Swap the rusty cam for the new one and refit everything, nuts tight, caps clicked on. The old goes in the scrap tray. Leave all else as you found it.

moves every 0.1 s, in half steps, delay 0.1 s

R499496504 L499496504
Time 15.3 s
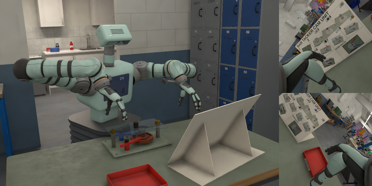C514 R475582501500600500574500433081t513490603i520589604m505590605e383537523 L557594564500600500426500567081t513510603i520411604m505411605e571565646

hold
Li501500500
Lm501500500
Li502500500m502500500
hold
hold
L499498502
hold
hold
hold
Ri501500500
Rm501500500
Ri502500500m502500500
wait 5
R499488504 L499488504e499476504
R499472504498500499500e501484498 L499472504498500499500e494436511
R498460506e501476496 L498460506e489416515
R496460505e502474494 L498458506e486420512
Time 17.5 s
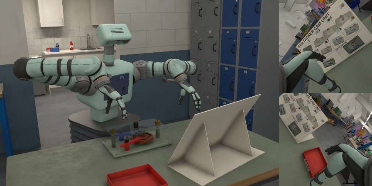C514 R475579501500600500574500433081t513490603i520589604m505590605e382536523 L557591564500600500426500567081t513510603i520411604m505411605e571558648

R499470502e506486489 L499470504e487438506
Re509512484 L502490501e495464503
R503502499502500501500
R503502499 L502502501502500501500
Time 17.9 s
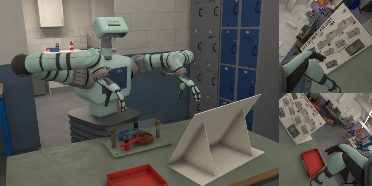C514 R474573502500600499574499433081t513490603i520589604m505590605e383533522 L556585565500600499426501567081t513510603i520411604m505411605e569544650

L501496503
hold
hold
B496502493
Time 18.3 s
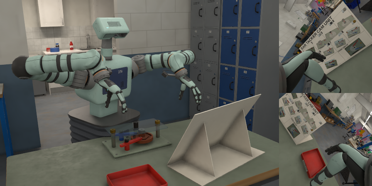C514 R475573501500600500574500433081t513490603i520589604m505590605e383534521 L557586564500600501426500567081t513510603i520411604m505411605e569544650

B488507478
B479513462
B472518450
B466522440
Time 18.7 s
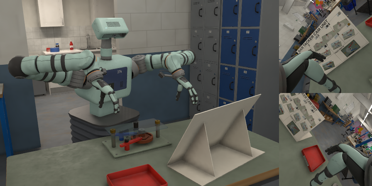C514 R465574503500600501570501429081t513490603i520589604m505590605e374534531 L551586562500600501430499571081t513510603i520411604m505411605e568544648

B463524433
B462525431
B464524435
B468521442
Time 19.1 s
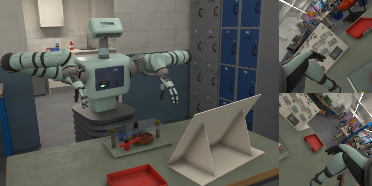C514 R433573523500600500555500416081t513490603i520589604m505590605e350534565 L529585563501600500445500584081t513510603i520411604m505411605e563544642

B474517452
B481512465
B490506481
hold
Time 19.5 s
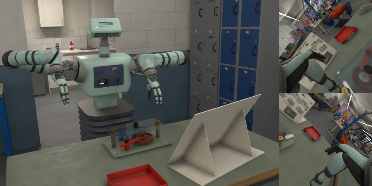C514 R414573540500600500542500409081t513490603i520589604m505590605e337534594 L514585565500600500458500591081t513510603i520411604m505411605e559544638

hold
hold
hold
hold
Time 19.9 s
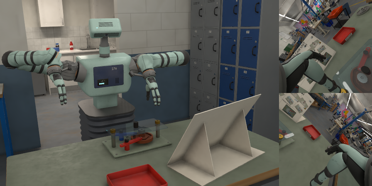C514 R412574539500600501541501409081t513490603i520589604m505590605e337534596 L513586564500600501459499591081t513510603i520411604m505411605e558544637

hold
hold
hold
hold
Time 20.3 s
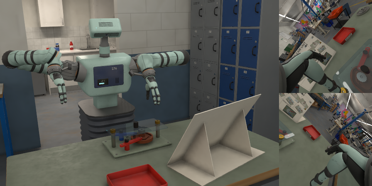C514 R412573540500600500541500409081t513490603i520589604m505590605e336534596 L513585565500600500459500591081t513510603i520411604m505411605e558544637

hold
R503496505
R510498509504500495500
R522500516508502488500
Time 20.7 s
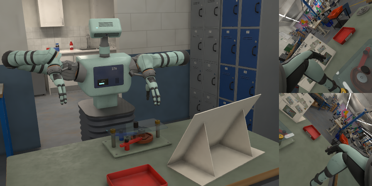C514 R412574540500600500541500409081t513490603i520589604m505590605e336534596 L513586564500600500459500591081t513510603i520411604m505411605e558544637

R537504523515504480500
R553506532524506472500
R565504540531510464500
R576500550540514456500e514504482
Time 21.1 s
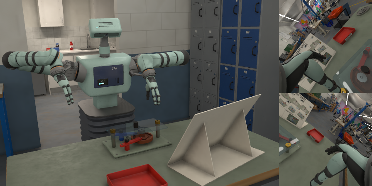C514 R421575545515598512538505408081t513490603i520589604m505590605e338535594 L513585565500600500459500591081t513510603i520411604m505411605e558544637

R586494560552516450500e517500480
R594484567564522445500e521504475
R596474567576528443500e524510472
R596464565590534445500e525516468
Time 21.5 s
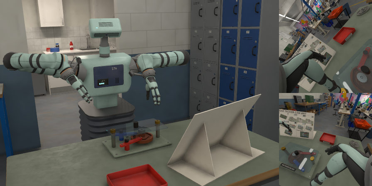C514 R440573557551576541532528409081t513490603i520589604m505590605e341536589 L513585565500600500459500591081t513510603i520411604m505411605e558544637

R593452558603540448500e525516468
R586444545617544450500e529512469
R579442530629548454500e533514469
R570448506639552461500e533516469
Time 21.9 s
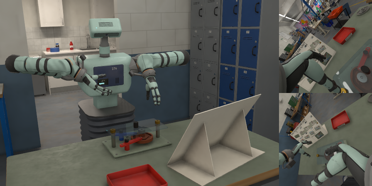C514 R462562569585508553529575441081t513490603i520589604m505590605e347538583 L513585565500600500459500591081t513510603i520411604m505411605e558544637

R557456481645556470500e533518471
R543468459645558474500e531510476
R528480446643558475500
R516496438640558477500
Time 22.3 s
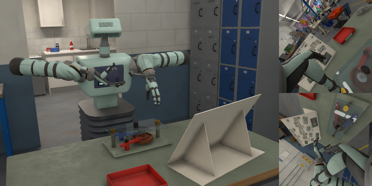C514 R475551563590457490544587522081t513490603i520589604m505590605e354541577 L513586565500600500459500591081t513510603i520411604m505411605e558544637

R505512439638558476500e526506485
R497528444637560473500e525500487
R492542453633562474500e527494488
R486552466626564474500e527492490
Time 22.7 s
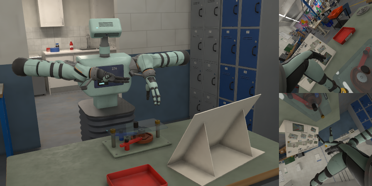C514 R475555547562493422577525559081t513490603i520589604m505590605e359541574 L513585565500600500459500591081t513510603i520411604m505411605e558544637

R482558479618566473500e525492489
R478562491609568475500e527494490
R472558501599570475500e526492492
R470558509587570478500e523492493
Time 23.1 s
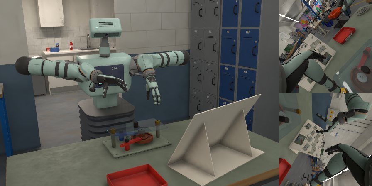C514 R470570541526559424595470510081t513490603i520589604m505590605e364539572 L513585565500600500459500591081t513510603i520411604m505411605e558543638

R470552515577570483500e528490492
R468548519568568486500e521496492
R469538524556564489500e521494494
R469534524546560494500
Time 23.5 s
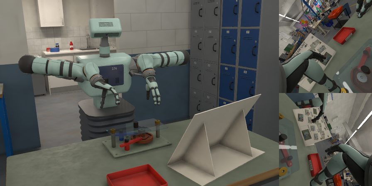C514 R463584545507592462577471443081t513490603i520589604m505590605e368537570 L513585565500600500459500591081t513510603i520411604m505411605e558543638

R472526522537554497500
R474520521528548497500
R477514518521542499500
R480510517516534501500e514500496
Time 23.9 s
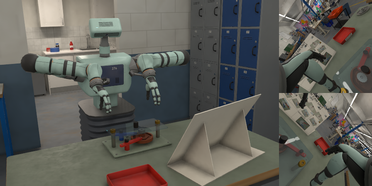C514 R457591551502599489545490411081t513490603i520589604m505590605e372536569 L513585565500600500459500591081t513510603i520411604m505411605e558544638

R485508514512526502500e510506495
R489504509508518501500
R494498506504510499500
R496498505502504501500
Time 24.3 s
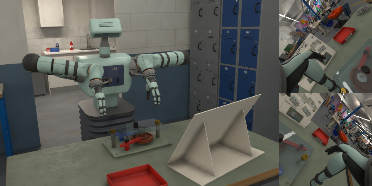C514 R453594553500600499525499403081t513490603i520589604m505590605e373536569 L513585565500600500459500591081t513510603i520411604m505411605e558544637

hold
hold
hold
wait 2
R501494504
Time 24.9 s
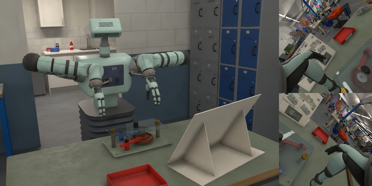C514 R453594554500600500523500403081t513490603i520589604m505590605e374535569 L513585565500600500459500591081t513510603i520411604m505411605e558544637

hold
hold
hold
Rt500504501i500493501m500496500 L501502504500508500500t500496501i500507501m500504500
R499498502500502500500t500509501i500487501m500490500 L502506507500518500500t500491501i500513501m500510500
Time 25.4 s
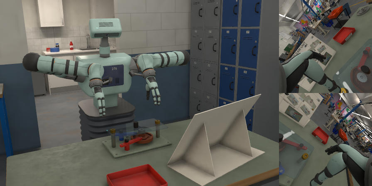C514 R453593554500600500523500403081t513490603i520589604m505590605e374535569 L513585565500600500459500591081t513510603i520411604m505411605e558544637

R504502501500508500500t500511501i500486501m500488500 L503510509500526500500t500489501i500514501m500512500
R510508501498516499500t500513500i500489500m500488500 L504512512500532500500t500487500i500511500m500512500
R517518499498526499500t500511500i500489500m500488500 L507516511500534500500t500489500i500511500m500512500
R522524497500534500500t500511500i500495500m500488500 L507516511500534500500t500489500i500505500m500512500
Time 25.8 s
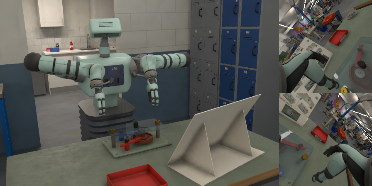C514 R453594554500600500519500402066t513499605i520575606m505579605e377535568 L513588566501600500473500596065t513501605i520425606m505421605e562548641

R525528495499538502500t500506500i500496500m500495500 L504516512499534502500t500494500i500504500m500505500
R525530495499538502500t500505500i500497500m500495500 L504516512499534502500t500495500i500503500m500504500
R527534496500536500500t500505500 L504518512500534500500t500496500m500503500
R529538495498532499500t501523495i499488498m500488497 L504518512500534500500t501477495i499512498m500512497
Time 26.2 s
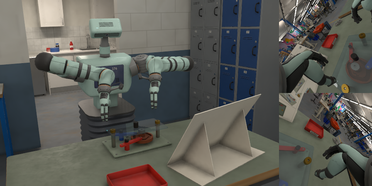C514 R459601552500600500490500401044t513511605i520567606m505568605e391535566 L515592568500600500503500600044t513489605i520433606m505432605e566554646

R527536496498524499500t500503500i500498500m500498500 L504520512500534500500t500497500i500502500m500502500
R520532496500516500500t500496500i500502500m500502500 L504520512500534500500t500504500i500498500m500498500
R511518499500508500500 L504520514500536500500
R502502501 L504520514500536500500
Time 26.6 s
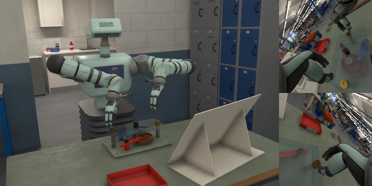C514 R465610551499600500471500404031t513519604i520563605m505563605e403538565 L517597570500600500529500596031t513481604i520437605m505437605e569560651

L504522514500534500500
L504526514500534500500
L506530515500534500500
L508530515500530500500
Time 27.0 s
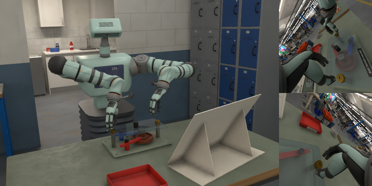C514 R465610551500600500470500405039t513513604i520565605m505566605e404539565 L518603573500600500553500585040t513487604i520435605m505434605e570565654

L506530515500524500500
L504526514500516500500
L501514511
L501502504
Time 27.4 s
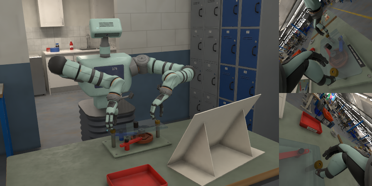C514 R465611551500600500470500405040t513513604i520565605m505566605e404539565 L520610576500600500568500574040t513487604i520435605m505434605e570570656

hold
hold
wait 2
R497498501 L497496503
L495494503
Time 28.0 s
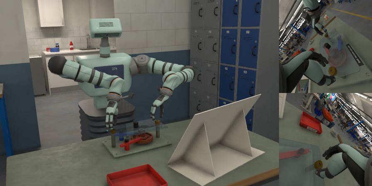C514 R465611551500600500470500405040t513513604i520565605m505566605e404539565 L520611576500600500568500573040t513487604i520435605m505434605e571570657

hold
hold
hold
R497510503t500505500i500495500m500496500 L497510501t500495500i500505500m500504500
R497522503 L497524501
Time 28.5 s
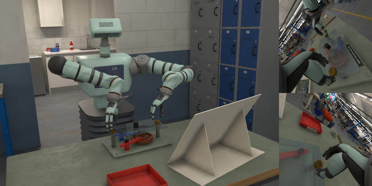C514 R465611550500600500470500405040t513513604i520565605m505566605e404539565 L520610576500600500568500573040t513487604i520435605m505434605e571570657

R497522503i500495500m500496500 L497524501t500495500i500505500m500504500
R497514501t500504500i500495500m500496500 L497514501t500496500i500505500m500504500
R497506501i500495500m500496500 L499506504t500497500i500505500m500504500
Rt500503500i500495500m500496500 Lt500497500i500505500m500504500
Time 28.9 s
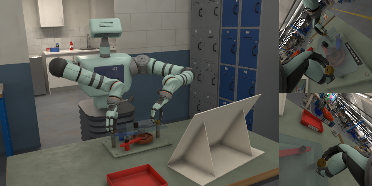C514 R465615551499600500470500405029t513518604i520560605m505561605e404542565 L519615576500600500568500573030t513482604i520440605m505439605e570573657

Rt500503500i500495500m500496500 Lt500497500i500505500m500504500
Rt500503500i500499500m500496500 Lt500496500i500505500m500504500
R499498502t500503500m500496500 Li500500499m500504500
R499498502500496500500t500501500m500496500 L499496502500496500500t500501500i500502499m500499500
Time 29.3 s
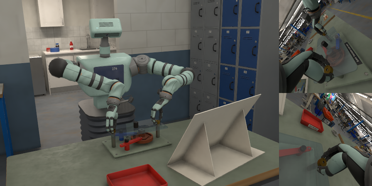C514 R465616551500600500470500405022t513521604i520556606m505556605e404542565 L519616576500600500568500573022t513479604i520445606m505444605e570573657

R499498504500474500500t500504499i500496499m500498499 L499498502500474500500t501489497i499507498m500504498
R499498504500446500500t501516495i499490497m500493497 L499498502500446500500t502480493i498512497m500509496
R499498502501420498500t502526490i498485495m500488494 L497496501501420498500t502478493i498513496m500510496
R499498502503400499500t503529488i498483494m499486493 L497496501501402498500t502477492i498514496m499511496
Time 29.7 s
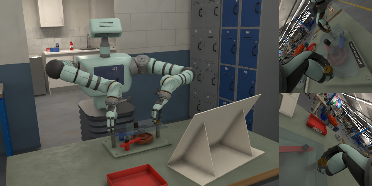C514 R465616551499600500484500401020t513523604i520556605m505555605e399544564 L519616576500600500557500582020t513477604i520446605m505444605e571572658

R497498501500392500500 L499496502500392500500t502475490i498515495m499513495
R499498504500392500500m499485493 L500498500497390501500t503472488i497516494m499514494
R499498504502394501500m500486494 L502498501498392499500t503473488
R499498504503400499500 L501496503500400500500
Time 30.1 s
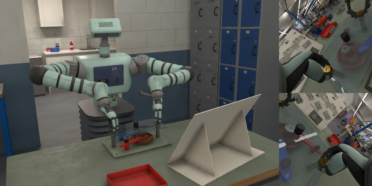C514 R465616551499600500555500416016t513525604i521554605m504554604e379550565 L519616576500600501486499599017t513475604i521447605m505445605e568570651

R499498502501436498500 L501496503498436499500
hold
R501496504500496500500 L503496505500496500500
hold
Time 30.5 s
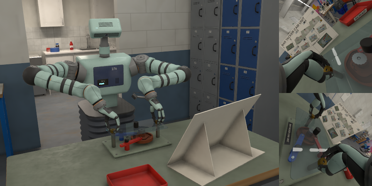C514 R465616550500600499592500461016t513525604i522554605m504554604e373550566 L519616576500600499434501575016t514475604i519447605m505445605e562568641

R501498504
Rt502522491i497487496m500489495 Lt501478491i498513495m500511495
R503496503t501509498i499495499m500496499 L505496504t500491498i499505499m500504499
R506496500t500499500i500501500m500501500 L506496500t500501500i500499500m500499500
R510496489t500499500 L504496489t500501500i500499500
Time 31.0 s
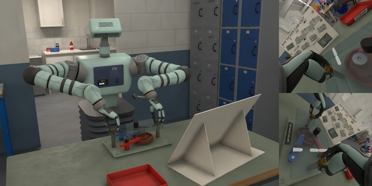C514 R465616551500600500592500461017t513525604i521554605m504554605e373550566 L519616576500600500434501575017t514475604i519447605m505445605e562568641

R514496477t500499500i500502500m500502500 L501496477t500500499i500498500m500498500
R519498475t499501499i500503500m500503500 L507498471t500499499i500497500m500497500
R526498477t499501499i500506500m500506500 L516498470t500501499i500494500m500494500
R533498490t500498499i499509500m500510500 L526498477t499504499i500490500m500490500
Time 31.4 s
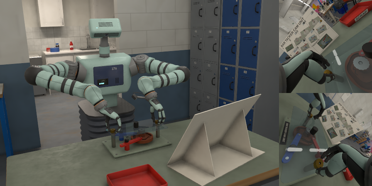C514 R467615547499600500592500461029t512515605i522556605m504556605e376550565 L519615572500600500434500575026t515483605i520445605m505443605e560568639

R537496504t502499499i499508500m501508500 L533498490t497504500i500491500m500493501
R530494518i499506500e527496496 L532496506t496505500
R518494529t505500500i499504500 L527496519t493502500m501499500
R505494535t509501501 L518496529t488501500
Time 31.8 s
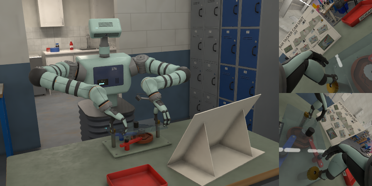C514 R473616545499600500592501461040t506512603i520564605m505565605e382551564 L525615568500600500433500574040t521488604i520435605m505435605e561569641

R496494539t514500501 L505496537t486505500
R487494534t518497502 L492498537t486509501
R478494529t522491503m500500501 L479498531t490514501
R468496513t519484503 L471496518t496514501
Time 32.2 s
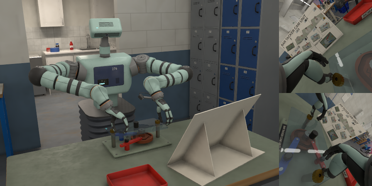C514 R473616549500600499593500462027t506526601i520567605m505565605e380550564 L527615572500600500433500574032t509479603i520435605m506435605e564568644

R468498489t510481502i500499500 L466496500t503504500
R483500474t499493501 L475498481t506498500
R497502470t491500500 L488500473t506496500
R512498477t490503500i500499500 L502500475t504497500
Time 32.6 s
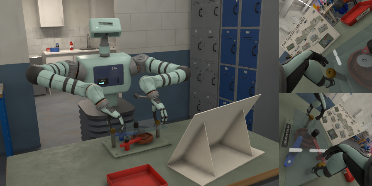C514 R468615549500600500592500461044t523509604i520567605m505565606e377550565 L521615574500600499434501575043t509490604i520435605m506435605e562568641

R521494486t492506500 L513496481t503495500
R526496498t494509500 L521496488t502493500
R529496507t497511499 L527496494t500492500
R526496517t501511499 L530496506t497491500
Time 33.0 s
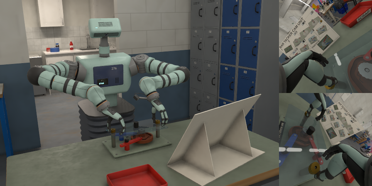C514 R470615545499600500592500461047t511506604i520566605m505565606e380550565 L521615569500600500434500575045t515493604i520435605m506435605e560569639

R520496528t505510500 L528498518t494492500
R508494534t509507500 L520498530t490494499
R494494536t511502501 L507498536t489499499
R482496530t511496502 L493498534t490505500
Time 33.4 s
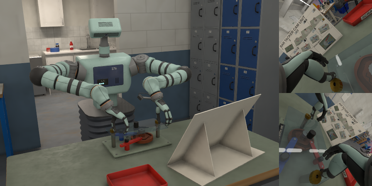C514 R474615548499600500592500461031t505522603i520566605m505565606e382550564 L527615570500600500433500575031t518478604i520435605m506435605e563568643

R472498516t508491502 L477496524t493509501
R469500498t505489502 L472496510t497509501
R473500485t501490501 L470498494t500507500
R487500477t497491501 L478498484t503505500
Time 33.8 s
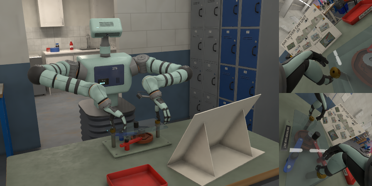C514 R470615551500600499592500461035t519518604i520566605m505565606e378550565 L524615575500600499434501575037t507484604i520435605m506435605e563568644

R496498473t494494500 L486498479t505502500
R507496477t492498500 L499498477t506499501
R518496483t492503499 L510496476t507496501
R525496494t494506500 L520496483t505493500
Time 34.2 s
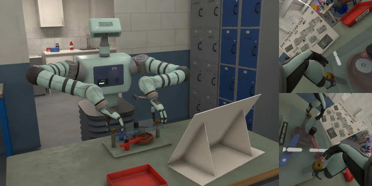C514 R468615546500600500592500461048t516505605i520566605m505565606e377550565 L521615571500600500434500575047t510494604i520435605m506435605e560568640

R530496506t497509500e529496495 L527496494t503490500
R526496517t500511500 L529496507t500489500
R520496530t504511500 L527498519t496490500
R508494534t509510500 L520498528t492492500
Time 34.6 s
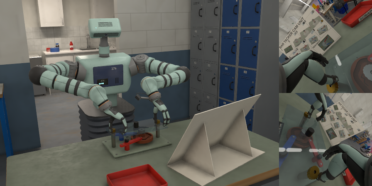C514 R472615545499600500592500461047t506506604i520566605m505565606e382549564 L524615568500600500434500575044t519491604i520435605m506435605e561568641

R498494537t514507501 L510498535
R487496534t518502501 L497498535t488503500
R475496524t518493502 L482498530t488510501
R470498507t513487503 L472498516t491514501
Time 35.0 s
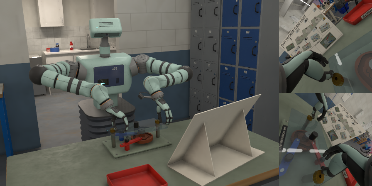C514 R474615549499600500592500462027t505526601i520566605m505565606e381549564 L527615572500600500433500574026t518474603i520435605m506435605e564568644

R470500488501502498500t506486502 L466498500t496515501
R483500475t501489501 L474498483t500511500
R497500472t498492501 L485498476t503507500
R510498476t497495501 L499498477t505503500
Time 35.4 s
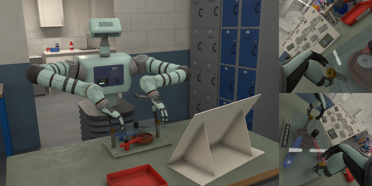C514 R468615549500600500592500461041t523512604i520566605m505565606e377549565 L521615573500600500434500575042t505490604i520435605m506435605e562568641

R520496483t492501500 L511498478t505499501
R527496496t491506500 L520496485t504495501
R530496506t492512500 L527496494t503491501
R527496515t496516500 L530498506t501487500
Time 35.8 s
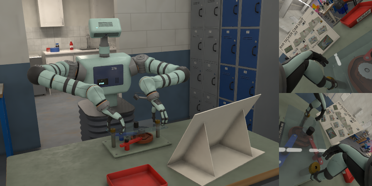C514 R470615545500600500592500461054t515499604i520566605m505565606e380550565 L522615569500600500434500575051t513498604i520435605m506435605e560568639

R523496526t502518500 L530498516t497486500
R514494534t507518500 L525498527t492486499
R503494537t513518501 L516498535t488487499
R493494534t519515501 L505498535t484488499
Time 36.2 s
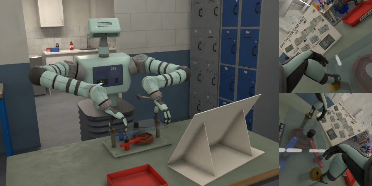C514 R472615547500600500592500461045t498508602i520566605m505565606e382549564 L525615569500600500433500575044t527491604i520435605m506435605e563568643

R489494528t523512501 L496498532t478491499
R485494520t526508501 L488498523t476494500
R486494512t528507501 L482498515t475495499
R486494510t526508499 L484498516t477495498
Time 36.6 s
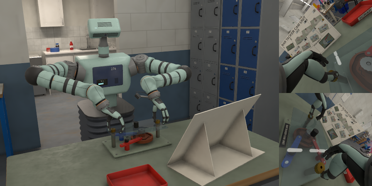C514 R469615549500600500592500461037t499516602i520566605m505565606e377549565 L523615573500600500433500574037t527484604i520435605m506435605e563568643

R486496510t516509498 L491500516t484494497
R488500504t501500500 L493500508t496500499
Rt489493502 Lt508505502
Rt487491502 Lt511506502
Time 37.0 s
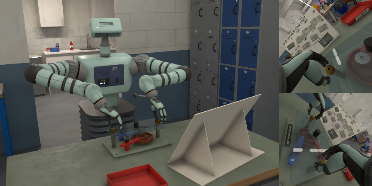C514 R466615551500600500592500461031t527522603i520566605m505565606e374549566 L520615576500600499433500575033t501480602i520435605m506435605e562567642

Rt490493501 Lt509505502
hold
hold
R503496503 L501498504
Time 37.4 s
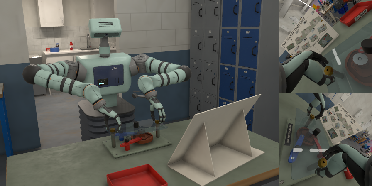C514 R465615551500600500592500461039t514514605i520566605m505565606e373549566 L519615576500600500434500575039t511486604i520435605m506435605e562567641

Rt499500500 L501498504
hold
hold
R509498497 L508498494
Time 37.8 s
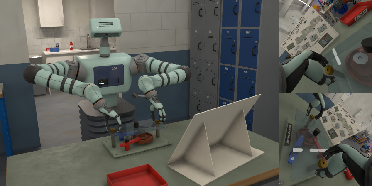C514 R465615551500600500592500461040t513513605i520566605m505565606e374549566 L520615576500600500434500575040t512487605i520435605m506435605e562567642

R518500491 L516500484
R514498482 L509500478
R507496477 L499498477
R511496478 L502496475t501496500
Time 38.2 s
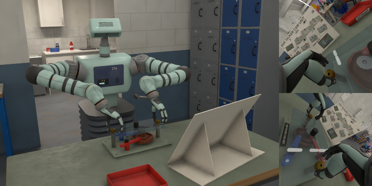C514 R468615548500600500592500461044t514509605i520566605m505565606e376549565 L521615573500600500434500575044t512492605i520435605m506435605e562568641

R520498483t499505499 L510496476t502493499
R527498494t499507499e527500494 L520498483t501491499
R530498506t501509499e529498495 L529498495t499489499
R525496519t504509500 L531498508t496490499
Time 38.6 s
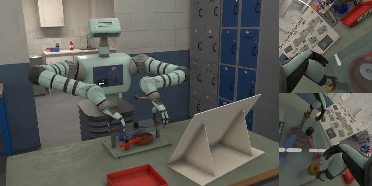C514 R471615545500600500592500461045t509508604i520566605m505565606e380549564 L522615568500600500434500575044t516492605i520435605m506435605e560569640

R517494531t506508500 L527496521
R505494537t509505500 L517496533t491496500
R491496535t510499501 L503496535t491502500
R477498524t509494501 L486498529t493506501
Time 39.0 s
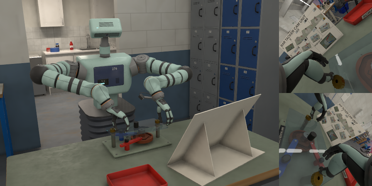C514 R475615548500600500592500461031t509522603i520566605m505565606e382549564 L528615570500600500433500575031t515478603i520435605m506435605e564568644

R469500511t505491502 L477496518t496506501
R470500494t502492501 L473496504t501505501
R478500484t498494501 L473498493t503504500
R489498477t495496500 L480498485t506503500
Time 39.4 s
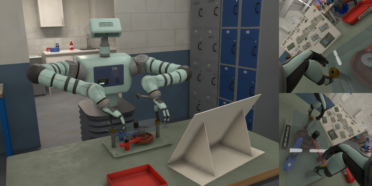C514 R469615551500600500592500461039t520514604i520566605m505565606e378548565 L523615575500600499434500575039t507486604i520435605m506435605e564568644

R498498474t493498500 L486498479t508500500
R510498476t492501500 L498498474t509497500
R519498481t493505500 L511498474t508494500
R525498494t495508500 L521498482t505491500
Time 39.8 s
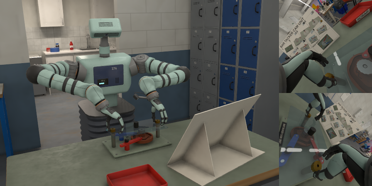C514 R469615546500600500592500461048t513505605i520566605m505565606e378549565 L521615570500600500434500575047t514494604i520435605m506435605e561568640

R529498507t498508499 L527498494t501490500
R523494520t501508500 L528496511t498493500
R515492530t504506500 L524496523t495495500
R505494535t508504500 L515496530500500500500t492499500
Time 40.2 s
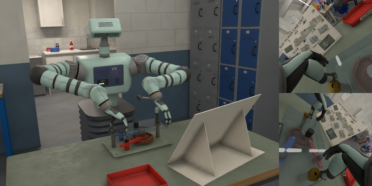C514 R473615545500600500592500461040t505513604i520566605m505565606e382549564 L525615568500600500434500575037t521484604i520435605m506435605e562568641

R494496536t511499501 L503498535t490503501
R481496527t512493502 L489498532t490508501
R470498515t509488502 L478498522t492512501e497510497
R467500498t505486502 L470496507t496512501
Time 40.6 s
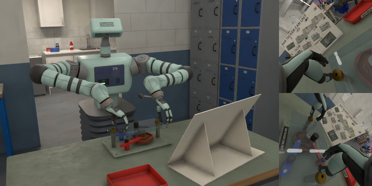C514 R473614551500600500592500461030t515523603i520566605m505565606e380549564 L527615574500600500433500575033t511481604i520435605m506435605e564568645

R474500483t500487501 L468496494t500506500
R485498474t498491500 L477498482t503502500
R498498474t496495500e504498499 L489498477t505499500
R513498481t496499500e516498497 L503498478t505497500
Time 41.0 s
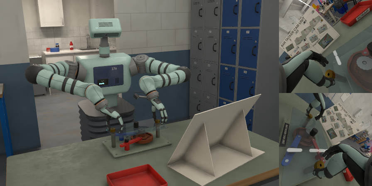C514 R468615548500600500592500461044t518509605i520566605m505565606e376549565 L521615573500600500434500575044t508491604i520435605m506435605e562569641

R521498488t496502500e523502495 L513498479t505494500
R527496496t497506500e527502494 L521498486t503491500
R527496507t498508500 L529498495t500489500
R523496518t502511500 L531496508t497489500
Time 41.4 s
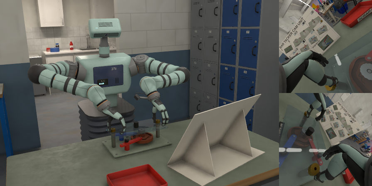C514 R471615545500600500592500461049t509504604i520566605m505565606e380548565 L523615568500600500434500575044t518492605i520435605m506435605e560569639

R520496530t505512501 L527496521t494491499
R510494535t510512501 L520498530t491494499
R498494537t515510501 L507498536t490500500
R487496534t520505502 L493498534t491506501
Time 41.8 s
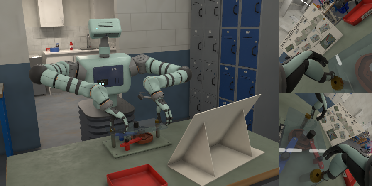C514 R473615547500600500592500461034t499519602i520566605m505565606e382548564 L527615570500600500433500574029t517476603i520435605m506435605e563569643

R475496525t521495502 L481498527t493510501
R466498508t515489502 L470496513t496511501
R467500491t506489501 L470496496t499508500
R473500491t496493501 L477498482t503504500
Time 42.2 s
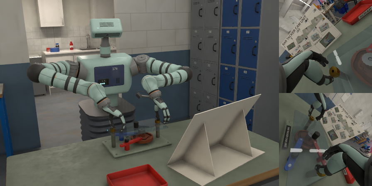C514 R470614552500600499592500461033t520520604i520566605m505565606e378547565 L524615575500600500434500575037t508484604i520435605m506435605e564569644

R480500502t491496500 L489498475t505501500
R489498507 L502498475t507498501
Rt495499500 L513498479t506494501
L521496486t504491500
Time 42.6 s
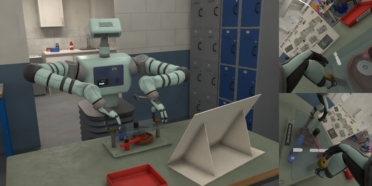C514 R465615551500600500592500461039t514513604i520566605m505565606e374547566 L521615570500600500434500575048t513495604i520435605m506435605e560569640

L527496494t501488500
L529498507t497488500
L527498519t494490499
L520500530
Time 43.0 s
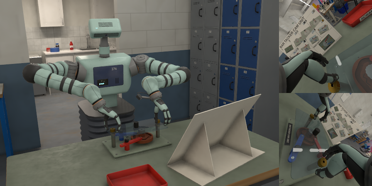C514 R465615550500600500592500461040t513513605i520566605m505565606e374547566 L525614568500600500433500574038t523485604i520435605m506435605e561569641

L506500533t490500500
L491498529t492505501
L479498520t495507501
L472498510t497507500
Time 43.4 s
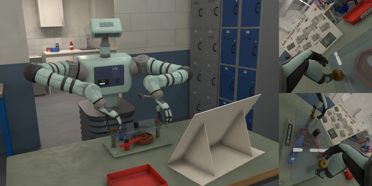C514 R466615551500600500592500461040t513513605i520566605m505565606e374547566 L527615574500600500434500575032t511479604i520435605m506435605e564569644

L468498500t500506500
L473496504t503505500
L483496513t504502501
L491498514t504501501
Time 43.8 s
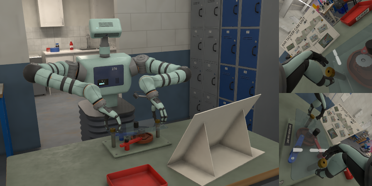C514 R465615551500600500592500461040t513513605i520566605m505565606e374547566 L520615575500600500434500575041t509488604i520435605m506435605e562568642

Lt503499500
hold
hold
hold
hold
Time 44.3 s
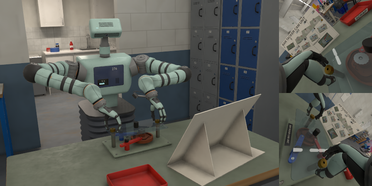C514 R465615551500600500592500461040t513513605i520566605m505565606e374547566 L520615576500600500434500575040t513487604i520435605m506435605e562568642

R497498501 L497496501
hold
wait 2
Rt500505500i500495500m500494500 L497498501t500495500i500505500m500505500
R500496500
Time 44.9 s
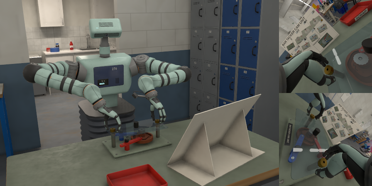C514 R465615551500600500592500461040t513513605i520566605m505565606e373547566 L519615576500600500434500575040t513487604i520435605m506435605e562568641

Rt500505500i500495500m500494500 Li500505500m500505500
Rt500505500i500495500m500494500 Lt500496500i500505500m500505500
Rt499504500i500495500m500494500 Li500505500m500505500
Rt499505500i500495500m500494500 Lt500497500i500505500m500505500
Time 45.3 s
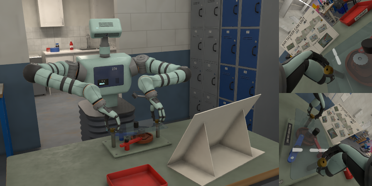C514 R465615550500600500592500461027t513519605i520559605m505557606e374547566 L519615576500600500434500575028t513482604i520441605m506441605e562568641

Rt500505500i500495500m500494500 Lt500497500i500505500m500505500
Rt500505500i500495500m500499499 Lt500496500i500505500m500505500
Rt500503499i500499499m500497498 Lt500496500i500501500m499500500
Rt501509498i499497499m500495498 Lt500497499i500502499m500502499
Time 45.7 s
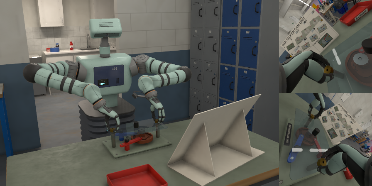C514 R465615550500600500592500461020t513522605i520555606m505554606e374547566 L519615576500600500434500575021t513479604i520446606m506446606e562568641

Rt501511497i499496499m500493498 Lt501492498i500505498m500504498
Ri499495499 Lt501487496i499508497m500508497
Ri499494498m500493497
Lt501486496i499508498m499508497
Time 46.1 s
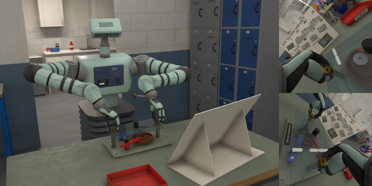C514 R465615550500600500592500461019t513523605i520555605m505553606e374547566 L519615576500600500434500575019t513478604i520447605m506446605e562568641

hold
hold
hold
hold
hold
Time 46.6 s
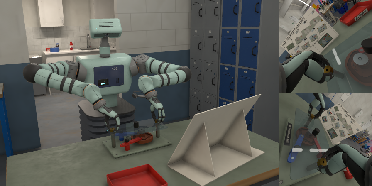C514 R465615550500600500592500461019t513523605i520555605m505553605e374547566 L519615576500600500434500575018t513477604i521447605m505446605e562568641

hold
R499492504 L499492502
R499486504 L499486502
R499478504 L499478504
R499472504 L499472504
R492472499 L504470501500502500500
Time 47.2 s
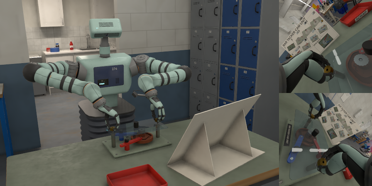C514 R465612550500600500592500461019t513523605i520555605m505553605e373546567 L519612576500600500434500575018t513477604i521447605m505446605e562567641

R482476492 L513476500500508500500
R464494482t500513496 L527488496500516500500
R446520472t500511497i500495499m500494498 L542506495500524500500
R441544468 L551522493498530499500
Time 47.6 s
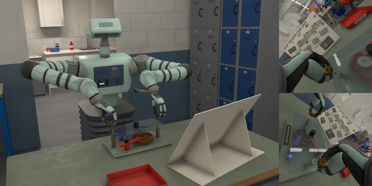C514 R462608549500600500592500461019t513523605i520555605m505553605e369544568 L521608576500600500437500578018t513477604i521447605m505446605e564565644

R445560469 L555534493498532499500
R453568476t501512497 L557542493500534500500
R466572482t501513496i499494498m500493497e496532499 L557550493500534500500
R478568491t501515496i499493498m500492497 L555556493498532499500
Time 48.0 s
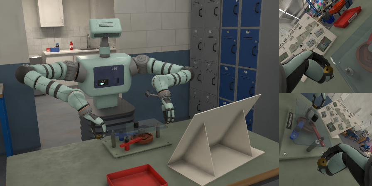C514 R449622541500600500592500461018t513523604i520555605m505553606e362550570 L534616573500600500459500591018t513477604i521447605m505446605e570572655

R488556498t501513496i499494498m500493497 L552564494498532499500
R496540501t501511497i499495499m499493498 L541562497500526500500
R499526502m499494498 L526552498500516500500
R497516501 L511540499500508500500
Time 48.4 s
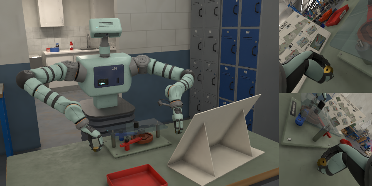C514 R446635540500600500592500461018t513523604i521555605m506553606e363556570 L545630571500600500481500598018t513477604i521447605m505446605e571577662

R499508504 L502530501
R499502504 L499518502
L499508504
L499502504
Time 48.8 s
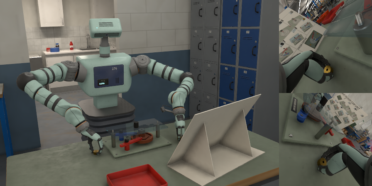C514 R445638540500600500592500461018t513523604i520555605m505553606e363558570 L547637571500600500485500599018t513477604i521447605m505446605e570581662

L499500502498500499500
hold
hold
R501498503t501508498i499496499m500495498 Lt500490497i498506498m500505498
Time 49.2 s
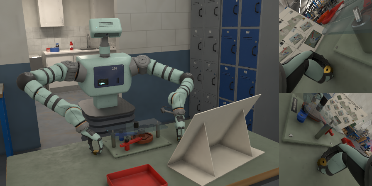C514 R445638540500600500592500461018t513523604i520555605m505553606e363558570 L547638571500600500484500599018t513478604i521448605m505446605e570582663

Rt500503500i500499500m500498500 Lt500497499i499502499m500502499
R499496502t500499500i500501500m500501500 L499496502t500501500i500499500m500499500
Rt500499500m500502500 Lt500501500i501498500
Rt500499500i500502500m500502500 Lt500501500i501498500m500498500
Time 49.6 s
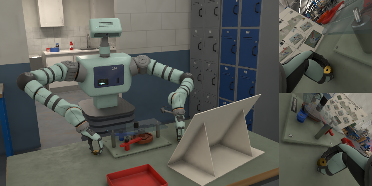C514 R445638540500600500592500461020t513522605i520555605m505553606e363558570 L547638571500600500484500599020t513479604i520447605m505446605e570582663

Rt500498500i500503500m500503500 Lt500502500i500498500m500497500
Rt500495500i500506500m500507500 Lt500505500i500493500m500493500
Rt500494500i500506500m500509500 L499496502t500507500i500491500m500492500
Lt500504500i500493500
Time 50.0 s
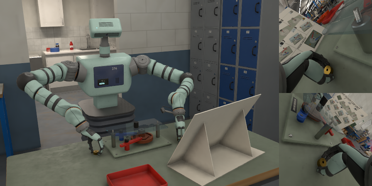C514 R445638540500600500592500461029t513518605i520560605m505559606e363558570 L547638571500600500484500599029t513483604i521442605m505441605e570582663

Rt500498500m500503499 Li499496500
hold
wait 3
R499496502 L499496502
R499492502 L499492502
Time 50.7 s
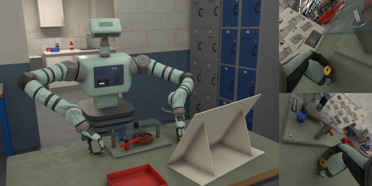C514 R445638540500600500592500461036t512515605i520563605m505564605e363558570 L547638571500600500484500599037t513486604i520436605m505436605e570582663

R499488502 L499488502
R499482504 L499480502
R499472504 L497470503
R493450508500506500500 L493450502
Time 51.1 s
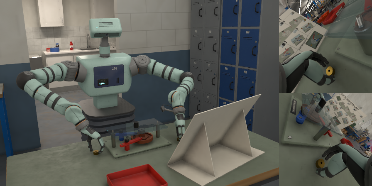C514 R445635540500600500592500461036t512515605i520563605m505564605e363557570 L547635571500600500484500599037t513486604i520436605m505436605e570581663

R483430513500514500500 L487430500
R470420522500524500500 L467418498
R460416531500532500500 L449416496
R455418536500532500500 L429426492
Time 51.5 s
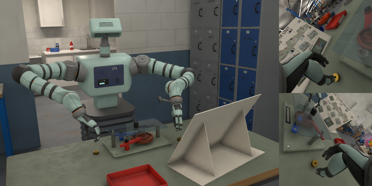C514 R441620543500600500586500448036t512515605i520563605m505564605e356549574 L542620570500600499484501599037t513486604i520436605m505436605e572574661

R453426535502530501500 L418438488
R462442527502520501500 L408454487
R474460521500510500500 L403466487
R486478512 L401476487
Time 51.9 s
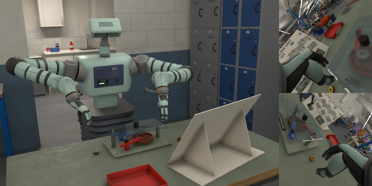C514 R432606550500600500575499434036t512515605i520563605m505564605e346541582 L523608568500600500484500599037t513486604i520436605m505436605e568569651

L399486486
L401494487
L407502488
R501496503 L428506493
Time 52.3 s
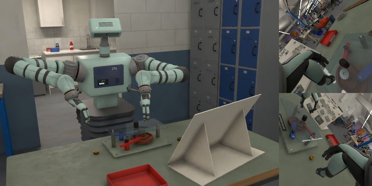C514 R431605550500600500574500433036t512515605i520563605m505564605e344540585 L501606564500600500484500599037t513486604i520436605m505436605e558568636

L453506497
L477502501
hold
hold
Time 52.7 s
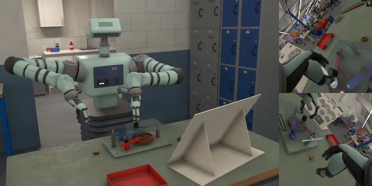C514 R431604550500600500574500433036t512515605i520563605m505564605e344540585 L492608563500600500484500599037t513486604i520436605m505436605e550569629

hold
L501498503
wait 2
L503498503
hold
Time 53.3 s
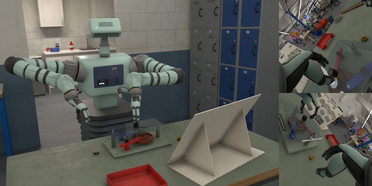C514 R431604550500600500574500433036t512515605i520563605m505564605e344540585 L492608563500600500484500599037t513486604i520436605m505436605e550569629

hold
hold
Rt500503500i499499500 L501510503t500495500i500505500m501505500
Rt501509498i499496499m500497499 L503524505
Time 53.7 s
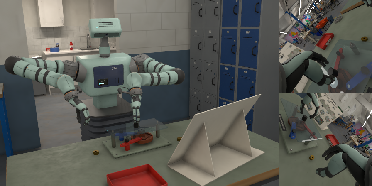C514 R431604550500600500574500433036t512515605i520563605m505564605e344540585 L492608563500600500484500599037t513486604i520436605m505436605e550569629

Rt500502500i500498500m500498500 L503524505
Rt500506499i500497500m500498500 L501516504t500497500i500504500m500505500
Rt500497501i500500501 L501506503t500497500i500504500m500505500
Li500504500m500505500
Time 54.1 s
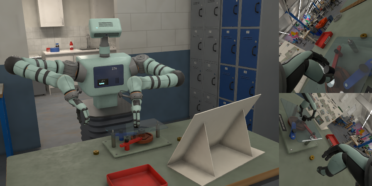C514 R431604550500600500574500433027t513521604i520560605m505562605e344540585 L493613563500600500484500599026t513480604i520442605m506442605e550572630

Ri500501500 Lt500497500i500505500m500505500
Lt500497500i500504500m500505500
Lt500497500i500505500m499500500
R503496503 Li500502499m499502499
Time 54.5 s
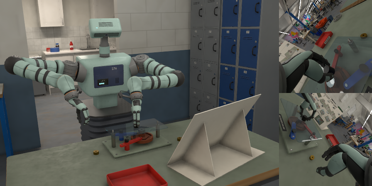C514 R431604550500600500574500433031t513518605i520561605m505561605e344540585 L493613563500600500484500599019t513478604i520446605m506447606e550572630

R505496504 Lt501487497i499505498m499506497
R508496507 Lt502480493i498509496m500510495
R512498508 L501490504t501484495i499507498m500508497
R517498512 L501480503t501484495i499508498m500508497
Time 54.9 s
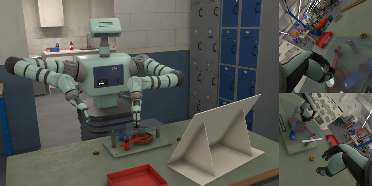C514 R432604551500600500574499433031t513518605i520561605m505561605e345540584 L493613563500600500484500599016t513477604i520447605m505448605e550572630

R526498517 L501468503t501484495i499509497m500509497
R537498521 L503460505t501481494i498511497m500511496
R548500526e547502467 L511448510t502479492i498512496m499511495
R557502531 L525442519t501478492m499512495
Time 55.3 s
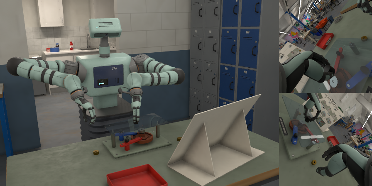C514 R438605554500600500574500433031t513518605i520561605m505561605e349541580 L493607564500600500485500599016t514476604i521446606m506448605e551569630

R567502534 L550444540t500479492i497514495
R572506538 L568454556
R575510539 L577466561
R579516541500500500500 L580480564
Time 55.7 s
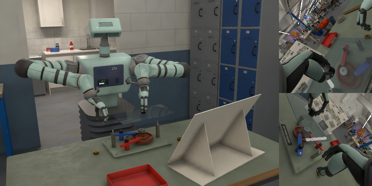C514 R453607561500600500574500433031t513518605i520561605m505561605e362542572 L504597572500600499484501599016t514476604i520447605m505448605e560562638

R581524541 L582492565
R577532540 L582500565
R555540531e575530484 L580508564
R532542519 L580514564
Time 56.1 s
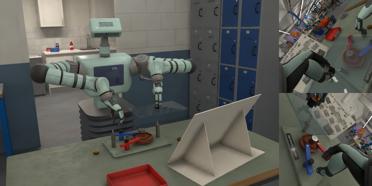C514 R471613569500600500574500433031t513518605i520561605m505561605e382548564 L522596586500600499485501599016t514476604i520447605m505448605e572559658

R513532511 L576522563
R501520504 L572530562
R496510501 L569538558
L567548553
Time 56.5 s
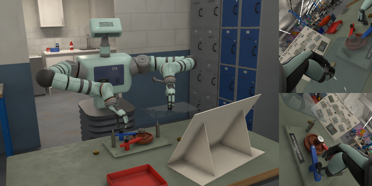C514 R474620570500600500574500433031t513518605i520561605m505561605e389553563 L540603599500600499485501599016t514476604i520447605m505448605e578557682

L562560548
L553568543
L537574533
L526574523
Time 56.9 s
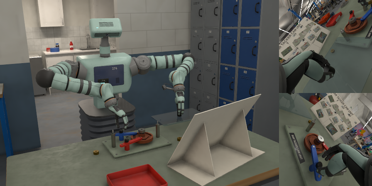C514 R474620570500600500574500433031t513518605i520561605m505561605e388554563 L553618609500600499485501599016t513476604i520447605m505448605e577555698

L512562514
L504548508t500478492
L499532502
L497520501
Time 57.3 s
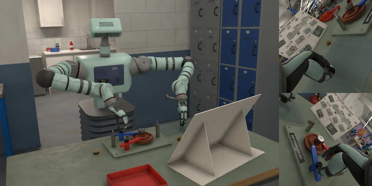C514 R474620570500600500574500433031t513518605i520561605m505561605e388553563 L556632611500600500485500599016t513476604i520447605m505448605e577561700

L496510501
L496504501
hold
hold
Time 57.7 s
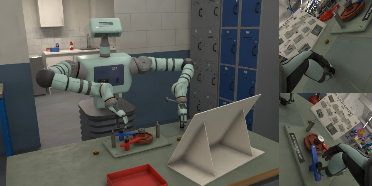C514 R474620570500600500574500433031t513518605i520561605m505561605e388553563 L556634611500600499484501599016t512476604i520448605m505448605e577564700

L499498502
hold
hold
L497498501
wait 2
R496498499 L497496501
hold
R497496501
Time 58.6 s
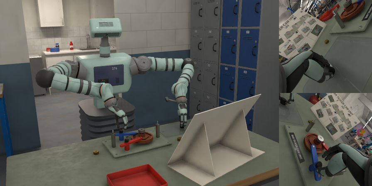C514 R473620570500600500574500433031t513518605i520561605m505561605e388554563 L556634611500600499484501599016t512476604i520448605m505448605e577564700

hold
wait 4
R495512503t500505500i500496500m500498501 Lt501484495i499508497m500508496
R493524502t500507500i500495500m500496501 L497498501t500495499i500502499m500502499
R494522500i500495500m500496500 Lt500501500i500499500m500499500
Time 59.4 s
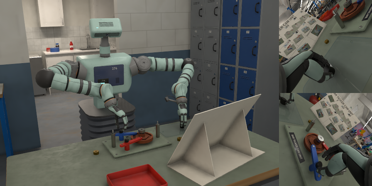C514 R473622570500600500574500433030t513518605i520560605m505561605e388554563 L556634611500600499484501599016t512476604i520448605m505448605e577564700

R497516501t500506500i500495500m500494500 Lt500501500i499499500m500499500
Rt500505500i500495500m501494500 L497494501t500502500i499498500m500498500
Rt500505500i500495500 L499488502t500502500i500498500m500498500
Rt500500499i500499500m500494500 L499480502t500505500i500493500m500492500
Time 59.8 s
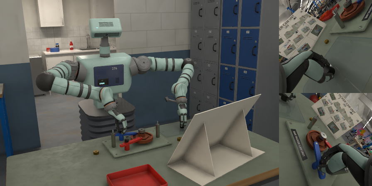C514 R473626570500600500574500433016t513526605i520554606m505555606e388558563 L556634611500600500484500599020t512479605i520446605m505446606e577564700

Rt500506498i500497499m500497499 L498472499t500506500i500493500m500492500
Rt501509497i499496498 L496458488500502500500t501504500
Rt501510498m500498498 L494442475500504500500t501501500
Rt501510498i499496499m500497498 L493436458500506500500
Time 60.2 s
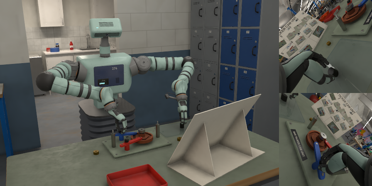C514 R473626570500600500574500433013t513527604i520552605m506552606e388557563 L556628610500600500485500599033t512484605i520439605m505438606e577561699

Rt501510497m499496498 L492434441500508500500
Rt501511497i499495499m499495498 L490438429500508500500
Rt501512496i499494498m500494497 L489444425500508500500
Rt501513496 L491448425500508500500
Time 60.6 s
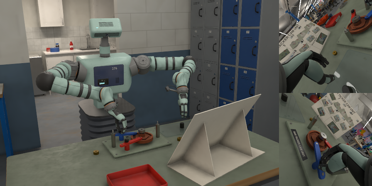C514 R473626570500600500574500433012t513528605i520552605m505553605e388557563 L554615598500600500490500600033t513483604i520438605m505438606e578560690

Rt501514495i499493498m500493497 L491454430500506500500
R497496501t501515495 L492466447499504497500
R497494501t502516494i499493498 L493476464
R498492499t502517494i499492497m499492497 L495486482
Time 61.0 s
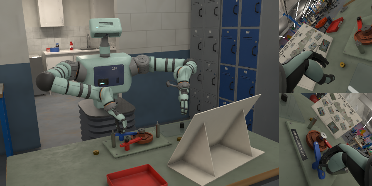C514 R473625570500600500574500433011t513528604i520552605m505552605e388557563 L553606583500600501495499600033t513483604i520438605m505438606e577562676

R498490499
R497488501t501518493i498491497m500491496
R499488502t501520492i498491497
R500486500
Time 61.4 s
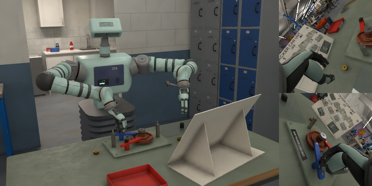C514 R473625570500600500574500433011t513528604i521552605m505552605e388557563 L553605580500600500495500600033t513483604i520438605m505438606e576562674

R497484501t502522491i498489496m500490495
R497482501
R499488502t502524490i497488496
R500492500
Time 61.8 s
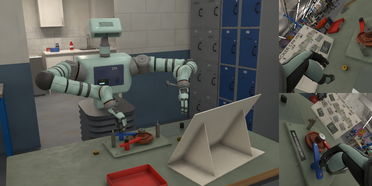C514 R473623570500600500574500433010t513529604i521551605m506551604e388556563 L552604580500600500495500600033t513483604i520438605m505438606e576562674

R498492499t503524489i497487495m499490496
R497492501 L497496501
R497490503t502521491i498488495m499491496
R497488503t502520492
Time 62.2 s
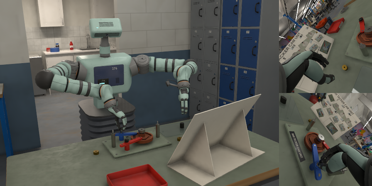C514 R473622570500600500574500433009t513530604i520552606m505551605e388555563 L552605580500600500495500600033t513483604i520438605m505438606e576562674

R497488501
R497490501
hold
hold
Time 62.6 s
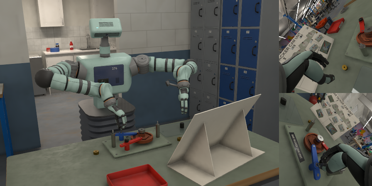C514 R473620570500600500574500433009t513530604i521552605m505551605e387553563 L552604581500600500495500600033t513483604i520438605m505438606e576562674

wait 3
L496496501
hold
hold
L497496501
hold
R496498501t502519492m500492497 L494496500t500498500m500501500
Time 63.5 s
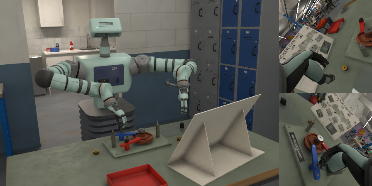C514 R473620570500600500574500433009t513530604i521552605m505551604e387553563 L552604580500600500495500600033t513483604i520438605m505438606e576562673

R477498494t502516494i498490497m500493498 L474496489t500499500i500501500
R454498485t501515495i498491497m500494498 L451498476
R428502474t501514495m500494498 L428498462500500500500
R409508468t501513496m500495498 L411500452
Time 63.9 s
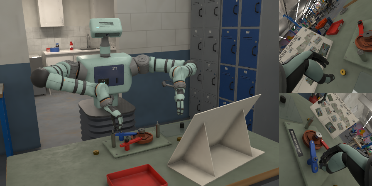C514 R468620569500600500574500433010t513529604i521552605m505551605e382553564 L547605578500600500495500600031t513482604i520438605m505438606e575563669

R403514468t501512496i498491497e406490530 L403500449
R407520469e417490534 L403502449
R416530473t502514495 L404504452
R430542477 L407504451
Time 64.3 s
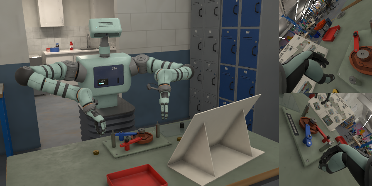C514 R446624561500600500574500433010t513529604i520552605m505551605e362551570 L524606565500600500495500600031t513482604i520439605m505438606e568567651

R454546485 L407506451
R475544494 L409510451
R490534499 L409512451
R499522502 L408516453
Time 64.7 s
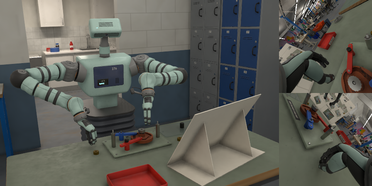C514 R437635558500600500574500433010t513529604i520552605m505551605e353555575 L504608554501600501495499600031t513482604i520439605m505438606e555569634

R501512503 L412522454
R501506503 L421526459
L440532470
L464536482
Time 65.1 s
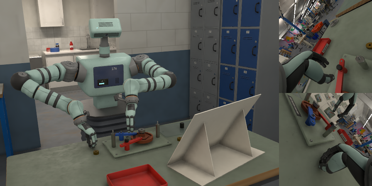C514 R436638558500600500574500433010t513529604i520552605m505551605e354558575 L485614544501600501495499600031t513482604i520439605m505438606e538572621

L485530493
L497520501
L501510504
hold
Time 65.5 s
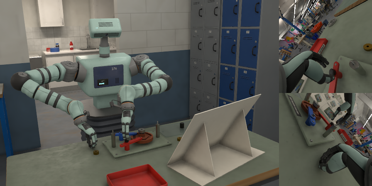C514 R437638558500600500574500433010t513529604i520552605m505551605e354558574 L481620542500600500495500600031t513482604i520439605m505439606e532576619

L501496503
hold
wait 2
R503496503 L503496503
R504496506 L505496504
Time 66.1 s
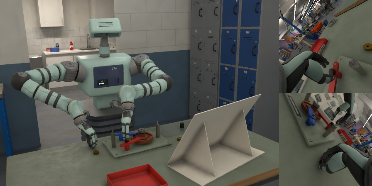C514 R437638558500600500574500433010t513529604i520552605m505551605e354558574 L481620542500600500495500600031t513482604i520439605m505439606e532576620

Rt502513496
hold
hold
Rt501507498i499496499m500498499 L501512504t500495500i500505500m500506500
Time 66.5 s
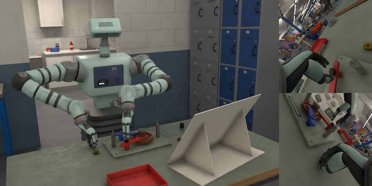C514 R437638558500600500574500433010t513529605i520552605m505551605e354558574 L482620542500600500495500600031t513482604i520439605m505439606e533576620

Rt500501500i500500501m500500501 L498524506
R501496503t500499500i500501500m500501500 L499524504i500505500m500506500
Rt500498500i500501500m500502500 L501516503t500496500i500505500m500506500
Ri500502499m500502499 L501506503t500496500i500505500m500506500
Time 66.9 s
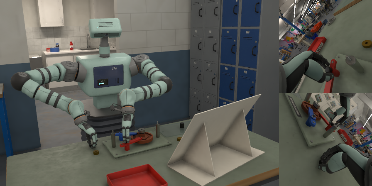C514 R437638558500600500574500433013t513528605i521553606m505552606e354558574 L482625542500600500495500600022t513478604i520443605m505444606e532579620

R499496502t500498500i500503500m500503500 Lt500496500i500505500m500506500
R499492502t500491500i500509500m500509500 Lt500498500i500505500m500501500
R501488503i499507500m500507500 Lt500499500i500502500m500502499
R501480503i499504500 L501498504t500493498i500503499m500505498
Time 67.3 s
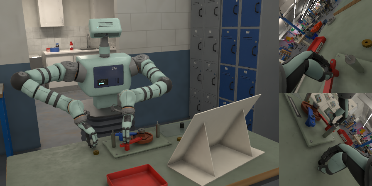C514 R437637558500600500574500433024t513522605i521559606m505558605e354558574 L482626542500600500495500600015t513476605i520449606m505448606e532579620

R501472503500502500500
R500454500500506500500 Lt500492498i499504499m500506498
R496436494500510500500 Li499504499
R490420484500518500500e494448511 Lt500492498i499505498m499507497
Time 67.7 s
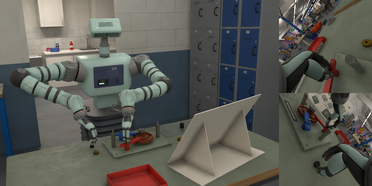C514 R437629557500600500572500431031t513518605i520561606m505561605e353554575 L482626542500600500495500600013t513474604i520449606m506448606e532579620

R487412475499526502500 Lt500491497m499508497
R486414472499526502500 Lt501490497i499505498
R484422472500524500500 Lt501489497m500509497
R488438479500516500500 L501496504
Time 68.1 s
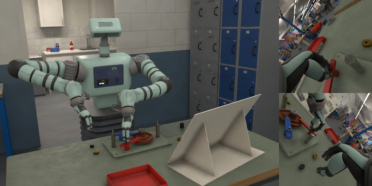C514 R434614552500600500560500420031t513518605i520561606m505561605e350543579 L482626542500600500495500600012t513473604i520450605m505448606e532579620

R492458487500508500500 L501492504t501487496i499506498m500510496
R496478494
R499490502 L501490503t501485495i499508497m499511494
L501488504
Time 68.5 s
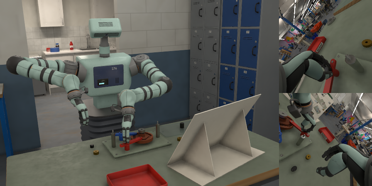C514 R432604548500600500554500416031t513518605i520561606m505561605e348539581 L482625542500600500495500600011t513473604i520450605m506448606e532579620

L501486504t502483494i498508497m499512494
L501484504
L501482504t502481493i498509497m499513494
L499480504
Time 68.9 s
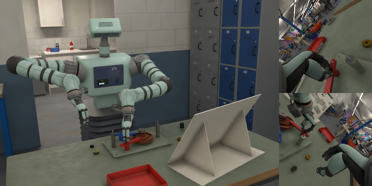C514 R432604548500600500554500416031t513518605i520561606m505561605e348539581 L482625542500600500495500600011t513473604i520450605m506449606e532579620

L499480504t502479492i498510497m499514493
L501488504t502478491i498510496m499512494
R502498501 L501494503
L502494501t502476489i498512495m498513493
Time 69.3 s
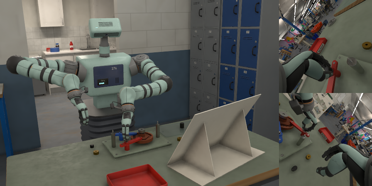C514 R432604549500600500554500416031t513518605i520561606m505561605e348539581 L481622543500600500495500600010t514473604i520450605m506450605e532577620

L502492501
L501488503
L501486504t501478491m500512494
L501490504
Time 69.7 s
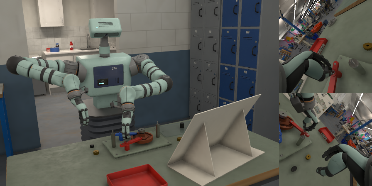C514 R432604548500600500554500416031t513518605i520561606m505561605e349539581 L482621542500600500495500600008t514471604i522450605m504452605e532577620

hold
hold
R523506512500502500500 L525496514t500480491m501510495
R547514524500506500500 L552496528t500482493i497511496m501508496
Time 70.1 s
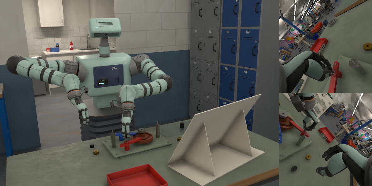C514 R432604549500600500553500415031t513518605i520561606m505561605e349539581 L482620543500600500495500600008t514471604i522450605m504452604e533576620

R568520535499514502500 L577498536t499484494i497509497m501507497e565498538
R585524543499520502500 L593498543t499485495m500507497e574494550
R592526547498526499500 L600500548t499486495m500506497
R590528546498532499500e634516456 L598500549t499487496
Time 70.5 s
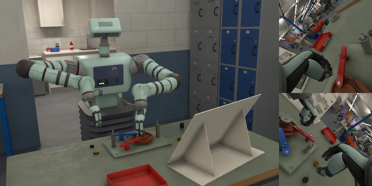C514 R448610556499600500543501410031t513518605i520561606m505561605e364542571 L500620550500600499495501600009t514472604i521449605m505452605e546576628

R588528546500534500500e645512470 L596502548
R588530548500532500500 L596502546t499487496i497508497
R584534544498526499500 L596504546m500505498
R579532541499520497500 L596504546
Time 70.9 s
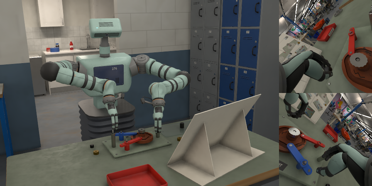C514 R468617565499600500520500402031t513518605i520561606m505561605e395546563 L521621560500600499495501600009t513473604i520450605m505452605e561576643

R561526533501512498500 L594508546i499508497
R539518523 L594510546t500487496
R517508512 L593512545
L591516543
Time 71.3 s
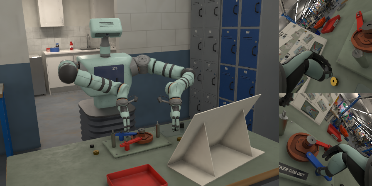C514 R480623571499600500513500401031t513518605i520561606m505561605e414550566 L543624570500600500495500600009t513473604i521450605m504451605e571574659

L587524541
L580530539
R497498501500502500500 L560536530
L536538518
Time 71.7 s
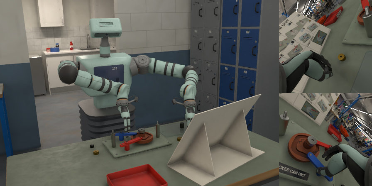C514 R480623571500600500513500401031t513518605i520561606m505561605e415550566 L562630578500600500495500600009t513473604i521450605m504451605e575572672

L514530509
L501522503
L496514501
L496506501
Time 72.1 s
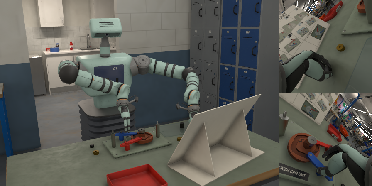C514 R480623571499600500512500401031t513518605i520561606m505561605e415550566 L566637580500600500495500600009t513473604i521450605m504451605e575575674

R497496501
hold
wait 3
R496498501 L496496501
R494498500 L494496500
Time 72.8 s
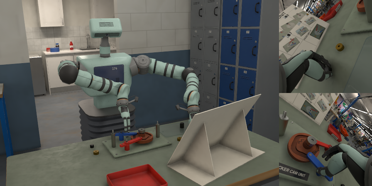C514 R480623571499600500512500401031t513518605i520561606m505561605e415550566 L565638580500600500495500600009t513473604i521450605m504451605e575576674

L494496500
hold
hold
R497512501500504500500t500502500i500498500m500499500 Lt501488496m500504498
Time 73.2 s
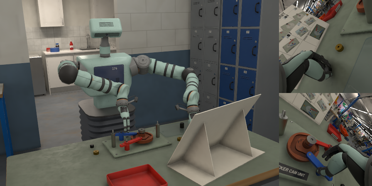C514 R480623571499600500512500401031t513518605i520561606m505561605e415550566 L565638579500600500495500600009t513473604i521450605m504451605e575576674

R496524501500508500500t500506500i500494500m500495500 Lt500495498i499503499m500502499
R496522501500508500500t500506500 L497496501t500501500i500499500m500499500
R496516501t500506500i500494500m500495500 Li500499500
R497508501501500498500t500505500i500494500m500495500 Lt500502500i500498500m500498500
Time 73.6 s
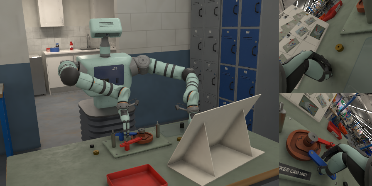C514 R480628571499600500507500400021t513523605i520556606m505557605e416553566 L565638579500600500495500600012t513474604i521449605m504450605e575576674

Rt500505500i500494500m500495500 L497494501t500502500i500498500m500498500
Rt500500499i500498499m500495500 L497490501t500504500i500496500m500496500
Rt500504499i500496499m500499500 L497488501t500509500i500491500m500489500
Rt501511497i499494498m500497498 L497482501t500513500i499487500m501485500
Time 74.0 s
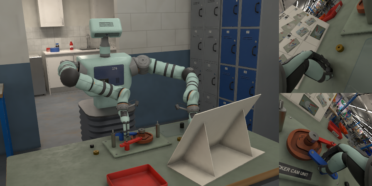C514 R480629571500600501508501400017t513524605i520553606m505553606e416554566 L565637579500600500495500600018t512477604i521446605m504447605e575576674

R497496501t502518495i499492498m500495497 L496472501t500510500i499489500
R497492501t502519494i498491497m500493497 L488450504
R497486501 L479430512
R497482501i498490497 L463418522
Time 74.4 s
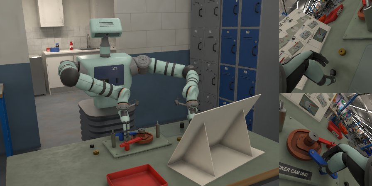C514 R480628571500600501508501400014t513526605i520552606m505553605e416554566 L564629580500600500495500600042t512488604i520434605m505433605e575572675

R497484501500498500500 L451412528
R496488505500486500500 L443414532
R496492507500474500500 L441422531
R496496507500470500500 L452440524
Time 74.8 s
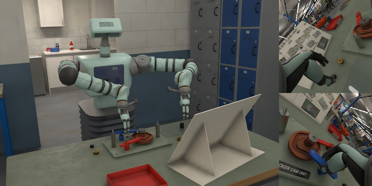C514 R480626571500600501515501401014t513526605i520552606m506553605e415552565 L553611586501600499495501600043t512489604i520433605m505433605e577562679

R496498507500470500500 L467460519
R495498509500468500500 L482478511
R496496507500468500500
R496496507501468498500
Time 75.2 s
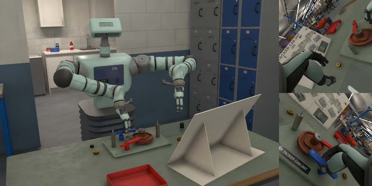C514 R479626573499600500538501408014t513526605i520552606m506553605e409554564 L548604589500600500495500600043t512489604i520433605m505433605e577557681

R493496508501470498500
R493496508500470500500
R494498506500470500500
R496502505500482500500
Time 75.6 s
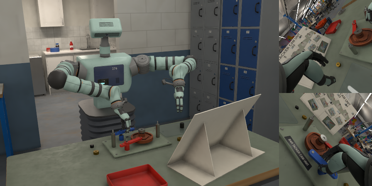C514 R478626574499600500559501419014t513526605i520552606m506553605e402555563 L548604589500600500495500600043t512489604i520433605m505433605e577557681

R497508503
R497510501
R497508501501500498500
hold
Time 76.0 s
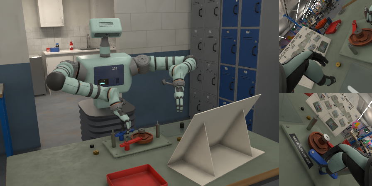C514 R478628575499600500563501422014t513526605i520552606m506553605e400557563 L548604589500600500495500600043t512489604i520433605m505433605e577557680

R497498501
hold
hold
Rt502513496i499492497m499494497
Rt501504499i500497499m500498499
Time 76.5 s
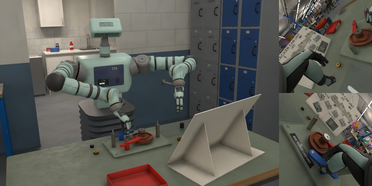C514 R478629575500600501563500422014t513526605i520552606m506553605e400558563 L548604589500600500495500600043t512489604i520433605m505433605e577557680

Rt500499500i500501500m500501500
Rt500499500i500502500m500502500
Rt500499500i500502500m500502500
Rt500498500i500502500m500503500
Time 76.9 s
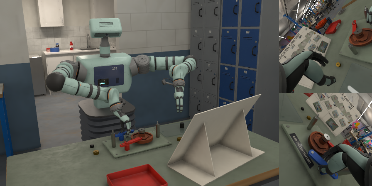C514 R478629575500600501563500422018t513524605i520554606m505554605e400558563 L548604589500600500495500600043t512489604i520433605m505433605e577557680

Rt500495500i500506500m500505500
Rt500494500i500507500m500506500
Rm500504500
hold
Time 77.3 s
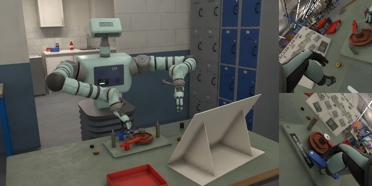C514 R478629575500600501563500422026t513520605i520559606m505559605e400558563 L548604589500600500495500600043t512489604i520433605m505433605e577557680

hold
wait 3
R497496501
R497492501
R497486501
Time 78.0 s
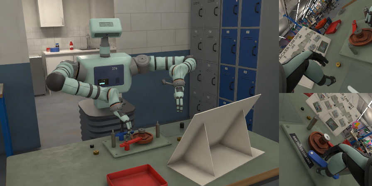C514 R478629575500600501563501422031t512518605i520562606m505561605e400558563 L548604589500600500495500600043t512489604i520433605m505433605e577557680

R497480501
R499474497
R503466484
R509462467500498500500
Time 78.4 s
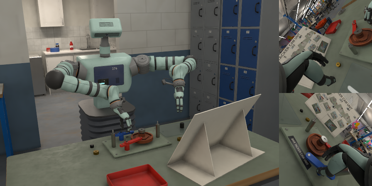C514 R478624574500600501563501422031t513518605i520562606m505561605e399555563 L548604589500600500495500600043t512489604i520433605m505433605e577557680

R517474442500494500500e491480501
R522490419498494499500
R525504411498496499500
R523512417500496500500
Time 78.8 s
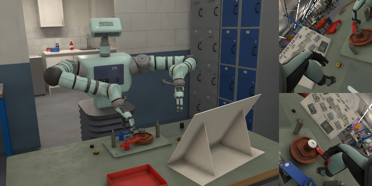C514 R483620559500600500566500425031t513518605i520562606m505561605e398551563 L548604589500600500495500600043t512489604i520433605m505433605e577557680

R517512436
R511510459498498499500
R504504480
R499498496499500497500
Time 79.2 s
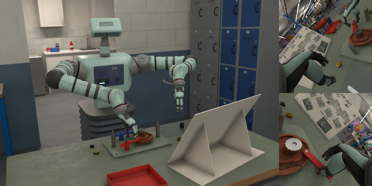C514 R487623547499600500567501426031t513518605i520562606m505561605e400555563 L548605589500600500495500600043t512489604i520433605m505433605e577557680

hold
hold
R497512503t500505500i500495500m500497500
R496526505t500507500i500493500m500495500
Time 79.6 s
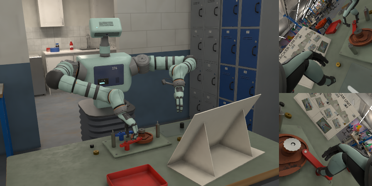C514 R487623547500600500567500426031t513518605i520562606m505561605e400555563 L548604589500600500495500600043t512489604i520433605m505433605e577557681

R497526503t500507499i500493499m500495500
R499516502t500506499i500492499m500495500
R499508504t500505500i500493500m500495500
Rt500498500i500499500m500495500
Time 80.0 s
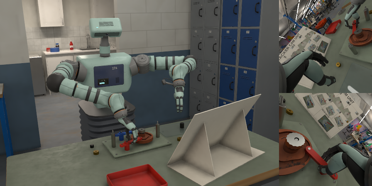C514 R487629547500600500567500426017t513525604i520553605m505555605e400559563 L548604589500600500495500600043t512489604i520433605m505433605e577557680

Rt500499500i500499500m500499500
R497496501t501507498i499496498m500498499
R497492501t501513496i499492497m500495497
R497486501t502517495i498490497m499492497
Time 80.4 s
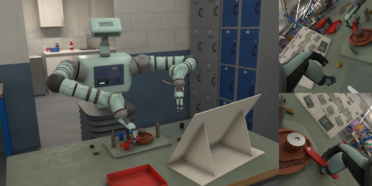C514 R487629547500600500567500426016t512524604i520552605m505553605e400559563 L548605589500600500495500600043t512489604i520433605m505433605e577557681

R497482501
R497482501500502500500
R500488500500514500500m500493497
R501492496500526500500
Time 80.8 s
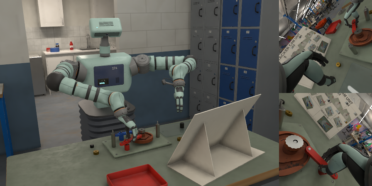C514 R487626547500600500566500424014t512526604i520552606m505553605e400558563 L548604589500600500495500600043t512489604i520433605m505433605e577557681

R502494494498532499500e527494502
R502496494498534499500
R501496496500534500500
R502494494500534500500
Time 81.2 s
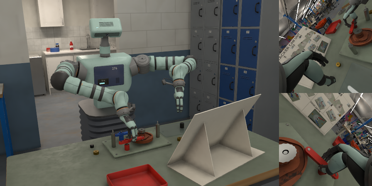C514 R488626545500600500545500411014t512525604i520552606m505552605e405557563 L548605589500600500495500600043t512489604i520433605m505433605e577557681

R500496494500534500500
R499498496500530500500
R499502497500518500500
R497508501
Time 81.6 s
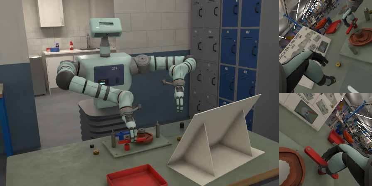C514 R488626544500600500524500403014t512525604i520552606m505552605e411557565 L548604589500600500495500600043t512489604i520433605m505433605e577557681

R496510501
R496508501
hold
hold
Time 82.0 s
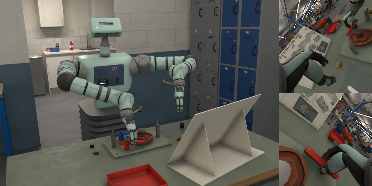C514 R488629544500600500523500403014t512525604i520552606m505552605e412558565 L548604589500600500495500600043t512489604i520433605m505433605e577557681

hold
Rt500508498i500496499m500497499
Rt500499500i500499500m500499500
Ri500501500m500501500
Rt500499500i499502500m500502500
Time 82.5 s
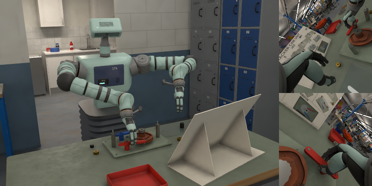C514 R488629544500600500523500403015t512525604i520552606m505553605e412559565 L548604589500600500495500600043t512489604i520433605m505433605e577557681

Rt500499500i500503500m500502500
Rt500498500i500503500m500503500
Rt500492500i500509500m500508500
Rt501487500i500514500m500513500
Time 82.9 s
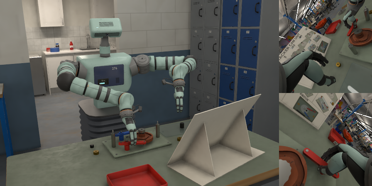C514 R488629544500600500523500403020t512522605i520555606m506555606e412558565 L548604589500600500495500600043t512489604i520433605m505433605e577557681

Rm500512500
hold
Rt500497500
hold
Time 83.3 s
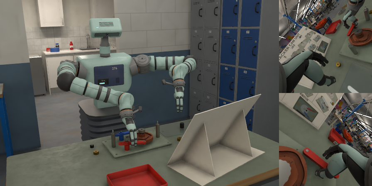C514 R488629544500600500523500403045t513511605i520568606m506568606e412558565 L548604589500600500495500600043t512489604i520433605m505433605e577557680

hold
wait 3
R497494501
R497490501
R497482501
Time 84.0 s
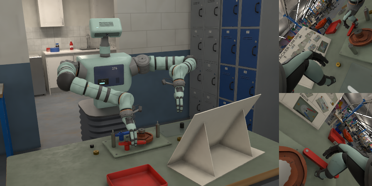C514 R488628544500600500523500403047t513509605i520569606m506569606e412558565 L548604589500600500495500600043t512489604i520433605m505433605e577557681

R497476501
R501468509500504500500
R509456524500508500500
R517454544500512500500
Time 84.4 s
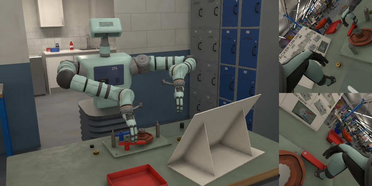C514 R489624545500600500522500402047t513509605i520569606m506569606e412556565 L548604589500600500495500600043t512489604i520433605m505433605e577557681

R528458564499520502500e554460520
R535470574499524502500
R534484576500524500500
R526498563500518500500
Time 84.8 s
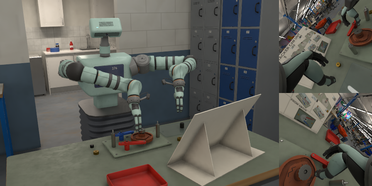C514 R495616557500600500508500400047t513509605i520569606m506569606e423548569 L548604589500600500495500600043t512489604i520433605m505433605e577557681

R515510539500512500500
R506514519
hold
hold
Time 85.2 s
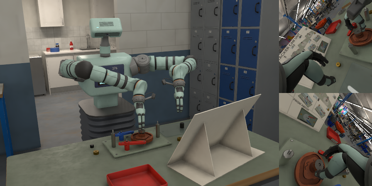C514 R499618566500600500498500400047t513509605i520569606m506569606e432547573 L548604589500600500495500600043t512489604i520433605m505433605e577557680

hold
hold
R497510503t500506500i500495500m500495500
R497522503
R496520501m500495500
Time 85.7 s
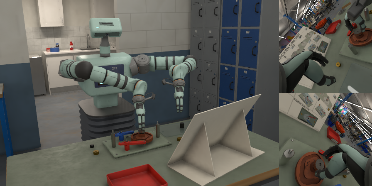C514 R499619567500600500498500400045t513510605i520568606m506569606e432548573 L548604590500600500495500600043t512489604i520433605m505433605e577557680

R496512501t500504500i500494500m500494500
R497504501t500504500i500493500m500494500
Rt500504500i500493500m500494500
Rt500505500i500493500m500494500
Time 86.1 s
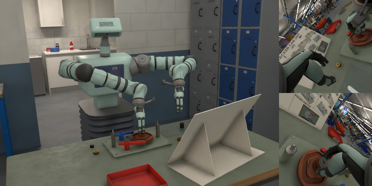C514 R499623567500600500498500400032t513516605i520561606m506561606e432550573 L548604589500600500495500600043t512489604i520433605m505433605e577557680

Rt500501499i500497499m500498499
Rt501513497i499491497m500494497
R497498503500496500500t502525492i498486495m499489495
R497496503500474500500t503532488i498482494m499485494
R497496503500446500500
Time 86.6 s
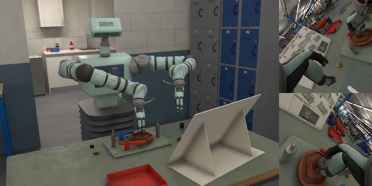C514 R499623566500600500499500400027t513519604i520558605m505558605e432550573 L548604589500600500495500600043t512489604i520433605m505433605e577557680

R497496501501420498500i498481494m500485494
R497496501503402499500
R497498501500394500500
R497498501500392500500e433510480
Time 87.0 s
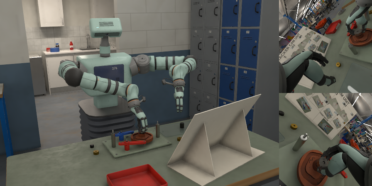C514 R499623567500600500553500415025t513520604i522557605m505558605e418555567 L548604589500600500495500600043t512489604i520433605m505433605e577557680

R497498503502398501500 Le501496498
R497498503502404501500
R497496501501434498500
R497496501501474498500
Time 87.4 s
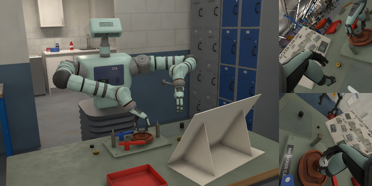C514 R499623567499600500597501477025t512520604i522556605m506558605e407555564 L548604589500600500495500600043t512489604i520433605m505433605e577556681

hold
R497498501500500500500t505530488
hold
Rt504528490i496484495m499486495
R499496502t502513497i498493498m500494498
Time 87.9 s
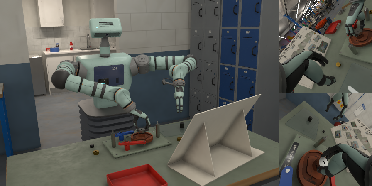C514 R499623567500600499599500488025t513520604i522556605m506558605e406555564 L548604589500600500495500600043t512489604i520433605m505433605e577556680

R500496500t499500500i500501500m501500500
R508496490t500499500m500501500
R516496478t500499500i500502500m500502500
R525496476t500501499i500502500m500503500
R531498483t499502499i500504500m500505500
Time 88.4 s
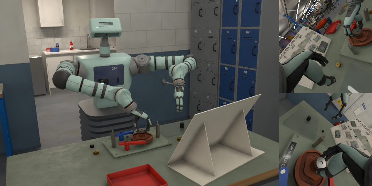C514 R501623564499600500599500488033t513513605i522558605m506559605e408556564 L548604590500600500495500600043t512489604i520433605m505433605e577556680

R535498497t500500499i499509500m500509500
R536496512t502499500i499510500m500510500
R529494526t505500500i498508500m500506500
R517494537t508502501
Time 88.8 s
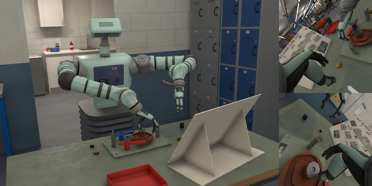C514 R508623562499600500599501488047t506507604i522566606m506567605e414557565 L548605589500600500495500600043t512489604i520433605m505433605e577556680

R500496540t513501501i499501500
R483496539t517498502
R469498524t517491502
R462500507t510488501
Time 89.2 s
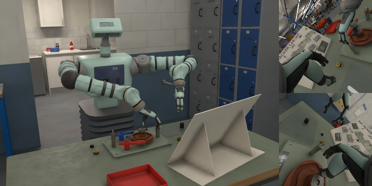C514 R510622569500600499599500489039t512518604i520570606m506569605e416556566 L548605589500600500495500600043t512489604i520433605m505433605e578556681

R464500488t504489500
R476498477t496497500
R490498472t493501500
R503496472t492503500
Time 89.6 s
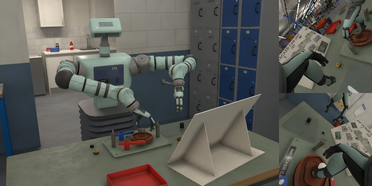C514 R503622567500600500599500488051t521506604i520570606m506569605e410556564 L547604589500600500495500600043t512489604i520433605m505433605e577556680

R514496475t490506500
R525496483t491509500
R530496497t495511500e531502508
R530496512t500511500e533498509
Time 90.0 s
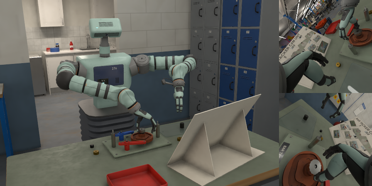C514 R505622562500600500599500488055t512502604i520570606m506569605e412557565 L547604590500600500495500600043t512489604i520433605m505433605e577556680

R521496526t503508500
R507496536t505504500
R493496535t506500500
R481498532t507496501
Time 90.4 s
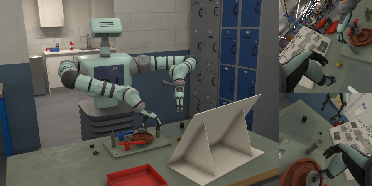C514 R511622565499600500599501488040t506517603i520570606m506569605e417556566 L548605589500600500495500600043t512489604i520433605m505433605e577556681

R470498520t507492501
R464498507t506488502
R465500491t502486501
R470500475t498485501
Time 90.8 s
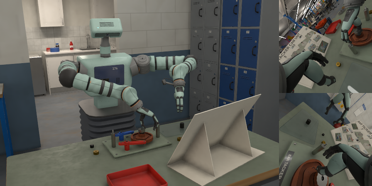C514 R507622570500600500599500488038t518519604i520570606m506569605e413554565 L548604590500600500495500600043t512489604i520433605m505433605e577556680

R483500467t495487500
R500498466t491492500
R515498473t491499500
R524498485t493503500
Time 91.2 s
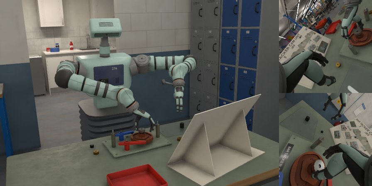C514 R503622564500600500599500488056t517501604i520570606m506569605e410555564 L547604589500600500495500600043t512489604i520433605m505433605e577556680

R527496500t496506500
R527494515t499507500
R518496527t502508500
R508496534t507509501
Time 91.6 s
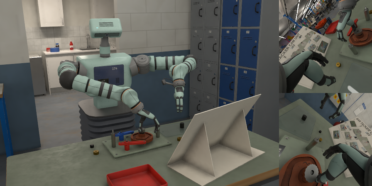C514 R509622562499600500599501488055t505502604i520570606m506569605e416556566 L548604589500600500495500600043t512489604i520433605m505433605e577556680

R494496536t511506501
R482496536t516502502e492488498
R470498526t517494502e485492495
R461500510t513489502e475496494
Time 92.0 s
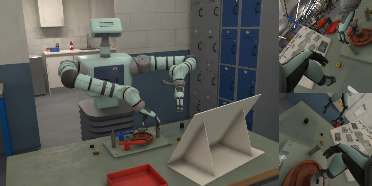C514 R510622568500600499599500489037t507520603i520570606m506569605e416554566 L548605589500600500495500600043t512489604i520433605m505433605e577556681

R463500490t507487501
R472500476t502487500
R487500470t498491500
R502498469t496494500
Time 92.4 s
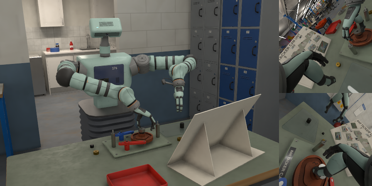C514 R503622567500600500599500488048t523509604i520570606m506569605e411554565 L547604590500600500495500600043t512489604i520433605m505433605e577556680

R514496475
R522496484t493504501
R528496499t492509501
R532496512t492513500
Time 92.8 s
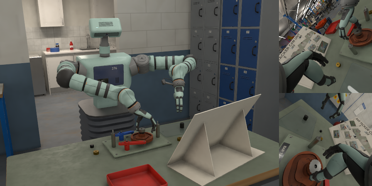C514 R505622562499600500599501488061t519496604i520570606m506569605e413555565 L547604589500600500495500600043t512489604i520433605m505433605e577556680

R527496528t497515500
R515496537t504515500
R500496540t510512501
R481496538t514506501
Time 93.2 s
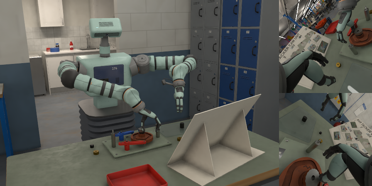C514 R510622564499600500599501489050t501507603i520570606m506569605e417555566 L548605589500600500495500600043t512489604i520433605m505433605e577556680

R469498524t514498502
R462500507t510493501
R463500492t506489501
R466500481t500487501
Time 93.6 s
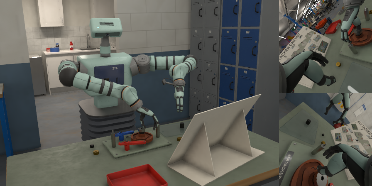C514 R506621570500600499599500488035t518522603i520570606m506569605e413553565 L548604590500600500495500600043t512489604i520433605m505433605e577556681

R468500481t496487501
R471498493t494490501e478494495
R480498502t493495500e488492498
Rt495501500
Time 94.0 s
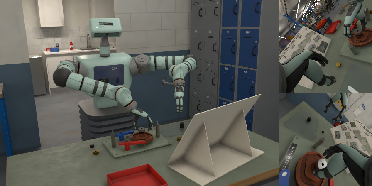C514 R500622566500600500599500488050t518507604i520570606m506569605e408553564 L548605589500600500495500600043t512489604i520433605m505433605e577556680

Rt496503500
hold
hold
R504498499
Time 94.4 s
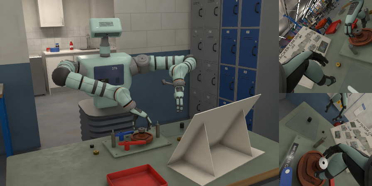C514 R499622567500600500599500488049t513508604i520570606m506569605e407552564 L548604590500600500495500600043t512489604i520433605m505433605e577556680

R516498497
R518498489
R516498478
R520498477t499503500
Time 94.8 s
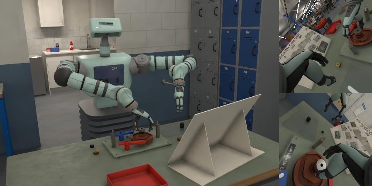C514 R502622566499600500599500488049t513508604i520570606m506569605e410553564 L548604589500600500495500600043t512489604i520433605m505433605e577556680

R526496483t499506500
R530496499t499509500
R529496514t502510500
R521496526t505510501
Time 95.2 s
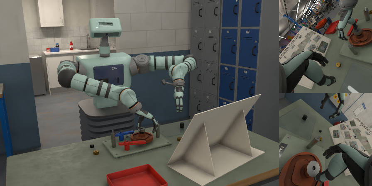C514 R506622561499600500599501488054t510503604i520570606m506569605e414555565 L547604589500600500495500600043t512489604i520433605m505433605e577556680

R511496537t508508501
R495498541t511504501
R481498534t512498501
R468498519t510493501
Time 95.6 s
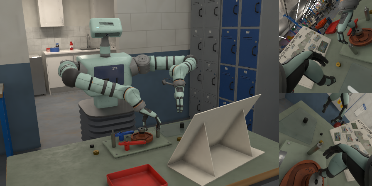C514 R511622567499600499599501489038t509519604i520570606m506569605e417554566 L548605589500600500495500600043t512489604i520433605m505433605e577556681

R463498505t505491501
R466500489t501491500
R476500477t498492500
R488498471t494493500
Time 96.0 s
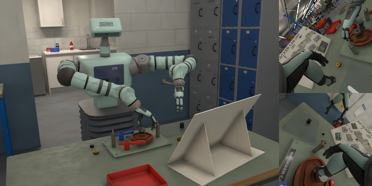C514 R504622569500600500599500488044t521513605i520570606m506569605e412553565 L548604590500600500495500600043t512489604i520433605m505433605e577556680

R502496469t493496500
R513496473t491500500
R525496483t492505500
R530496499t495507500
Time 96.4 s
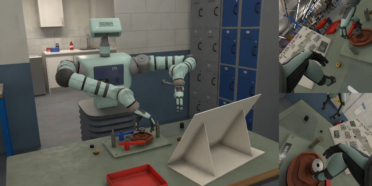C514 R504622562499600500599501488056t515501604i520570606m506569605e412554565 L548604589500600500495500600043t512489604i520433605m505433605e577556680

R527496515t499508500e531500508
R518496527t502507500e521494507
R510496535t506505501e515494505
R494496538t509501501
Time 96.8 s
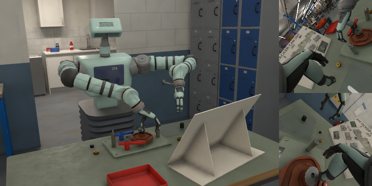C514 R509622563499600500599501488048t505509604i520570606m506569605e417554566 L548605589500600500495500600043t512489604i520433605m505433605e577556680

R479498533t510495501
R469498517t507492501
R465498503t503490501
R466498489t499491500
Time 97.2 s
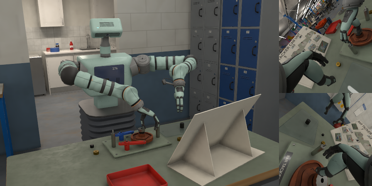C514 R508621570500600499599500488042t517515604i520570606m506569605e415552566 L548604590500600500495500600043t512489604i520433605m505433605e577556680

R469498479t496493500
R473498485t495496500
R475498498t496499500
R482496505t498503500
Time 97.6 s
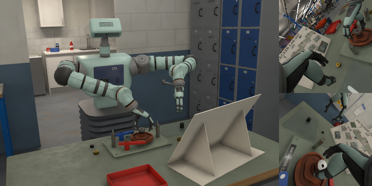C514 R501622566500600500599500488051t515506605i520570606m506569605e409552564 L548604589500600500495500600043t512489604i520433605m505433605e577556680

R489496503
Rt499503500
hold
Ri500499500m500499500
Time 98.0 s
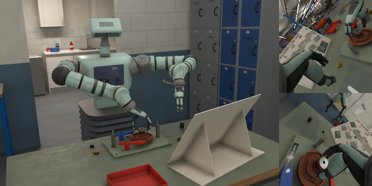C514 R499622567500600500599500488049t513508605i520570606m506569605e407551564 L548604590500600500495500600043t512489604i520433605m505433605e577556680

Rt500505500i500495500m500495500
hold
R498496499t500505500i500495500m500495500
Rt500504500i500494500m500495500
R497498501t500504500i500494500m500495500
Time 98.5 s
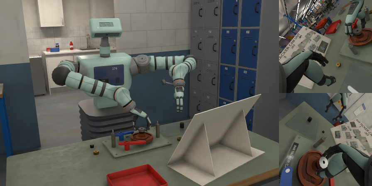C514 R499622566500600500599500488040t513512605i520565606m506565605e407551564 L548604589500600500495500600043t512489604i520433605m505433605e577556680

Rt500504500i500494500m500495500
Rt500504500i500494500m500495500
Rt500505500i500499500m500495500
Rt500501500i500498500m500499500
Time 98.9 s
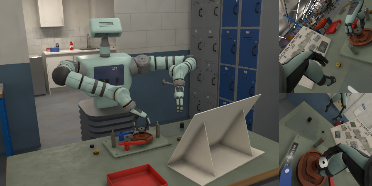C514 R499622566500600500599500488030t513517605i520559606m506559605e407551564 L548604589500600500495500600043t512489604i520433605m505433605e577556680

Rt500506499i499495499m500498499
Rt501512497i499492498m499495498
Rt501513497i499491498m499494498
Rt501513497i499490498m499492498
hold
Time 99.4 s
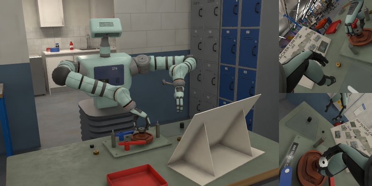C514 R499622566500600500599500488027t513519604i521558606m505558605e407551564 L548604589500600500495500600043t512489604i520433605m505433605e577556680

Rt501513497m500493498
hold
Rm500494498
Rt501511498i498492498m500495498 L496496501
Rt501513498i498491498m500494498 L494498500
Rt501514497i498490497m500493498 L490498497
Rt501515496 L485498495
L479500493
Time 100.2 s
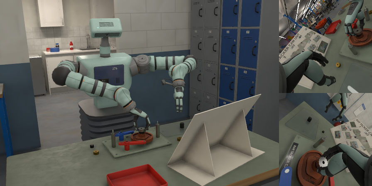C514 R499622566500600500599500488027t513518605i520558606m505558605e407551564 L547605589500600500495500600043t512489604i520433605m505433605e577557680

R497492501m500493497 L468502488
R497484501 L456504481
R496476501 L443502475
R496470501t501512497i499491498m500495498 L434502470
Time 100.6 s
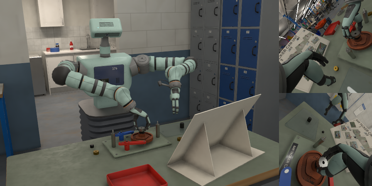C514 R499621566499600500599500488027t513518604i520558606m505557605e407551564 L541606586500600500495500600043t512489604i520433605m505433605e577559674

R487468489t501511498i499492498m500496499 L425504465
R469468473t501512498 L416504462
R450478452t501514497m500495498 L408510459
R436492433t501516497i499491498m500494498 L404518458
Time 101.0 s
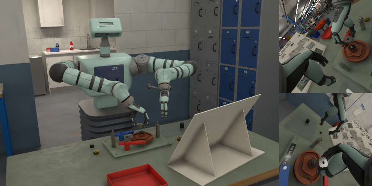C514 R496615563500600500599500488027t512518604i520557606m505557605e403547564 L525607578500600500495500600043t512489604i520433605m505433605e572564659

R428506426t502516496m500493498 L409530457
R426514425 L414542461
R428518424e447528502 L433542472
R429522426500500500500i499490497e457530503 L456536481
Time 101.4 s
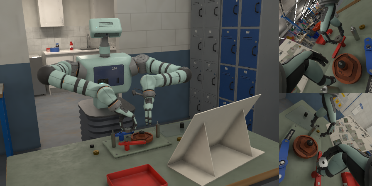C514 R481616547500600500599500488027t513518604i520557606m506557605e389550563 L505615569500600500495500600043t512489604i520433605m505433605e561571641

R433528430e465536503 L477522493
R435532430
R436538433
R440544438
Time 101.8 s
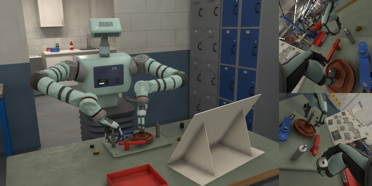C514 R468621533500600500599500488027t513518604i521557606m506557605e380558564 L499620566500600500495500600043t512489604i520433605m505433605e556575637

R454546453 L499498502
R471544472
R485536487
R497524497
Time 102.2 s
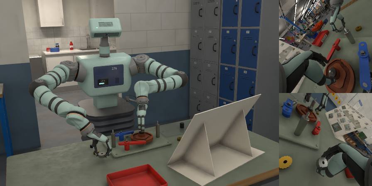C514 R456632521500600500599500488027t513518604i521557605m506557605e378567565 L499620566500600500495500600043t512489604i520433605m505433605e556575637

R501514503
R501508504
hold
hold
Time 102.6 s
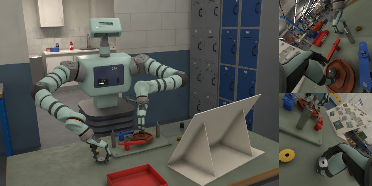C514 R455637519500600500599500488027t513518604i521557605m506557605e379571565 L499620566500600500495500600043t512489604i520433605m505433605e556575637

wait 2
L501496503
R503494505 L503496503
hold
L501498504
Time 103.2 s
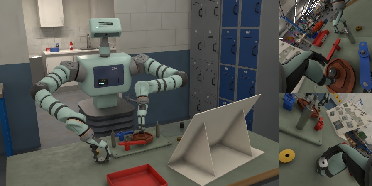C514 R455638520500600500599500488027t513518604i521557605m506557605e379570565 L499620566500600500495500600043t512489604i520433605m505433605e556575637

hold
hold
Rt501511498i499494499m500496499 L501510504t500496500i500503500m500503500
Rt500503500i500498500m500499500 L499524504t500494500i500505500m500505500
Rt500499500i500501500m500501500 L499524504i500505500m500505500
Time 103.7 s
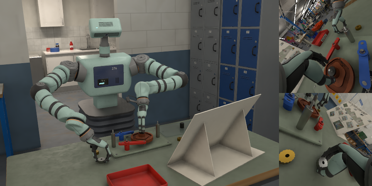C514 R455638520500600500599500488027t513518604i521557606m506557605e379570565 L499622567500600500495500600040t512487604i520434605m505434605e557576637

R501494503t500499500i500501500m500501500 L501516504t500495500i500505500m500505500
R501490503t500498500i500502500m500502500 L501506503t500496500i500505500m500505500
R501486504t500498500i500502500m500502500 Lt500496500i500505500m500505500
R499480504t500494500i500508500m500507500 Lt500501500i500501500m500502500
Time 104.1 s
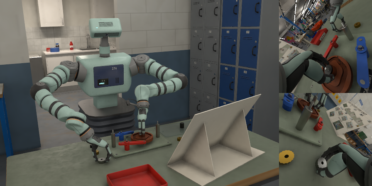C514 R455637520500600500599500488031t512515605i521559606m506559606e379570565 L499626567500600500495500600029t512482605i520440605m505440605e556578638

R501474504t500493500i499510500m500510500 L499498504t501496499i499502499
R512458514500508500500t500496500e499466496 Lt501493499i499503499m500502499
R525446527500516500500e497446495
R537444542500524500500 L501490504i500504500m500504499
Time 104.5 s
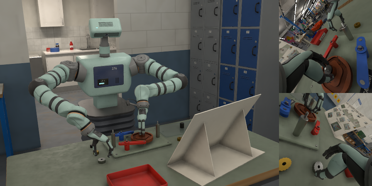C514 R457630521500600500599500484047t512509605i520569606m506569606e378565565 L499626567500600500495500600027t513480604i520441605m505441605e556578638

R546450553500530500500 L501482503
R552456559500534500500 L501472503t500495499i500504500m500504499
R553464562502534501500 L503464503t500493498i500504499m500505499
R555468564500534500500 L520454511t500492498
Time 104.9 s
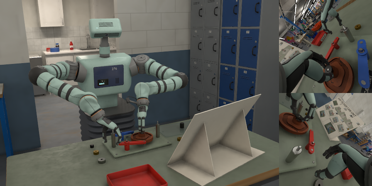C514 R467620532500600499592500462047t512509605i520569606m506569606e381550564 L499621567500600500495500600022t513478604i520443605m505442605e557577637

R557474565500534500500 L539446521i499504499m500505499
R562480569501534498500 L561450533
R563484571501534498500 L579460541
R565494572500532500500 L589470544t500491498i500504499m500506498
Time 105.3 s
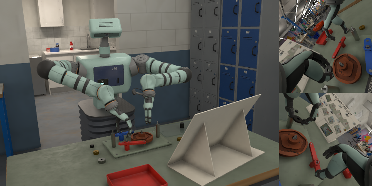C514 R478616544500600499582500443047t512509605i520569606m506569606e391543564 L507612571500600500495500600021t513477604i520444605m505443605e563570643

R567502572500530500500 L593474545t500490498i500505499
R561516571500524500500 L593478545t500489497
R555524564501518498500 L588482546t500488497i499505499m500507498
R539524547501510498500 L587484543
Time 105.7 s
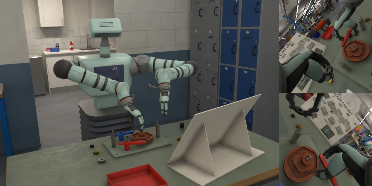C514 R495618561499600499567500425047t512509605i520569606m506569606e409544565 L530607581500600499495501600021t513477604i520445605m505443605e573564662

R522520528500504500500 L580486539t500492498i499503499m500505498
R508510515 L562488531t500491498i499504499m500506498
L541492522t500490498
L520494511t500491498
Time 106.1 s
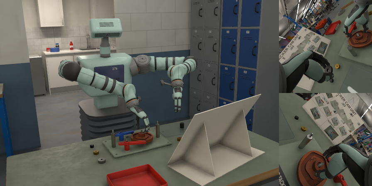C514 R500622567499600499564500423047t512509605i520569606m506569606e419547567 L547605589500600500495500600021t513477604i520445605m505443605e577558678

R498498499 Lt500492498i500503499m500505498
R498498499
hold
hold
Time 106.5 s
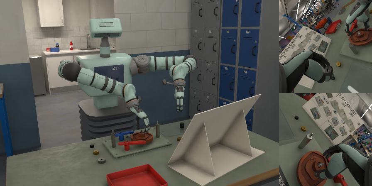C514 R500622567499600500564500423047t512509605i520569606m506569606e419547567 L548605589500600500495500600021t513478604i520445605m506443605e577557681

hold
R496498501 L495496503
R494498500 L493496502
L494496500
hold
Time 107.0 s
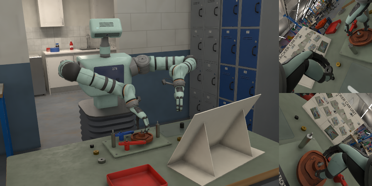C514 R499622567499600500564500423047t512509605i520569606m506569606e418547567 L548604590500600500495500600021t513478604i520445605m506443605e577557681

hold
R497512501t500503500i500499500m499497500
R496526501t500506500i500496500m499494500
R496526501
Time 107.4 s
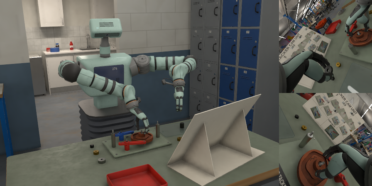C514 R499625567499600500564500423045t512511605i520569606m505568606e418548567 L548604589500600500495500600021t513478604i520445605m506443605e577557680

R496516501t500505500i500495500m500494500
R496506501t500504500i500494500m500494500
R497500501t500504500i500493500m500494500
Rt500504500i500493500m500494500
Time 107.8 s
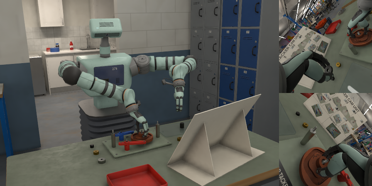C514 R499628566499600500564500423034t513516605i520564606m505561606e419552567 L548604589500600500495500600021t513478604i520445605m506443605e577557680

Rt500502500i500493500m500499500
Rt501507499i499495499m500496499
Rt502520495i499490497m500490496
Rt503530489i498485494m500485493
R497496503t502524492i498487496m500488495
R497490503
R497482501t502522493
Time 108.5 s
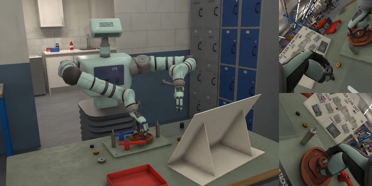C514 R499628566499600500564500423026t513519604i520558605m505558605e419552567 L548604589500600500495500600021t513478604i520445605m506443605e577557680

R497466501t502525491i498486496m499487495e499476502
R497450501t503529489i498484495m499486494e497464503
R497430503t503532487i498483494m499484493e492456504
R496422501m500484493e489458503 Lt501491498i499503500
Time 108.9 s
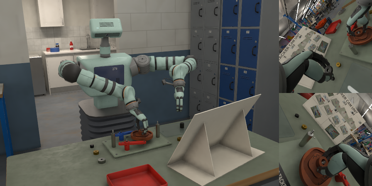C514 R499624566499600500564500423026t513519604i520559606m505558605e418548567 L548604589500600500495500600021t513478604i520445605m506443605e577557681

R481432487500504500500i498482494e477464499
R465446472501506498500e463468496
R443456454500510500500e441470493
R424462442500512500500e433480493
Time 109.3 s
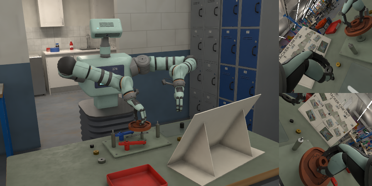C514 R496611563500600500562500422026t513520604i521558605m505557605e412539567 L548604589500600500495500600021t514478604i520444606m506443605e577557680

R416470435500514500500e424484494
R417476433500514500500e427492497
R419476433500514500500e431496498
R420482436500514500500e436498504
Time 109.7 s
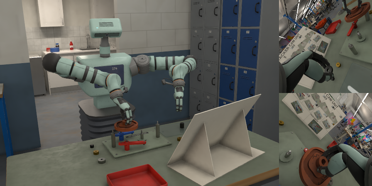C514 R479605549500600500554500416025t513520604i522558605m505557605e395535566 L548604589500600500495500600021t514478604i520444606m506443605e577557681

R418482435500514500500e439498507
R419484433500516500500e438500509
R419484433498516499500e444502511
R418486435497514501500e454498512
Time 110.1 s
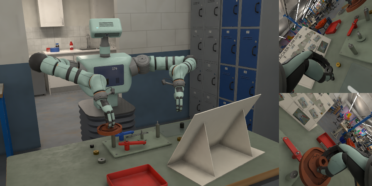C514 R463604536500600500546500411025t513520604i522558605m505557605e380535567 L548604589500600500495500600021t514478604i520444606m506443605e577557681

R418488435499514502500
R421484434500514500500
R419486433500514500500
R418490435498514499500
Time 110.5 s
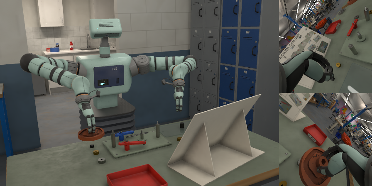C514 R443602519500600500534500406025t513520604i522558605m505557605e369536570 L548604589500600500495500600021t514478604i520444606m506443605e578557681

R420490436498516499500
R420490436499516502500
R421488434499514502500e494508500
R423490435498514499500e498506499
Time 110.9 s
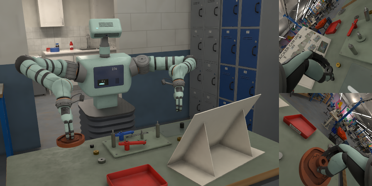C514 R425602504500600501524501403025t513520604i522558605m505557605e363538572 L547604589500600500495500600021t514478604i520444606m506443605e578557681

R422492437498514499500
R423494439499514502500
R431492446497512501500
R445494457498510499500
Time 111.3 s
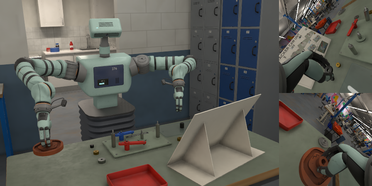C514 R407603489500600501513501401025t513520604i522558605m505557605e362541572 L547604589500600500495500600021t514478604i520444606m506443605e577557681

R462496469498508499500
R475496481497506501500
R489492494
hold
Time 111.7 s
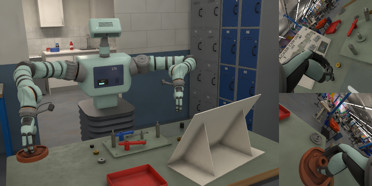C514 R397604481500600500507500400025t513520604i522558605m505557605e364545570 L547604589500600500495500600021t514478604i520444606m506443605e577557681

hold
hold
hold
R501490504
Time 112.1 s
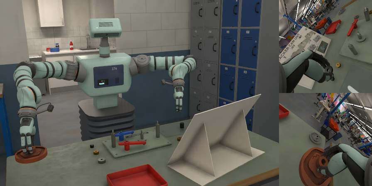C514 R397604480500600500507500400025t513520604i522558605m505557605e364545570 L547604589500600500495500600021t514478604i520444606m506443605e577557681

B500498503
Rt505531487i496482494 B498494510
B496487521
B495480532
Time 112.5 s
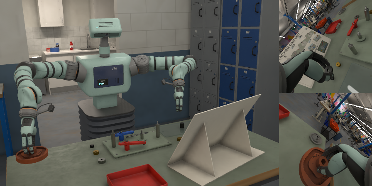C514 R398604480500600500508500400025t513520604i521558605m505557605e364545569 L548605590500600500494500600021t514478604i520444606m506443605e576557682

B494474543
B493469552
B492463559
B491459566
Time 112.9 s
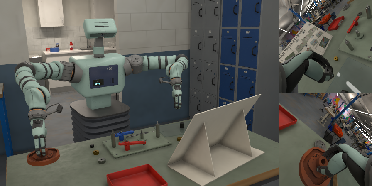C514 R412604474500600500521500402026t514520604i520558606m505557605e367545558 L547604602500600500481500598021t514478604i520444606m506443605e564557697

B491456572
B491454575
Rt502531487m500485494 B490453577
B490453577
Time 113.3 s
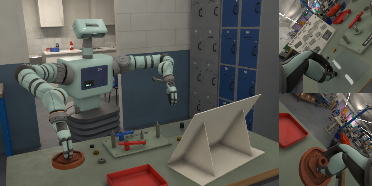C514 R438604467500600500541500409026t514520604i520559606m505557605e376545540 L541604621500600500461500592021t514478604i520444606m506443605e538557717

Lt499492498i499504499m500504499 B490453576
B491455573
B491458568
B492462562
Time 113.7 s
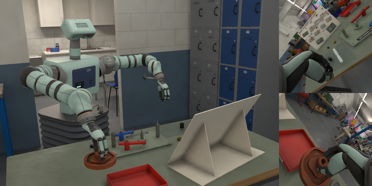C514 R466604466500600500561500421026t514520604i520558606m505557605e389545523 L531604640500600500440500580021t513478604i520444606m506443605e506557733

R500488506 B493467554
B494473545
Rt501531487 B495479535
B496485525
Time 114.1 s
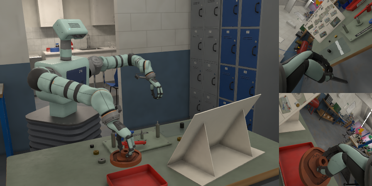C514 R487605469500600500574500432026t514520604i520558606m505557605e402545513 L521604652500600500428500569021t513477604i520445605m506443605e480557740

B498491514
hold
hold
hold
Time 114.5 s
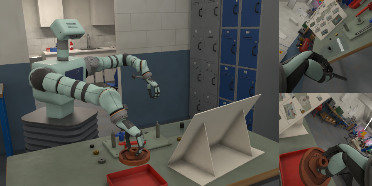C514 R493604471500600500577500436026t512520604i520558606m505558606e405545510 L518604655500600500424500565021t513477604i520445605m506443605e473557741

hold
hold
R494516504 Lt501492498
R494544506
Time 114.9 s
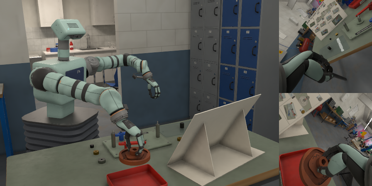C514 R493604471500600500577500436026t512520604i520558606m505558606e405545510 L518604655500600500424500566021t513477604i520445605m506443605e473557740

R496564507
R498570508
R496568507
R494556506
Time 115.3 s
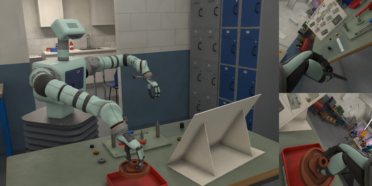C514 R492619472500600500577500436026t512520604i520558606m505558606e407551510 L518604655500600500424500566021t513477604i520444605m506443605e473557740

R494536506
R496520507
R496510505
R497506503
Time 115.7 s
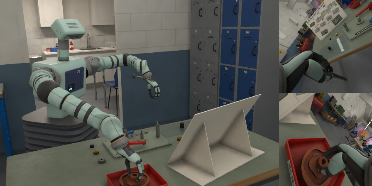C514 R492631472500600500577500436026t512520604i520558606m505558606e409557510 L518604655500600500424500566021t513477604i520444605m506443605e473557740

hold
R496492505
Rt505531487m500484493
hold
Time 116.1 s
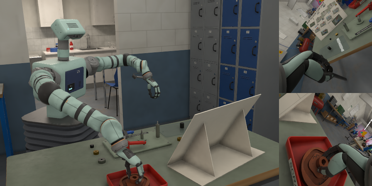C514 R492633472500600499577499436026t512520604i520558605m505558606e409559511 L518604656500600500424500566021t513477604i520444605m506443605e473557740

R497490503
hold
hold
hold
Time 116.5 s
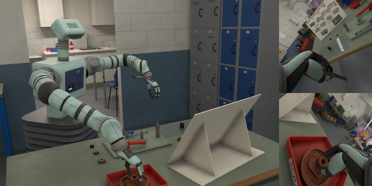C514 R492633472500600499577500436026t513519604i521558605m506558605e409559511 L518604655500600500424500566021t513477604i520444605m506443605e473557740

R497496503t503527490i497484495m499487494
Rt501512497i499493498m500494498
R499496504t500499500i500501500m500501500
R499498504i500501500
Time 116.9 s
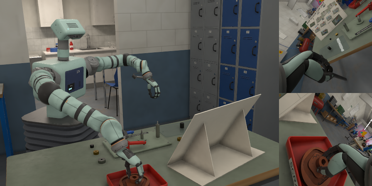C514 R492633473500600499577499436027t513518604i521558605m506558605e409559511 L518604656500600500424500566021t513477604i520444605m506443605e473557740

Rt500499500i500502500m500502500
Rt500499500i500502500m500502500
Rt500496500i500505500m500505500
Rt500491500i500509500m500509500
Rt500493500m500509500
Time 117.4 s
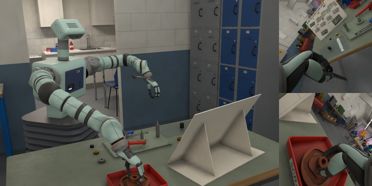C514 R492633473500600500577500436033t513516605i521562606m506561605e410559511 L518604656500600500424500566021t513477604i520444605m506443605e473557740

Ri499505500m500505500
Rt500499500
hold
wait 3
R497492501
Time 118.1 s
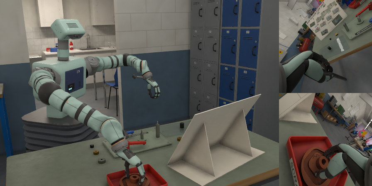C514 R492633473500600500577500436048t513509605i520569606m506569606e410559511 L518604656500600500424500566021t513477604i520444605m506443605e473557740

R497486501
R497476501
R497468501
R484466492500502500500
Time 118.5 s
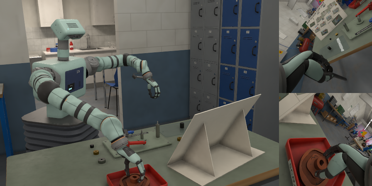C514 R492630473500600500577500436048t513509605i520569606m506569606e409558510 L518604656500600500424500566021t513477604i520444605m506443605e473557740

R463464479500506500500
R442470464500510500500
R425480452500512500500
R416488447500514500500
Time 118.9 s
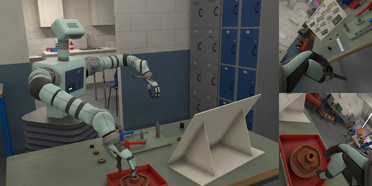C514 R483624467500600499573499432048t513509605i520569606m506569606e402553508 L518604656500600500424500566021t513477604i520444605m506443605e473557740

R415492445500516500500
R415496445500516500500
R416498447500514500500
R416498447500514500500e464490494
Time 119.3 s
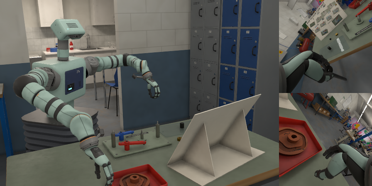C514 R464623454500600499565499424048t513509605i520569606m506569606e389550505 L518604656500600500424500566021t513477604i520444605m506443605e473557740

R417498445500514500500
R416500447500514500500
R416504447500514500500
R417504445500514500500
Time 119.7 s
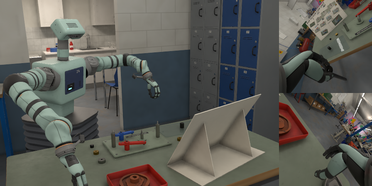C514 R446624442501600500556499417048t513509605i520569606m506569606e380549504 L518604656500600500424500566021t513477604i520444605m506443605e473557740

R417504445499516502500
R420506449499514502500
R423508452500514500500
R439508461500512500500
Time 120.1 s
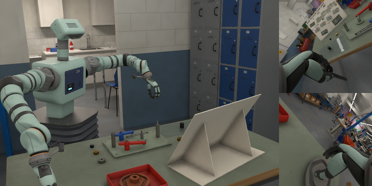C514 R428626430500600500547500412048t513509605i520569606m506569606e375551504 L518604656500600500424500566021t513477604i520444605m506443605e473557740

R458508474500508500500
R477504488
hold
hold
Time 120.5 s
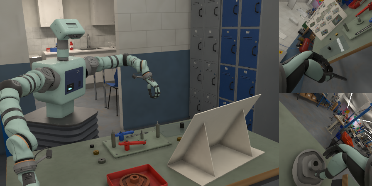C514 R420628425500600500543500410048t513509605i520569606m506569606e374554503 L518604655500600500424500566021t513477604i520444605m506443605e473557740

hold
Lt502493499m499505499
hold
R503496505
hold
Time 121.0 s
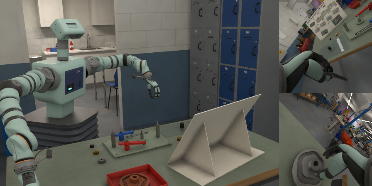C514 R420628425500600500543500410048t513509605i520569606m506569606e374554503 L518604655500600500424500566021t514478605i520445605m505443606e473557740

Lt499492498
hold
hold
R502498513t500504500i500497500m500496500
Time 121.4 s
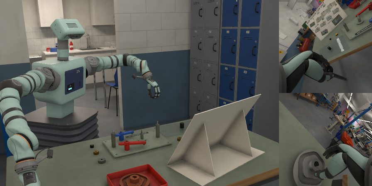C514 R420628426500600500543500410048t513509605i520569606m506569606e374554503 L518604655500600500424500566021t515478605i520445605m505444606e473557740

R508504521t500506500i500496500m500495500
R503512516i500495500m500495500
R500518506t500505500i500495500m500494500
R499518504t500504500i500494500m500494500
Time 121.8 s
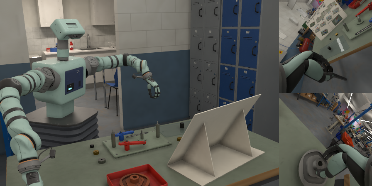C514 R422629428500600500543500410041t513513605i520566606m506565606e373553503 L518604656500600500424500566021t514478605i520445605m505444606e473557740

R499514504t500504500i500494500m500494500
R499506502t500504500i500494500m500499500
Rt500504500i500499500 Lt498492498
Rt500506499i500496499m499495498
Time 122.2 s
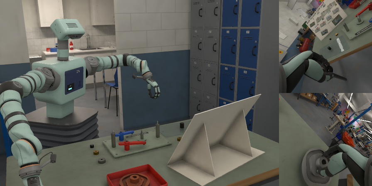C514 R422634428500600500543500410030t513517605i520560606m506560606e375555503 L518604655500600500424500566021t514478605i520445605m505444606e473557740

Rt501518495i499490497m499489496
Rt503529490i498483495m499483494
Rt503531487i498482494m499482493
R497492503t502524491i498487496m500486495
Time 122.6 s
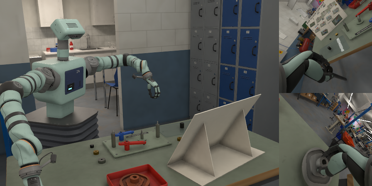C514 R422634428500600500543500410026t513520604i520558605m505559605e375555503 L518604655500600500424500566021t512478605i520445605m505443606e473557740

R497486503t502522493i498489497m500488496
R497476501t502523493i498488497
R500466506t502527490i498486496m500486494
R516464528498498499500t503530488i498485495m500484493
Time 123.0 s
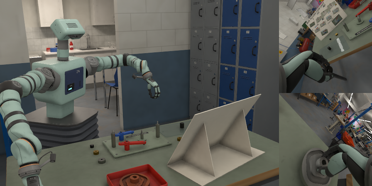C514 R422632428500600500543500410027t513519604i520558605m505559606e374555503 L518604655500600500424500566021t512478605i520445605m505443606e473557740

R533460553498496499500t503531488i498484495m500483493
R547462574500492500500e492460506
R551466588500486500500
R554470593500482500500
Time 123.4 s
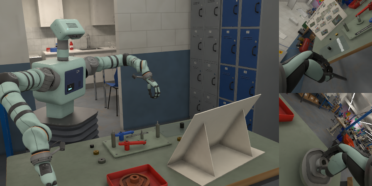C514 R428627437500600500546500411026t513519604i520557605m506559605e371547504 L518604655500600500424500565021t512478605i520445605m505443606e473557740

R551472595500478500500
R548474598502476501500
R550474598503476499500
R549476600500474500500
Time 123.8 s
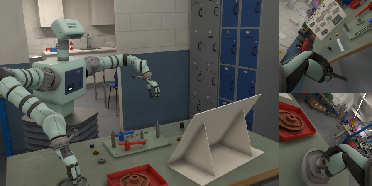C514 R441623460500600500561500421026t513519604i521557605m506559605e368543506 L518604655500600500424500566021t512478605i520445605m505443606e473557740

R547476600500474500500
R547476600502472501500
R545476599502472501500
R545478601501472498500
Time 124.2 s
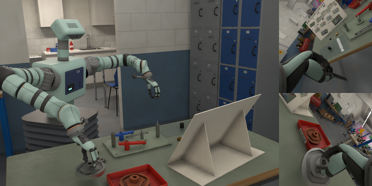C514 R452619481500600499576500434026t513519604i521557605m506559606e368541506 L518604655500600500424500566021t512478605i520445605m505443606e473557740

R545480601501470498500e534500499
R543478600502470501500e536498499
R543478600502470501500e542502499 Lt501492498
R543478600500470500500e542504499
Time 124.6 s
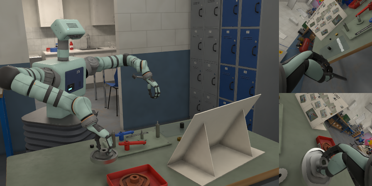C514 R463617502500600500588500453026t513519604i521557605m506559606e374541505 L518604655500600500424500566021t512478605i520445605m505443606e473557740

R541478600500470500500e550502502
R539480599500472500500e552506502
R541478600501472498500e557502506
R540478602501470498500e564502510
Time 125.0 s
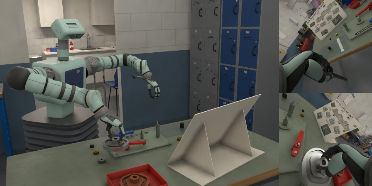C514 R473614523500600499596500473026t513519604i521557605m506559606e383542505 L518604655500600500424500566021t513478604i520445605m505443606e473557740

R538480601500470500500e567502514
R537480600500470500500e568506516
R537478600502470501500e569504521
R537480600503470499500e570502525
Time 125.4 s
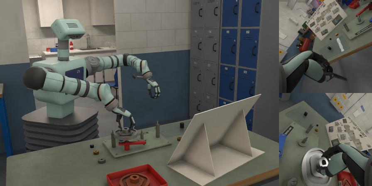C514 R481612542500600499600500493026t513519604i521557605m506559606e397543508 L518604656500600500424500566021t513478604i520445605m505443606e473557740

R535480600501470498500t504532487e574500533
R534480602500472500500e574502537
R534478602500472500500e571502540
R532478601501472498500e569500546
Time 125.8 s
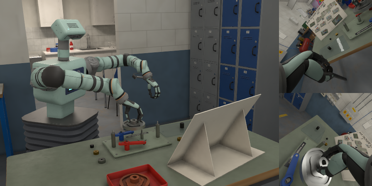C514 R490610564499600500599501515026t513519604i521557605m506559606e413543514 L518604656500600500424500566021t513478604i520445605m505443606e473557740

R530478600501474498500e567496552
R526478599501476498500e564500555
R525478599501478498500e558502555
R519480588501482498500e553500557
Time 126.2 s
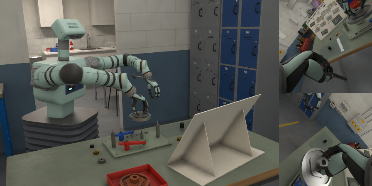C514 R498607587500600499594500535026t513519604i521557605m506559606e428543525 L518604656500600500424500566021t513478604i520445605m505443606e473557740

R514480574501486498500e541498549
R505482554e528500537
R501484536503496499500e517496525
R497488516
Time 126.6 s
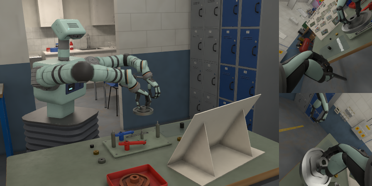C514 R502604605500600499589500545026t513519604i521557605m506559606e437543535 L518604656500600500424500566021t513478604i520445605m505443606e473557740

R495492503500500500500
hold
hold
R496490499
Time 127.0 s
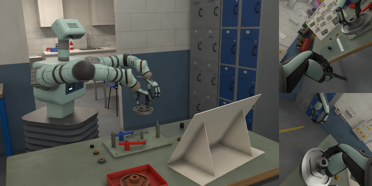C514 R502604606500600500589500545026t513519604i521557605m506559606e438542537 L518604656500600500424500566021t513478604i520445605m505443606e473557740

hold
R495490496
R493490496
hold
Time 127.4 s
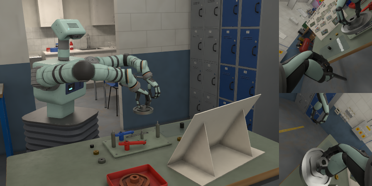C514 R502604605500600500589500545026t513519604i521557605m506559606e438542537 L518605656500600500424500566021t513478604i520445605m505443606e473557740

hold
hold
B501502496
Lt499493498m501505498 B502507488
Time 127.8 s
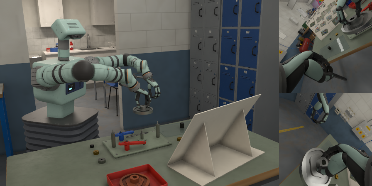C514 R501604605500600500589500545026t513519604i521557605m506559606e438542536 L518604656500600500425500566021t513478604i520445605m505443606e473557740

B504514477
R499492502 B506520466
B508526455
B510531446
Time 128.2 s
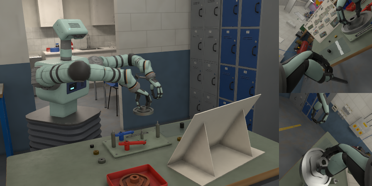C514 R502604601500600500593500538026t513519604i521557605m506559606e434542537 L523604650500600500430500572021t512478604i520445605m506444606e483557739

B512535439
B514539433
B515541428
Lt501491498i500503499 B515543424
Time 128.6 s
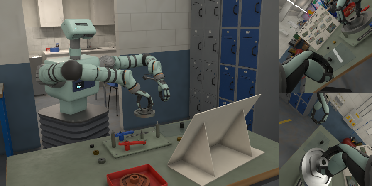C514 R504604591500600500598500519026t513519604i521557605m506559606e425542542 L534604635500600500445500584021t512478604i520445605m506444605e510557731

B516544423
B516544423
B515543424
B515541427
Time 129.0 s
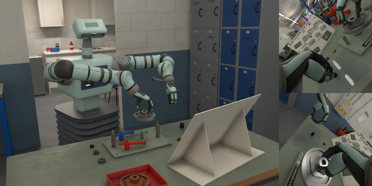C514 R503604581500600500600500499026t513519604i521557605m506559606e415542549 L542604618500600500464500593021t513478604i520445605m506444605e541557713

B514539433
B512535440
B510530447
B508525456
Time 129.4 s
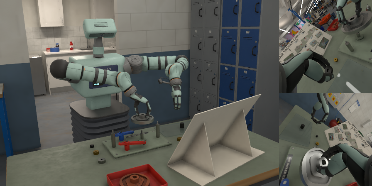C514 R501604570500600500598500478026t513519604i521557605m506559606e407542558 L546605598500600500484500599021t513478604i520445605m506444605e565557692

B506520466
B504514476
B502507487
hold
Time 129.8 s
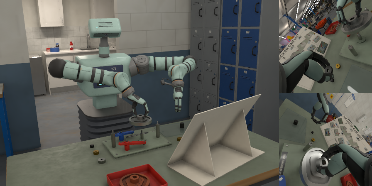C514 R498604565500600500594500467026t513519604i521557605m506559606e404542563 L546605588500600500495500600021t513478604i520445605m506444605e576557679

hold
hold
hold
hold
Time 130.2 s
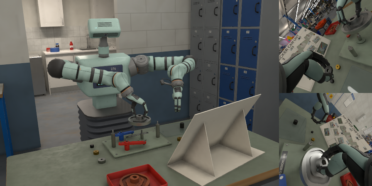C514 R497604565500600500594500467026t513519604i521557605m506559606e403542564 L545604587500600500496500600021t513478604i520445605m506444605e576557678

Lt502491498
hold
hold
hold
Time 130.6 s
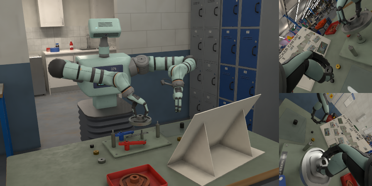C514 R498604565500600500594500467026t513519604i521557605m506559606e404542564 L546605587500600500496500600021t514478604i520445605m506444605e576557679

R498502506
R502516507
R504526508
R503528509
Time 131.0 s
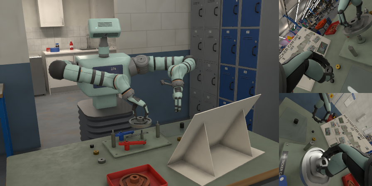C514 R498608565500600500594500467026t513519604i521557605m506559606e405544563 L546604587500600500496500600021t514478604i520445605m506444605e576557678

R501522509
R498514506
R496502505
hold
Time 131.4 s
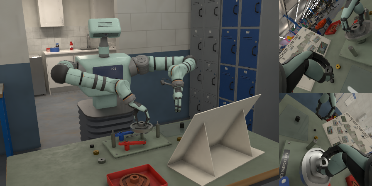C514 R499614566500600500594500467026t513519604i521557605m506559606e406549563 L546605587500600500496500600021t514478604i520445605m506444605e576557678

hold
Lt499492498
hold
R499492504499500497500
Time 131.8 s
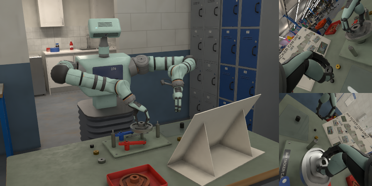C514 R499614566500600500594500467026t513519604i521557605m506559606e406549563 L546604587500600500496500600021t514478604i520445605m506444605e576557678

R498494506497500495500
R497504503
R497512503
R497514503
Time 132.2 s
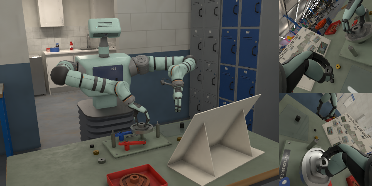C514 R499616567502600499594498467026t513519604i521557605m506559606e406550563 L546604587500600500496500600021t513478604i520445605m506444605e576557678

R497510501
R496506501
R497502503
R497502503
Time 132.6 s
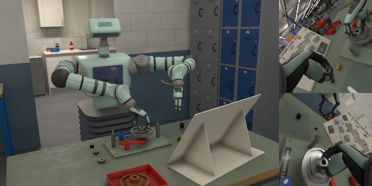C514 R499620567502600499594498467026t513519604i521557605m506559606e406554563 L546605587500600500496500600021t513478604i520445605m506444605e576557678

R497502503
hold
R497492501
hold
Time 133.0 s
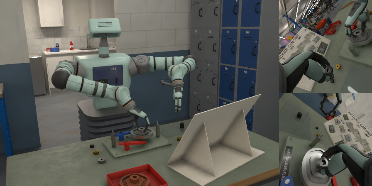C514 R499622567502600499594498467026t513519604i521557605m506559606e407555563 L546605587500600500496500600021t513478604i520445605m506444605e576557678

hold
R497502503
R497512503
R497514503
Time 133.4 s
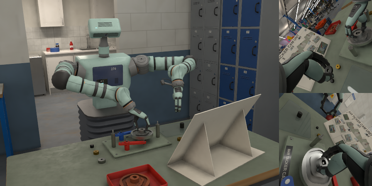C514 R499623567502600499594498467026t513519604i521557605m506559606e407556563 L546604587500600500496500600021t513478604i520445605m506444605e576557678

R496512501
R497508501
R497504503
hold
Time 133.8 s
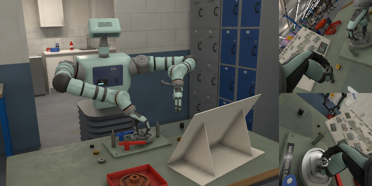C514 R499628567502600499594498467026t513519604i521557605m506559606e407559563 L546605587500600500496500600021t513478604i520445605m506444605e576557678

hold
hold
R497490501
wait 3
R497498503t503527490i497487496m499486494
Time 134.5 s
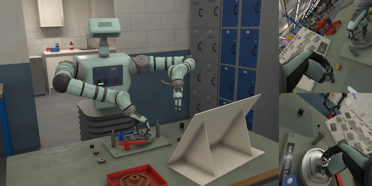C514 R499628567502600499594498467026t514520604i521557605m506559606e407560563 L546605587500600500496500600021t513478604i520445605m506444605e576557678

Rt501512497i499494499m499494498
R495498503t500499500i500501500m500501500
Rt500499500
Rt500498500i500501500m501501500
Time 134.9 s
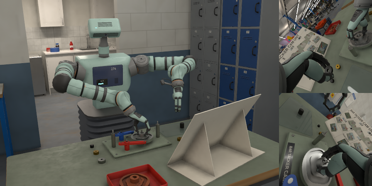C514 R499628567502600499594498467028t513519604i521559606m506560606e407560563 L546604588500600500496500600021t513478604i520445605m506444605e576557678

R497498501t500498500i500502500m500502500
Rt500495500i500504500m500504500
Rt500491500i500510500m500509500
Rt500493500i499508500m500507500
hold
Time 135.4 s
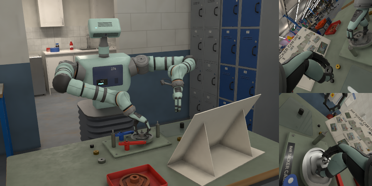C514 R499628567502600499594498467036t513515604i521562606m506564606e407560563 L546604588500600500496500600021t513478604i520445605m506444605e576557678

hold
Rm499500499 Lt501492498m499505498
hold
L490496499
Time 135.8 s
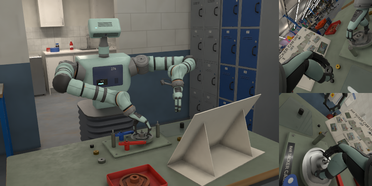C514 R499628567502600499594498467048t513509604i520569606m506570606e407560563 L546604587500600500496500600021t513478604i520445605m506444605e576557678

Rt500501500 L481498494
R497492501 L458502482
R497484501 L428506468
R496472501 L410512460
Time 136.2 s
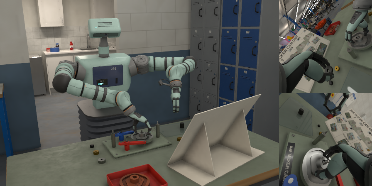C514 R499628567502600499594498467047t513509604i520569606m505569605e407560563 L541605586500600500496500600021t514478604i520445605m505444605e576559674

R494462498 L402516457
R483458486500496500500 L400520457t499490498i499504499m500505498
R468462470500494500500 L400524457t499489498i499505499m500506498
R447472449500490500500 L404528460t500488497
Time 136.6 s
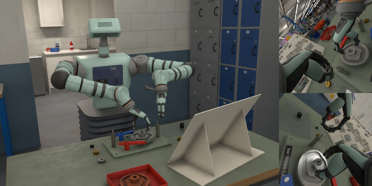C514 R498621565502600499595498468047t513510604i520569606m505569605e405555562 L521609576500600500495500600021t514478604i520445605m505444605e570566655

R434484432500486500500 L409534462t500488497
R428496424500486500500 L428532470
R426504423501486503500 L450526479i499505498
R428508426501486503500 L473514491t500490498i499504499
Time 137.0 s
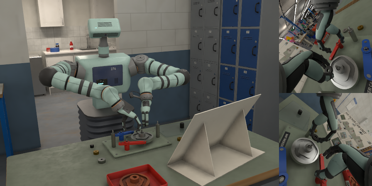C514 R485618551502600499597498476047t513510604i520569606m505569605e391552562 L502617568500600500496500600020t513478604i520445605m505444605e559573639

R429512426499486502500 Lt500492498i500503499m500505498
R429518426499486502500
R431524427499486502500
R435532430500486500500 Lt499492498
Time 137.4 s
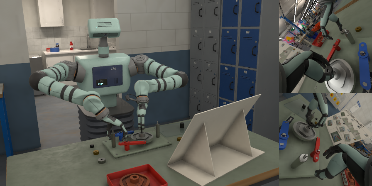C514 R469621535501600500599499486047t513510604i520569606m505569605e380557563 L499619566500600500496500600021t513478605i520445605m505444605e556575637

R439538436500486500500
R456540454497490501500
R476536475
R490522492497498501500
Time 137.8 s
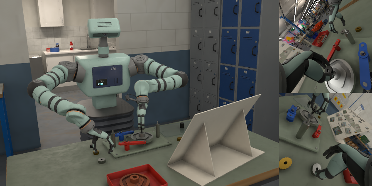C514 R456630521501600500600499496047t513510604i520569606m505569605e377568564 L499619566500600500496500600021t513478605i520446605m505444605e556575637

hold
hold
R501496503500500500500
hold
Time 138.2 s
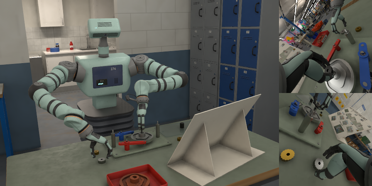C514 R454633519500600500600500497047t513510604i520569606m505569605e378570564 L499619566500600500496500600021t513478604i520446605m505444605e556575637

L502498501
L504498501
hold
hold
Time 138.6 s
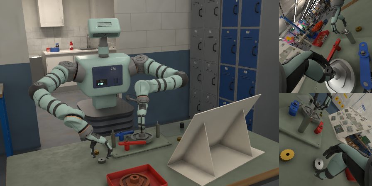C514 R455633519500600500600500497047t513510604i520569606m505569605e378570564 L499619566500600500496500600021t513478604i520446605m505444605e557575637

R501510504t500502500i500498500m500499500 L499500504
R500522506t500505500i500495500m500495500 L497504503
R500520506e511510499 L497512503
R501512504t499505500i500495500m500495500 L499518502
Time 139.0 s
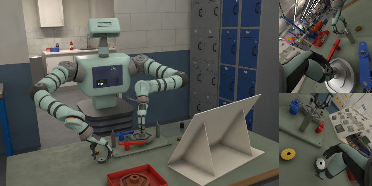C514 R455635520500600500600500497046t513510604i520568606m505569605e378572564 L499620566500600500496500600021t513478604i520446605m505444605e556576637

R501504503t499504500i500495500m500495500 L499520502
Rt500504500i500495500m500496500 L499518502
Rt500504500i500494500m500496500 L501510503
Rt500504500i500494500m500496500
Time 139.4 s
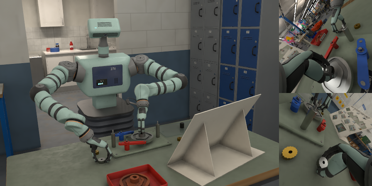C514 R455638520500600500600500497034t513516604i520562606m505562605e379572564 L499624566500600500496500600021t513478605i520446605m505444605e556579637

Rt500499500i500499500m500496500 Lt501489498i499503499
R499496502m500496500 Lt501488497i499504499
R499488502t501505499i500496499m500499500 Lt501487497m500505499
R499478504t501511498i500494498m500499499
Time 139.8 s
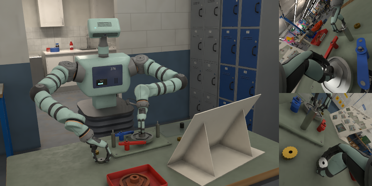C514 R455638520500600500600500497030t512516605i520559606m505558605e379572564 L499625566500600500496500600021t513478605i520446605m505444604e556579638

R490456511500502500500t501510498i500495499
R478438522500504500500i499495499m500498499
R462430538500506500500t501510498i499494499m500497499
R450430551500506500500t501510498i499492498m500496499
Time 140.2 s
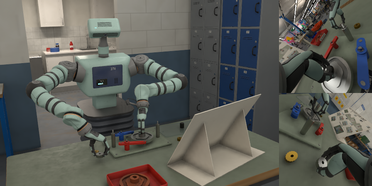C514 R452630522500600500600500495028t513518604i521559606m505559605e373566565 L499625566500600500496500600020t513478605i520446605m505444604e556579638

R444434555502506501500t501511498e429444525
R447442554502506501500t501512498i499491498m500496499e436448529
R456458544e449466527
R470470532e468478519
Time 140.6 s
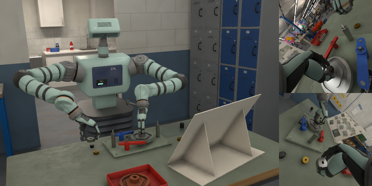C514 R441616533500600499600500490027t512518604i521558605m505558605e357554570 L499625566500600500496500600020t513478605i520446605m505444605e556579638

R486484518i498492498 L501500503
hold
hold
hold
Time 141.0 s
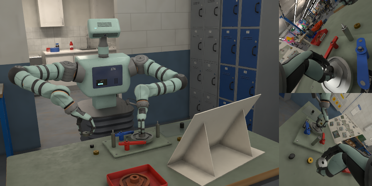C514 R437613537500600499599500490027t512518604i520558605m505558605e352551574 L499625566500600500496500600020t513478605i520446605m505444605e556579637

hold
R501496503
R504496501
hold
hold
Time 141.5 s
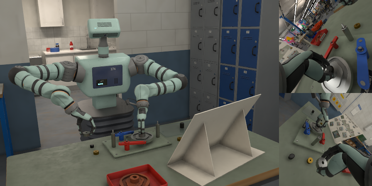C514 R437613537500600500600500490027t512518604i520558605m505558605e353551573 L499625566500600500496500600020t513478605i520446605m505444605e556579637

hold
L501498503
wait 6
Lt499488496i499505498m501505499
R504496506 Lt499491498i499504499m500504500
R516494509500492500500 Lt500497500i500501500m500501500
R529492516500482500500 Lt501500500i500499500m500499500
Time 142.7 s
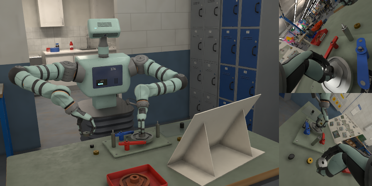C514 R437613537500600500599500490027t512518604i520558605m505558605e353551573 L499625566500600500496500600020t513478604i520446605m505444605e556579637

R541490522500474500500 Lt500501500i500498500
R554488528500466500500t503512497 Lt500501500i500498500m500497500
R560488530500464500500 L501492503t500502499i500497500m500496500
R561490533500464500500 L501486503t500505499i500494500m500492500
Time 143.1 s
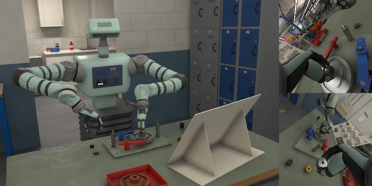C514 R446611541500600500600500509027t512518604i520558605m505558605e359553569 L499625566500600500496500600024t514480605i520444605m505443604e556579637

R561492533498464499500 L499476502t499507499i500492500m500493500
R563490533498464499500 L503468505t499505500
R565492534500464500500e571510481 L518456508
R566496536500466500500e575510484 L541450511500502500500
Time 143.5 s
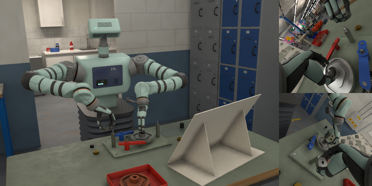C514 R460610548500600500593500536027t514518604i520558605m505558605e372557564 L499621566500600500496500600037t513486604i520437605m505435604e557576637

R572498538500466500500t500512497e582514489 L568454516500504500500
R575500539500464500500e589516493 L586462520500504500500
R579504541499464497500e597518498 L596476523500504500500m500500501
R583512542498466499500 L598488524502504501500
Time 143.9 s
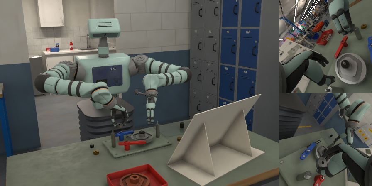C514 R475610555500600500580500560027t513518604i520558605m505558605e390559562 L513611569500600500498500600039t513487604i520435605m505435605e565569646

R584518544498470499500 L598498524500504500500
R581524543500476500500 L596508523500504500500
R561524533500486500500 L594518520
R537520521 L592528520501502498500
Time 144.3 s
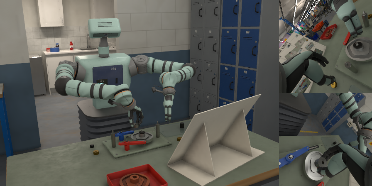C514 R494615564500600500564500577027t512518604i520558605m505558605e412564564 L535611574500600500501500600039t513487604i520435605m505435605e572566662

R515510511499500497500 L584540519
L578550519500502500500
L568558516500502500500
L561560514
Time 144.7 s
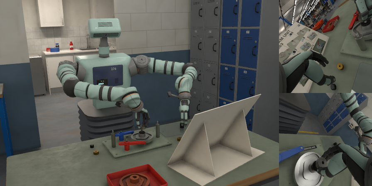C514 R500618567500600500562500579027t512518604i520558605m505558605e418566566 L554620577499600500503500600039t513487604i520435605m505435605e574568672

L542552512
L525536508
L510516503
L499502502
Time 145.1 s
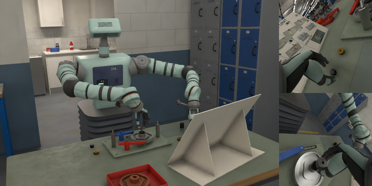C514 R500618567500600500562500578027t512518604i520558605m505558605e418566566 L565632580499600500503500600039t513487604i520435605m505435605e574573674

hold
hold
hold
hold
R496496501
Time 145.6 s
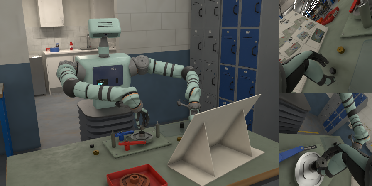C514 R500618567500600500562500578027t512518604i520558605m505558605e418566566 L565633580500600500503500600039t513487604i520435605m505435605e574573675

L496494501
R496498501
L496496501
hold
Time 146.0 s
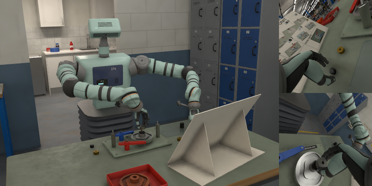C514 R500618566500600500562500578027t512518604i520558605m505558605e417566566 L565633580500600500503500600039t513487604i520435605m505435605e574573674

hold
R497500501
R497504503
R497506503
R497506501
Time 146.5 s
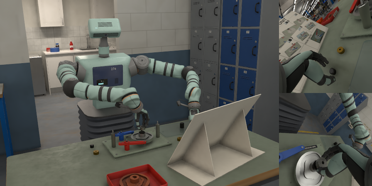C514 R500619566500600500562500578027t512518604i520558605m505558605e418567566 L565633580500600500503500600039t513487604i520435605m505435605e574573674

R497506501
R497506501500504500500
R497502501500526500500e482494492
R497498501500554500500
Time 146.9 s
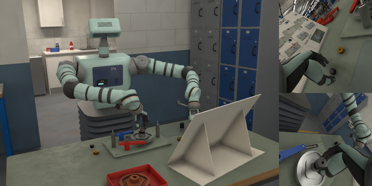C514 R500621567500600500563500578027t513518604i520558605m505557605e418568566 L565633579500600500503500600039t513487604i520435605m505435605e574573674

R497498501500580500500
R497498501498596499500t503513498e458436486
R497498501498594499500
R497498501501584498500
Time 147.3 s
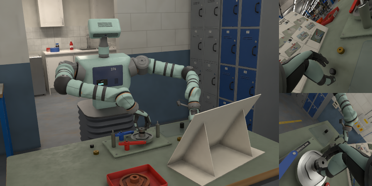C514 R499621566499600499591501541027t512518604i520557605m505557605e408559563 L565633579500600500503500600039t513487604i520435605m505435605e574573674

R499498504503558497500
R499498504503526499500
hold
hold
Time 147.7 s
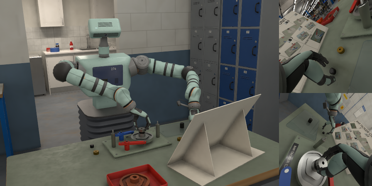C514 R499621566501600500599499490027t511518604i520557605m505557605e409547564 L565633580500600500503500600039t513487604i520435605m505435605e574573674

Ri499493499
R501500503t502506499i500497499m500498499
R503500503t500499500i500500499m500501500
R513500513i500501500
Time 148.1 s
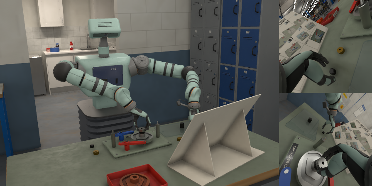C514 R500621567500600500599500489028t511517604i520557605m505557604e409547564 L565633580500600500503500600039t513487604i520435605m505435605e574573674

R525500521t501499500i500503500m500502500
R534498519t502501500i500504501m500503500
R539498509t502503500i500504500m500504500
R538498493t501502499i500510500m500510500
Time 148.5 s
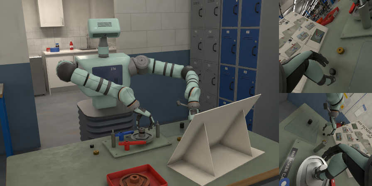C514 R505622570500600500599500490041t513506605i520560605m505560605e414547565 L565633580500600500503500600039t513487604i520435605m505435605e574573674

R532498479m500509501
R515498467
R498498461t491504500
R482498465m500501500
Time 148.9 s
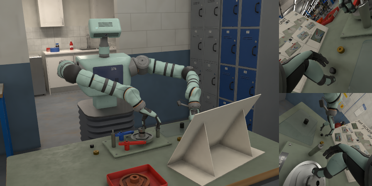C514 R511622567500600501599500489047t522509604i520569605m505569605e419550566 L565633580500600500503500600039t513487604i520435605m505435605e574574674

R469500473t486495501e479500493
R461500489t489490500
R462500507t493487500
R473498525t499489500
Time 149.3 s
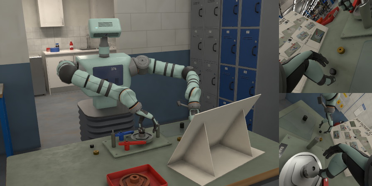C514 R505622562500600500599500489044t507513604i520569605m505570605e415549565 L565633579500600500503500600039t513487604i520435605m505435605e574573674

R486496531t502492500
R500498532t506499501
R512498527t507502501
R521498520t507505501
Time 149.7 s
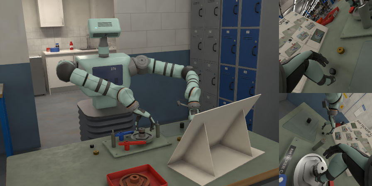C514 R504622568500600500599500489055t508502604i520569605m505570605e413547565 L565633580500600500503500600039t513487604i520435605m505435605e574573674

R528498511t506509501
R529496495t503511501
R525496481t500513500
R512498470t496512500
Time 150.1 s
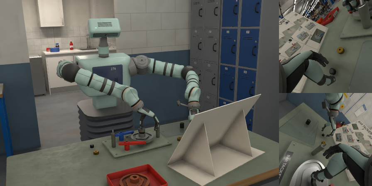C514 R509622569500600500599500489053t520504605i520569605m505570605e418548566 L565633580500600500503500600039t513487604i520435605m505435605e574573674

R497500463t492510499
R481500467t490505499
R470500475t489499500
R463500490t491493500
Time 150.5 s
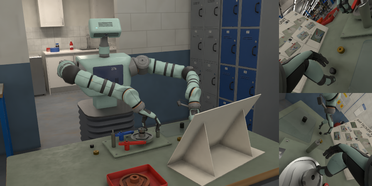C514 R509622563500600500599500489036t516521603i520569605m505570605e418551566 L565633580500600500503500600039t513487604i520435605m505435605e574573674

R462500507t494489501
R472498522t498486501
R483498532t502487501e496484501
R499498535t506490501
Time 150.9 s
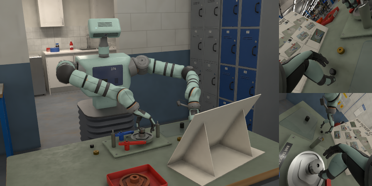C514 R503622564500600500599500490046t504511603i520569605m505570605e412549564 L565633579500600500503500600039t513487604i520435605m505435605e574573674

R513496532t509495501
R522498522t510500501
R528498511t509504501
R529498495t506508501
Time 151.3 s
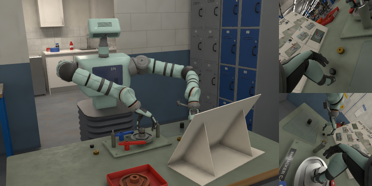C514 R506622570500600500599500490058t513499604i520569605m505570605e416547565 L565633580500600500503500600039t513487604i520435605m505435605e574573674

R523498480t502510500
R512496470t497512500
R499498464t494510500
R482498465t489507500
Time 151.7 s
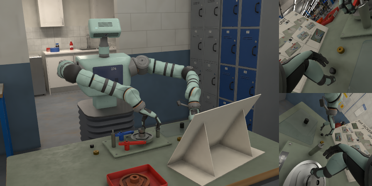C514 R511622567500600501599500489050t525507604i520569605m505570605e419550566 L565633580500600500503500600039t513487604i520435605m505435605e574573674

R469500473t487500501
R462502488t487493501
R461502504t489486501
R470502522t494481501
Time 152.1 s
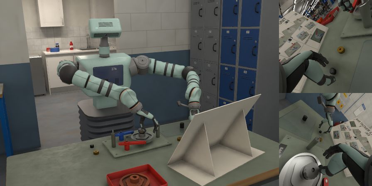C514 R506622562500600500599500489033t510524603i520569605m505570605e415550565 L565633579500600500503500600039t513487604i520435605m505435605e574573674

R481498534t499482501
R496498537t503486500
R513498532t507493500
R523498520t507498500
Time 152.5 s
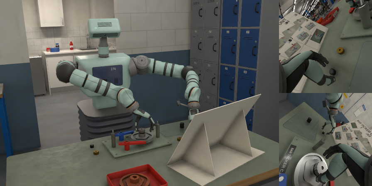C514 R503623568500600500599500490055t506502604i520569605m505570605e413548564 L565633580500600500503500600039t513487604i520435605m505435605e574573674

R527496509t506503501e530500510
R527496494t505507501
R523498480t501509501
R512498470t497512501
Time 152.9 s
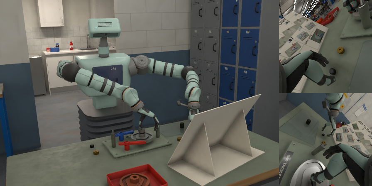C514 R509623569500600501599500489059t519498604i520569605m505570605e418548566 L565633580500600500503500600039t513487604i520435605m505435605e574573674

R499498464t492512500
R483498463t490510500
R468500469t486504500
R461502485t486495500
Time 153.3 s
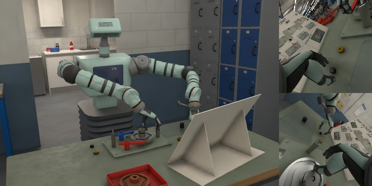C514 R510622563500600500599500489037t522520603i520569605m505570605e418550566 L566633580500600500503500600039t513487604i520435605m505435605e574573674

R460502506t486488501
R465500524t491484501
R470498532t497483501
R475498525t503487500
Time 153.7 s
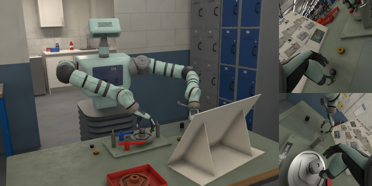C514 R503623564500600500599500489044t503512603i520569605m505570605e413549564 L565633579500600500503500600039t513487604i520435605m505435605e574573674

R477498511t505493501
R484498503t507501501
R492498499t506505501
hold
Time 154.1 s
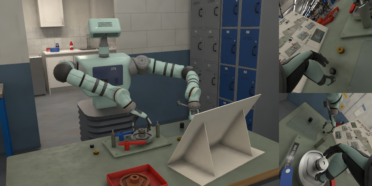C514 R499623567500600500599500489052t509505604i520569605m505570605e409548564 L565633580500600500503500600039t513487604i520435605m505435605e574573674

hold
R508496501
R519496500
R520498511
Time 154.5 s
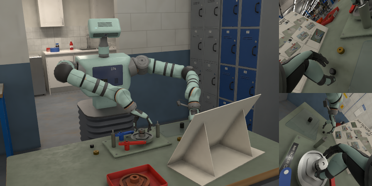C514 R501623566500600500599500489048t512509605i520569605m505570605e410548564 L565633580500600500503500600039t513487604i520435605m505435605e574573674

R517498525e527498507
R525496521e530496510
R532496511t501506500
R533496494t501508500
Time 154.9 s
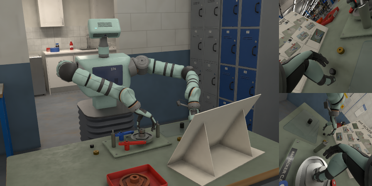C514 R506623570500600500599500489055t514502604i520569605m505570605e416547565 L565632579500600500503500600039t513487604i520435605m505435605e574574674

R528498480t498510500
R513498466t495509500
R497498459t492507499
R478500463t491502499
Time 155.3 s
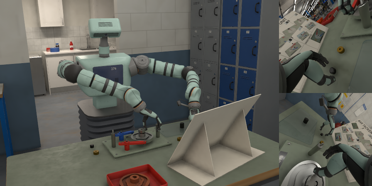C514 R511623567500600500599500489045t519512605i520569605m505570605e420550567 L565633580500600500503500600039t513487604i520435605m505435605e574573674

R466500476t492497500
R459498495t495494500
R463496511t499494501
R472496527t502495500
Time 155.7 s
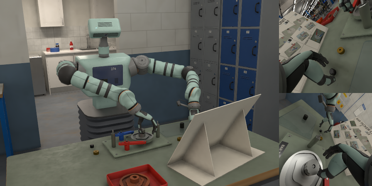C514 R505623561500600500599500489044t509513604i520569605m505570605e414550565 L565633579500600500503500600039t513487604i520435605m505435605e574573674

R479496533t504496500
R479496525t505498500
R477498511t505499500
R484498505t502500500
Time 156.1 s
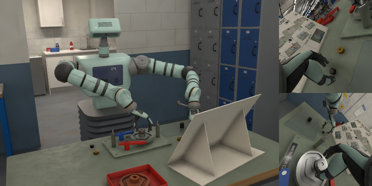C514 R500623566500600500599500489049t512508604i520569605m505570605e410548564 L565633580500600500503500600039t513487604i520435605m505435605e574573674

Rt500501500
hold
hold
R497496501500484500500t500503500i500497500m500497500
R497496501498466499500t500509500i500492500m500491500
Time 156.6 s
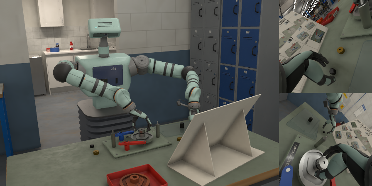C514 R499623567500600500599500489048t513509604i520569605m505570605e409547564 L565633580500600500503500600039t513487604i520435605m505435605e574573674

R498498499498442499500t500512500i500488500m500488500e490568492
R498498499499420502500t500512500i500489500m500489500
R496498501502416501500t500504500i500498500m500498499
R497496503503424499500t501513497i499494498m500494497
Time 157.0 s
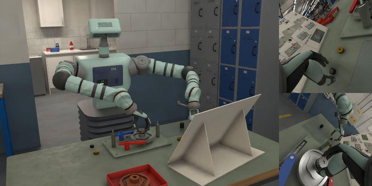C514 R499623566499600499595501531029t513518604i520560606m505559606e408559563 L565633580500600500503500600039t513487604i520435605m505435605e574574674

R496496505501448498500t501524492i498487496m500489495
Rt501529489i498485496m499486495
Rt501530488i498484495m499485494
Rt500530488i499484495
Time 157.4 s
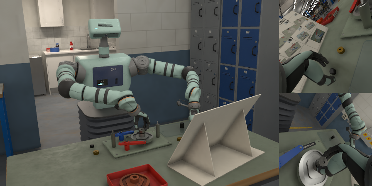C514 R499623566500600500577500564026t515520604i519559605m505558605e412567564 L565633579500600500503500600039t513487604i520435605m505435605e574573674

R497496503498518499500
R497496501500546500500
R497496501500570500500e471454491
R498496499498584499500t501525491i498487497m501487496
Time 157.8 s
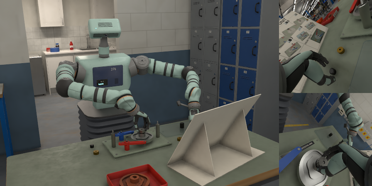C514 R499623566500600500586500550025t513520604i520558605m504558604e409564564 L565633580500600500503500600039t513487604i520435605m505435605e574573674

R498496499498582499500t501523492i498489497m501488496
R497496501501576498500t502527490i498487496m500486495e522416511
R496498501503576499500t503527490
R496498501502582501500t504527490i498488497e523486507
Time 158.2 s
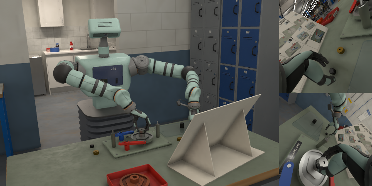C514 R499623567499600499600501500026t511520604i521558605m506559605e410547564 L565633580500600500503500600039t513487604i520435605m505435605e574573674

R496496499500586500500t506525491
R498494499499580497500t508527490i497487496m500484494
R498496499499570497500t508529488i496485495
R498496499500560500500e546488519
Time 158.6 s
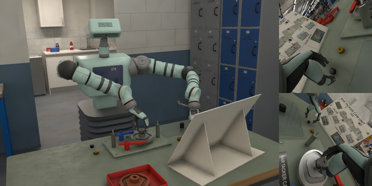C514 R499623567500600500578500437025t509521604i522558605m505559605e415545566 L565633580500600500503500600039t513487604i520435605m505435605e574574674

R496496499500552500500t509529488
R496496499500548500500t512529489m498484494
R496494499500544500500
R494496498500540500500t514530488
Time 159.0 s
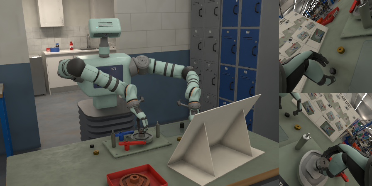C514 R499623567500600500547500412024t506521603i521557605m507559605e424543569 L565633580500600500503500600039t513487604i520435605m505435605e574573674

R496496501500538500500
R499496504500536500500t515530487
R501496504500534500500i497484495m499489495
R503494505500532500500
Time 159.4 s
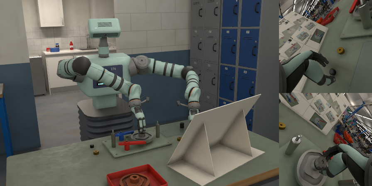C514 R498623566500600500524499403022t506522603i520558605m505555604e430542573 L565633579500600500503500600039t513487604i520435605m505435605e574573674

R505496504502530501500t516529488
R507496504502528501500
R507494504500528500500t518528488m500493497
R508494502501526498500t519526489m500494498
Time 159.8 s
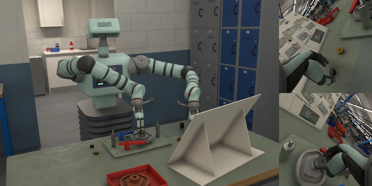C514 R498623566500600500499500400019t506524603i520558605m504553603e436541576 L565633579500600500503500600039t513487604i520435605m505435605e574573674

R508494502501522498500t520524491i497485496m501495499
Rt519521492i497486496m501497499
Rt509516495i499490497m501496498
Rt508511497i500493498m500498499
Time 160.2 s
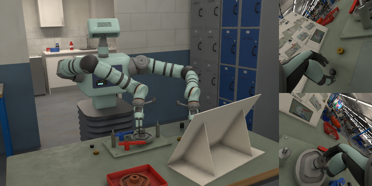C514 R497623566500600499484499401017t505525603i519558605m505552604e439541579 L564632579500600500503500600039t513487604i520435605m505435605e574573674

Rt509507499i500495499m500500499
R501498503500500500500t510506499m500501500
Rt511507499i499496499
hold
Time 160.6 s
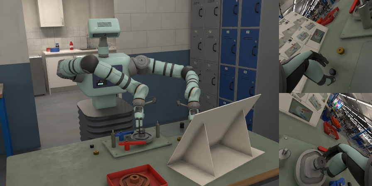C514 R497623566500600499484499401019t504524603i520558605m505553603e439541579 L565633579500600500503500600039t513487604i520435605m505435605e574573674

Ri499495499m500499500
hold
R497498501500500500500
hold
hold
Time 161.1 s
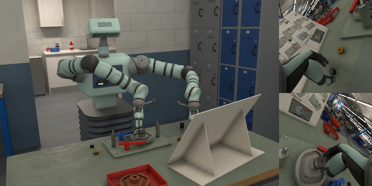C514 R497623566500600498484498401018t506524603i520558605m505553603e439540578 L565633580500600500503500600039t513487604i520435605m505435605e574573674

R502496501
R504496501t505504499i500497499
R508494501503500499500t501501500i500499500
R512492502503502499500t500499500i500501500m500501500
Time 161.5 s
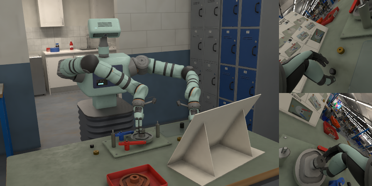C514 R497623566500600498484498401019t505524603i520558605m505553603e439540579 L565633580500600500503500600039t513487604i520435605m505435605e574573674

R510494503503502499500t502499500i500502500m500502500
Rt503499500i500502500m500502500
Rt504499500i500502500m500502500
Rt505494501i500506500m500508500
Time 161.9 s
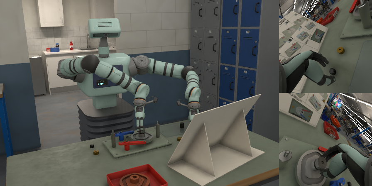C514 R498623566500600499483499401026t504520603i520560605m505556604e439541579 L565633580500600500503500600039t513487604i520435605m505435605e574573674

Rt508488501i500510500m500514500
Rt509487501i500508500m501515500
Rt505493501i500504500m500508501
Rt502498501m500501501
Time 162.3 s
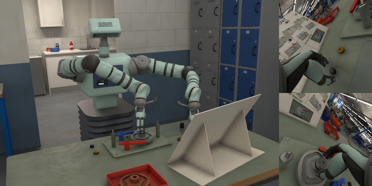C514 R499623566500600500483500401046t511510604i520569605m505569604e439541579 L565633580500600500503500600039t513487604i520435605m505435605e574573674

Rt500501500
hold
Rt500501500
hold
R497496501
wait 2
R497490501t500501500i500499500m500499500
R497482501t500504500i500498500m500498500
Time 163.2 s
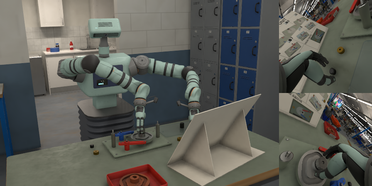C514 R499623566500600500483500401048t513509604i520569605m505570605e439540579 L565633580500600500503500600039t513487604i520435605m505435605e574573674

R497476501t501514499i500493500m500493499
R496472501500498500500t500505500i500498500m500498500
R492470493500494500500t500498500
R489470482501488503500i500502500
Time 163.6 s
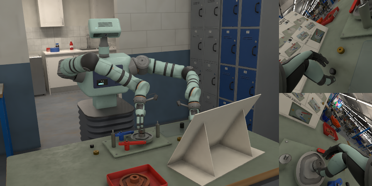C514 R499619566500600500483500401037t513516604i520565605m505566605e438537579 L565633580500600500503500600039t513487604i520435605m505435605e574573674

R485480470501480504500
R479492462500472506500
R475502454499470508500
R475514448499468508500
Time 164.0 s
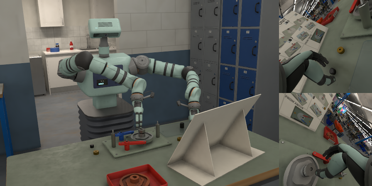C514 R496614560497600500499500400042t513512604i520567605m505567605e431536575 L565633580500600500503500600039t513487604i520435605m505435605e574573674

R472526444500470506500
R470534444498474506500
R476532456497482503500
R484524472
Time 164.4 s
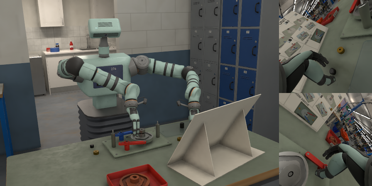C514 R490620548491600498521500402043t513512604i520567605m505567605e421543568 L565633579500600500503500600039t513487604i520435605m505435605e574573674

R492512487500498500500
hold
R497496501
hold
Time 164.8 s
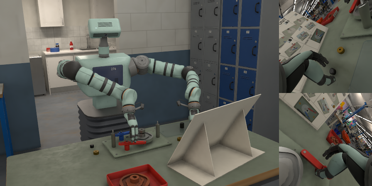C514 R488624544490600498525500403043t513512604i520567605m505567605e419546567 L565633580500600500503500600039t513487604i520435605m505435605e574573674

R496500501t500504500i500497500m500497500
R497512503501494498500t500506500i500495500m500495500
R496522505501488498500
R496520505t500505500i500495500m500495500
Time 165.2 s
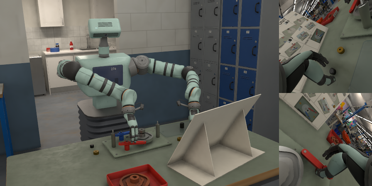C514 R488625544491600498526500403038t513514605i520564605m505564605e419547567 L565633580500600500503500600039t513487604i520435605m505435605e574573674

R497514503t500504500i500495500m500495500
R497506501t500504500i500495500m500495500
Rt500504500i500495500m500495500
Rt500504500i500495500m500495500
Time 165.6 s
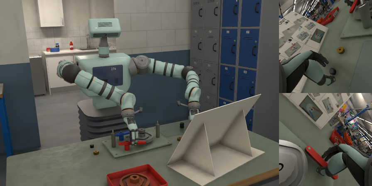C514 R488629544491600497530500404028t513519605i520559605m505559605e418549566 L565633579500600500503500600039t513487604i520435605m505435605e574573674

Rt500504500i500495500m500495500
Rt500504500i500495500m500495500
Rt500504500i500495500m500495500
Rt500501500i500498500m500499500
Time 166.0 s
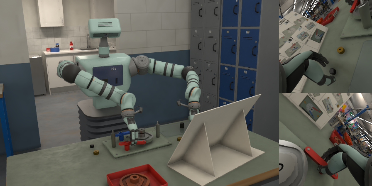C514 R488629544491600497530500404017t513523605i520553606m505553605e418549566 L565633580500600500503500600039t513487604i520435605m505435605e574573674

Rt500507498i500497499m500497498
Rt501514496i499495498m500495497
Rt501518494i499493497m500492496
R496490501502500492500
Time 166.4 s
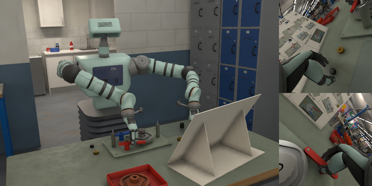C514 R488629544491600497530500404016t513524605i520551606m505552605e418549566 L565633580500600500503500600039t513487604i520435605m505435605e574573674

R496484501505500485500i499491497m499492497
R496482501504500487500t502516495
R495482503502498492500
R496486505499484496500
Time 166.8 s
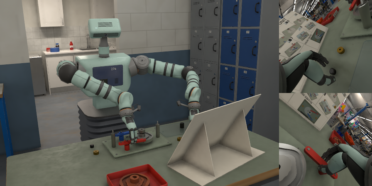C514 R488627544499600500530500404014t513525604i521551605m505552605e414549565 L565633579500600500503500600039t513487604i520435605m505435605e574573674

R496492507498470499500
R493496508500466500500
R493496508500464500500
R493496508500464500500
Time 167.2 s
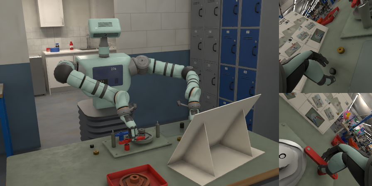C514 R488626545500600500546500411014t513525604i521551605m505552605e409549564 L565633580500600500503500600039t513487604i520435605m505435605e574573674

R493498508500468500500
R494502504501480498500
R495508503
R497510503
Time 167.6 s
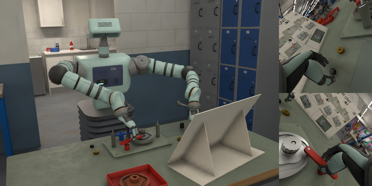C514 R487626547501600499565499424014t513525604i521551605m505552605e404550562 L565633580500600500503500600039t513487604i520435605m505435605e574573674

R499508502
R497502501
Re504494501
hold
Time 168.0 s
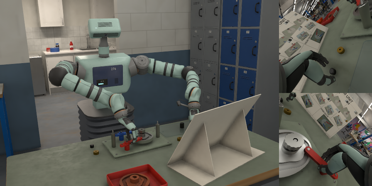C514 R487629547501600500565499424014t513525604i521551605m505552605e404552562 L565633579500600500503500600039t513487604i520435605m505435605e574573674

hold
Rt501513497i498493498m500494498 L496510501t500497500i500502500m500503500
Rt500504499i499498499m500498499 L494522500t500495500i500504500m500505500
Rt500499500i500501500m500501500 L496522501i500504500m500505500
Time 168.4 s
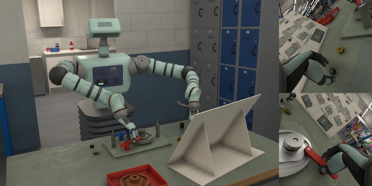C514 R487629547501600500565499424014t513525604i521551605m505552605e404551563 L565633579500600500503500600039t513487604i520435605m505435605e574574674

R497496501t500499500i501501500 L497514501t500496500i500504500m500505500
R497492501t500499500i501502500m500502500 L497506501t500496500i500504500m500505500
R497486501t500498500i500502500m500502500 Lt500496500i500504500m500505500
R497478501t500495500i500507500m500506500 Lt500496500i500504500m500505500
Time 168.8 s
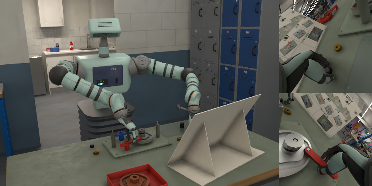C514 R487629547501600500565499424018t513523605i521553605m505553605e404550563 L565638579500600500503500600029t513482604i520440605m505441605e573576674

R496474505t500494500i499508500m500507500 Lt500496500i500504500m500505500
R491468520499500502500t500496500 Lt500496500i500504500m500505500
R487464540497500503500 Lt500496500i500504500m500505500
R479474565496500505500 Lt500496500i500504500m500505500
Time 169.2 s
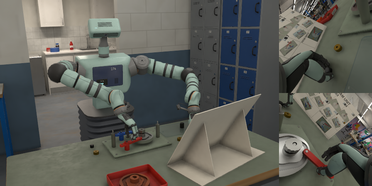C514 R486623548500600499565499424030t513518605i520560605m505560605e403546563 L565638579500600500503500600018t513477604i520446605m505448605e573576674

R473488584496500507500 L497496501t499500500i500504500m500501500
R473502590496502507500e522486505 L497488501t500501500i500504501
R474512586496502507500e532492506 L497478501i500505500
R479516565496500507500 L493462502i500506500
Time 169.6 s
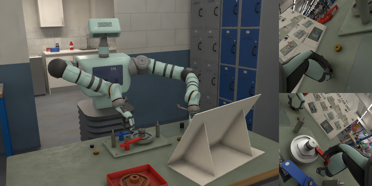C514 R482620562497600496565499424032t513517605i520561605m505561605e405542564 L565638579500600500503500600014t513477605i520449605m505450606e574576674

R486514542 L485444501t500496499i500503499m500502499
R491510522499500502500 L470434503t501490498i499503499m500504499
L459428503t501486497i498504498m500505498
L455430502500502500500i498505498m500505498
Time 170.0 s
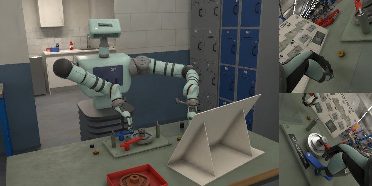C514 R479624575493600493565499424032t513517605i520561605m505561605e409542564 L562627580500600500503500600013t513477605i521452606m505451605e575571675

L459438503t501488496i498507497m500506497
L468454502t501487496
L478468503
L487482502t501488497i499506498m499505498
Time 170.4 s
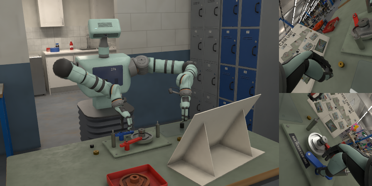C514 R478624575493600493565500424032t513517605i520561605m505561605e409542564 L553614580500600500504500600011t513475604i520452605m506451605e575565674

Lt501491497i499505498m499504498
hold
hold
hold
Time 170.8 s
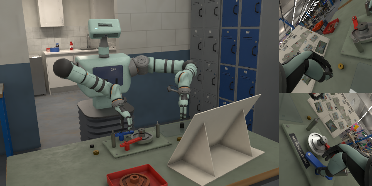C514 R478624575493600494565500424032t513517605i520561605m505561605e409542564 L552613580500600500504500600011t513475604i520452605m505451605e575564674

R496510501t500504500i500497500m500497500
R496524501t500507500i500495500m500495500
R497522501i500495500m501495500
R497514501t500506500i500495500m501495500
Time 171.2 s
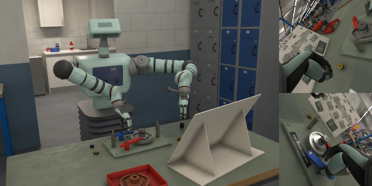C514 R478627575493600494565500424026t513520605i520559605m505559605e410545564 L552613580500600500504500600011t513475604i520452605m505451605e575564674

R497506501t500505500i500495500m500495500
Rt500505500i500495500m500494500
Rt500500499m500499500
Rt501507498i499497499m500497498
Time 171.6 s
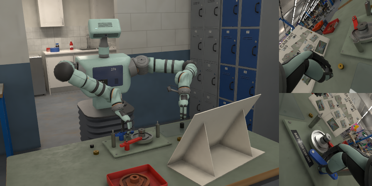C514 R478629575493600493565500424016t513525605i520554606m505554606e410547564 L552613580500600500504500600011t513475604i520452605m505451605e575564674

Rt501514495i499495498m499495497
R497496501503500499500t502519494i499493498m499492497
R496492501506500494500t502517494
R494486500510500489500i499492498m500492497
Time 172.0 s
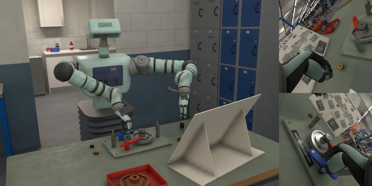C514 R478629575493600494565500424014t513526604i520553605m505553605e410547564 L552613580500600500504500600011t513475604i520452605m505451605e575564674

R496482501508500490500i499492497 Lt500490498
R496484501504502493500t501515495
R501488498503514497500
R503492497500526500500
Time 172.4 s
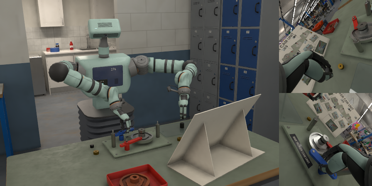C514 R478627575500600500564500423014t513527604i520553605m506554606e404547563 L552613580500600500504500600011t512475604i520452605m505451605e575564674

R502494494500530500500
R501496496500530500500
R501496496500532500500
R500496494498532499500
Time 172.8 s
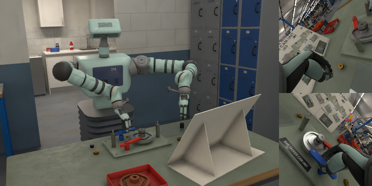C514 R479626573500600501547500411014t513527604i520553605m506553606e409546564 L552613580500600500504500600011t512475604i520452605m505451605e575564674

R500496494498530499500e534490513
R499498496500530500500
R499496496500530500500
R499498496500528500500
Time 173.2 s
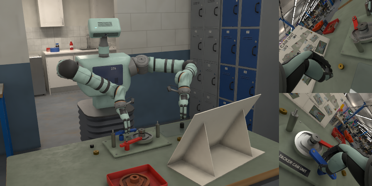C514 R479626572500600500524500403014t513527604i520553605m506553606e416544566 L552612580500600500504500600011t512475604i520452605m505451605e575564674

R499502496500518500500
R498508499
R497510501
R496508501
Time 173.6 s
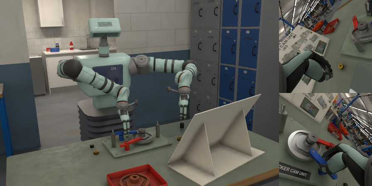C514 R480627571500600500510500401014t513527604i520553605m506553606e420544567 L552613580500600500504500600011t512475604i520452605m505451605e575564674

hold
R497498501
hold
hold
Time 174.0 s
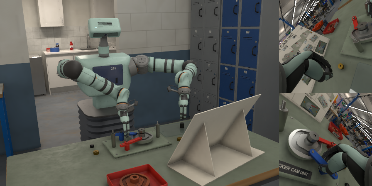C514 R480629571500600500510500401014t513527604i520553605m506553605e420545567 L552613580500600500504500600011t512475604i520452605m505451605e575564674

Rt501508498i499496499m500496498
Rt499500500i500499500m500499500
Rt500499500i500501500m500501500
Rt500499500i500502500m500502500
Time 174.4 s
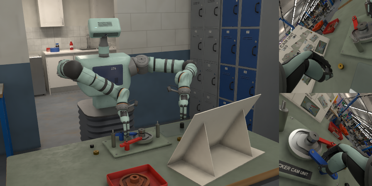C514 R480629571500600500511500401016t513525605i520554605m506554606e420545567 L552613580500600500504500600011t512475604i520452605m505451605e575564674

Rt500499500i500503500m500503500
Rt500498500i500503500m500503500
Rt500492500i500507500m500507500
Rt500493500
hold
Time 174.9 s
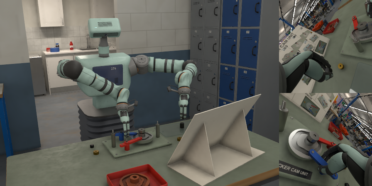C514 R480629571500600500511500401023t512522605i520558605m506558606e420545567 L552613580500600500504500600011t512475604i520452605m505451605e575564674

hold
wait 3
L496496501
R497494501 L487496496
R497490501 L476498490
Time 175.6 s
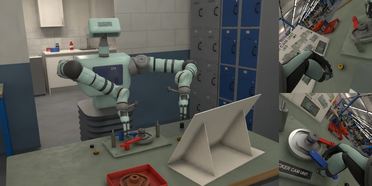C514 R480629571500600500511500401033t512517605i520562605m506562605e420545567 L552613580500600500504500600011t512475604i520452605m505451605e575564674

R497482501 L457500477
R497476501 L430500462
R492468499500496500500 L410502454
R480454496500490500500 L403504449
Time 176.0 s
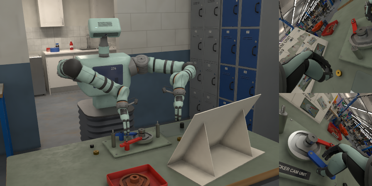C514 R480626571500600500510500401033t512517605i520562605m506562605e419543567 L543613575500600500504500600011t512475604i520452605m505451605e573567666

R467454491500482500500 L401502449
R452468486500474500500 L401504449
R442482483500468500500 L401506449
R439494482500466500500 L403506449
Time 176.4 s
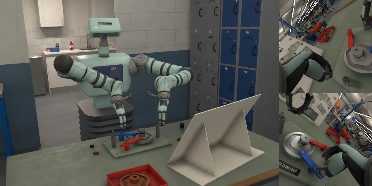C514 R475618569500600500521500402033t512517605i520562605m506562605e407538565 L524615565500600501504499600011t512475604i520452605m505451605e565571648

R437504481500466500500 L403506449t500488496m500505498
R434512483500466500500 L403508449t501486496i499506498
R430520481500466500500 L404510452m500506498
R425528478500466500500 L408510453
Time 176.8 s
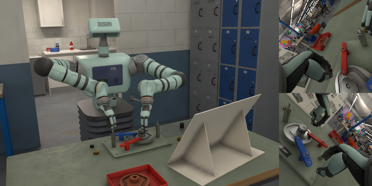C514 R459619565501600500548500412033t512517605i520562605m506562605e385540564 L500617552500600501504499600011t512475604i520452605m505451605e551575631

R423538477500470500500 L421510459
R425546480500474500500 L442508471
R439544482499482502500 L468506483
R459536489499490502500 L489500494t501489497i499506498m500506497
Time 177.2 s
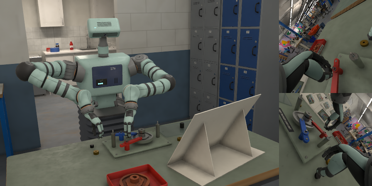C514 R445626560501600500565500424033t512517605i520562605m506562605e363546569 L484620544500600501504499600010t512474604i520452605m505451605e535576620

R478522495e488506504 Lt501491498i499505499m500505498
hold
hold
Lt501490497
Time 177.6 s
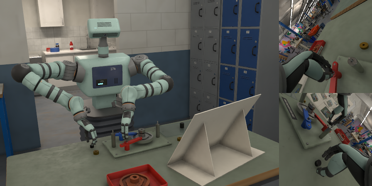C514 R436633557500600500570500429033t512517605i520562605m506562605e358548571 L481621542500600500504500600011t512475605i520452606m505451605e534577620

hold
hold
hold
R505498504 L504498506
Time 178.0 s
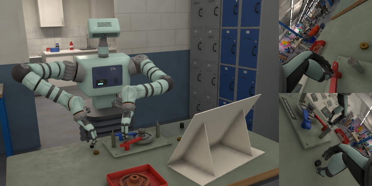C514 R436633558500600500570500429033t512517605i520562605m506562605e358547571 L481621542500600500504500600011t512475604i520452606m505451605e534577619

L506498506
hold
R501496503
hold
Rt500502500i500499500m500498500
R503506503t500506500i500495500m500494500 L499500502
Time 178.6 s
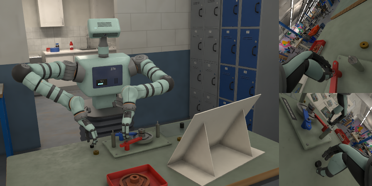C514 R437633558500600500570500429033t512517605i520562605m506562605e359548570 L482621542500600500504500600011t512475604i520452606m505451605e534577620

R505518504 L498504499
R505520504t500505500i500495500m500494500 L498506499
R503516503t500505500i500495500m500494500 L499508502
R499508502t500504500i500495500m500494500 L501510504
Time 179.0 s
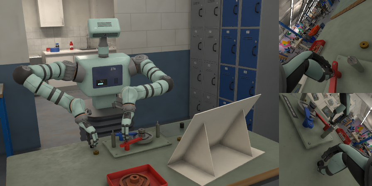C514 R438636558500600500570500429023t513522605i520558605m506557606e360550569 L481622542500600500504500600011t512475604i520452606m505451605e534578620

Rt500504500i500495500m500494500 L501508504
Ri500494500 L501504504
R501498504t500500499i500494500m499500499
Rt500502499i500497500m499498499 L499498502
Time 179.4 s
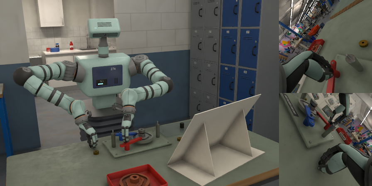C514 R438638558500600500570500429014t513525605i520552606m506551606e360551569 L481624542500600500504500600011t512475604i520452606m505451605e533579620

Rt501508498i499498499m499495498
R501490503t501513497i499497498m500493498
R501482503
R497460497i499496498 Lt502490498i499505498
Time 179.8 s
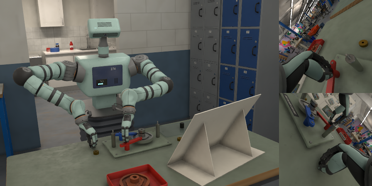C514 R438637558500600500570500429012t513526604i520550606m505550605e360551569 L481624542500600500504500600011t512475604i520452606m505451605e533579620

R490434491t500510497
R483418482
R473410472
R475422473t500511497i499495499m499493497e472446533
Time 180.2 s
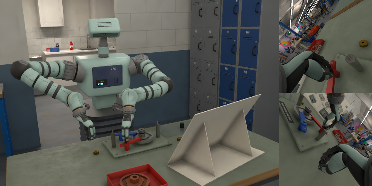C514 R436627556500600500570500429011t513527604i520550605m506550606e355542573 L481624542500600500504500600011t512475605i520453606m505451605e533579620

R482444479t501513496i499494498
R491468489500500500500m500492497 Lt502489496m500505497
hold
R499496502t500510497i499496498m500494497 Lt502490497m500505498
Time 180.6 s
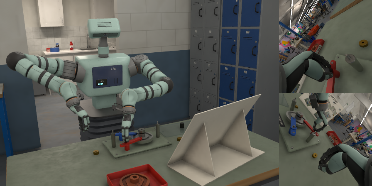C514 R431613550500600500570500429011t513527604i520550605m505550606e350534579 L481624542500600500504500600011t512475605i520452606m505451605e533579620

Rt500509497i499496499
Lm500504498
Lt501496499i499502499m500502499
Rt500510497m500495498 Lt500501500i500499500m500500499
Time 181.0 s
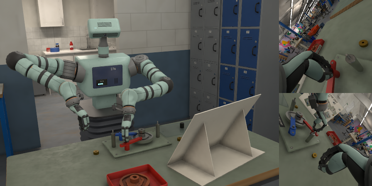C514 R431613550500600500570500429011t513527604i521550605m505550605e350534580 L481624542500600500504500600011t513475604i520452606m505451605e533579620

Li500499500m500499500
Lt500501500i500498500m500498500
Lt500502500i500498500m500498500
Lt500504500i500496500m500496500
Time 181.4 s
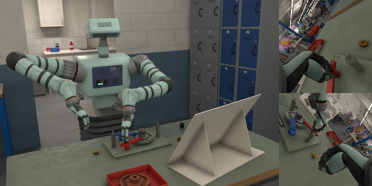C514 R431613550500600500570500429011t513527604i521550605m505550606e350534580 L481624542500600500504500600014t512477604i520451606m505449605e533579620

L501496503t500509500i500487500m500489500
Lm500489500
Lt500504500
hold
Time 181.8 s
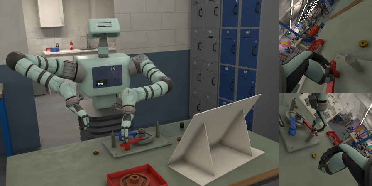C514 R431613550500600500570500429011t513527604i521550605m505550606e350534580 L481624542500600500504500600031t512484604i520441606m505440605e533579620

hold
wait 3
L501494503
L501490503
L501484504
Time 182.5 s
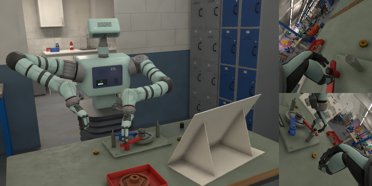C514 R431613550500600500570500429011t513527604i521550605m505550606e350534579 L481624542500600500504500600035t512485604i520437606m505437605e533579620

L501478504
L502478492
L505482478
L504490474
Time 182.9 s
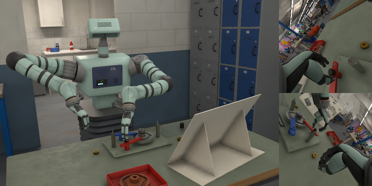C514 R431613550500600500570500429011t513527604i521550605m505550606e350534579 L481621542500600500504500600035t512485604i520437606m505437605e533577619

L501498477
L502506486
L501512496
L501514503
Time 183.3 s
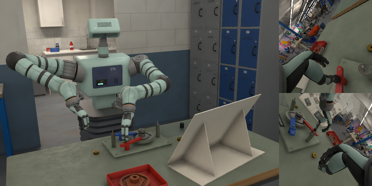C514 R431613550500600500570500429011t513527604i521550605m505550606e350534579 L482620536500600501504499600035t512485604i520437606m505437605e530576617

Rt499510497i498495498m500494498 L503520505t501499500
R504498501 L503526503
R506500500 L502530501e497510501
R508500501 L502530501
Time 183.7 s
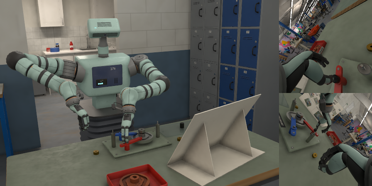C514 R431612551500600500570499429011t512527604i520550605m506550606e350534579 L482622536500600500504500600034t511484604i520437606m505437605e529577617

R510500501 Lt503501502
R516500503
R521500507
R530500512 L504520499t504501502
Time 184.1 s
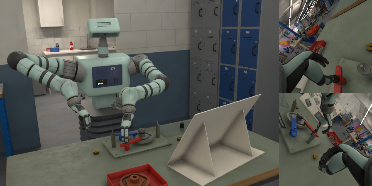C514 R432613552500600500570500429011t512527604i520550605m506550606e352534578 L481622536500600502504498600034t511484603i520437606m505437605e528576617

R537502514 L504506501
R546502519 L502492501
R553502526 L501478503t504502501
R556502533 L510460516496498501500t502501500
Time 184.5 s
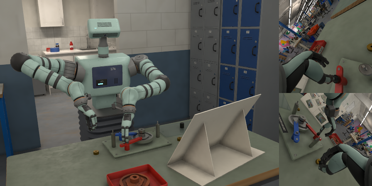C514 R441614555500600500570500429011t512527604i520550605m506550606e359535573 L482621535500600502504498600035t513485605i520437606m505437605e529576617

R560502536e570500472 L523446533t499500499
R565506538t501509498e578504473 L543452550498496499500t498499499
R572508538 L561464564500494500500t498499499
R574514537t502511497m499493497 L569476571500492500500
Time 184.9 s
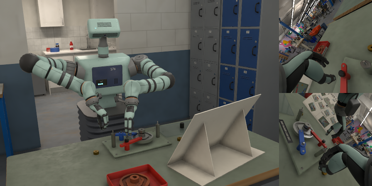C514 R454616561500600500570500429011t512526604i520550605m506550606e373536567 L487612541500600500502500600035t514485605i520437606m505437605e538572620

R576516538t502513497 L571484574502492501500
R563514533t502514495i499494498m499492496 L570492576502494501500
R546510526 L571496578503494499500
R526506517t500511497i499495499m500494497 L569500577503494499500
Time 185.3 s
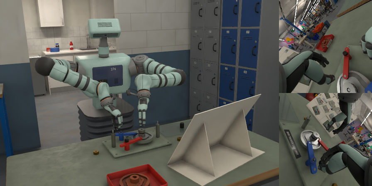C514 R470619568500600500570500429011t513527605i520550605m505550606e391540563 L502609556500600499497501600035t513484604i520437606m505437605e554571633

Rt500509498 L570504576502494501500
L568508575502494501500
L568512575503494499500
Rt500510497i500496499m500495498 L571516574503494499500
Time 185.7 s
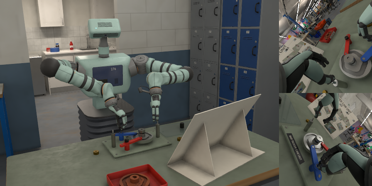C514 R474620570500600500570500429011t513526605i520550605m505550605e395541563 L516610570500600499493501600035t513484604i520437606m505437605e567569651

L571518574502494501500
L569520573502494501500
L567524572
R497498501 L565528572501496498500
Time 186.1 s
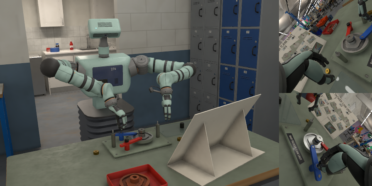C514 R474620570500600500570500429011t513527605i520550606m505550606e395541563 L534614588500600500488500599035t513484604i520437606m505437605e575566672

L564532569501496498500
L559536565502496501500
L556540560
L545534548
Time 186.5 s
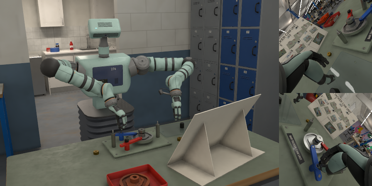C514 R474620570500600500570500429011t513527605i520550606m505550606e395541563 L548622603500600500485500599035t513484604i520437606m505437605e576560691

L531526535
L517514520
hold
hold
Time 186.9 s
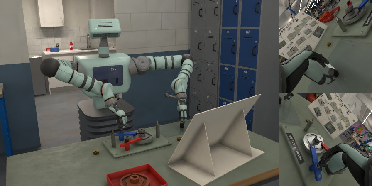C514 R474620570500600500570500429011t513527605i520550606m505550606e395541563 L556628611500600500485500599035t513484604i520437606m505437605e575557699

Rt499510497i499495498
hold
hold
R494498500 L494498500
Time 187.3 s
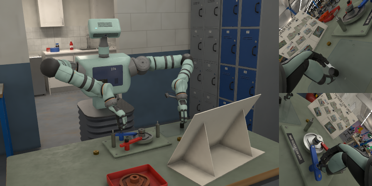C514 R474620570500600500570500429011t512527604i520550605m505550606e395541563 L556628611500600500485500599035t513484604i520437606m505437605e575557699

hold
hold
hold
R497502501 L497496501
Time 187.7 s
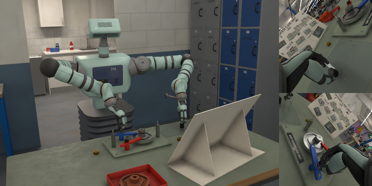C514 R473620570500600500570500429011t512527604i520550605m505550606e395541563 L556629611500600500485500599035t513484604i520437606m505437605e575557699

R497506503
R497508503
R497510501
R497512501
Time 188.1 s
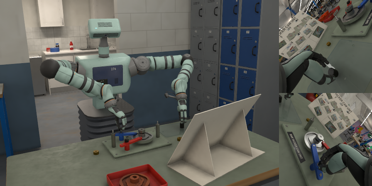C514 R473622570500600500570500429011t512527604i520550605m505550606e395543563 L556629611500600500485500599035t513484604i520437606m505437605e575557699

R497510501
R497504501
R497500501e504498501
Re506494502
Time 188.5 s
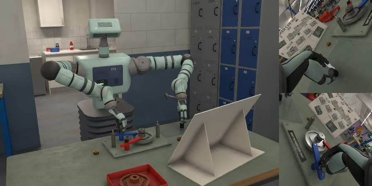C514 R473625570500600500570500429011t512527604i520550605m505550606e395545562 L556629611500600500485500599035t513484604i520437606m505437605e575557699

hold
hold
R497496501t501508498i499497499m500496498 L497512501t500498500i500504500m500502500
Rt500503500i500499500m500498500 L497526503t500495500i500506500m500504500
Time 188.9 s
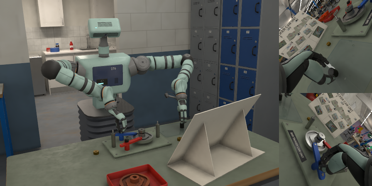C514 R473625570500600500570500429011t511527604i520550605m505550606e396544563 L556629611500600500485500599035t513484604i520437606m505437605e575557699

Rt500499500i500501500m500501500 L497526503i500506500
R497496501t500499500i500501500m500501500 L497516503t500496500i500506500m500504500e501512496
R497494501t500498500i500502500m500502500 L497508501t499496500i500506500m500504500e502502494
R497490501t500498500i500503500m500502500 Lt499496500i500506500m500504500
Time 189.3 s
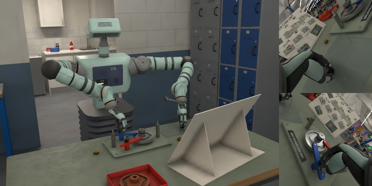C514 R473624570500600500570500429014t511525605i521551605m505552606e396543563 L555635611500600500485500599024t513480604i520445606m505441605e575560698

R497484501t500495500i500506500m500507500 L497496501t500496500i500506499m500504500
R498478499t501491500i500511500m500511499 Lt500501500i499501499m500504500
R508478490 Lt500501500m500504500
R517484480 Lt500498499i499502499m500499500
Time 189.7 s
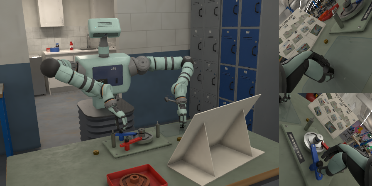C514 R473621570500600500570500429029t512519605i521559605m505560606e395541563 L555635611500600500485500599020t512479605i520448605m505446605e575560698

R518494477i499502500m500502500 Lt501488497i499507499m500502499
R513502481 Lt502480494i499510497m500506497
R506508489 L498488499m500507497
R501514498 L497480501m500507497
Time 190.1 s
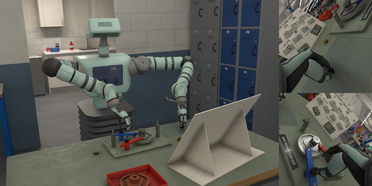C514 R477620566500600500570500429035t512515605i520563605m505564605e397541563 L556635611500600500485500599017t512477604i520449605m505446605e575560698

R497516501 L497482501t502482495i498510497m499508497
R496524501t501502500 Lt503480493i498511496m499509496
R496530501 L498494499t503477492i497512496m499510496
R496532499t502502500 L499494497i497513495
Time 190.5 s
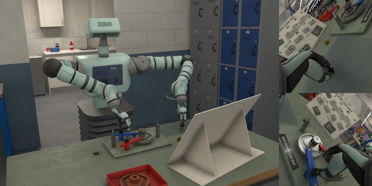C514 R478622565500600500570500429036t511515604i520563605m505564605e398542563 L555632612500600500485500599016t512476604i521449605m505446605e575559698

L499490496
Rt504502501 L499484496
Rt505502501 L497474495
L496462494
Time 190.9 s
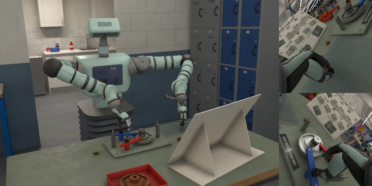C514 R478622566499600502570502429036t510514603i520563605m505564605e398542563 L555630612500600500485500599016t512476604i520449605m504447605e575558698

R494516498t505503502 L492440493
R494502498t506503502 L485420487500498500500
R496488499 L472410476
R496474499 L456408467
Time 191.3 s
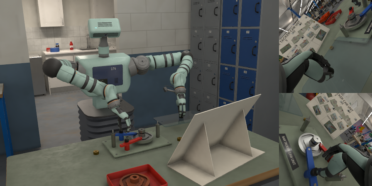C514 R477621565499600502570502429035t512515605i520563605m505564605e398542563 L554619610500600500484500599016t512476604i520449605m504447605e575552699

R487454496497494497500t500501500 L438420459500498500500
R475444487499484497500t497499499e460458508 L424440450
R462452475498476499500e444466511 L417460439498498499500
R452464465500470500500 L412478433498498499500
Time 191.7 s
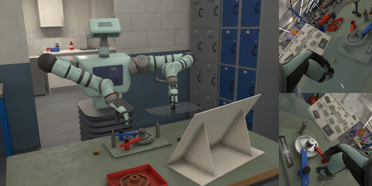C514 R474612563500600500576500435034t514517605i520563605m505564605e392536564 L540602599500600500483500598016t512476604i520449605m504447605e576553687

R450478460500468500500t499499500 L410492433500498500500
R450490460500466500500 L410502433500498500500
R451498463500466500500 L412508435498498499500
R450506465500466500500 L413510438498498499500
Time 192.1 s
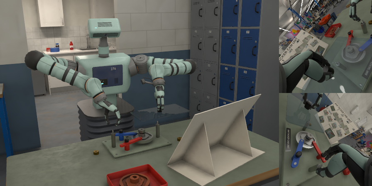C514 R463609554500600500590500456035t513516605i520563605m505564605e377532567 L520602584500600501481499598016t512476604i520449605m504447605e572561661

R450514465500466500500 L413514438
R451522463500466500500 L415514438
R451540463497466501500 L426512444498498499500
R454554466498468499500 L438508452
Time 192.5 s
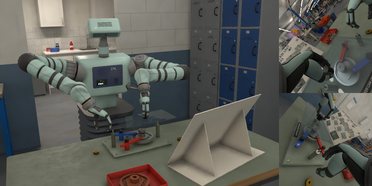C514 R453613545500600500598500479035t513516605i520563605m505564605e368535569 L501605570501600501480500598016t512476604i520449605m504447605e560565638

R464568474500474500500 L454504466
R476574484500480500500 L471500480499500502500t502477491
R487560494 L488498492
R496540501497496501500
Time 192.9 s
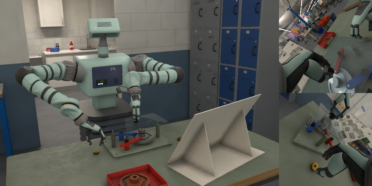C514 R446627540501600501600499496035t513516605i520563605m505564605e364551568 L492607563501600501479500598016t512476604i520449605m504447605e550566628

R501520503
hold
hold
hold
hold
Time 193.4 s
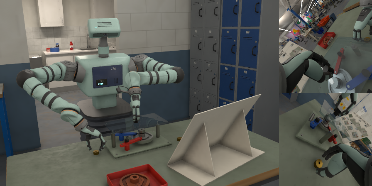C514 R445633539500600500600500497035t513516605i520563605m505564605e364555567 L492607563500600500479500598015t512475604i520448605m504446605e549567628

R501496504
R503494505 L503496505
R504494506 L504496506
hold
R501498503
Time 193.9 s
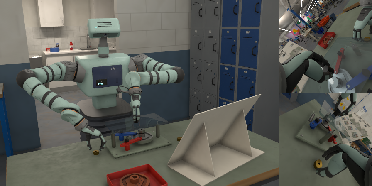C514 R445633540500600500600500497035t513516605i520563605m505564605e365554567 L492607563500600500479500598015t512475604i520448605m504446605e550567628

hold
Rt500498500i500502500m500502500
L499500504497500501500
R501494504t500498500i500502500 L496504505495498503500
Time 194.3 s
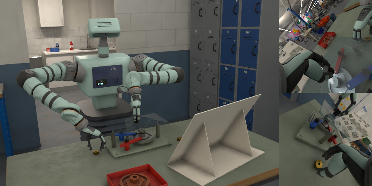C514 R446633540500600500600500497036t513515605i520563605m505564605e365555567 L492607563500600500479500598015t512475604i520448605m504446605e550567628

L497506503
Rt500499500 L499504504
L501504504
L501504503
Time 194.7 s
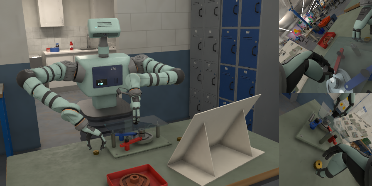C514 R446633540500600500600500497039t513514605i520565605m505566605e365554567 L492609563499600498478501598015t512475604i520448605m504446605e550569628

L499504502
L499508504
L501510504
L501508503
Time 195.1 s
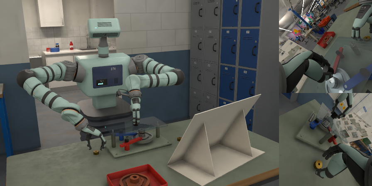C514 R446633540500600500600500497039t513513605i520565605m505566605e365554567 L492611563499600498478501598015t512475604i520448605m504446605e550570629

L501504503
L501502503
hold
hold
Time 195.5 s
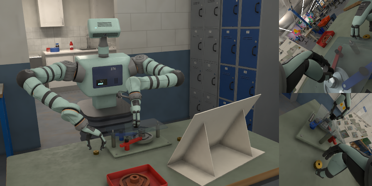C514 R446633540500600500600500497039t513513605i520565605m505566605e365554567 L492614563499600498478501598015t512475604i520448605m504446605e550572629

R499510504t500503500i500498500m500498500 Lt501482494i499511496m500508496
R499522504t500505500i500495500m500495500e508516496 L499496504t500493498i500504499m500503499
R499522504t500505500m500495500e510516495 Lt500501500i500499500m500499500
R499514502t500505500i500495500m500495500e508514496 Lt500501500i499498500m500499500
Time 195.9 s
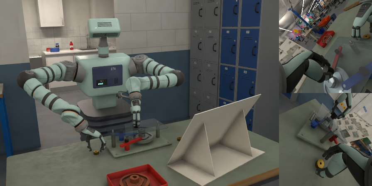C514 R445635540500600500600500497036t513515605i520563605m505564605e365556567 L492614563499600498478501598016t512476604i521449605m504446605e550572629

R501506503t500504500i500495500m500495500e507506498 L501492503t500501500i499498500m500498500
Rt500504500i500495500m500495500 L501486503t500502500i499498500m500498500
Rt500504500i500495500m500495500 L501476503t500504500i500494500m500495500
Rt500505500i500495500m500495500 L505470504t501510500i500489500m500490500
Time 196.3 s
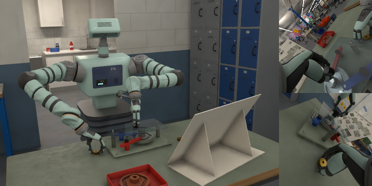C514 R446638540500600500600500497024t513520605i520557605m505557605e366557566 L492612563499600498478502598021t511478604i520446606m504444605e550571629

Rt500500499i500499500m500495500 L523464506t501508500i500490500m501492500
R499496502t500503499i500498499m500499499 L549462510500502500500
R501488503t501509498i499496499m500497499 L577472515
R503476505500498500500t501515496i499493498m500495497 L597488517501502498500
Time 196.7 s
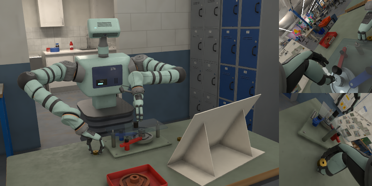C514 R445638540500600500600500497021t513521605i520555606m505554606e366557567 L495606564499600498479502598038t512486604i520436606m505435605e554566632

R504450506500494500500t501516496i499493498m500494497 L605504520
R510428508500488500500t501515496i499492498m500493497 L605514520502502501500
R519420513500478500500 L604524517
R524426516500468500500 L598536515501502498500
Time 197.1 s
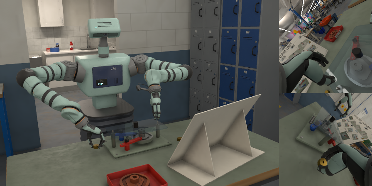C514 R446631540500600500600500501018t513523604i520554605m506554605e364553567 L516605567500600499480501598040t512487604i520435606m505435605e565567647

R530438518500464500500e526488492 L592550515
R532450519500462500500e535492488 L582560514
R534462519500464500500e538502487 L565572513503500499500
R536468520500464500500e544502487 L549578510
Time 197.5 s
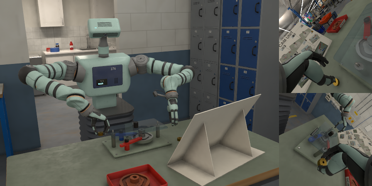C514 R453615544500600500596500528018t513523604i520554605m506554605e369549566 L540617570500600499482501598040t512487604i520434606m505435605e571571659

R537476523500464500500 L527568507500500500500
R539482523500468500500 L510548503
R535494522500476500500 L501524503
R530500518500484500500
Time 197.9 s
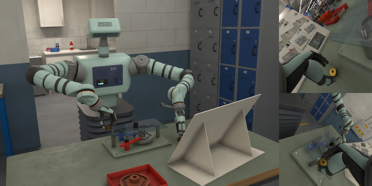C514 R461610548500600500585500552018t513523604i520554606m506554605e378550563 L547632571500600501482499598040t512487604i520434606m505435605e570578663

R515502511
hold
hold
hold
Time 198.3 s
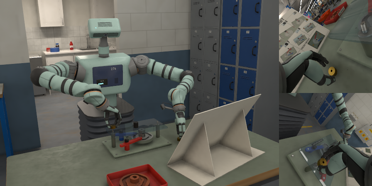C514 R466611550500600500581500558018t513523604i520554606m506554605e383551562 L547633571500600500482500598040t512487604i520434606m505435605e570578663

hold
L497498501
R497498501 L496496501
hold
hold
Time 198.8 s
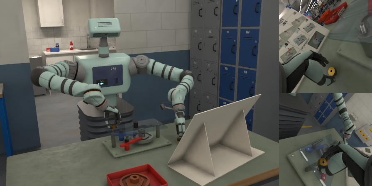C514 R465611550500600500581500558018t513523604i520554606m506554605e383551562 L547633571500600500482500598040t512487604i520434606m505435605e570578663

R497496501
hold
L499500502t500497500i500504500m500503500
R499502502 L499510502t500494500i500506500m500505500
R499506502 L499520502m500505500
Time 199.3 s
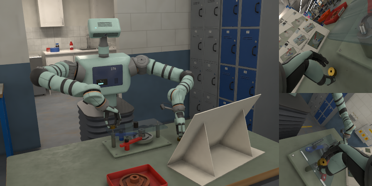C514 R465611550500600500581500558018t513523604i520554606m506554605e382551562 L547633571500600500482500598037t512486604i520436606m505436605e570578663

R499508502 L499520502t500495500i500506500m500505500
R497510503 L499514502t500496500i500506500m500505500
R497510503 Lt500496500i500506500m500505500
R497508501500504500500 L497500503t500496500i500507500m500505500
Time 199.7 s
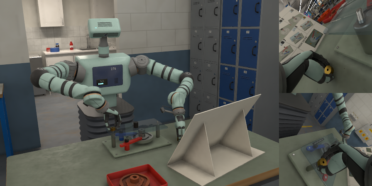C514 R465614550500600500581500558018t513523604i520554606m506554605e383553562 L547638571500600500482500598024t512480604i520444606m505442605e569581663

R499504502500526500500 Lt500496500i500503499m500505500
R499498502500554500500e473472506 Lt500501500i500501499m500505500
R497498501498582499500 Lt501496499i500504499m500501499
R498500499498596499500 L499496502t501490497i499507498m500502498
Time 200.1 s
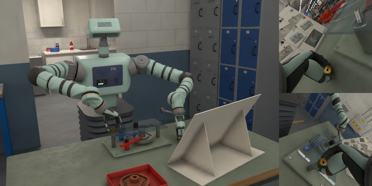C514 R465615550500600500592500540018t513523604i520554606m506554605e379551563 L547638571500600500482500598021t512480605i520446606m505446606e569581663

R497498501501584498500e520406517 L499492502t501484496i499508498m500504498e499500497
R497498501501566498500 L500488500t501488497i499507498m500504498e501494498
R497498501500556500500e528448511 L500484500
R499496502500540500500 L496470501500496500500
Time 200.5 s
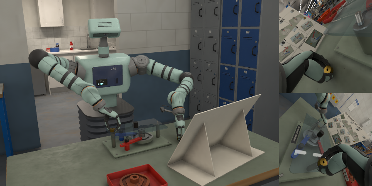C514 R465615550500600500598500479018t513523604i520554606m506554605e382531567 L547637571500600500482500598019t512478604i520447605m505446605e569581663

L487446502500486500500
L478438503500476500500t502488497
R497498501500502500500 L475442506500468500500i498508498m500505499
L472452508500466500500t502486496m500506498
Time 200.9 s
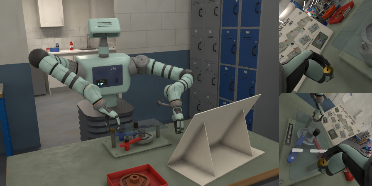C514 R465615550500600500593500463018t512523604i520554606m506554605e382530567 L544626571500600500469500595018t512478604i521447605m505446605e570577661

L471458505501466498500t502485496i498509497
L469462505501464498500
L467466506500464500500
Rt503515496i499492497 L467468506500464500500
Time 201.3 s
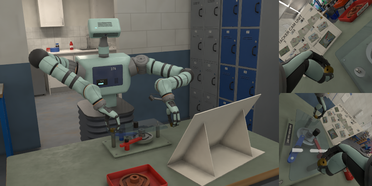C514 R465615550500600500592500462018t512523604i520554606m506554605e382531567 L538618573500600500445500583018t513478604i520447606m506447605e568574655

L467470506500464500500
L466472508500464500500
L464476507500464500500
L460480508500464500500
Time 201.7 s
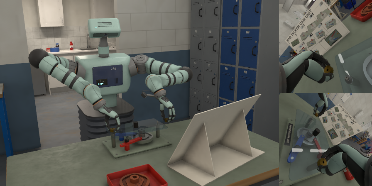C514 R465615550500600500592500462018t513523604i521554605m506554605e382531567 L532613574500600500427500568018t513478604i520447606m506447605e564570646

L457484509502466501500
L460490508500472500500
L462498507500480500500
L473502506500488500500
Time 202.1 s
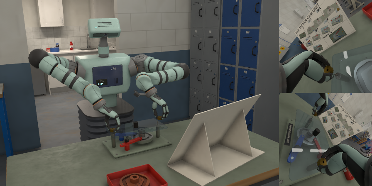C514 R465615550500600500593500462018t513523604i521554605m506554605e382531567 L522610575500600500411500546018t513478604i520447606m506447605e558563636

hold
hold
Rt502514496m499494498
R504496501t501507498i499496499m500497499 L499500504
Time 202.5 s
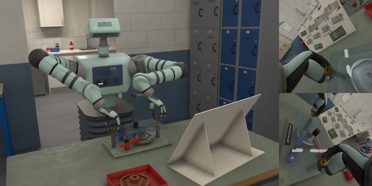C514 R465615550500600500592500462018t513523604i521554605m506554605e382531567 L520611576500600500410500543018t513478604i520447606m506447605e556561633

R508496502t500499500i500501500m501500500 L497504503
R516496508m500501500 L499508502
R527498513t501500500i500503500m500503500 L501510503
R533498509t501501499i500503500m500503500 L501512503
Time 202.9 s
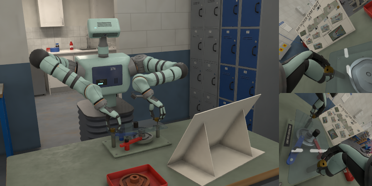C514 R466615551500600500592500462023t512519605i521554605m506554605e383531567 L519612576500600500410500543018t513478604i520447606m506447605e556562633

R536498499t502503499i500504500m500504500 L501510503500504500500
R532498487t500500499i500509500m500509500 L501508503502528501500
R525498476t497501499m500509500 L501508503502554501500
R511498472t494501499 L501508503501580503500
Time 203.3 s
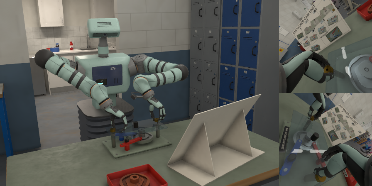C514 R473615550500600500592500462037t519512605i521562605m506561605e390531566 L519614576500600500417500556018t514478604i520448605m505447604e557565635

R497498472t491503499 L501506503499598502500t499485496i499508498m500504499
R481498475i499501500 L499504502500602500500
R471498486t487498500m499500500 L497504501498592499500
R466500501t487493500 L497502501498558499500
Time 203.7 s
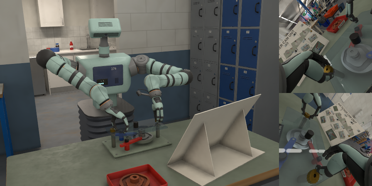C514 R474614545500600500592500461033t519520603i520565605m506566605e390531566 L520614576500600501464499593018t513477604i521447606m506446605e565574649

R470500515t491490501
R481498525t496488501 L499494504498504499500
R493498527t500492501 L499494502
R508498526t505498501
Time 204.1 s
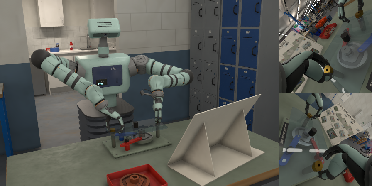C514 R468615548500600500592500462041t505512603i520565605m505565605e385531566 L519615576500600500489500599018t512477604i521447606m506446605e568575654

R516498522t507501501
R521498513t508504501
R526498504t508507501
R524498491t506510500
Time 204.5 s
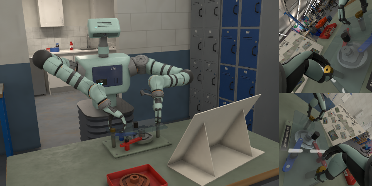C514 R471615551500600500592500462049t509504604i520565605m505565605e387532566 L519615576500600500489500599018t512477604i521447606m506446605e568575654

R517498480t503513500e525498500
R504498474t498513499
R492496472t494511499
R480496477t492507499
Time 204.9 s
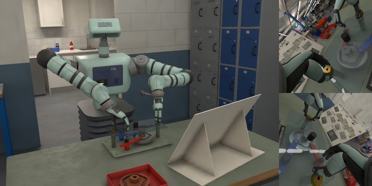C514 R475615548500600501592500462041t523512604i520565605m505565605e391531566 L520615576500600500489500599018t512477604i521447606m506446605e568575654

R472498489t490501500
R470500503t491496501
R472502514t492491501
R482502523t495486502
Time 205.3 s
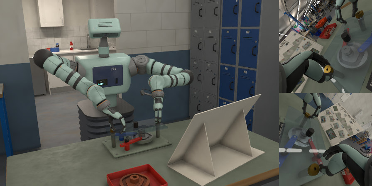C514 R470614545500600500592500462026t511527602i520565605m505565605e388531566 L520615576500600500489500599018t513477604i521447606m506446605e568575654

R491500529t500484502
R503500528t505485502
R517498526t509490501
R524496516t510496501
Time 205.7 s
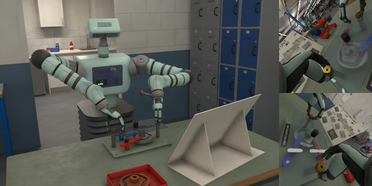C514 R469615550500600500593500462045t504508604i520565605m505565605e385531566 L519615576500600500489500599018t512478604i520448606m506446605e568575654

R527496502t510501501
R522498490t506505501e532496500
R514498482t503509501 Lt502485495m499506497
R504496476t499512500
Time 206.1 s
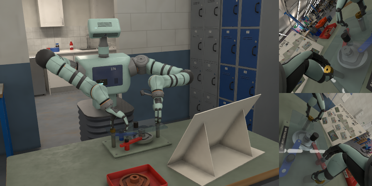C514 R474615550500600500592500462052t519501604i520565605m505565605e390531566 L519615576500600500489500599018t512478604i521447606m506446605e568575654

R494498473t495514500
R482500477t490512500
R471500484t486509500 Lt501487497i498510497
R468500496t484501500
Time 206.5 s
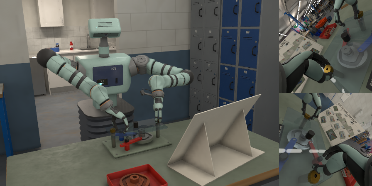C514 R473615546500600500592500461032t525521603i520565605m505565605e391531566 L520615576500600500489500599018t513477604i521446606m505446605e568576654

R469502511t485493501
R476502522t488487502
R488500530t493482502 L499494504t500484495m500504499
R503500530t499482502
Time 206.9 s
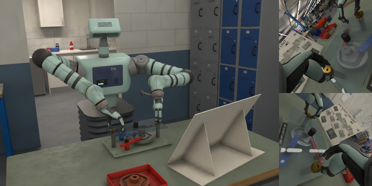C514 R469615547500600500592500462029t504524602i520565605m505565605e386530566 L519615576500600500489500599018t513478605i521448606m505447604e568575654

R515500526t506485501
R522498516t510492501
R526496504t512499501
R525496494t512505501
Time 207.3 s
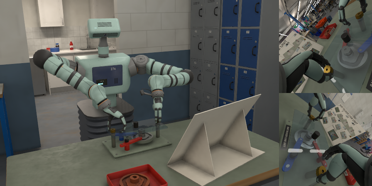C514 R471615551500600500592500462052t505501604i520565605m505565605e388531566 L519615576500600500489500599018t512477604i521448606m505446605e568575654

R521498482t509510501e527496500
R509498473t503513500
R495498471t497515500 Lt503486496m500507497
R482498477t494514500
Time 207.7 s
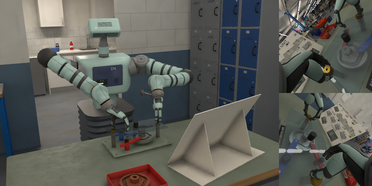C514 R474615547500600501592500462050t526503604i520565605m505565605e392530566 L520615576500600500489500599018t512477604i521447606m505446605e568575654

R473498485t489514500
R470498494t485513500
R470500503t480508501
R475500513t477503501
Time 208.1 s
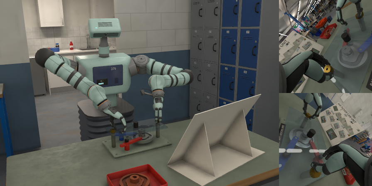C514 R471615547501600500592500461034t533519602i520565605m505565605e389530566 L520615576500600499489501599018t514477604i521447606m505446605e568575654

R479500520t475497502
R475502517t475494501
R474502508t477494500
R484500503t479498497
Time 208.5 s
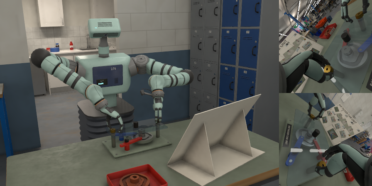C514 R467615550500600500592500461036t517517604i520565605m505565605e384530567 L520615576500600500489500599018t514477604i521447606m505446605e568575654

Rt497497500 Lt500486496i498510496m500505498
Rt508497501
Rt512498502
hold
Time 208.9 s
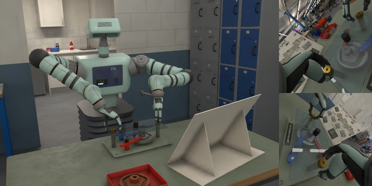C514 R465615550500600500592500462039t504514603i520565605m505565605e383530567 L520615576500600500489500599018t513477604i521448605m505447605e568575654

hold
R508498496 L501498498t500493498i499505499m500503499
R518498495t501500500 L502498494t501500500i500499500m500501500
R522498503 L511496491t500501500m500499500
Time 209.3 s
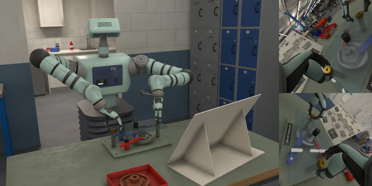C514 R467615550500600500592500462040t512513604i520565605m505565605e383530567 L519615576500600500489500599019t512479604i521448605m505447605e568575654

R522496511 L522496484i500497500m500497500
R525496508 L520498477t500499499i500497500m500496500
R527498500t502505500 L512498470t502498499i500496500m500496500
R523498489t501508500e532498500 L500498468t503503499i500490500m500491500
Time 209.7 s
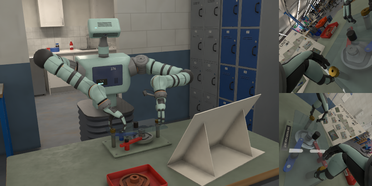C514 R472615551500600500592500462046t513507605i520565605m505565605e388531566 L523615572500600500489500599028t510486605i521445605m505444605e567575654

R513498479t499509499 L487498470t504503500i500490500m500491501
R500498473t496510499 L475496479
R488496471t493508499 L467496491t507500501
R475496479t490504500 L465496505t511499501
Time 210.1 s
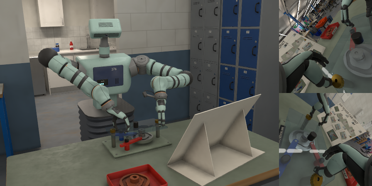C514 R475615547500600500592500462036t519517604i520565605m505565605e392530566 L522615567500600500490500599041t504489603i521435605m505435605e565576649

R467498491t491499500 L465496518t515501501
R465498505t493496500 L472498527t517506502
R471496518t497493501 L485498533t516514502i499500500
R485496527t500494501 L506500533t509518502
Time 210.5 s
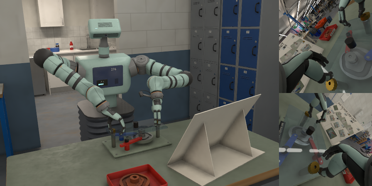C514 R469616545500600500592500462034t509518604i520565605m505565605e388530566 L517615569500600500490500599030t518478603i521434605m505435605e565576648

R498498531t503496501 L522498522t500510501
R510500527t505497500 L528500505t493500500
R518500521 L527500494t492496500
R523498512t505502500 L518498485t493495500
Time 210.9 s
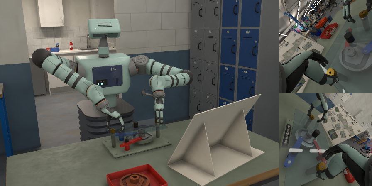C514 R469615551500600500592500462044t510509604i520565605m505565605e386530566 L521615573500600500489500599045t518492605i520434605m505435605e567576653

R527498500t504505500e534498499 L509496478t494493500
R525498487t502506500e532496500 L498496474t496490499
R516498478t500506500e527498500 L487498477t500489499
R500500473t498505500 L476498484t503490499
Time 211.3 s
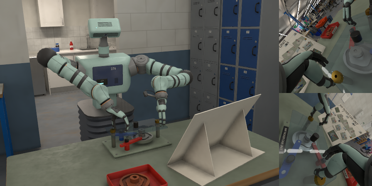C514 R475615550500600500592500462041t517512605i520565605m505565605e392530566 L523615568500600500489500599044t507491604i520434605m505435605e566576651

R488498471t494504500 L469496492t506492500
R473498479t492501500 L467496506t509496500
R465498491t492497500 L469496517t509500501
R465498505t494494500 L479498527t509506502
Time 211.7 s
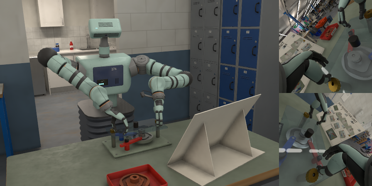C514 R473616544500600500592500462032t514521604i520565605m505565605e392530566 L519615567500600500489500599028t509475602i520434605m505435605e564576648

R468498519t496491500 L492498531t507511502
R482496530t499493500 L510498528t503514502
R493496534t501496500 L522500522t499515502
R492498525t503499500 L527500509t496511501
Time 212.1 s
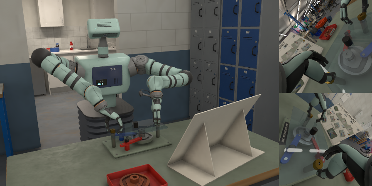C514 R467616547501600500592499462039t510513604i520565605m505565605e386529567 L518615572500600500489500599034t520481604i520434605m505435605e566576651

R487500515 L529498495t493507500
R487500506 L520498483t493502500
L509498478t494498500
R497498503 L495496477t497495500
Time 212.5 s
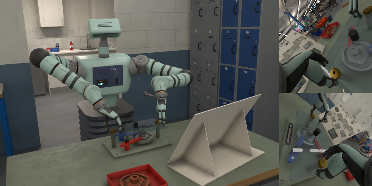C514 R465616551500600500592500462041t512512604i520565605m505565605e383530567 L524615570500600500489500599048t513495605i520434605m505435605e567576653

L485496480t499493500
L477496486t503490500
L468496494t507490500
L467496506t511491501
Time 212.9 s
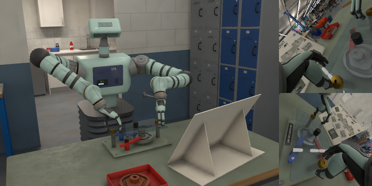C514 R465616551500600500592500462041t512512604i520565605m505565605e383530567 L522615567500600500490500599046t503493604i520434605m505435605e565576649

L467498517t515496501
L476498528t516503502
L491498533t513509502
L510500528t506512502
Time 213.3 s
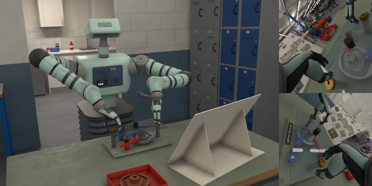C514 R465616550500600500592500462040t512512604i520565605m505565605e383530567 L517615569500600500490500599029t517476603i520434605m505435605e565576648

L523500520t500511501
L527498507t496507500
L527498496t494504500
L520498485t492500500
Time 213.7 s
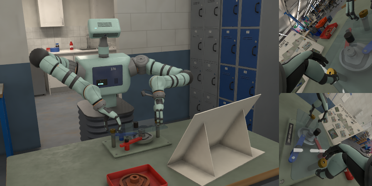C514 R465615551500600500592500462040t512512604i520565605m505565605e383530567 L521615573500600500489500599045t521492604i520434605m505435605e567576653

L511498478t491496500
L497498476t492491500
L487496477t496488500
L476496484t501487500
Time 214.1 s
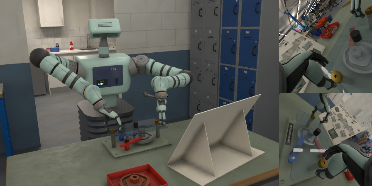C514 R465616551500600500592500462040t512512604i520565605m505565605e383530567 L523615568500600500489500599048t507495604i520434605m505435605e566576651

L468496494t505488500
L468496506t509492500
L471498518t511498501
L481498527t511505502
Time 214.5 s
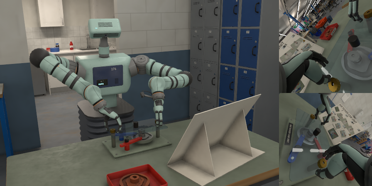C514 R465616550500600500592500462040t512512604i520565605m505565605e383530567 L519615567500600500490500599029t506476602i520434605m505435605e564576648

L492500531t509511502
L507500530t505515502
L518500527t500516502
L515500526t497513501
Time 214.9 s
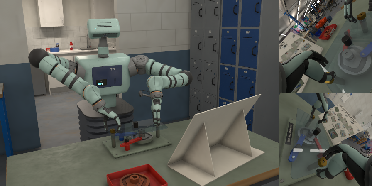C514 R465616551500600500592500462040t512512604i520565605m505565605e383530567 L518615572500600500489500599035t520482604i520434605m505435605e566576651

L505498525t495508500
L497498516t495500500
Lt496497500
Lt497496500
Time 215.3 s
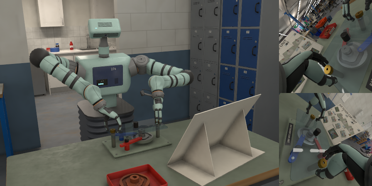C514 R465616551500600500592500462040t512512604i520565605m505565605e383530567 L519616576500600500489500599044t515491605i520434605m505435605e568576655

hold
R501496503 L500496500
R509498497 L501496490t500499500
R519498494 L504496480
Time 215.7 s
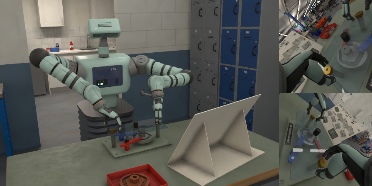C514 R465616551500600500592500462040t512512604i520565605m505565605e383530567 L519615576500600500489500599041t513488605i520434605m505435605e568576654

R520498502 L513496481
R521498513 L520496485
R526496511t501503500 L518496483t499496500
R529496501t501505500 L512498477t499493500
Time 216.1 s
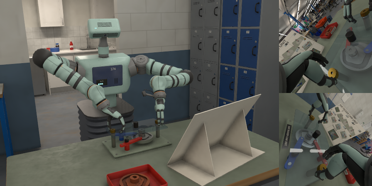C514 R470616551500600500592500462045t512508604i520565605m505565605e387530566 L522615572500600500489500599046t513493605i520434605m505435605e567576653

R525498487t500507500 L500498475500500500500t500490500
R516498476t498508500e529496501 L489498475t502489500
R502498469t496508500 L477498482t505489499
R487498470t493506500 L466496493t507491499
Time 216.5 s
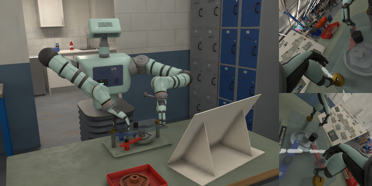C514 R475616549500600501592500462041t518511604i520565605m505565605e393530566 L523615568500600500489500599043t507490604i520434605m505435605e565576650

R471498478t493502500 L464496507t508495500
R465498491t495498500 L471496518t508501501
R468496506t497496500 L482498528t506506501
R475496519t499495500 L498498531t503507501
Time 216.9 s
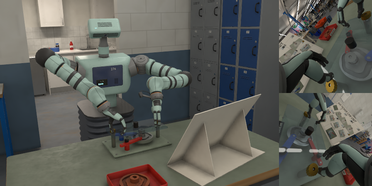C514 R471616544500600500592500462034t511519604i520565605m505565605e390529566 L517615567500600500490500599031t514478603i520434605m505435605e564576647

R485498527t501496500 L513498525t500508501
R494498532t503497500 L522498518t498507501
R490498524t504498500 L527498507t495506500
R484498516 L530498497t493504500
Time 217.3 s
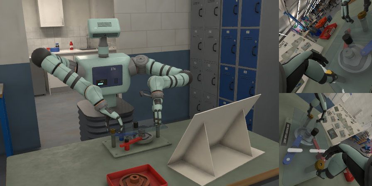C514 R467615549500600500592500462040t511513604i520565605m505565605e386530567 L519615573500600500489500599041t520488605i520434605m505435605e566576652

R489498509 L524498485t491499500
L514498475t492495500
L499496472t496493500
R497500501 L485496474t499493500
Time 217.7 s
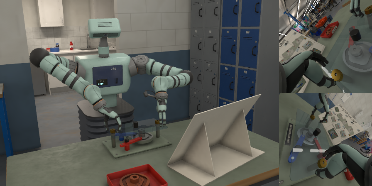C514 R465615551500600500592500462040t513512604i520565605m505565605e383530567 L524616569500600500489500599045t509492604i520434605m505435605e567576652

Rt500501500 L475496486t502493500
L468496496t505495500
L467498510t507498500
L472498522t509502501
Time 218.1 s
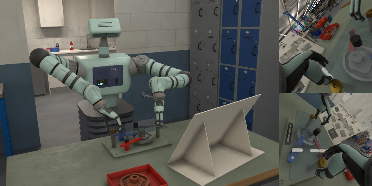C514 R465616550500600500592500462040t513513604i520565605m505565605e383530567 L520615566500600500489500599035t506482604i520434605m505435605e564576648

L484498530t508507501
L498498533t506510501
L513500530t502511501
L525500521t499510501
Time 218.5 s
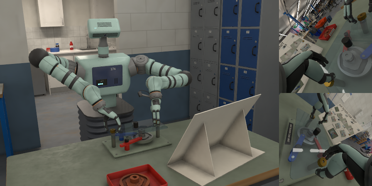C514 R465616550500600500592500462040t513513604i520565605m505565605e383530567 L517615571500600500489500599036t517483604i520434605m505435605e565576649

L529498507t497507501
L527496494t495503500
L520498483t495500500
L510498476t496497500
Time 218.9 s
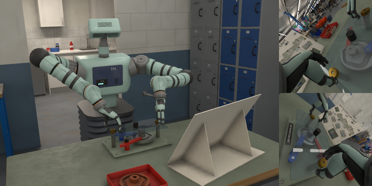C514 R465616551500600500592500462040t513513604i520565605m505565605e383530567 L523615572500600500489500599047t515494605i520434605m505435605e567576653

L496496473t498495500
L485496476t500493500
L473496485t503492500
L468496496t506492500
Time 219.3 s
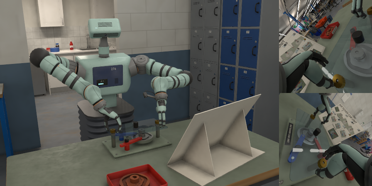C514 R465616551500600500592500462040t513513604i520565605m505565605e383530567 L523616567500600500489500599046t507493604i520434605m505435605e565576650

L466498508t510494500
L467496519t514496501
L474496529t519500502
L482498534t521507503
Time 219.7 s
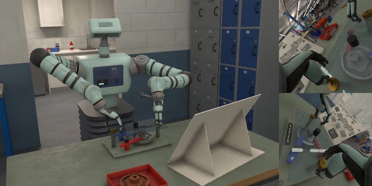C514 R466616550500600500592500462040t513513604i520565605m505565605e383530567 L519615568500600500490500599027t503474601i520434605m505435605e564576648

L500502534t518516503
L513502530t512521503
L514500528t503518501
L506498525t495508501
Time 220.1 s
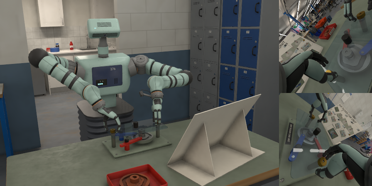C514 R464616550501600500592500462040t513513604i520565605m505565605e383530567 L518615573500600500490500599036t523483604i520434605m505435605e566576652

L499498515t490500501
Lt490496500
hold
hold
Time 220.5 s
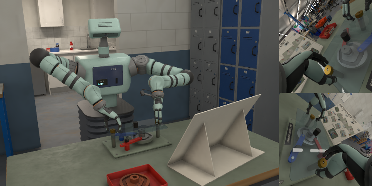C514 R465616551500600500592500462040t513513604i520565605m505565605e383530567 L520616576500600500489500599042t516489605i520434605m505435605e568576654

R499496504500484500500t499503500i500498500m500498500 L497496503500484500500t499497500i500503500m500503500
R499496504500468500500t499508500i500492500m500492500e516486503 L497496501500468500500t499492500i500508500m500509500
R500496500498458499500t500512500i500488500m500489500e490526492 L497498501500458500500t499488500i500512500m500512500
R500498500498450499500t500511500i500489500m500488500 L497498501500450500500t500489500i500512500m501511500
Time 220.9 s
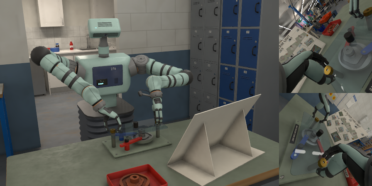C514 R465616551500600500596500473035t513516604i520563605m505563605e384528567 L519615576500600500477500597035t513485605i520437605m505438606e567575652

R497498501500446500500t500502500i500499500m500499500 L497498501500448500500t500496500i500505500m501506500
R496496501500446500500t501510497i499497499m500497498 L497496501501446498500t501497499m500503498
R497496503500440500500t502521492i499491496m500493495 L497498503501440498500t502485495i499506497m499508496
R500496506501438498500t502525490i498485495m500488495 L499498504500440500500t503475490i498511495m499514493
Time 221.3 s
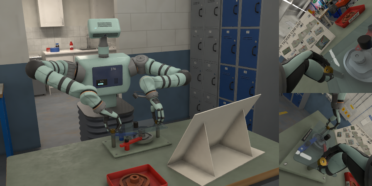C514 R465616550499600500599501517019t513524604i520557605m505555605e378543564 L519616576500600500437500578020t512478605i520446606m506444606e562574644

R500496506501460498500t501522491 L499496504500462500500t504472488i498512495m499515493
R500494506501486498500t502524490i498484495m500487495 L499494504498486499500t506473489i498512496m499516493
L501494504
R500496506499504502500 L501494504500504500500
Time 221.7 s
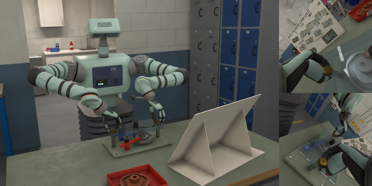C514 R465616550501600500591499540017t513526604i520556605m505555605e379550563 L519616576500600500421500562017t509476604i520448604m505445605e559571638

R499496504499528502500 L501494504502526501500t508473489
R499496504497554501500 L499496504500552500500
R499496504497568501500e501432511 L499496504500566500500
R499496504500574500500t505525489i497486495 L499496504500572500500
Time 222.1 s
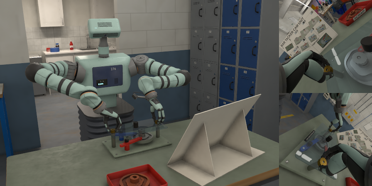C514 R465616550500600499599500515017t511525604i521555605m506555605e377546564 L519616576500600500440500580017t514475604i520447605m505446605e561574642

R499496502500570500500 L497496501500570500500t501474489i498514495
R497496503500558500500e541434516 L497496501500560500500
R497496503501552498500t507526489 L497496501499552502500t497474489
R497496503501554498500 L496496501500554500500
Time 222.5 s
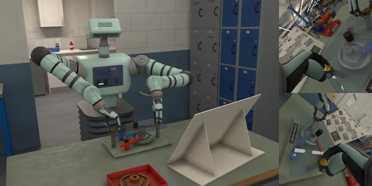C514 R465616551499600500594501467017t510525604i520554605m506555605e384528567 L520616576500600500484500599015t520475604i519446605m504447605e566577652

R497496503500568500500 L495496503500568500500t493475489m500513494
R497496501500582500500e528512492 L497496503500582500500
R499496502499580497500 L499496504500580500500
R501496504499570497500t510525489 L499496502500568500500t491476490
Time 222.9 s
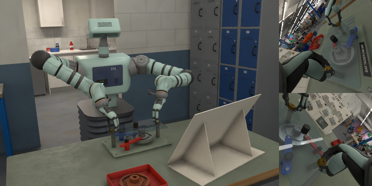C514 R465616550500600500565500424016t509525603i520554605m506553604e385532566 L519616576501600500537500593013t521474604i519448605m504448605e569576658

R501496504500560500500e558490502 L499496502499560502500
R501496503502554501500 L500496500499554502500t490475489i499511496
R501496503502548501500t511526489 L500496500500548500500
R501496503500544500500 L500496500501544498500t488475488
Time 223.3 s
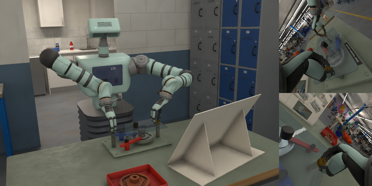C514 R465616550501600500530499405016t509525603i520554605m506553604e395531566 L519616576500600499569501572014t520474604i519448605m504448605e568577657

R501496503500540500500 L500496500501542498500
R501496503502538501500 L500496500500538500500
R502496501502536501500t513526489i497486495 L500496500500536500500t486475488
R502496501502534501500 L501496496501534498500i499508497
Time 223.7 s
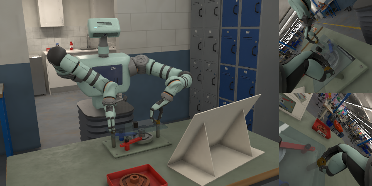C514 R465616551501600499500499400016t509525603i520555605m506553604e404529567 L519616577500600499588501548012t520474603i520450604m504448605e566578653

R502496501500532500500 L501496496503532499500
R502496501500530500500 L504496495503530499500
R502496501502530501500 L502496494501530498500
R502496501502530501500t515526489i498485495m498489495 L502496494501528498500t496478490i498509496
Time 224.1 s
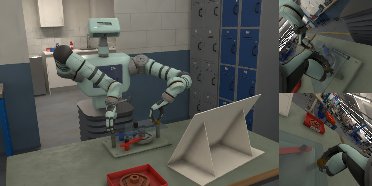C514 R464616551500600499475499403015t509526603i519555605m506552604e410528569 L519616577499600500597501524009t521471603i520451604m504447605e564578649

R504496499502528501500 L502496492501526498500t496476490i498510497m500515494
R507496498501524498500 L502496492500524500500
R507496498501514498500i497483494m500495498 L504496493500516500500
Lt492486494i498508497m501512495
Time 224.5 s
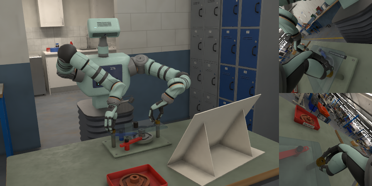C514 R464616551500600499458499409012t509527603i521555605m504549603e415527571 L518616577499600500600501506001t525465601i520453604m503449605e562578645

Rt516525488 L504496495501500498500t490493497i498505498m502509496
Lt489498499i499503499m501507497
R503498499500500500500 L503500499500500500500t489502501i499501500m501505498
hold
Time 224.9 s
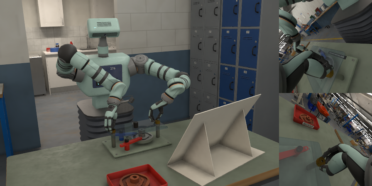C514 R464616551500600499458499409012t509527603i520555605m504549603e416527571 L518615577499600500600501505000t525463600i520453604m505450605e561578644

hold
Rt517524488i497482493m500497499 Lt489500501i499502499m500506498
Rt514521491i498484494m500498499 Lt493501501
R508496496t507509497i499493498m500499499 L506498496t492504502i500499500m499502499
R510494495503504499500t499500500i501500500m500501500 L508498494501500496500t491514503i501490501m500493500
Rt500499500i500501500m500501500 L508498494t490522504i501483501m500486500
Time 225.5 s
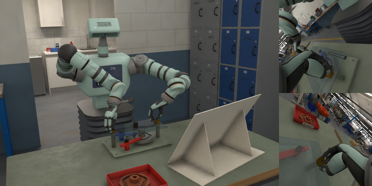C514 R464616551500600499458499409013t509527603i520555605m504548602e416527571 L518615577499600500600501505000t525464601i519452604m505450605e561578644

Rt501499500i500502500m500502500 Lt490525504i500484501m500485500
Rt502498500i499503500m500503500 Lt487529504i500490500m500490500
Rt503496500i499505500m500505500 Lt485532503
Rt505489500i500510500m501514501 Lt482535502
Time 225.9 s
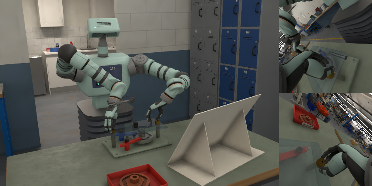C514 R464615551501600499457500410019t507523603i520558605m504551603e416527571 L517615577500600500600500505019t526467601i520435605m505435605e561577644

Rt506488500i500508500m501517502 Lt480538501
Rt504492501i500504500m501512502 L514498496t477537498
Rt501497501m501504501 Lt494503499
Rt500501501 Lt503488501
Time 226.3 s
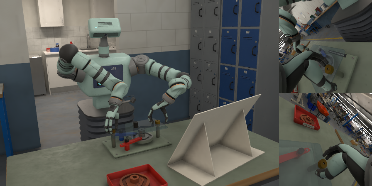C514 R466616550500600500457500410042t513512604i520566605m505567605e416526571 L520616575500600500600500505057t506504602i520435605m505434605e561577644

R494494506500500500500 Lt507484503
Rt500501500 L496496505500500500500t505489501
hold
hold
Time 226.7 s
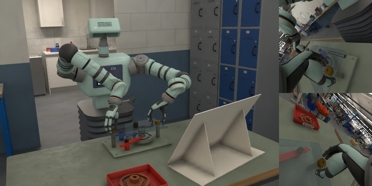C514 R465615551500600500457500410040t513513605i520566605m506566605e416526571 L519615576500600500600500505042t512489604i520435605m505434605e561577644

hold
hold
hold
hold
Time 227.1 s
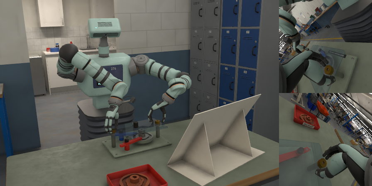C514 R465615551500600500457500410040t513513605i520566605m506566605e416526571 L520615576500600500600500505040t512487604i520435605m505434605e561577644

R497496501 L497496501
hold
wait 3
L497496503
R496496501
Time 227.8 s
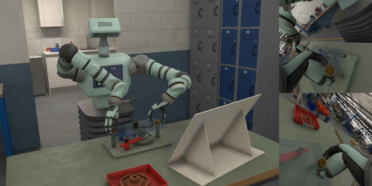C514 R465615551500600500457500410040t513513605i520566605m506566605e416526571 L519615576500600500600500505040t512487604i520435605m505434605e561577644

hold
L497498501
hold
hold
R497490503t500495500i500504500m500505500 L497490501t500505500i500495500m500495500
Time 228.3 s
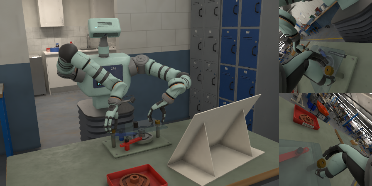C514 R465615550500600500457500410040t513513605i520566605m506566605e416526571 L519615576500600500600500505040t512487604i520435605m505434605e561577644

R497484503t500490500i500510500m500510500 L497482501t500510500i500490500m500490500
R497476501i500509500 L497476503
R495470503 L499470504500498500500i500494500
R480454504500496500500 L503458511500490500500
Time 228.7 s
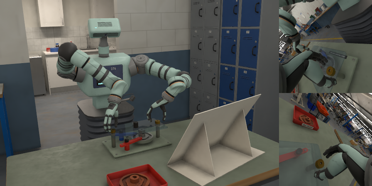C514 R465612551500600500457500410056t513506605i520574605m506574605e415524572 L519613576500600500600500505055t512495604i520427605m506426605e562576644

R460442508500494500500 L510450522500482500500
R433442512500490500500 L515454532500474500500
R412450513500488500500 L519462540500470500500
R401460514499488502500 L522470543500468500500
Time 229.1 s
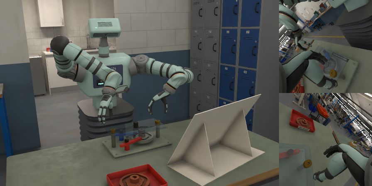C514 R457602552501600500461500408060t513503605i520575605m506576605e403516573 L522604580500600500598500518060t512497604i520425605m506424605e567571650

R403470514499488502500 L524476544500466500500
R423480511 L526478544502466501500
R447486508502498501500 L527480547502466501500
R473494504 L531482554500468500500
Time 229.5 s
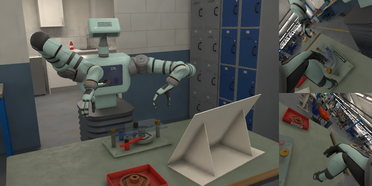C514 R437595555501600499469500405060t513503605i520575605m506576605e381511577 L527598590500600500591500542060t512497604i520424605m505424605e573566665

L534482557500472500500
R499498502499500502500 L530484550502480501500
L520488536502488501500
L508494520
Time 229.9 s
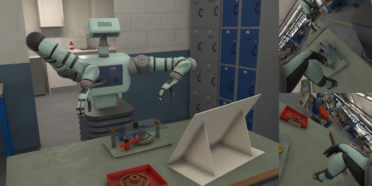C514 R434595555501600500469500405060t513503605i520575605m506576605e377512577 L534595600501600500580500559060t512497604i520424605m505424605e576559682

L500496506
hold
hold
R497496503
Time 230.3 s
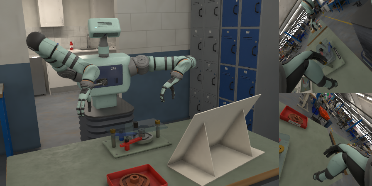C514 R434595555500600500469500405060t513503605i520575605m506576605e378512577 L536594603500600500578500562060t512497604i520424605m505424605e576557685

hold
hold
hold
hold
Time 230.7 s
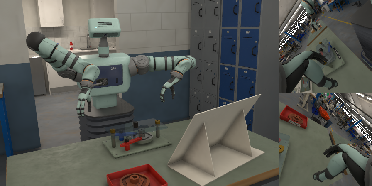C514 R434594555500600500469500405060t513503605i520575605m506576605e377512577 L536594603500600500578500562060t512497604i520424605m505424605e576557685

hold
hold
hold
hold
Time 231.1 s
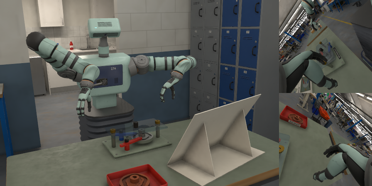C514 R434594555500600500469500405060t513503605i520575605m506576605e377512577 L536594603500600500578500562060t512497604i520424605m505424605e576557685

hold
hold
hold
hold
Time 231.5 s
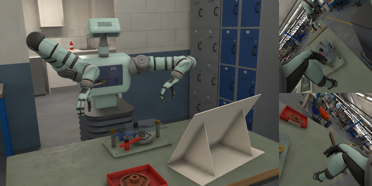C514 R434594555500600500469500405060t513503605i520575605m506576605e377512577 L536594603500600500578500562060t512497604i520424605m505424605e576557685

done
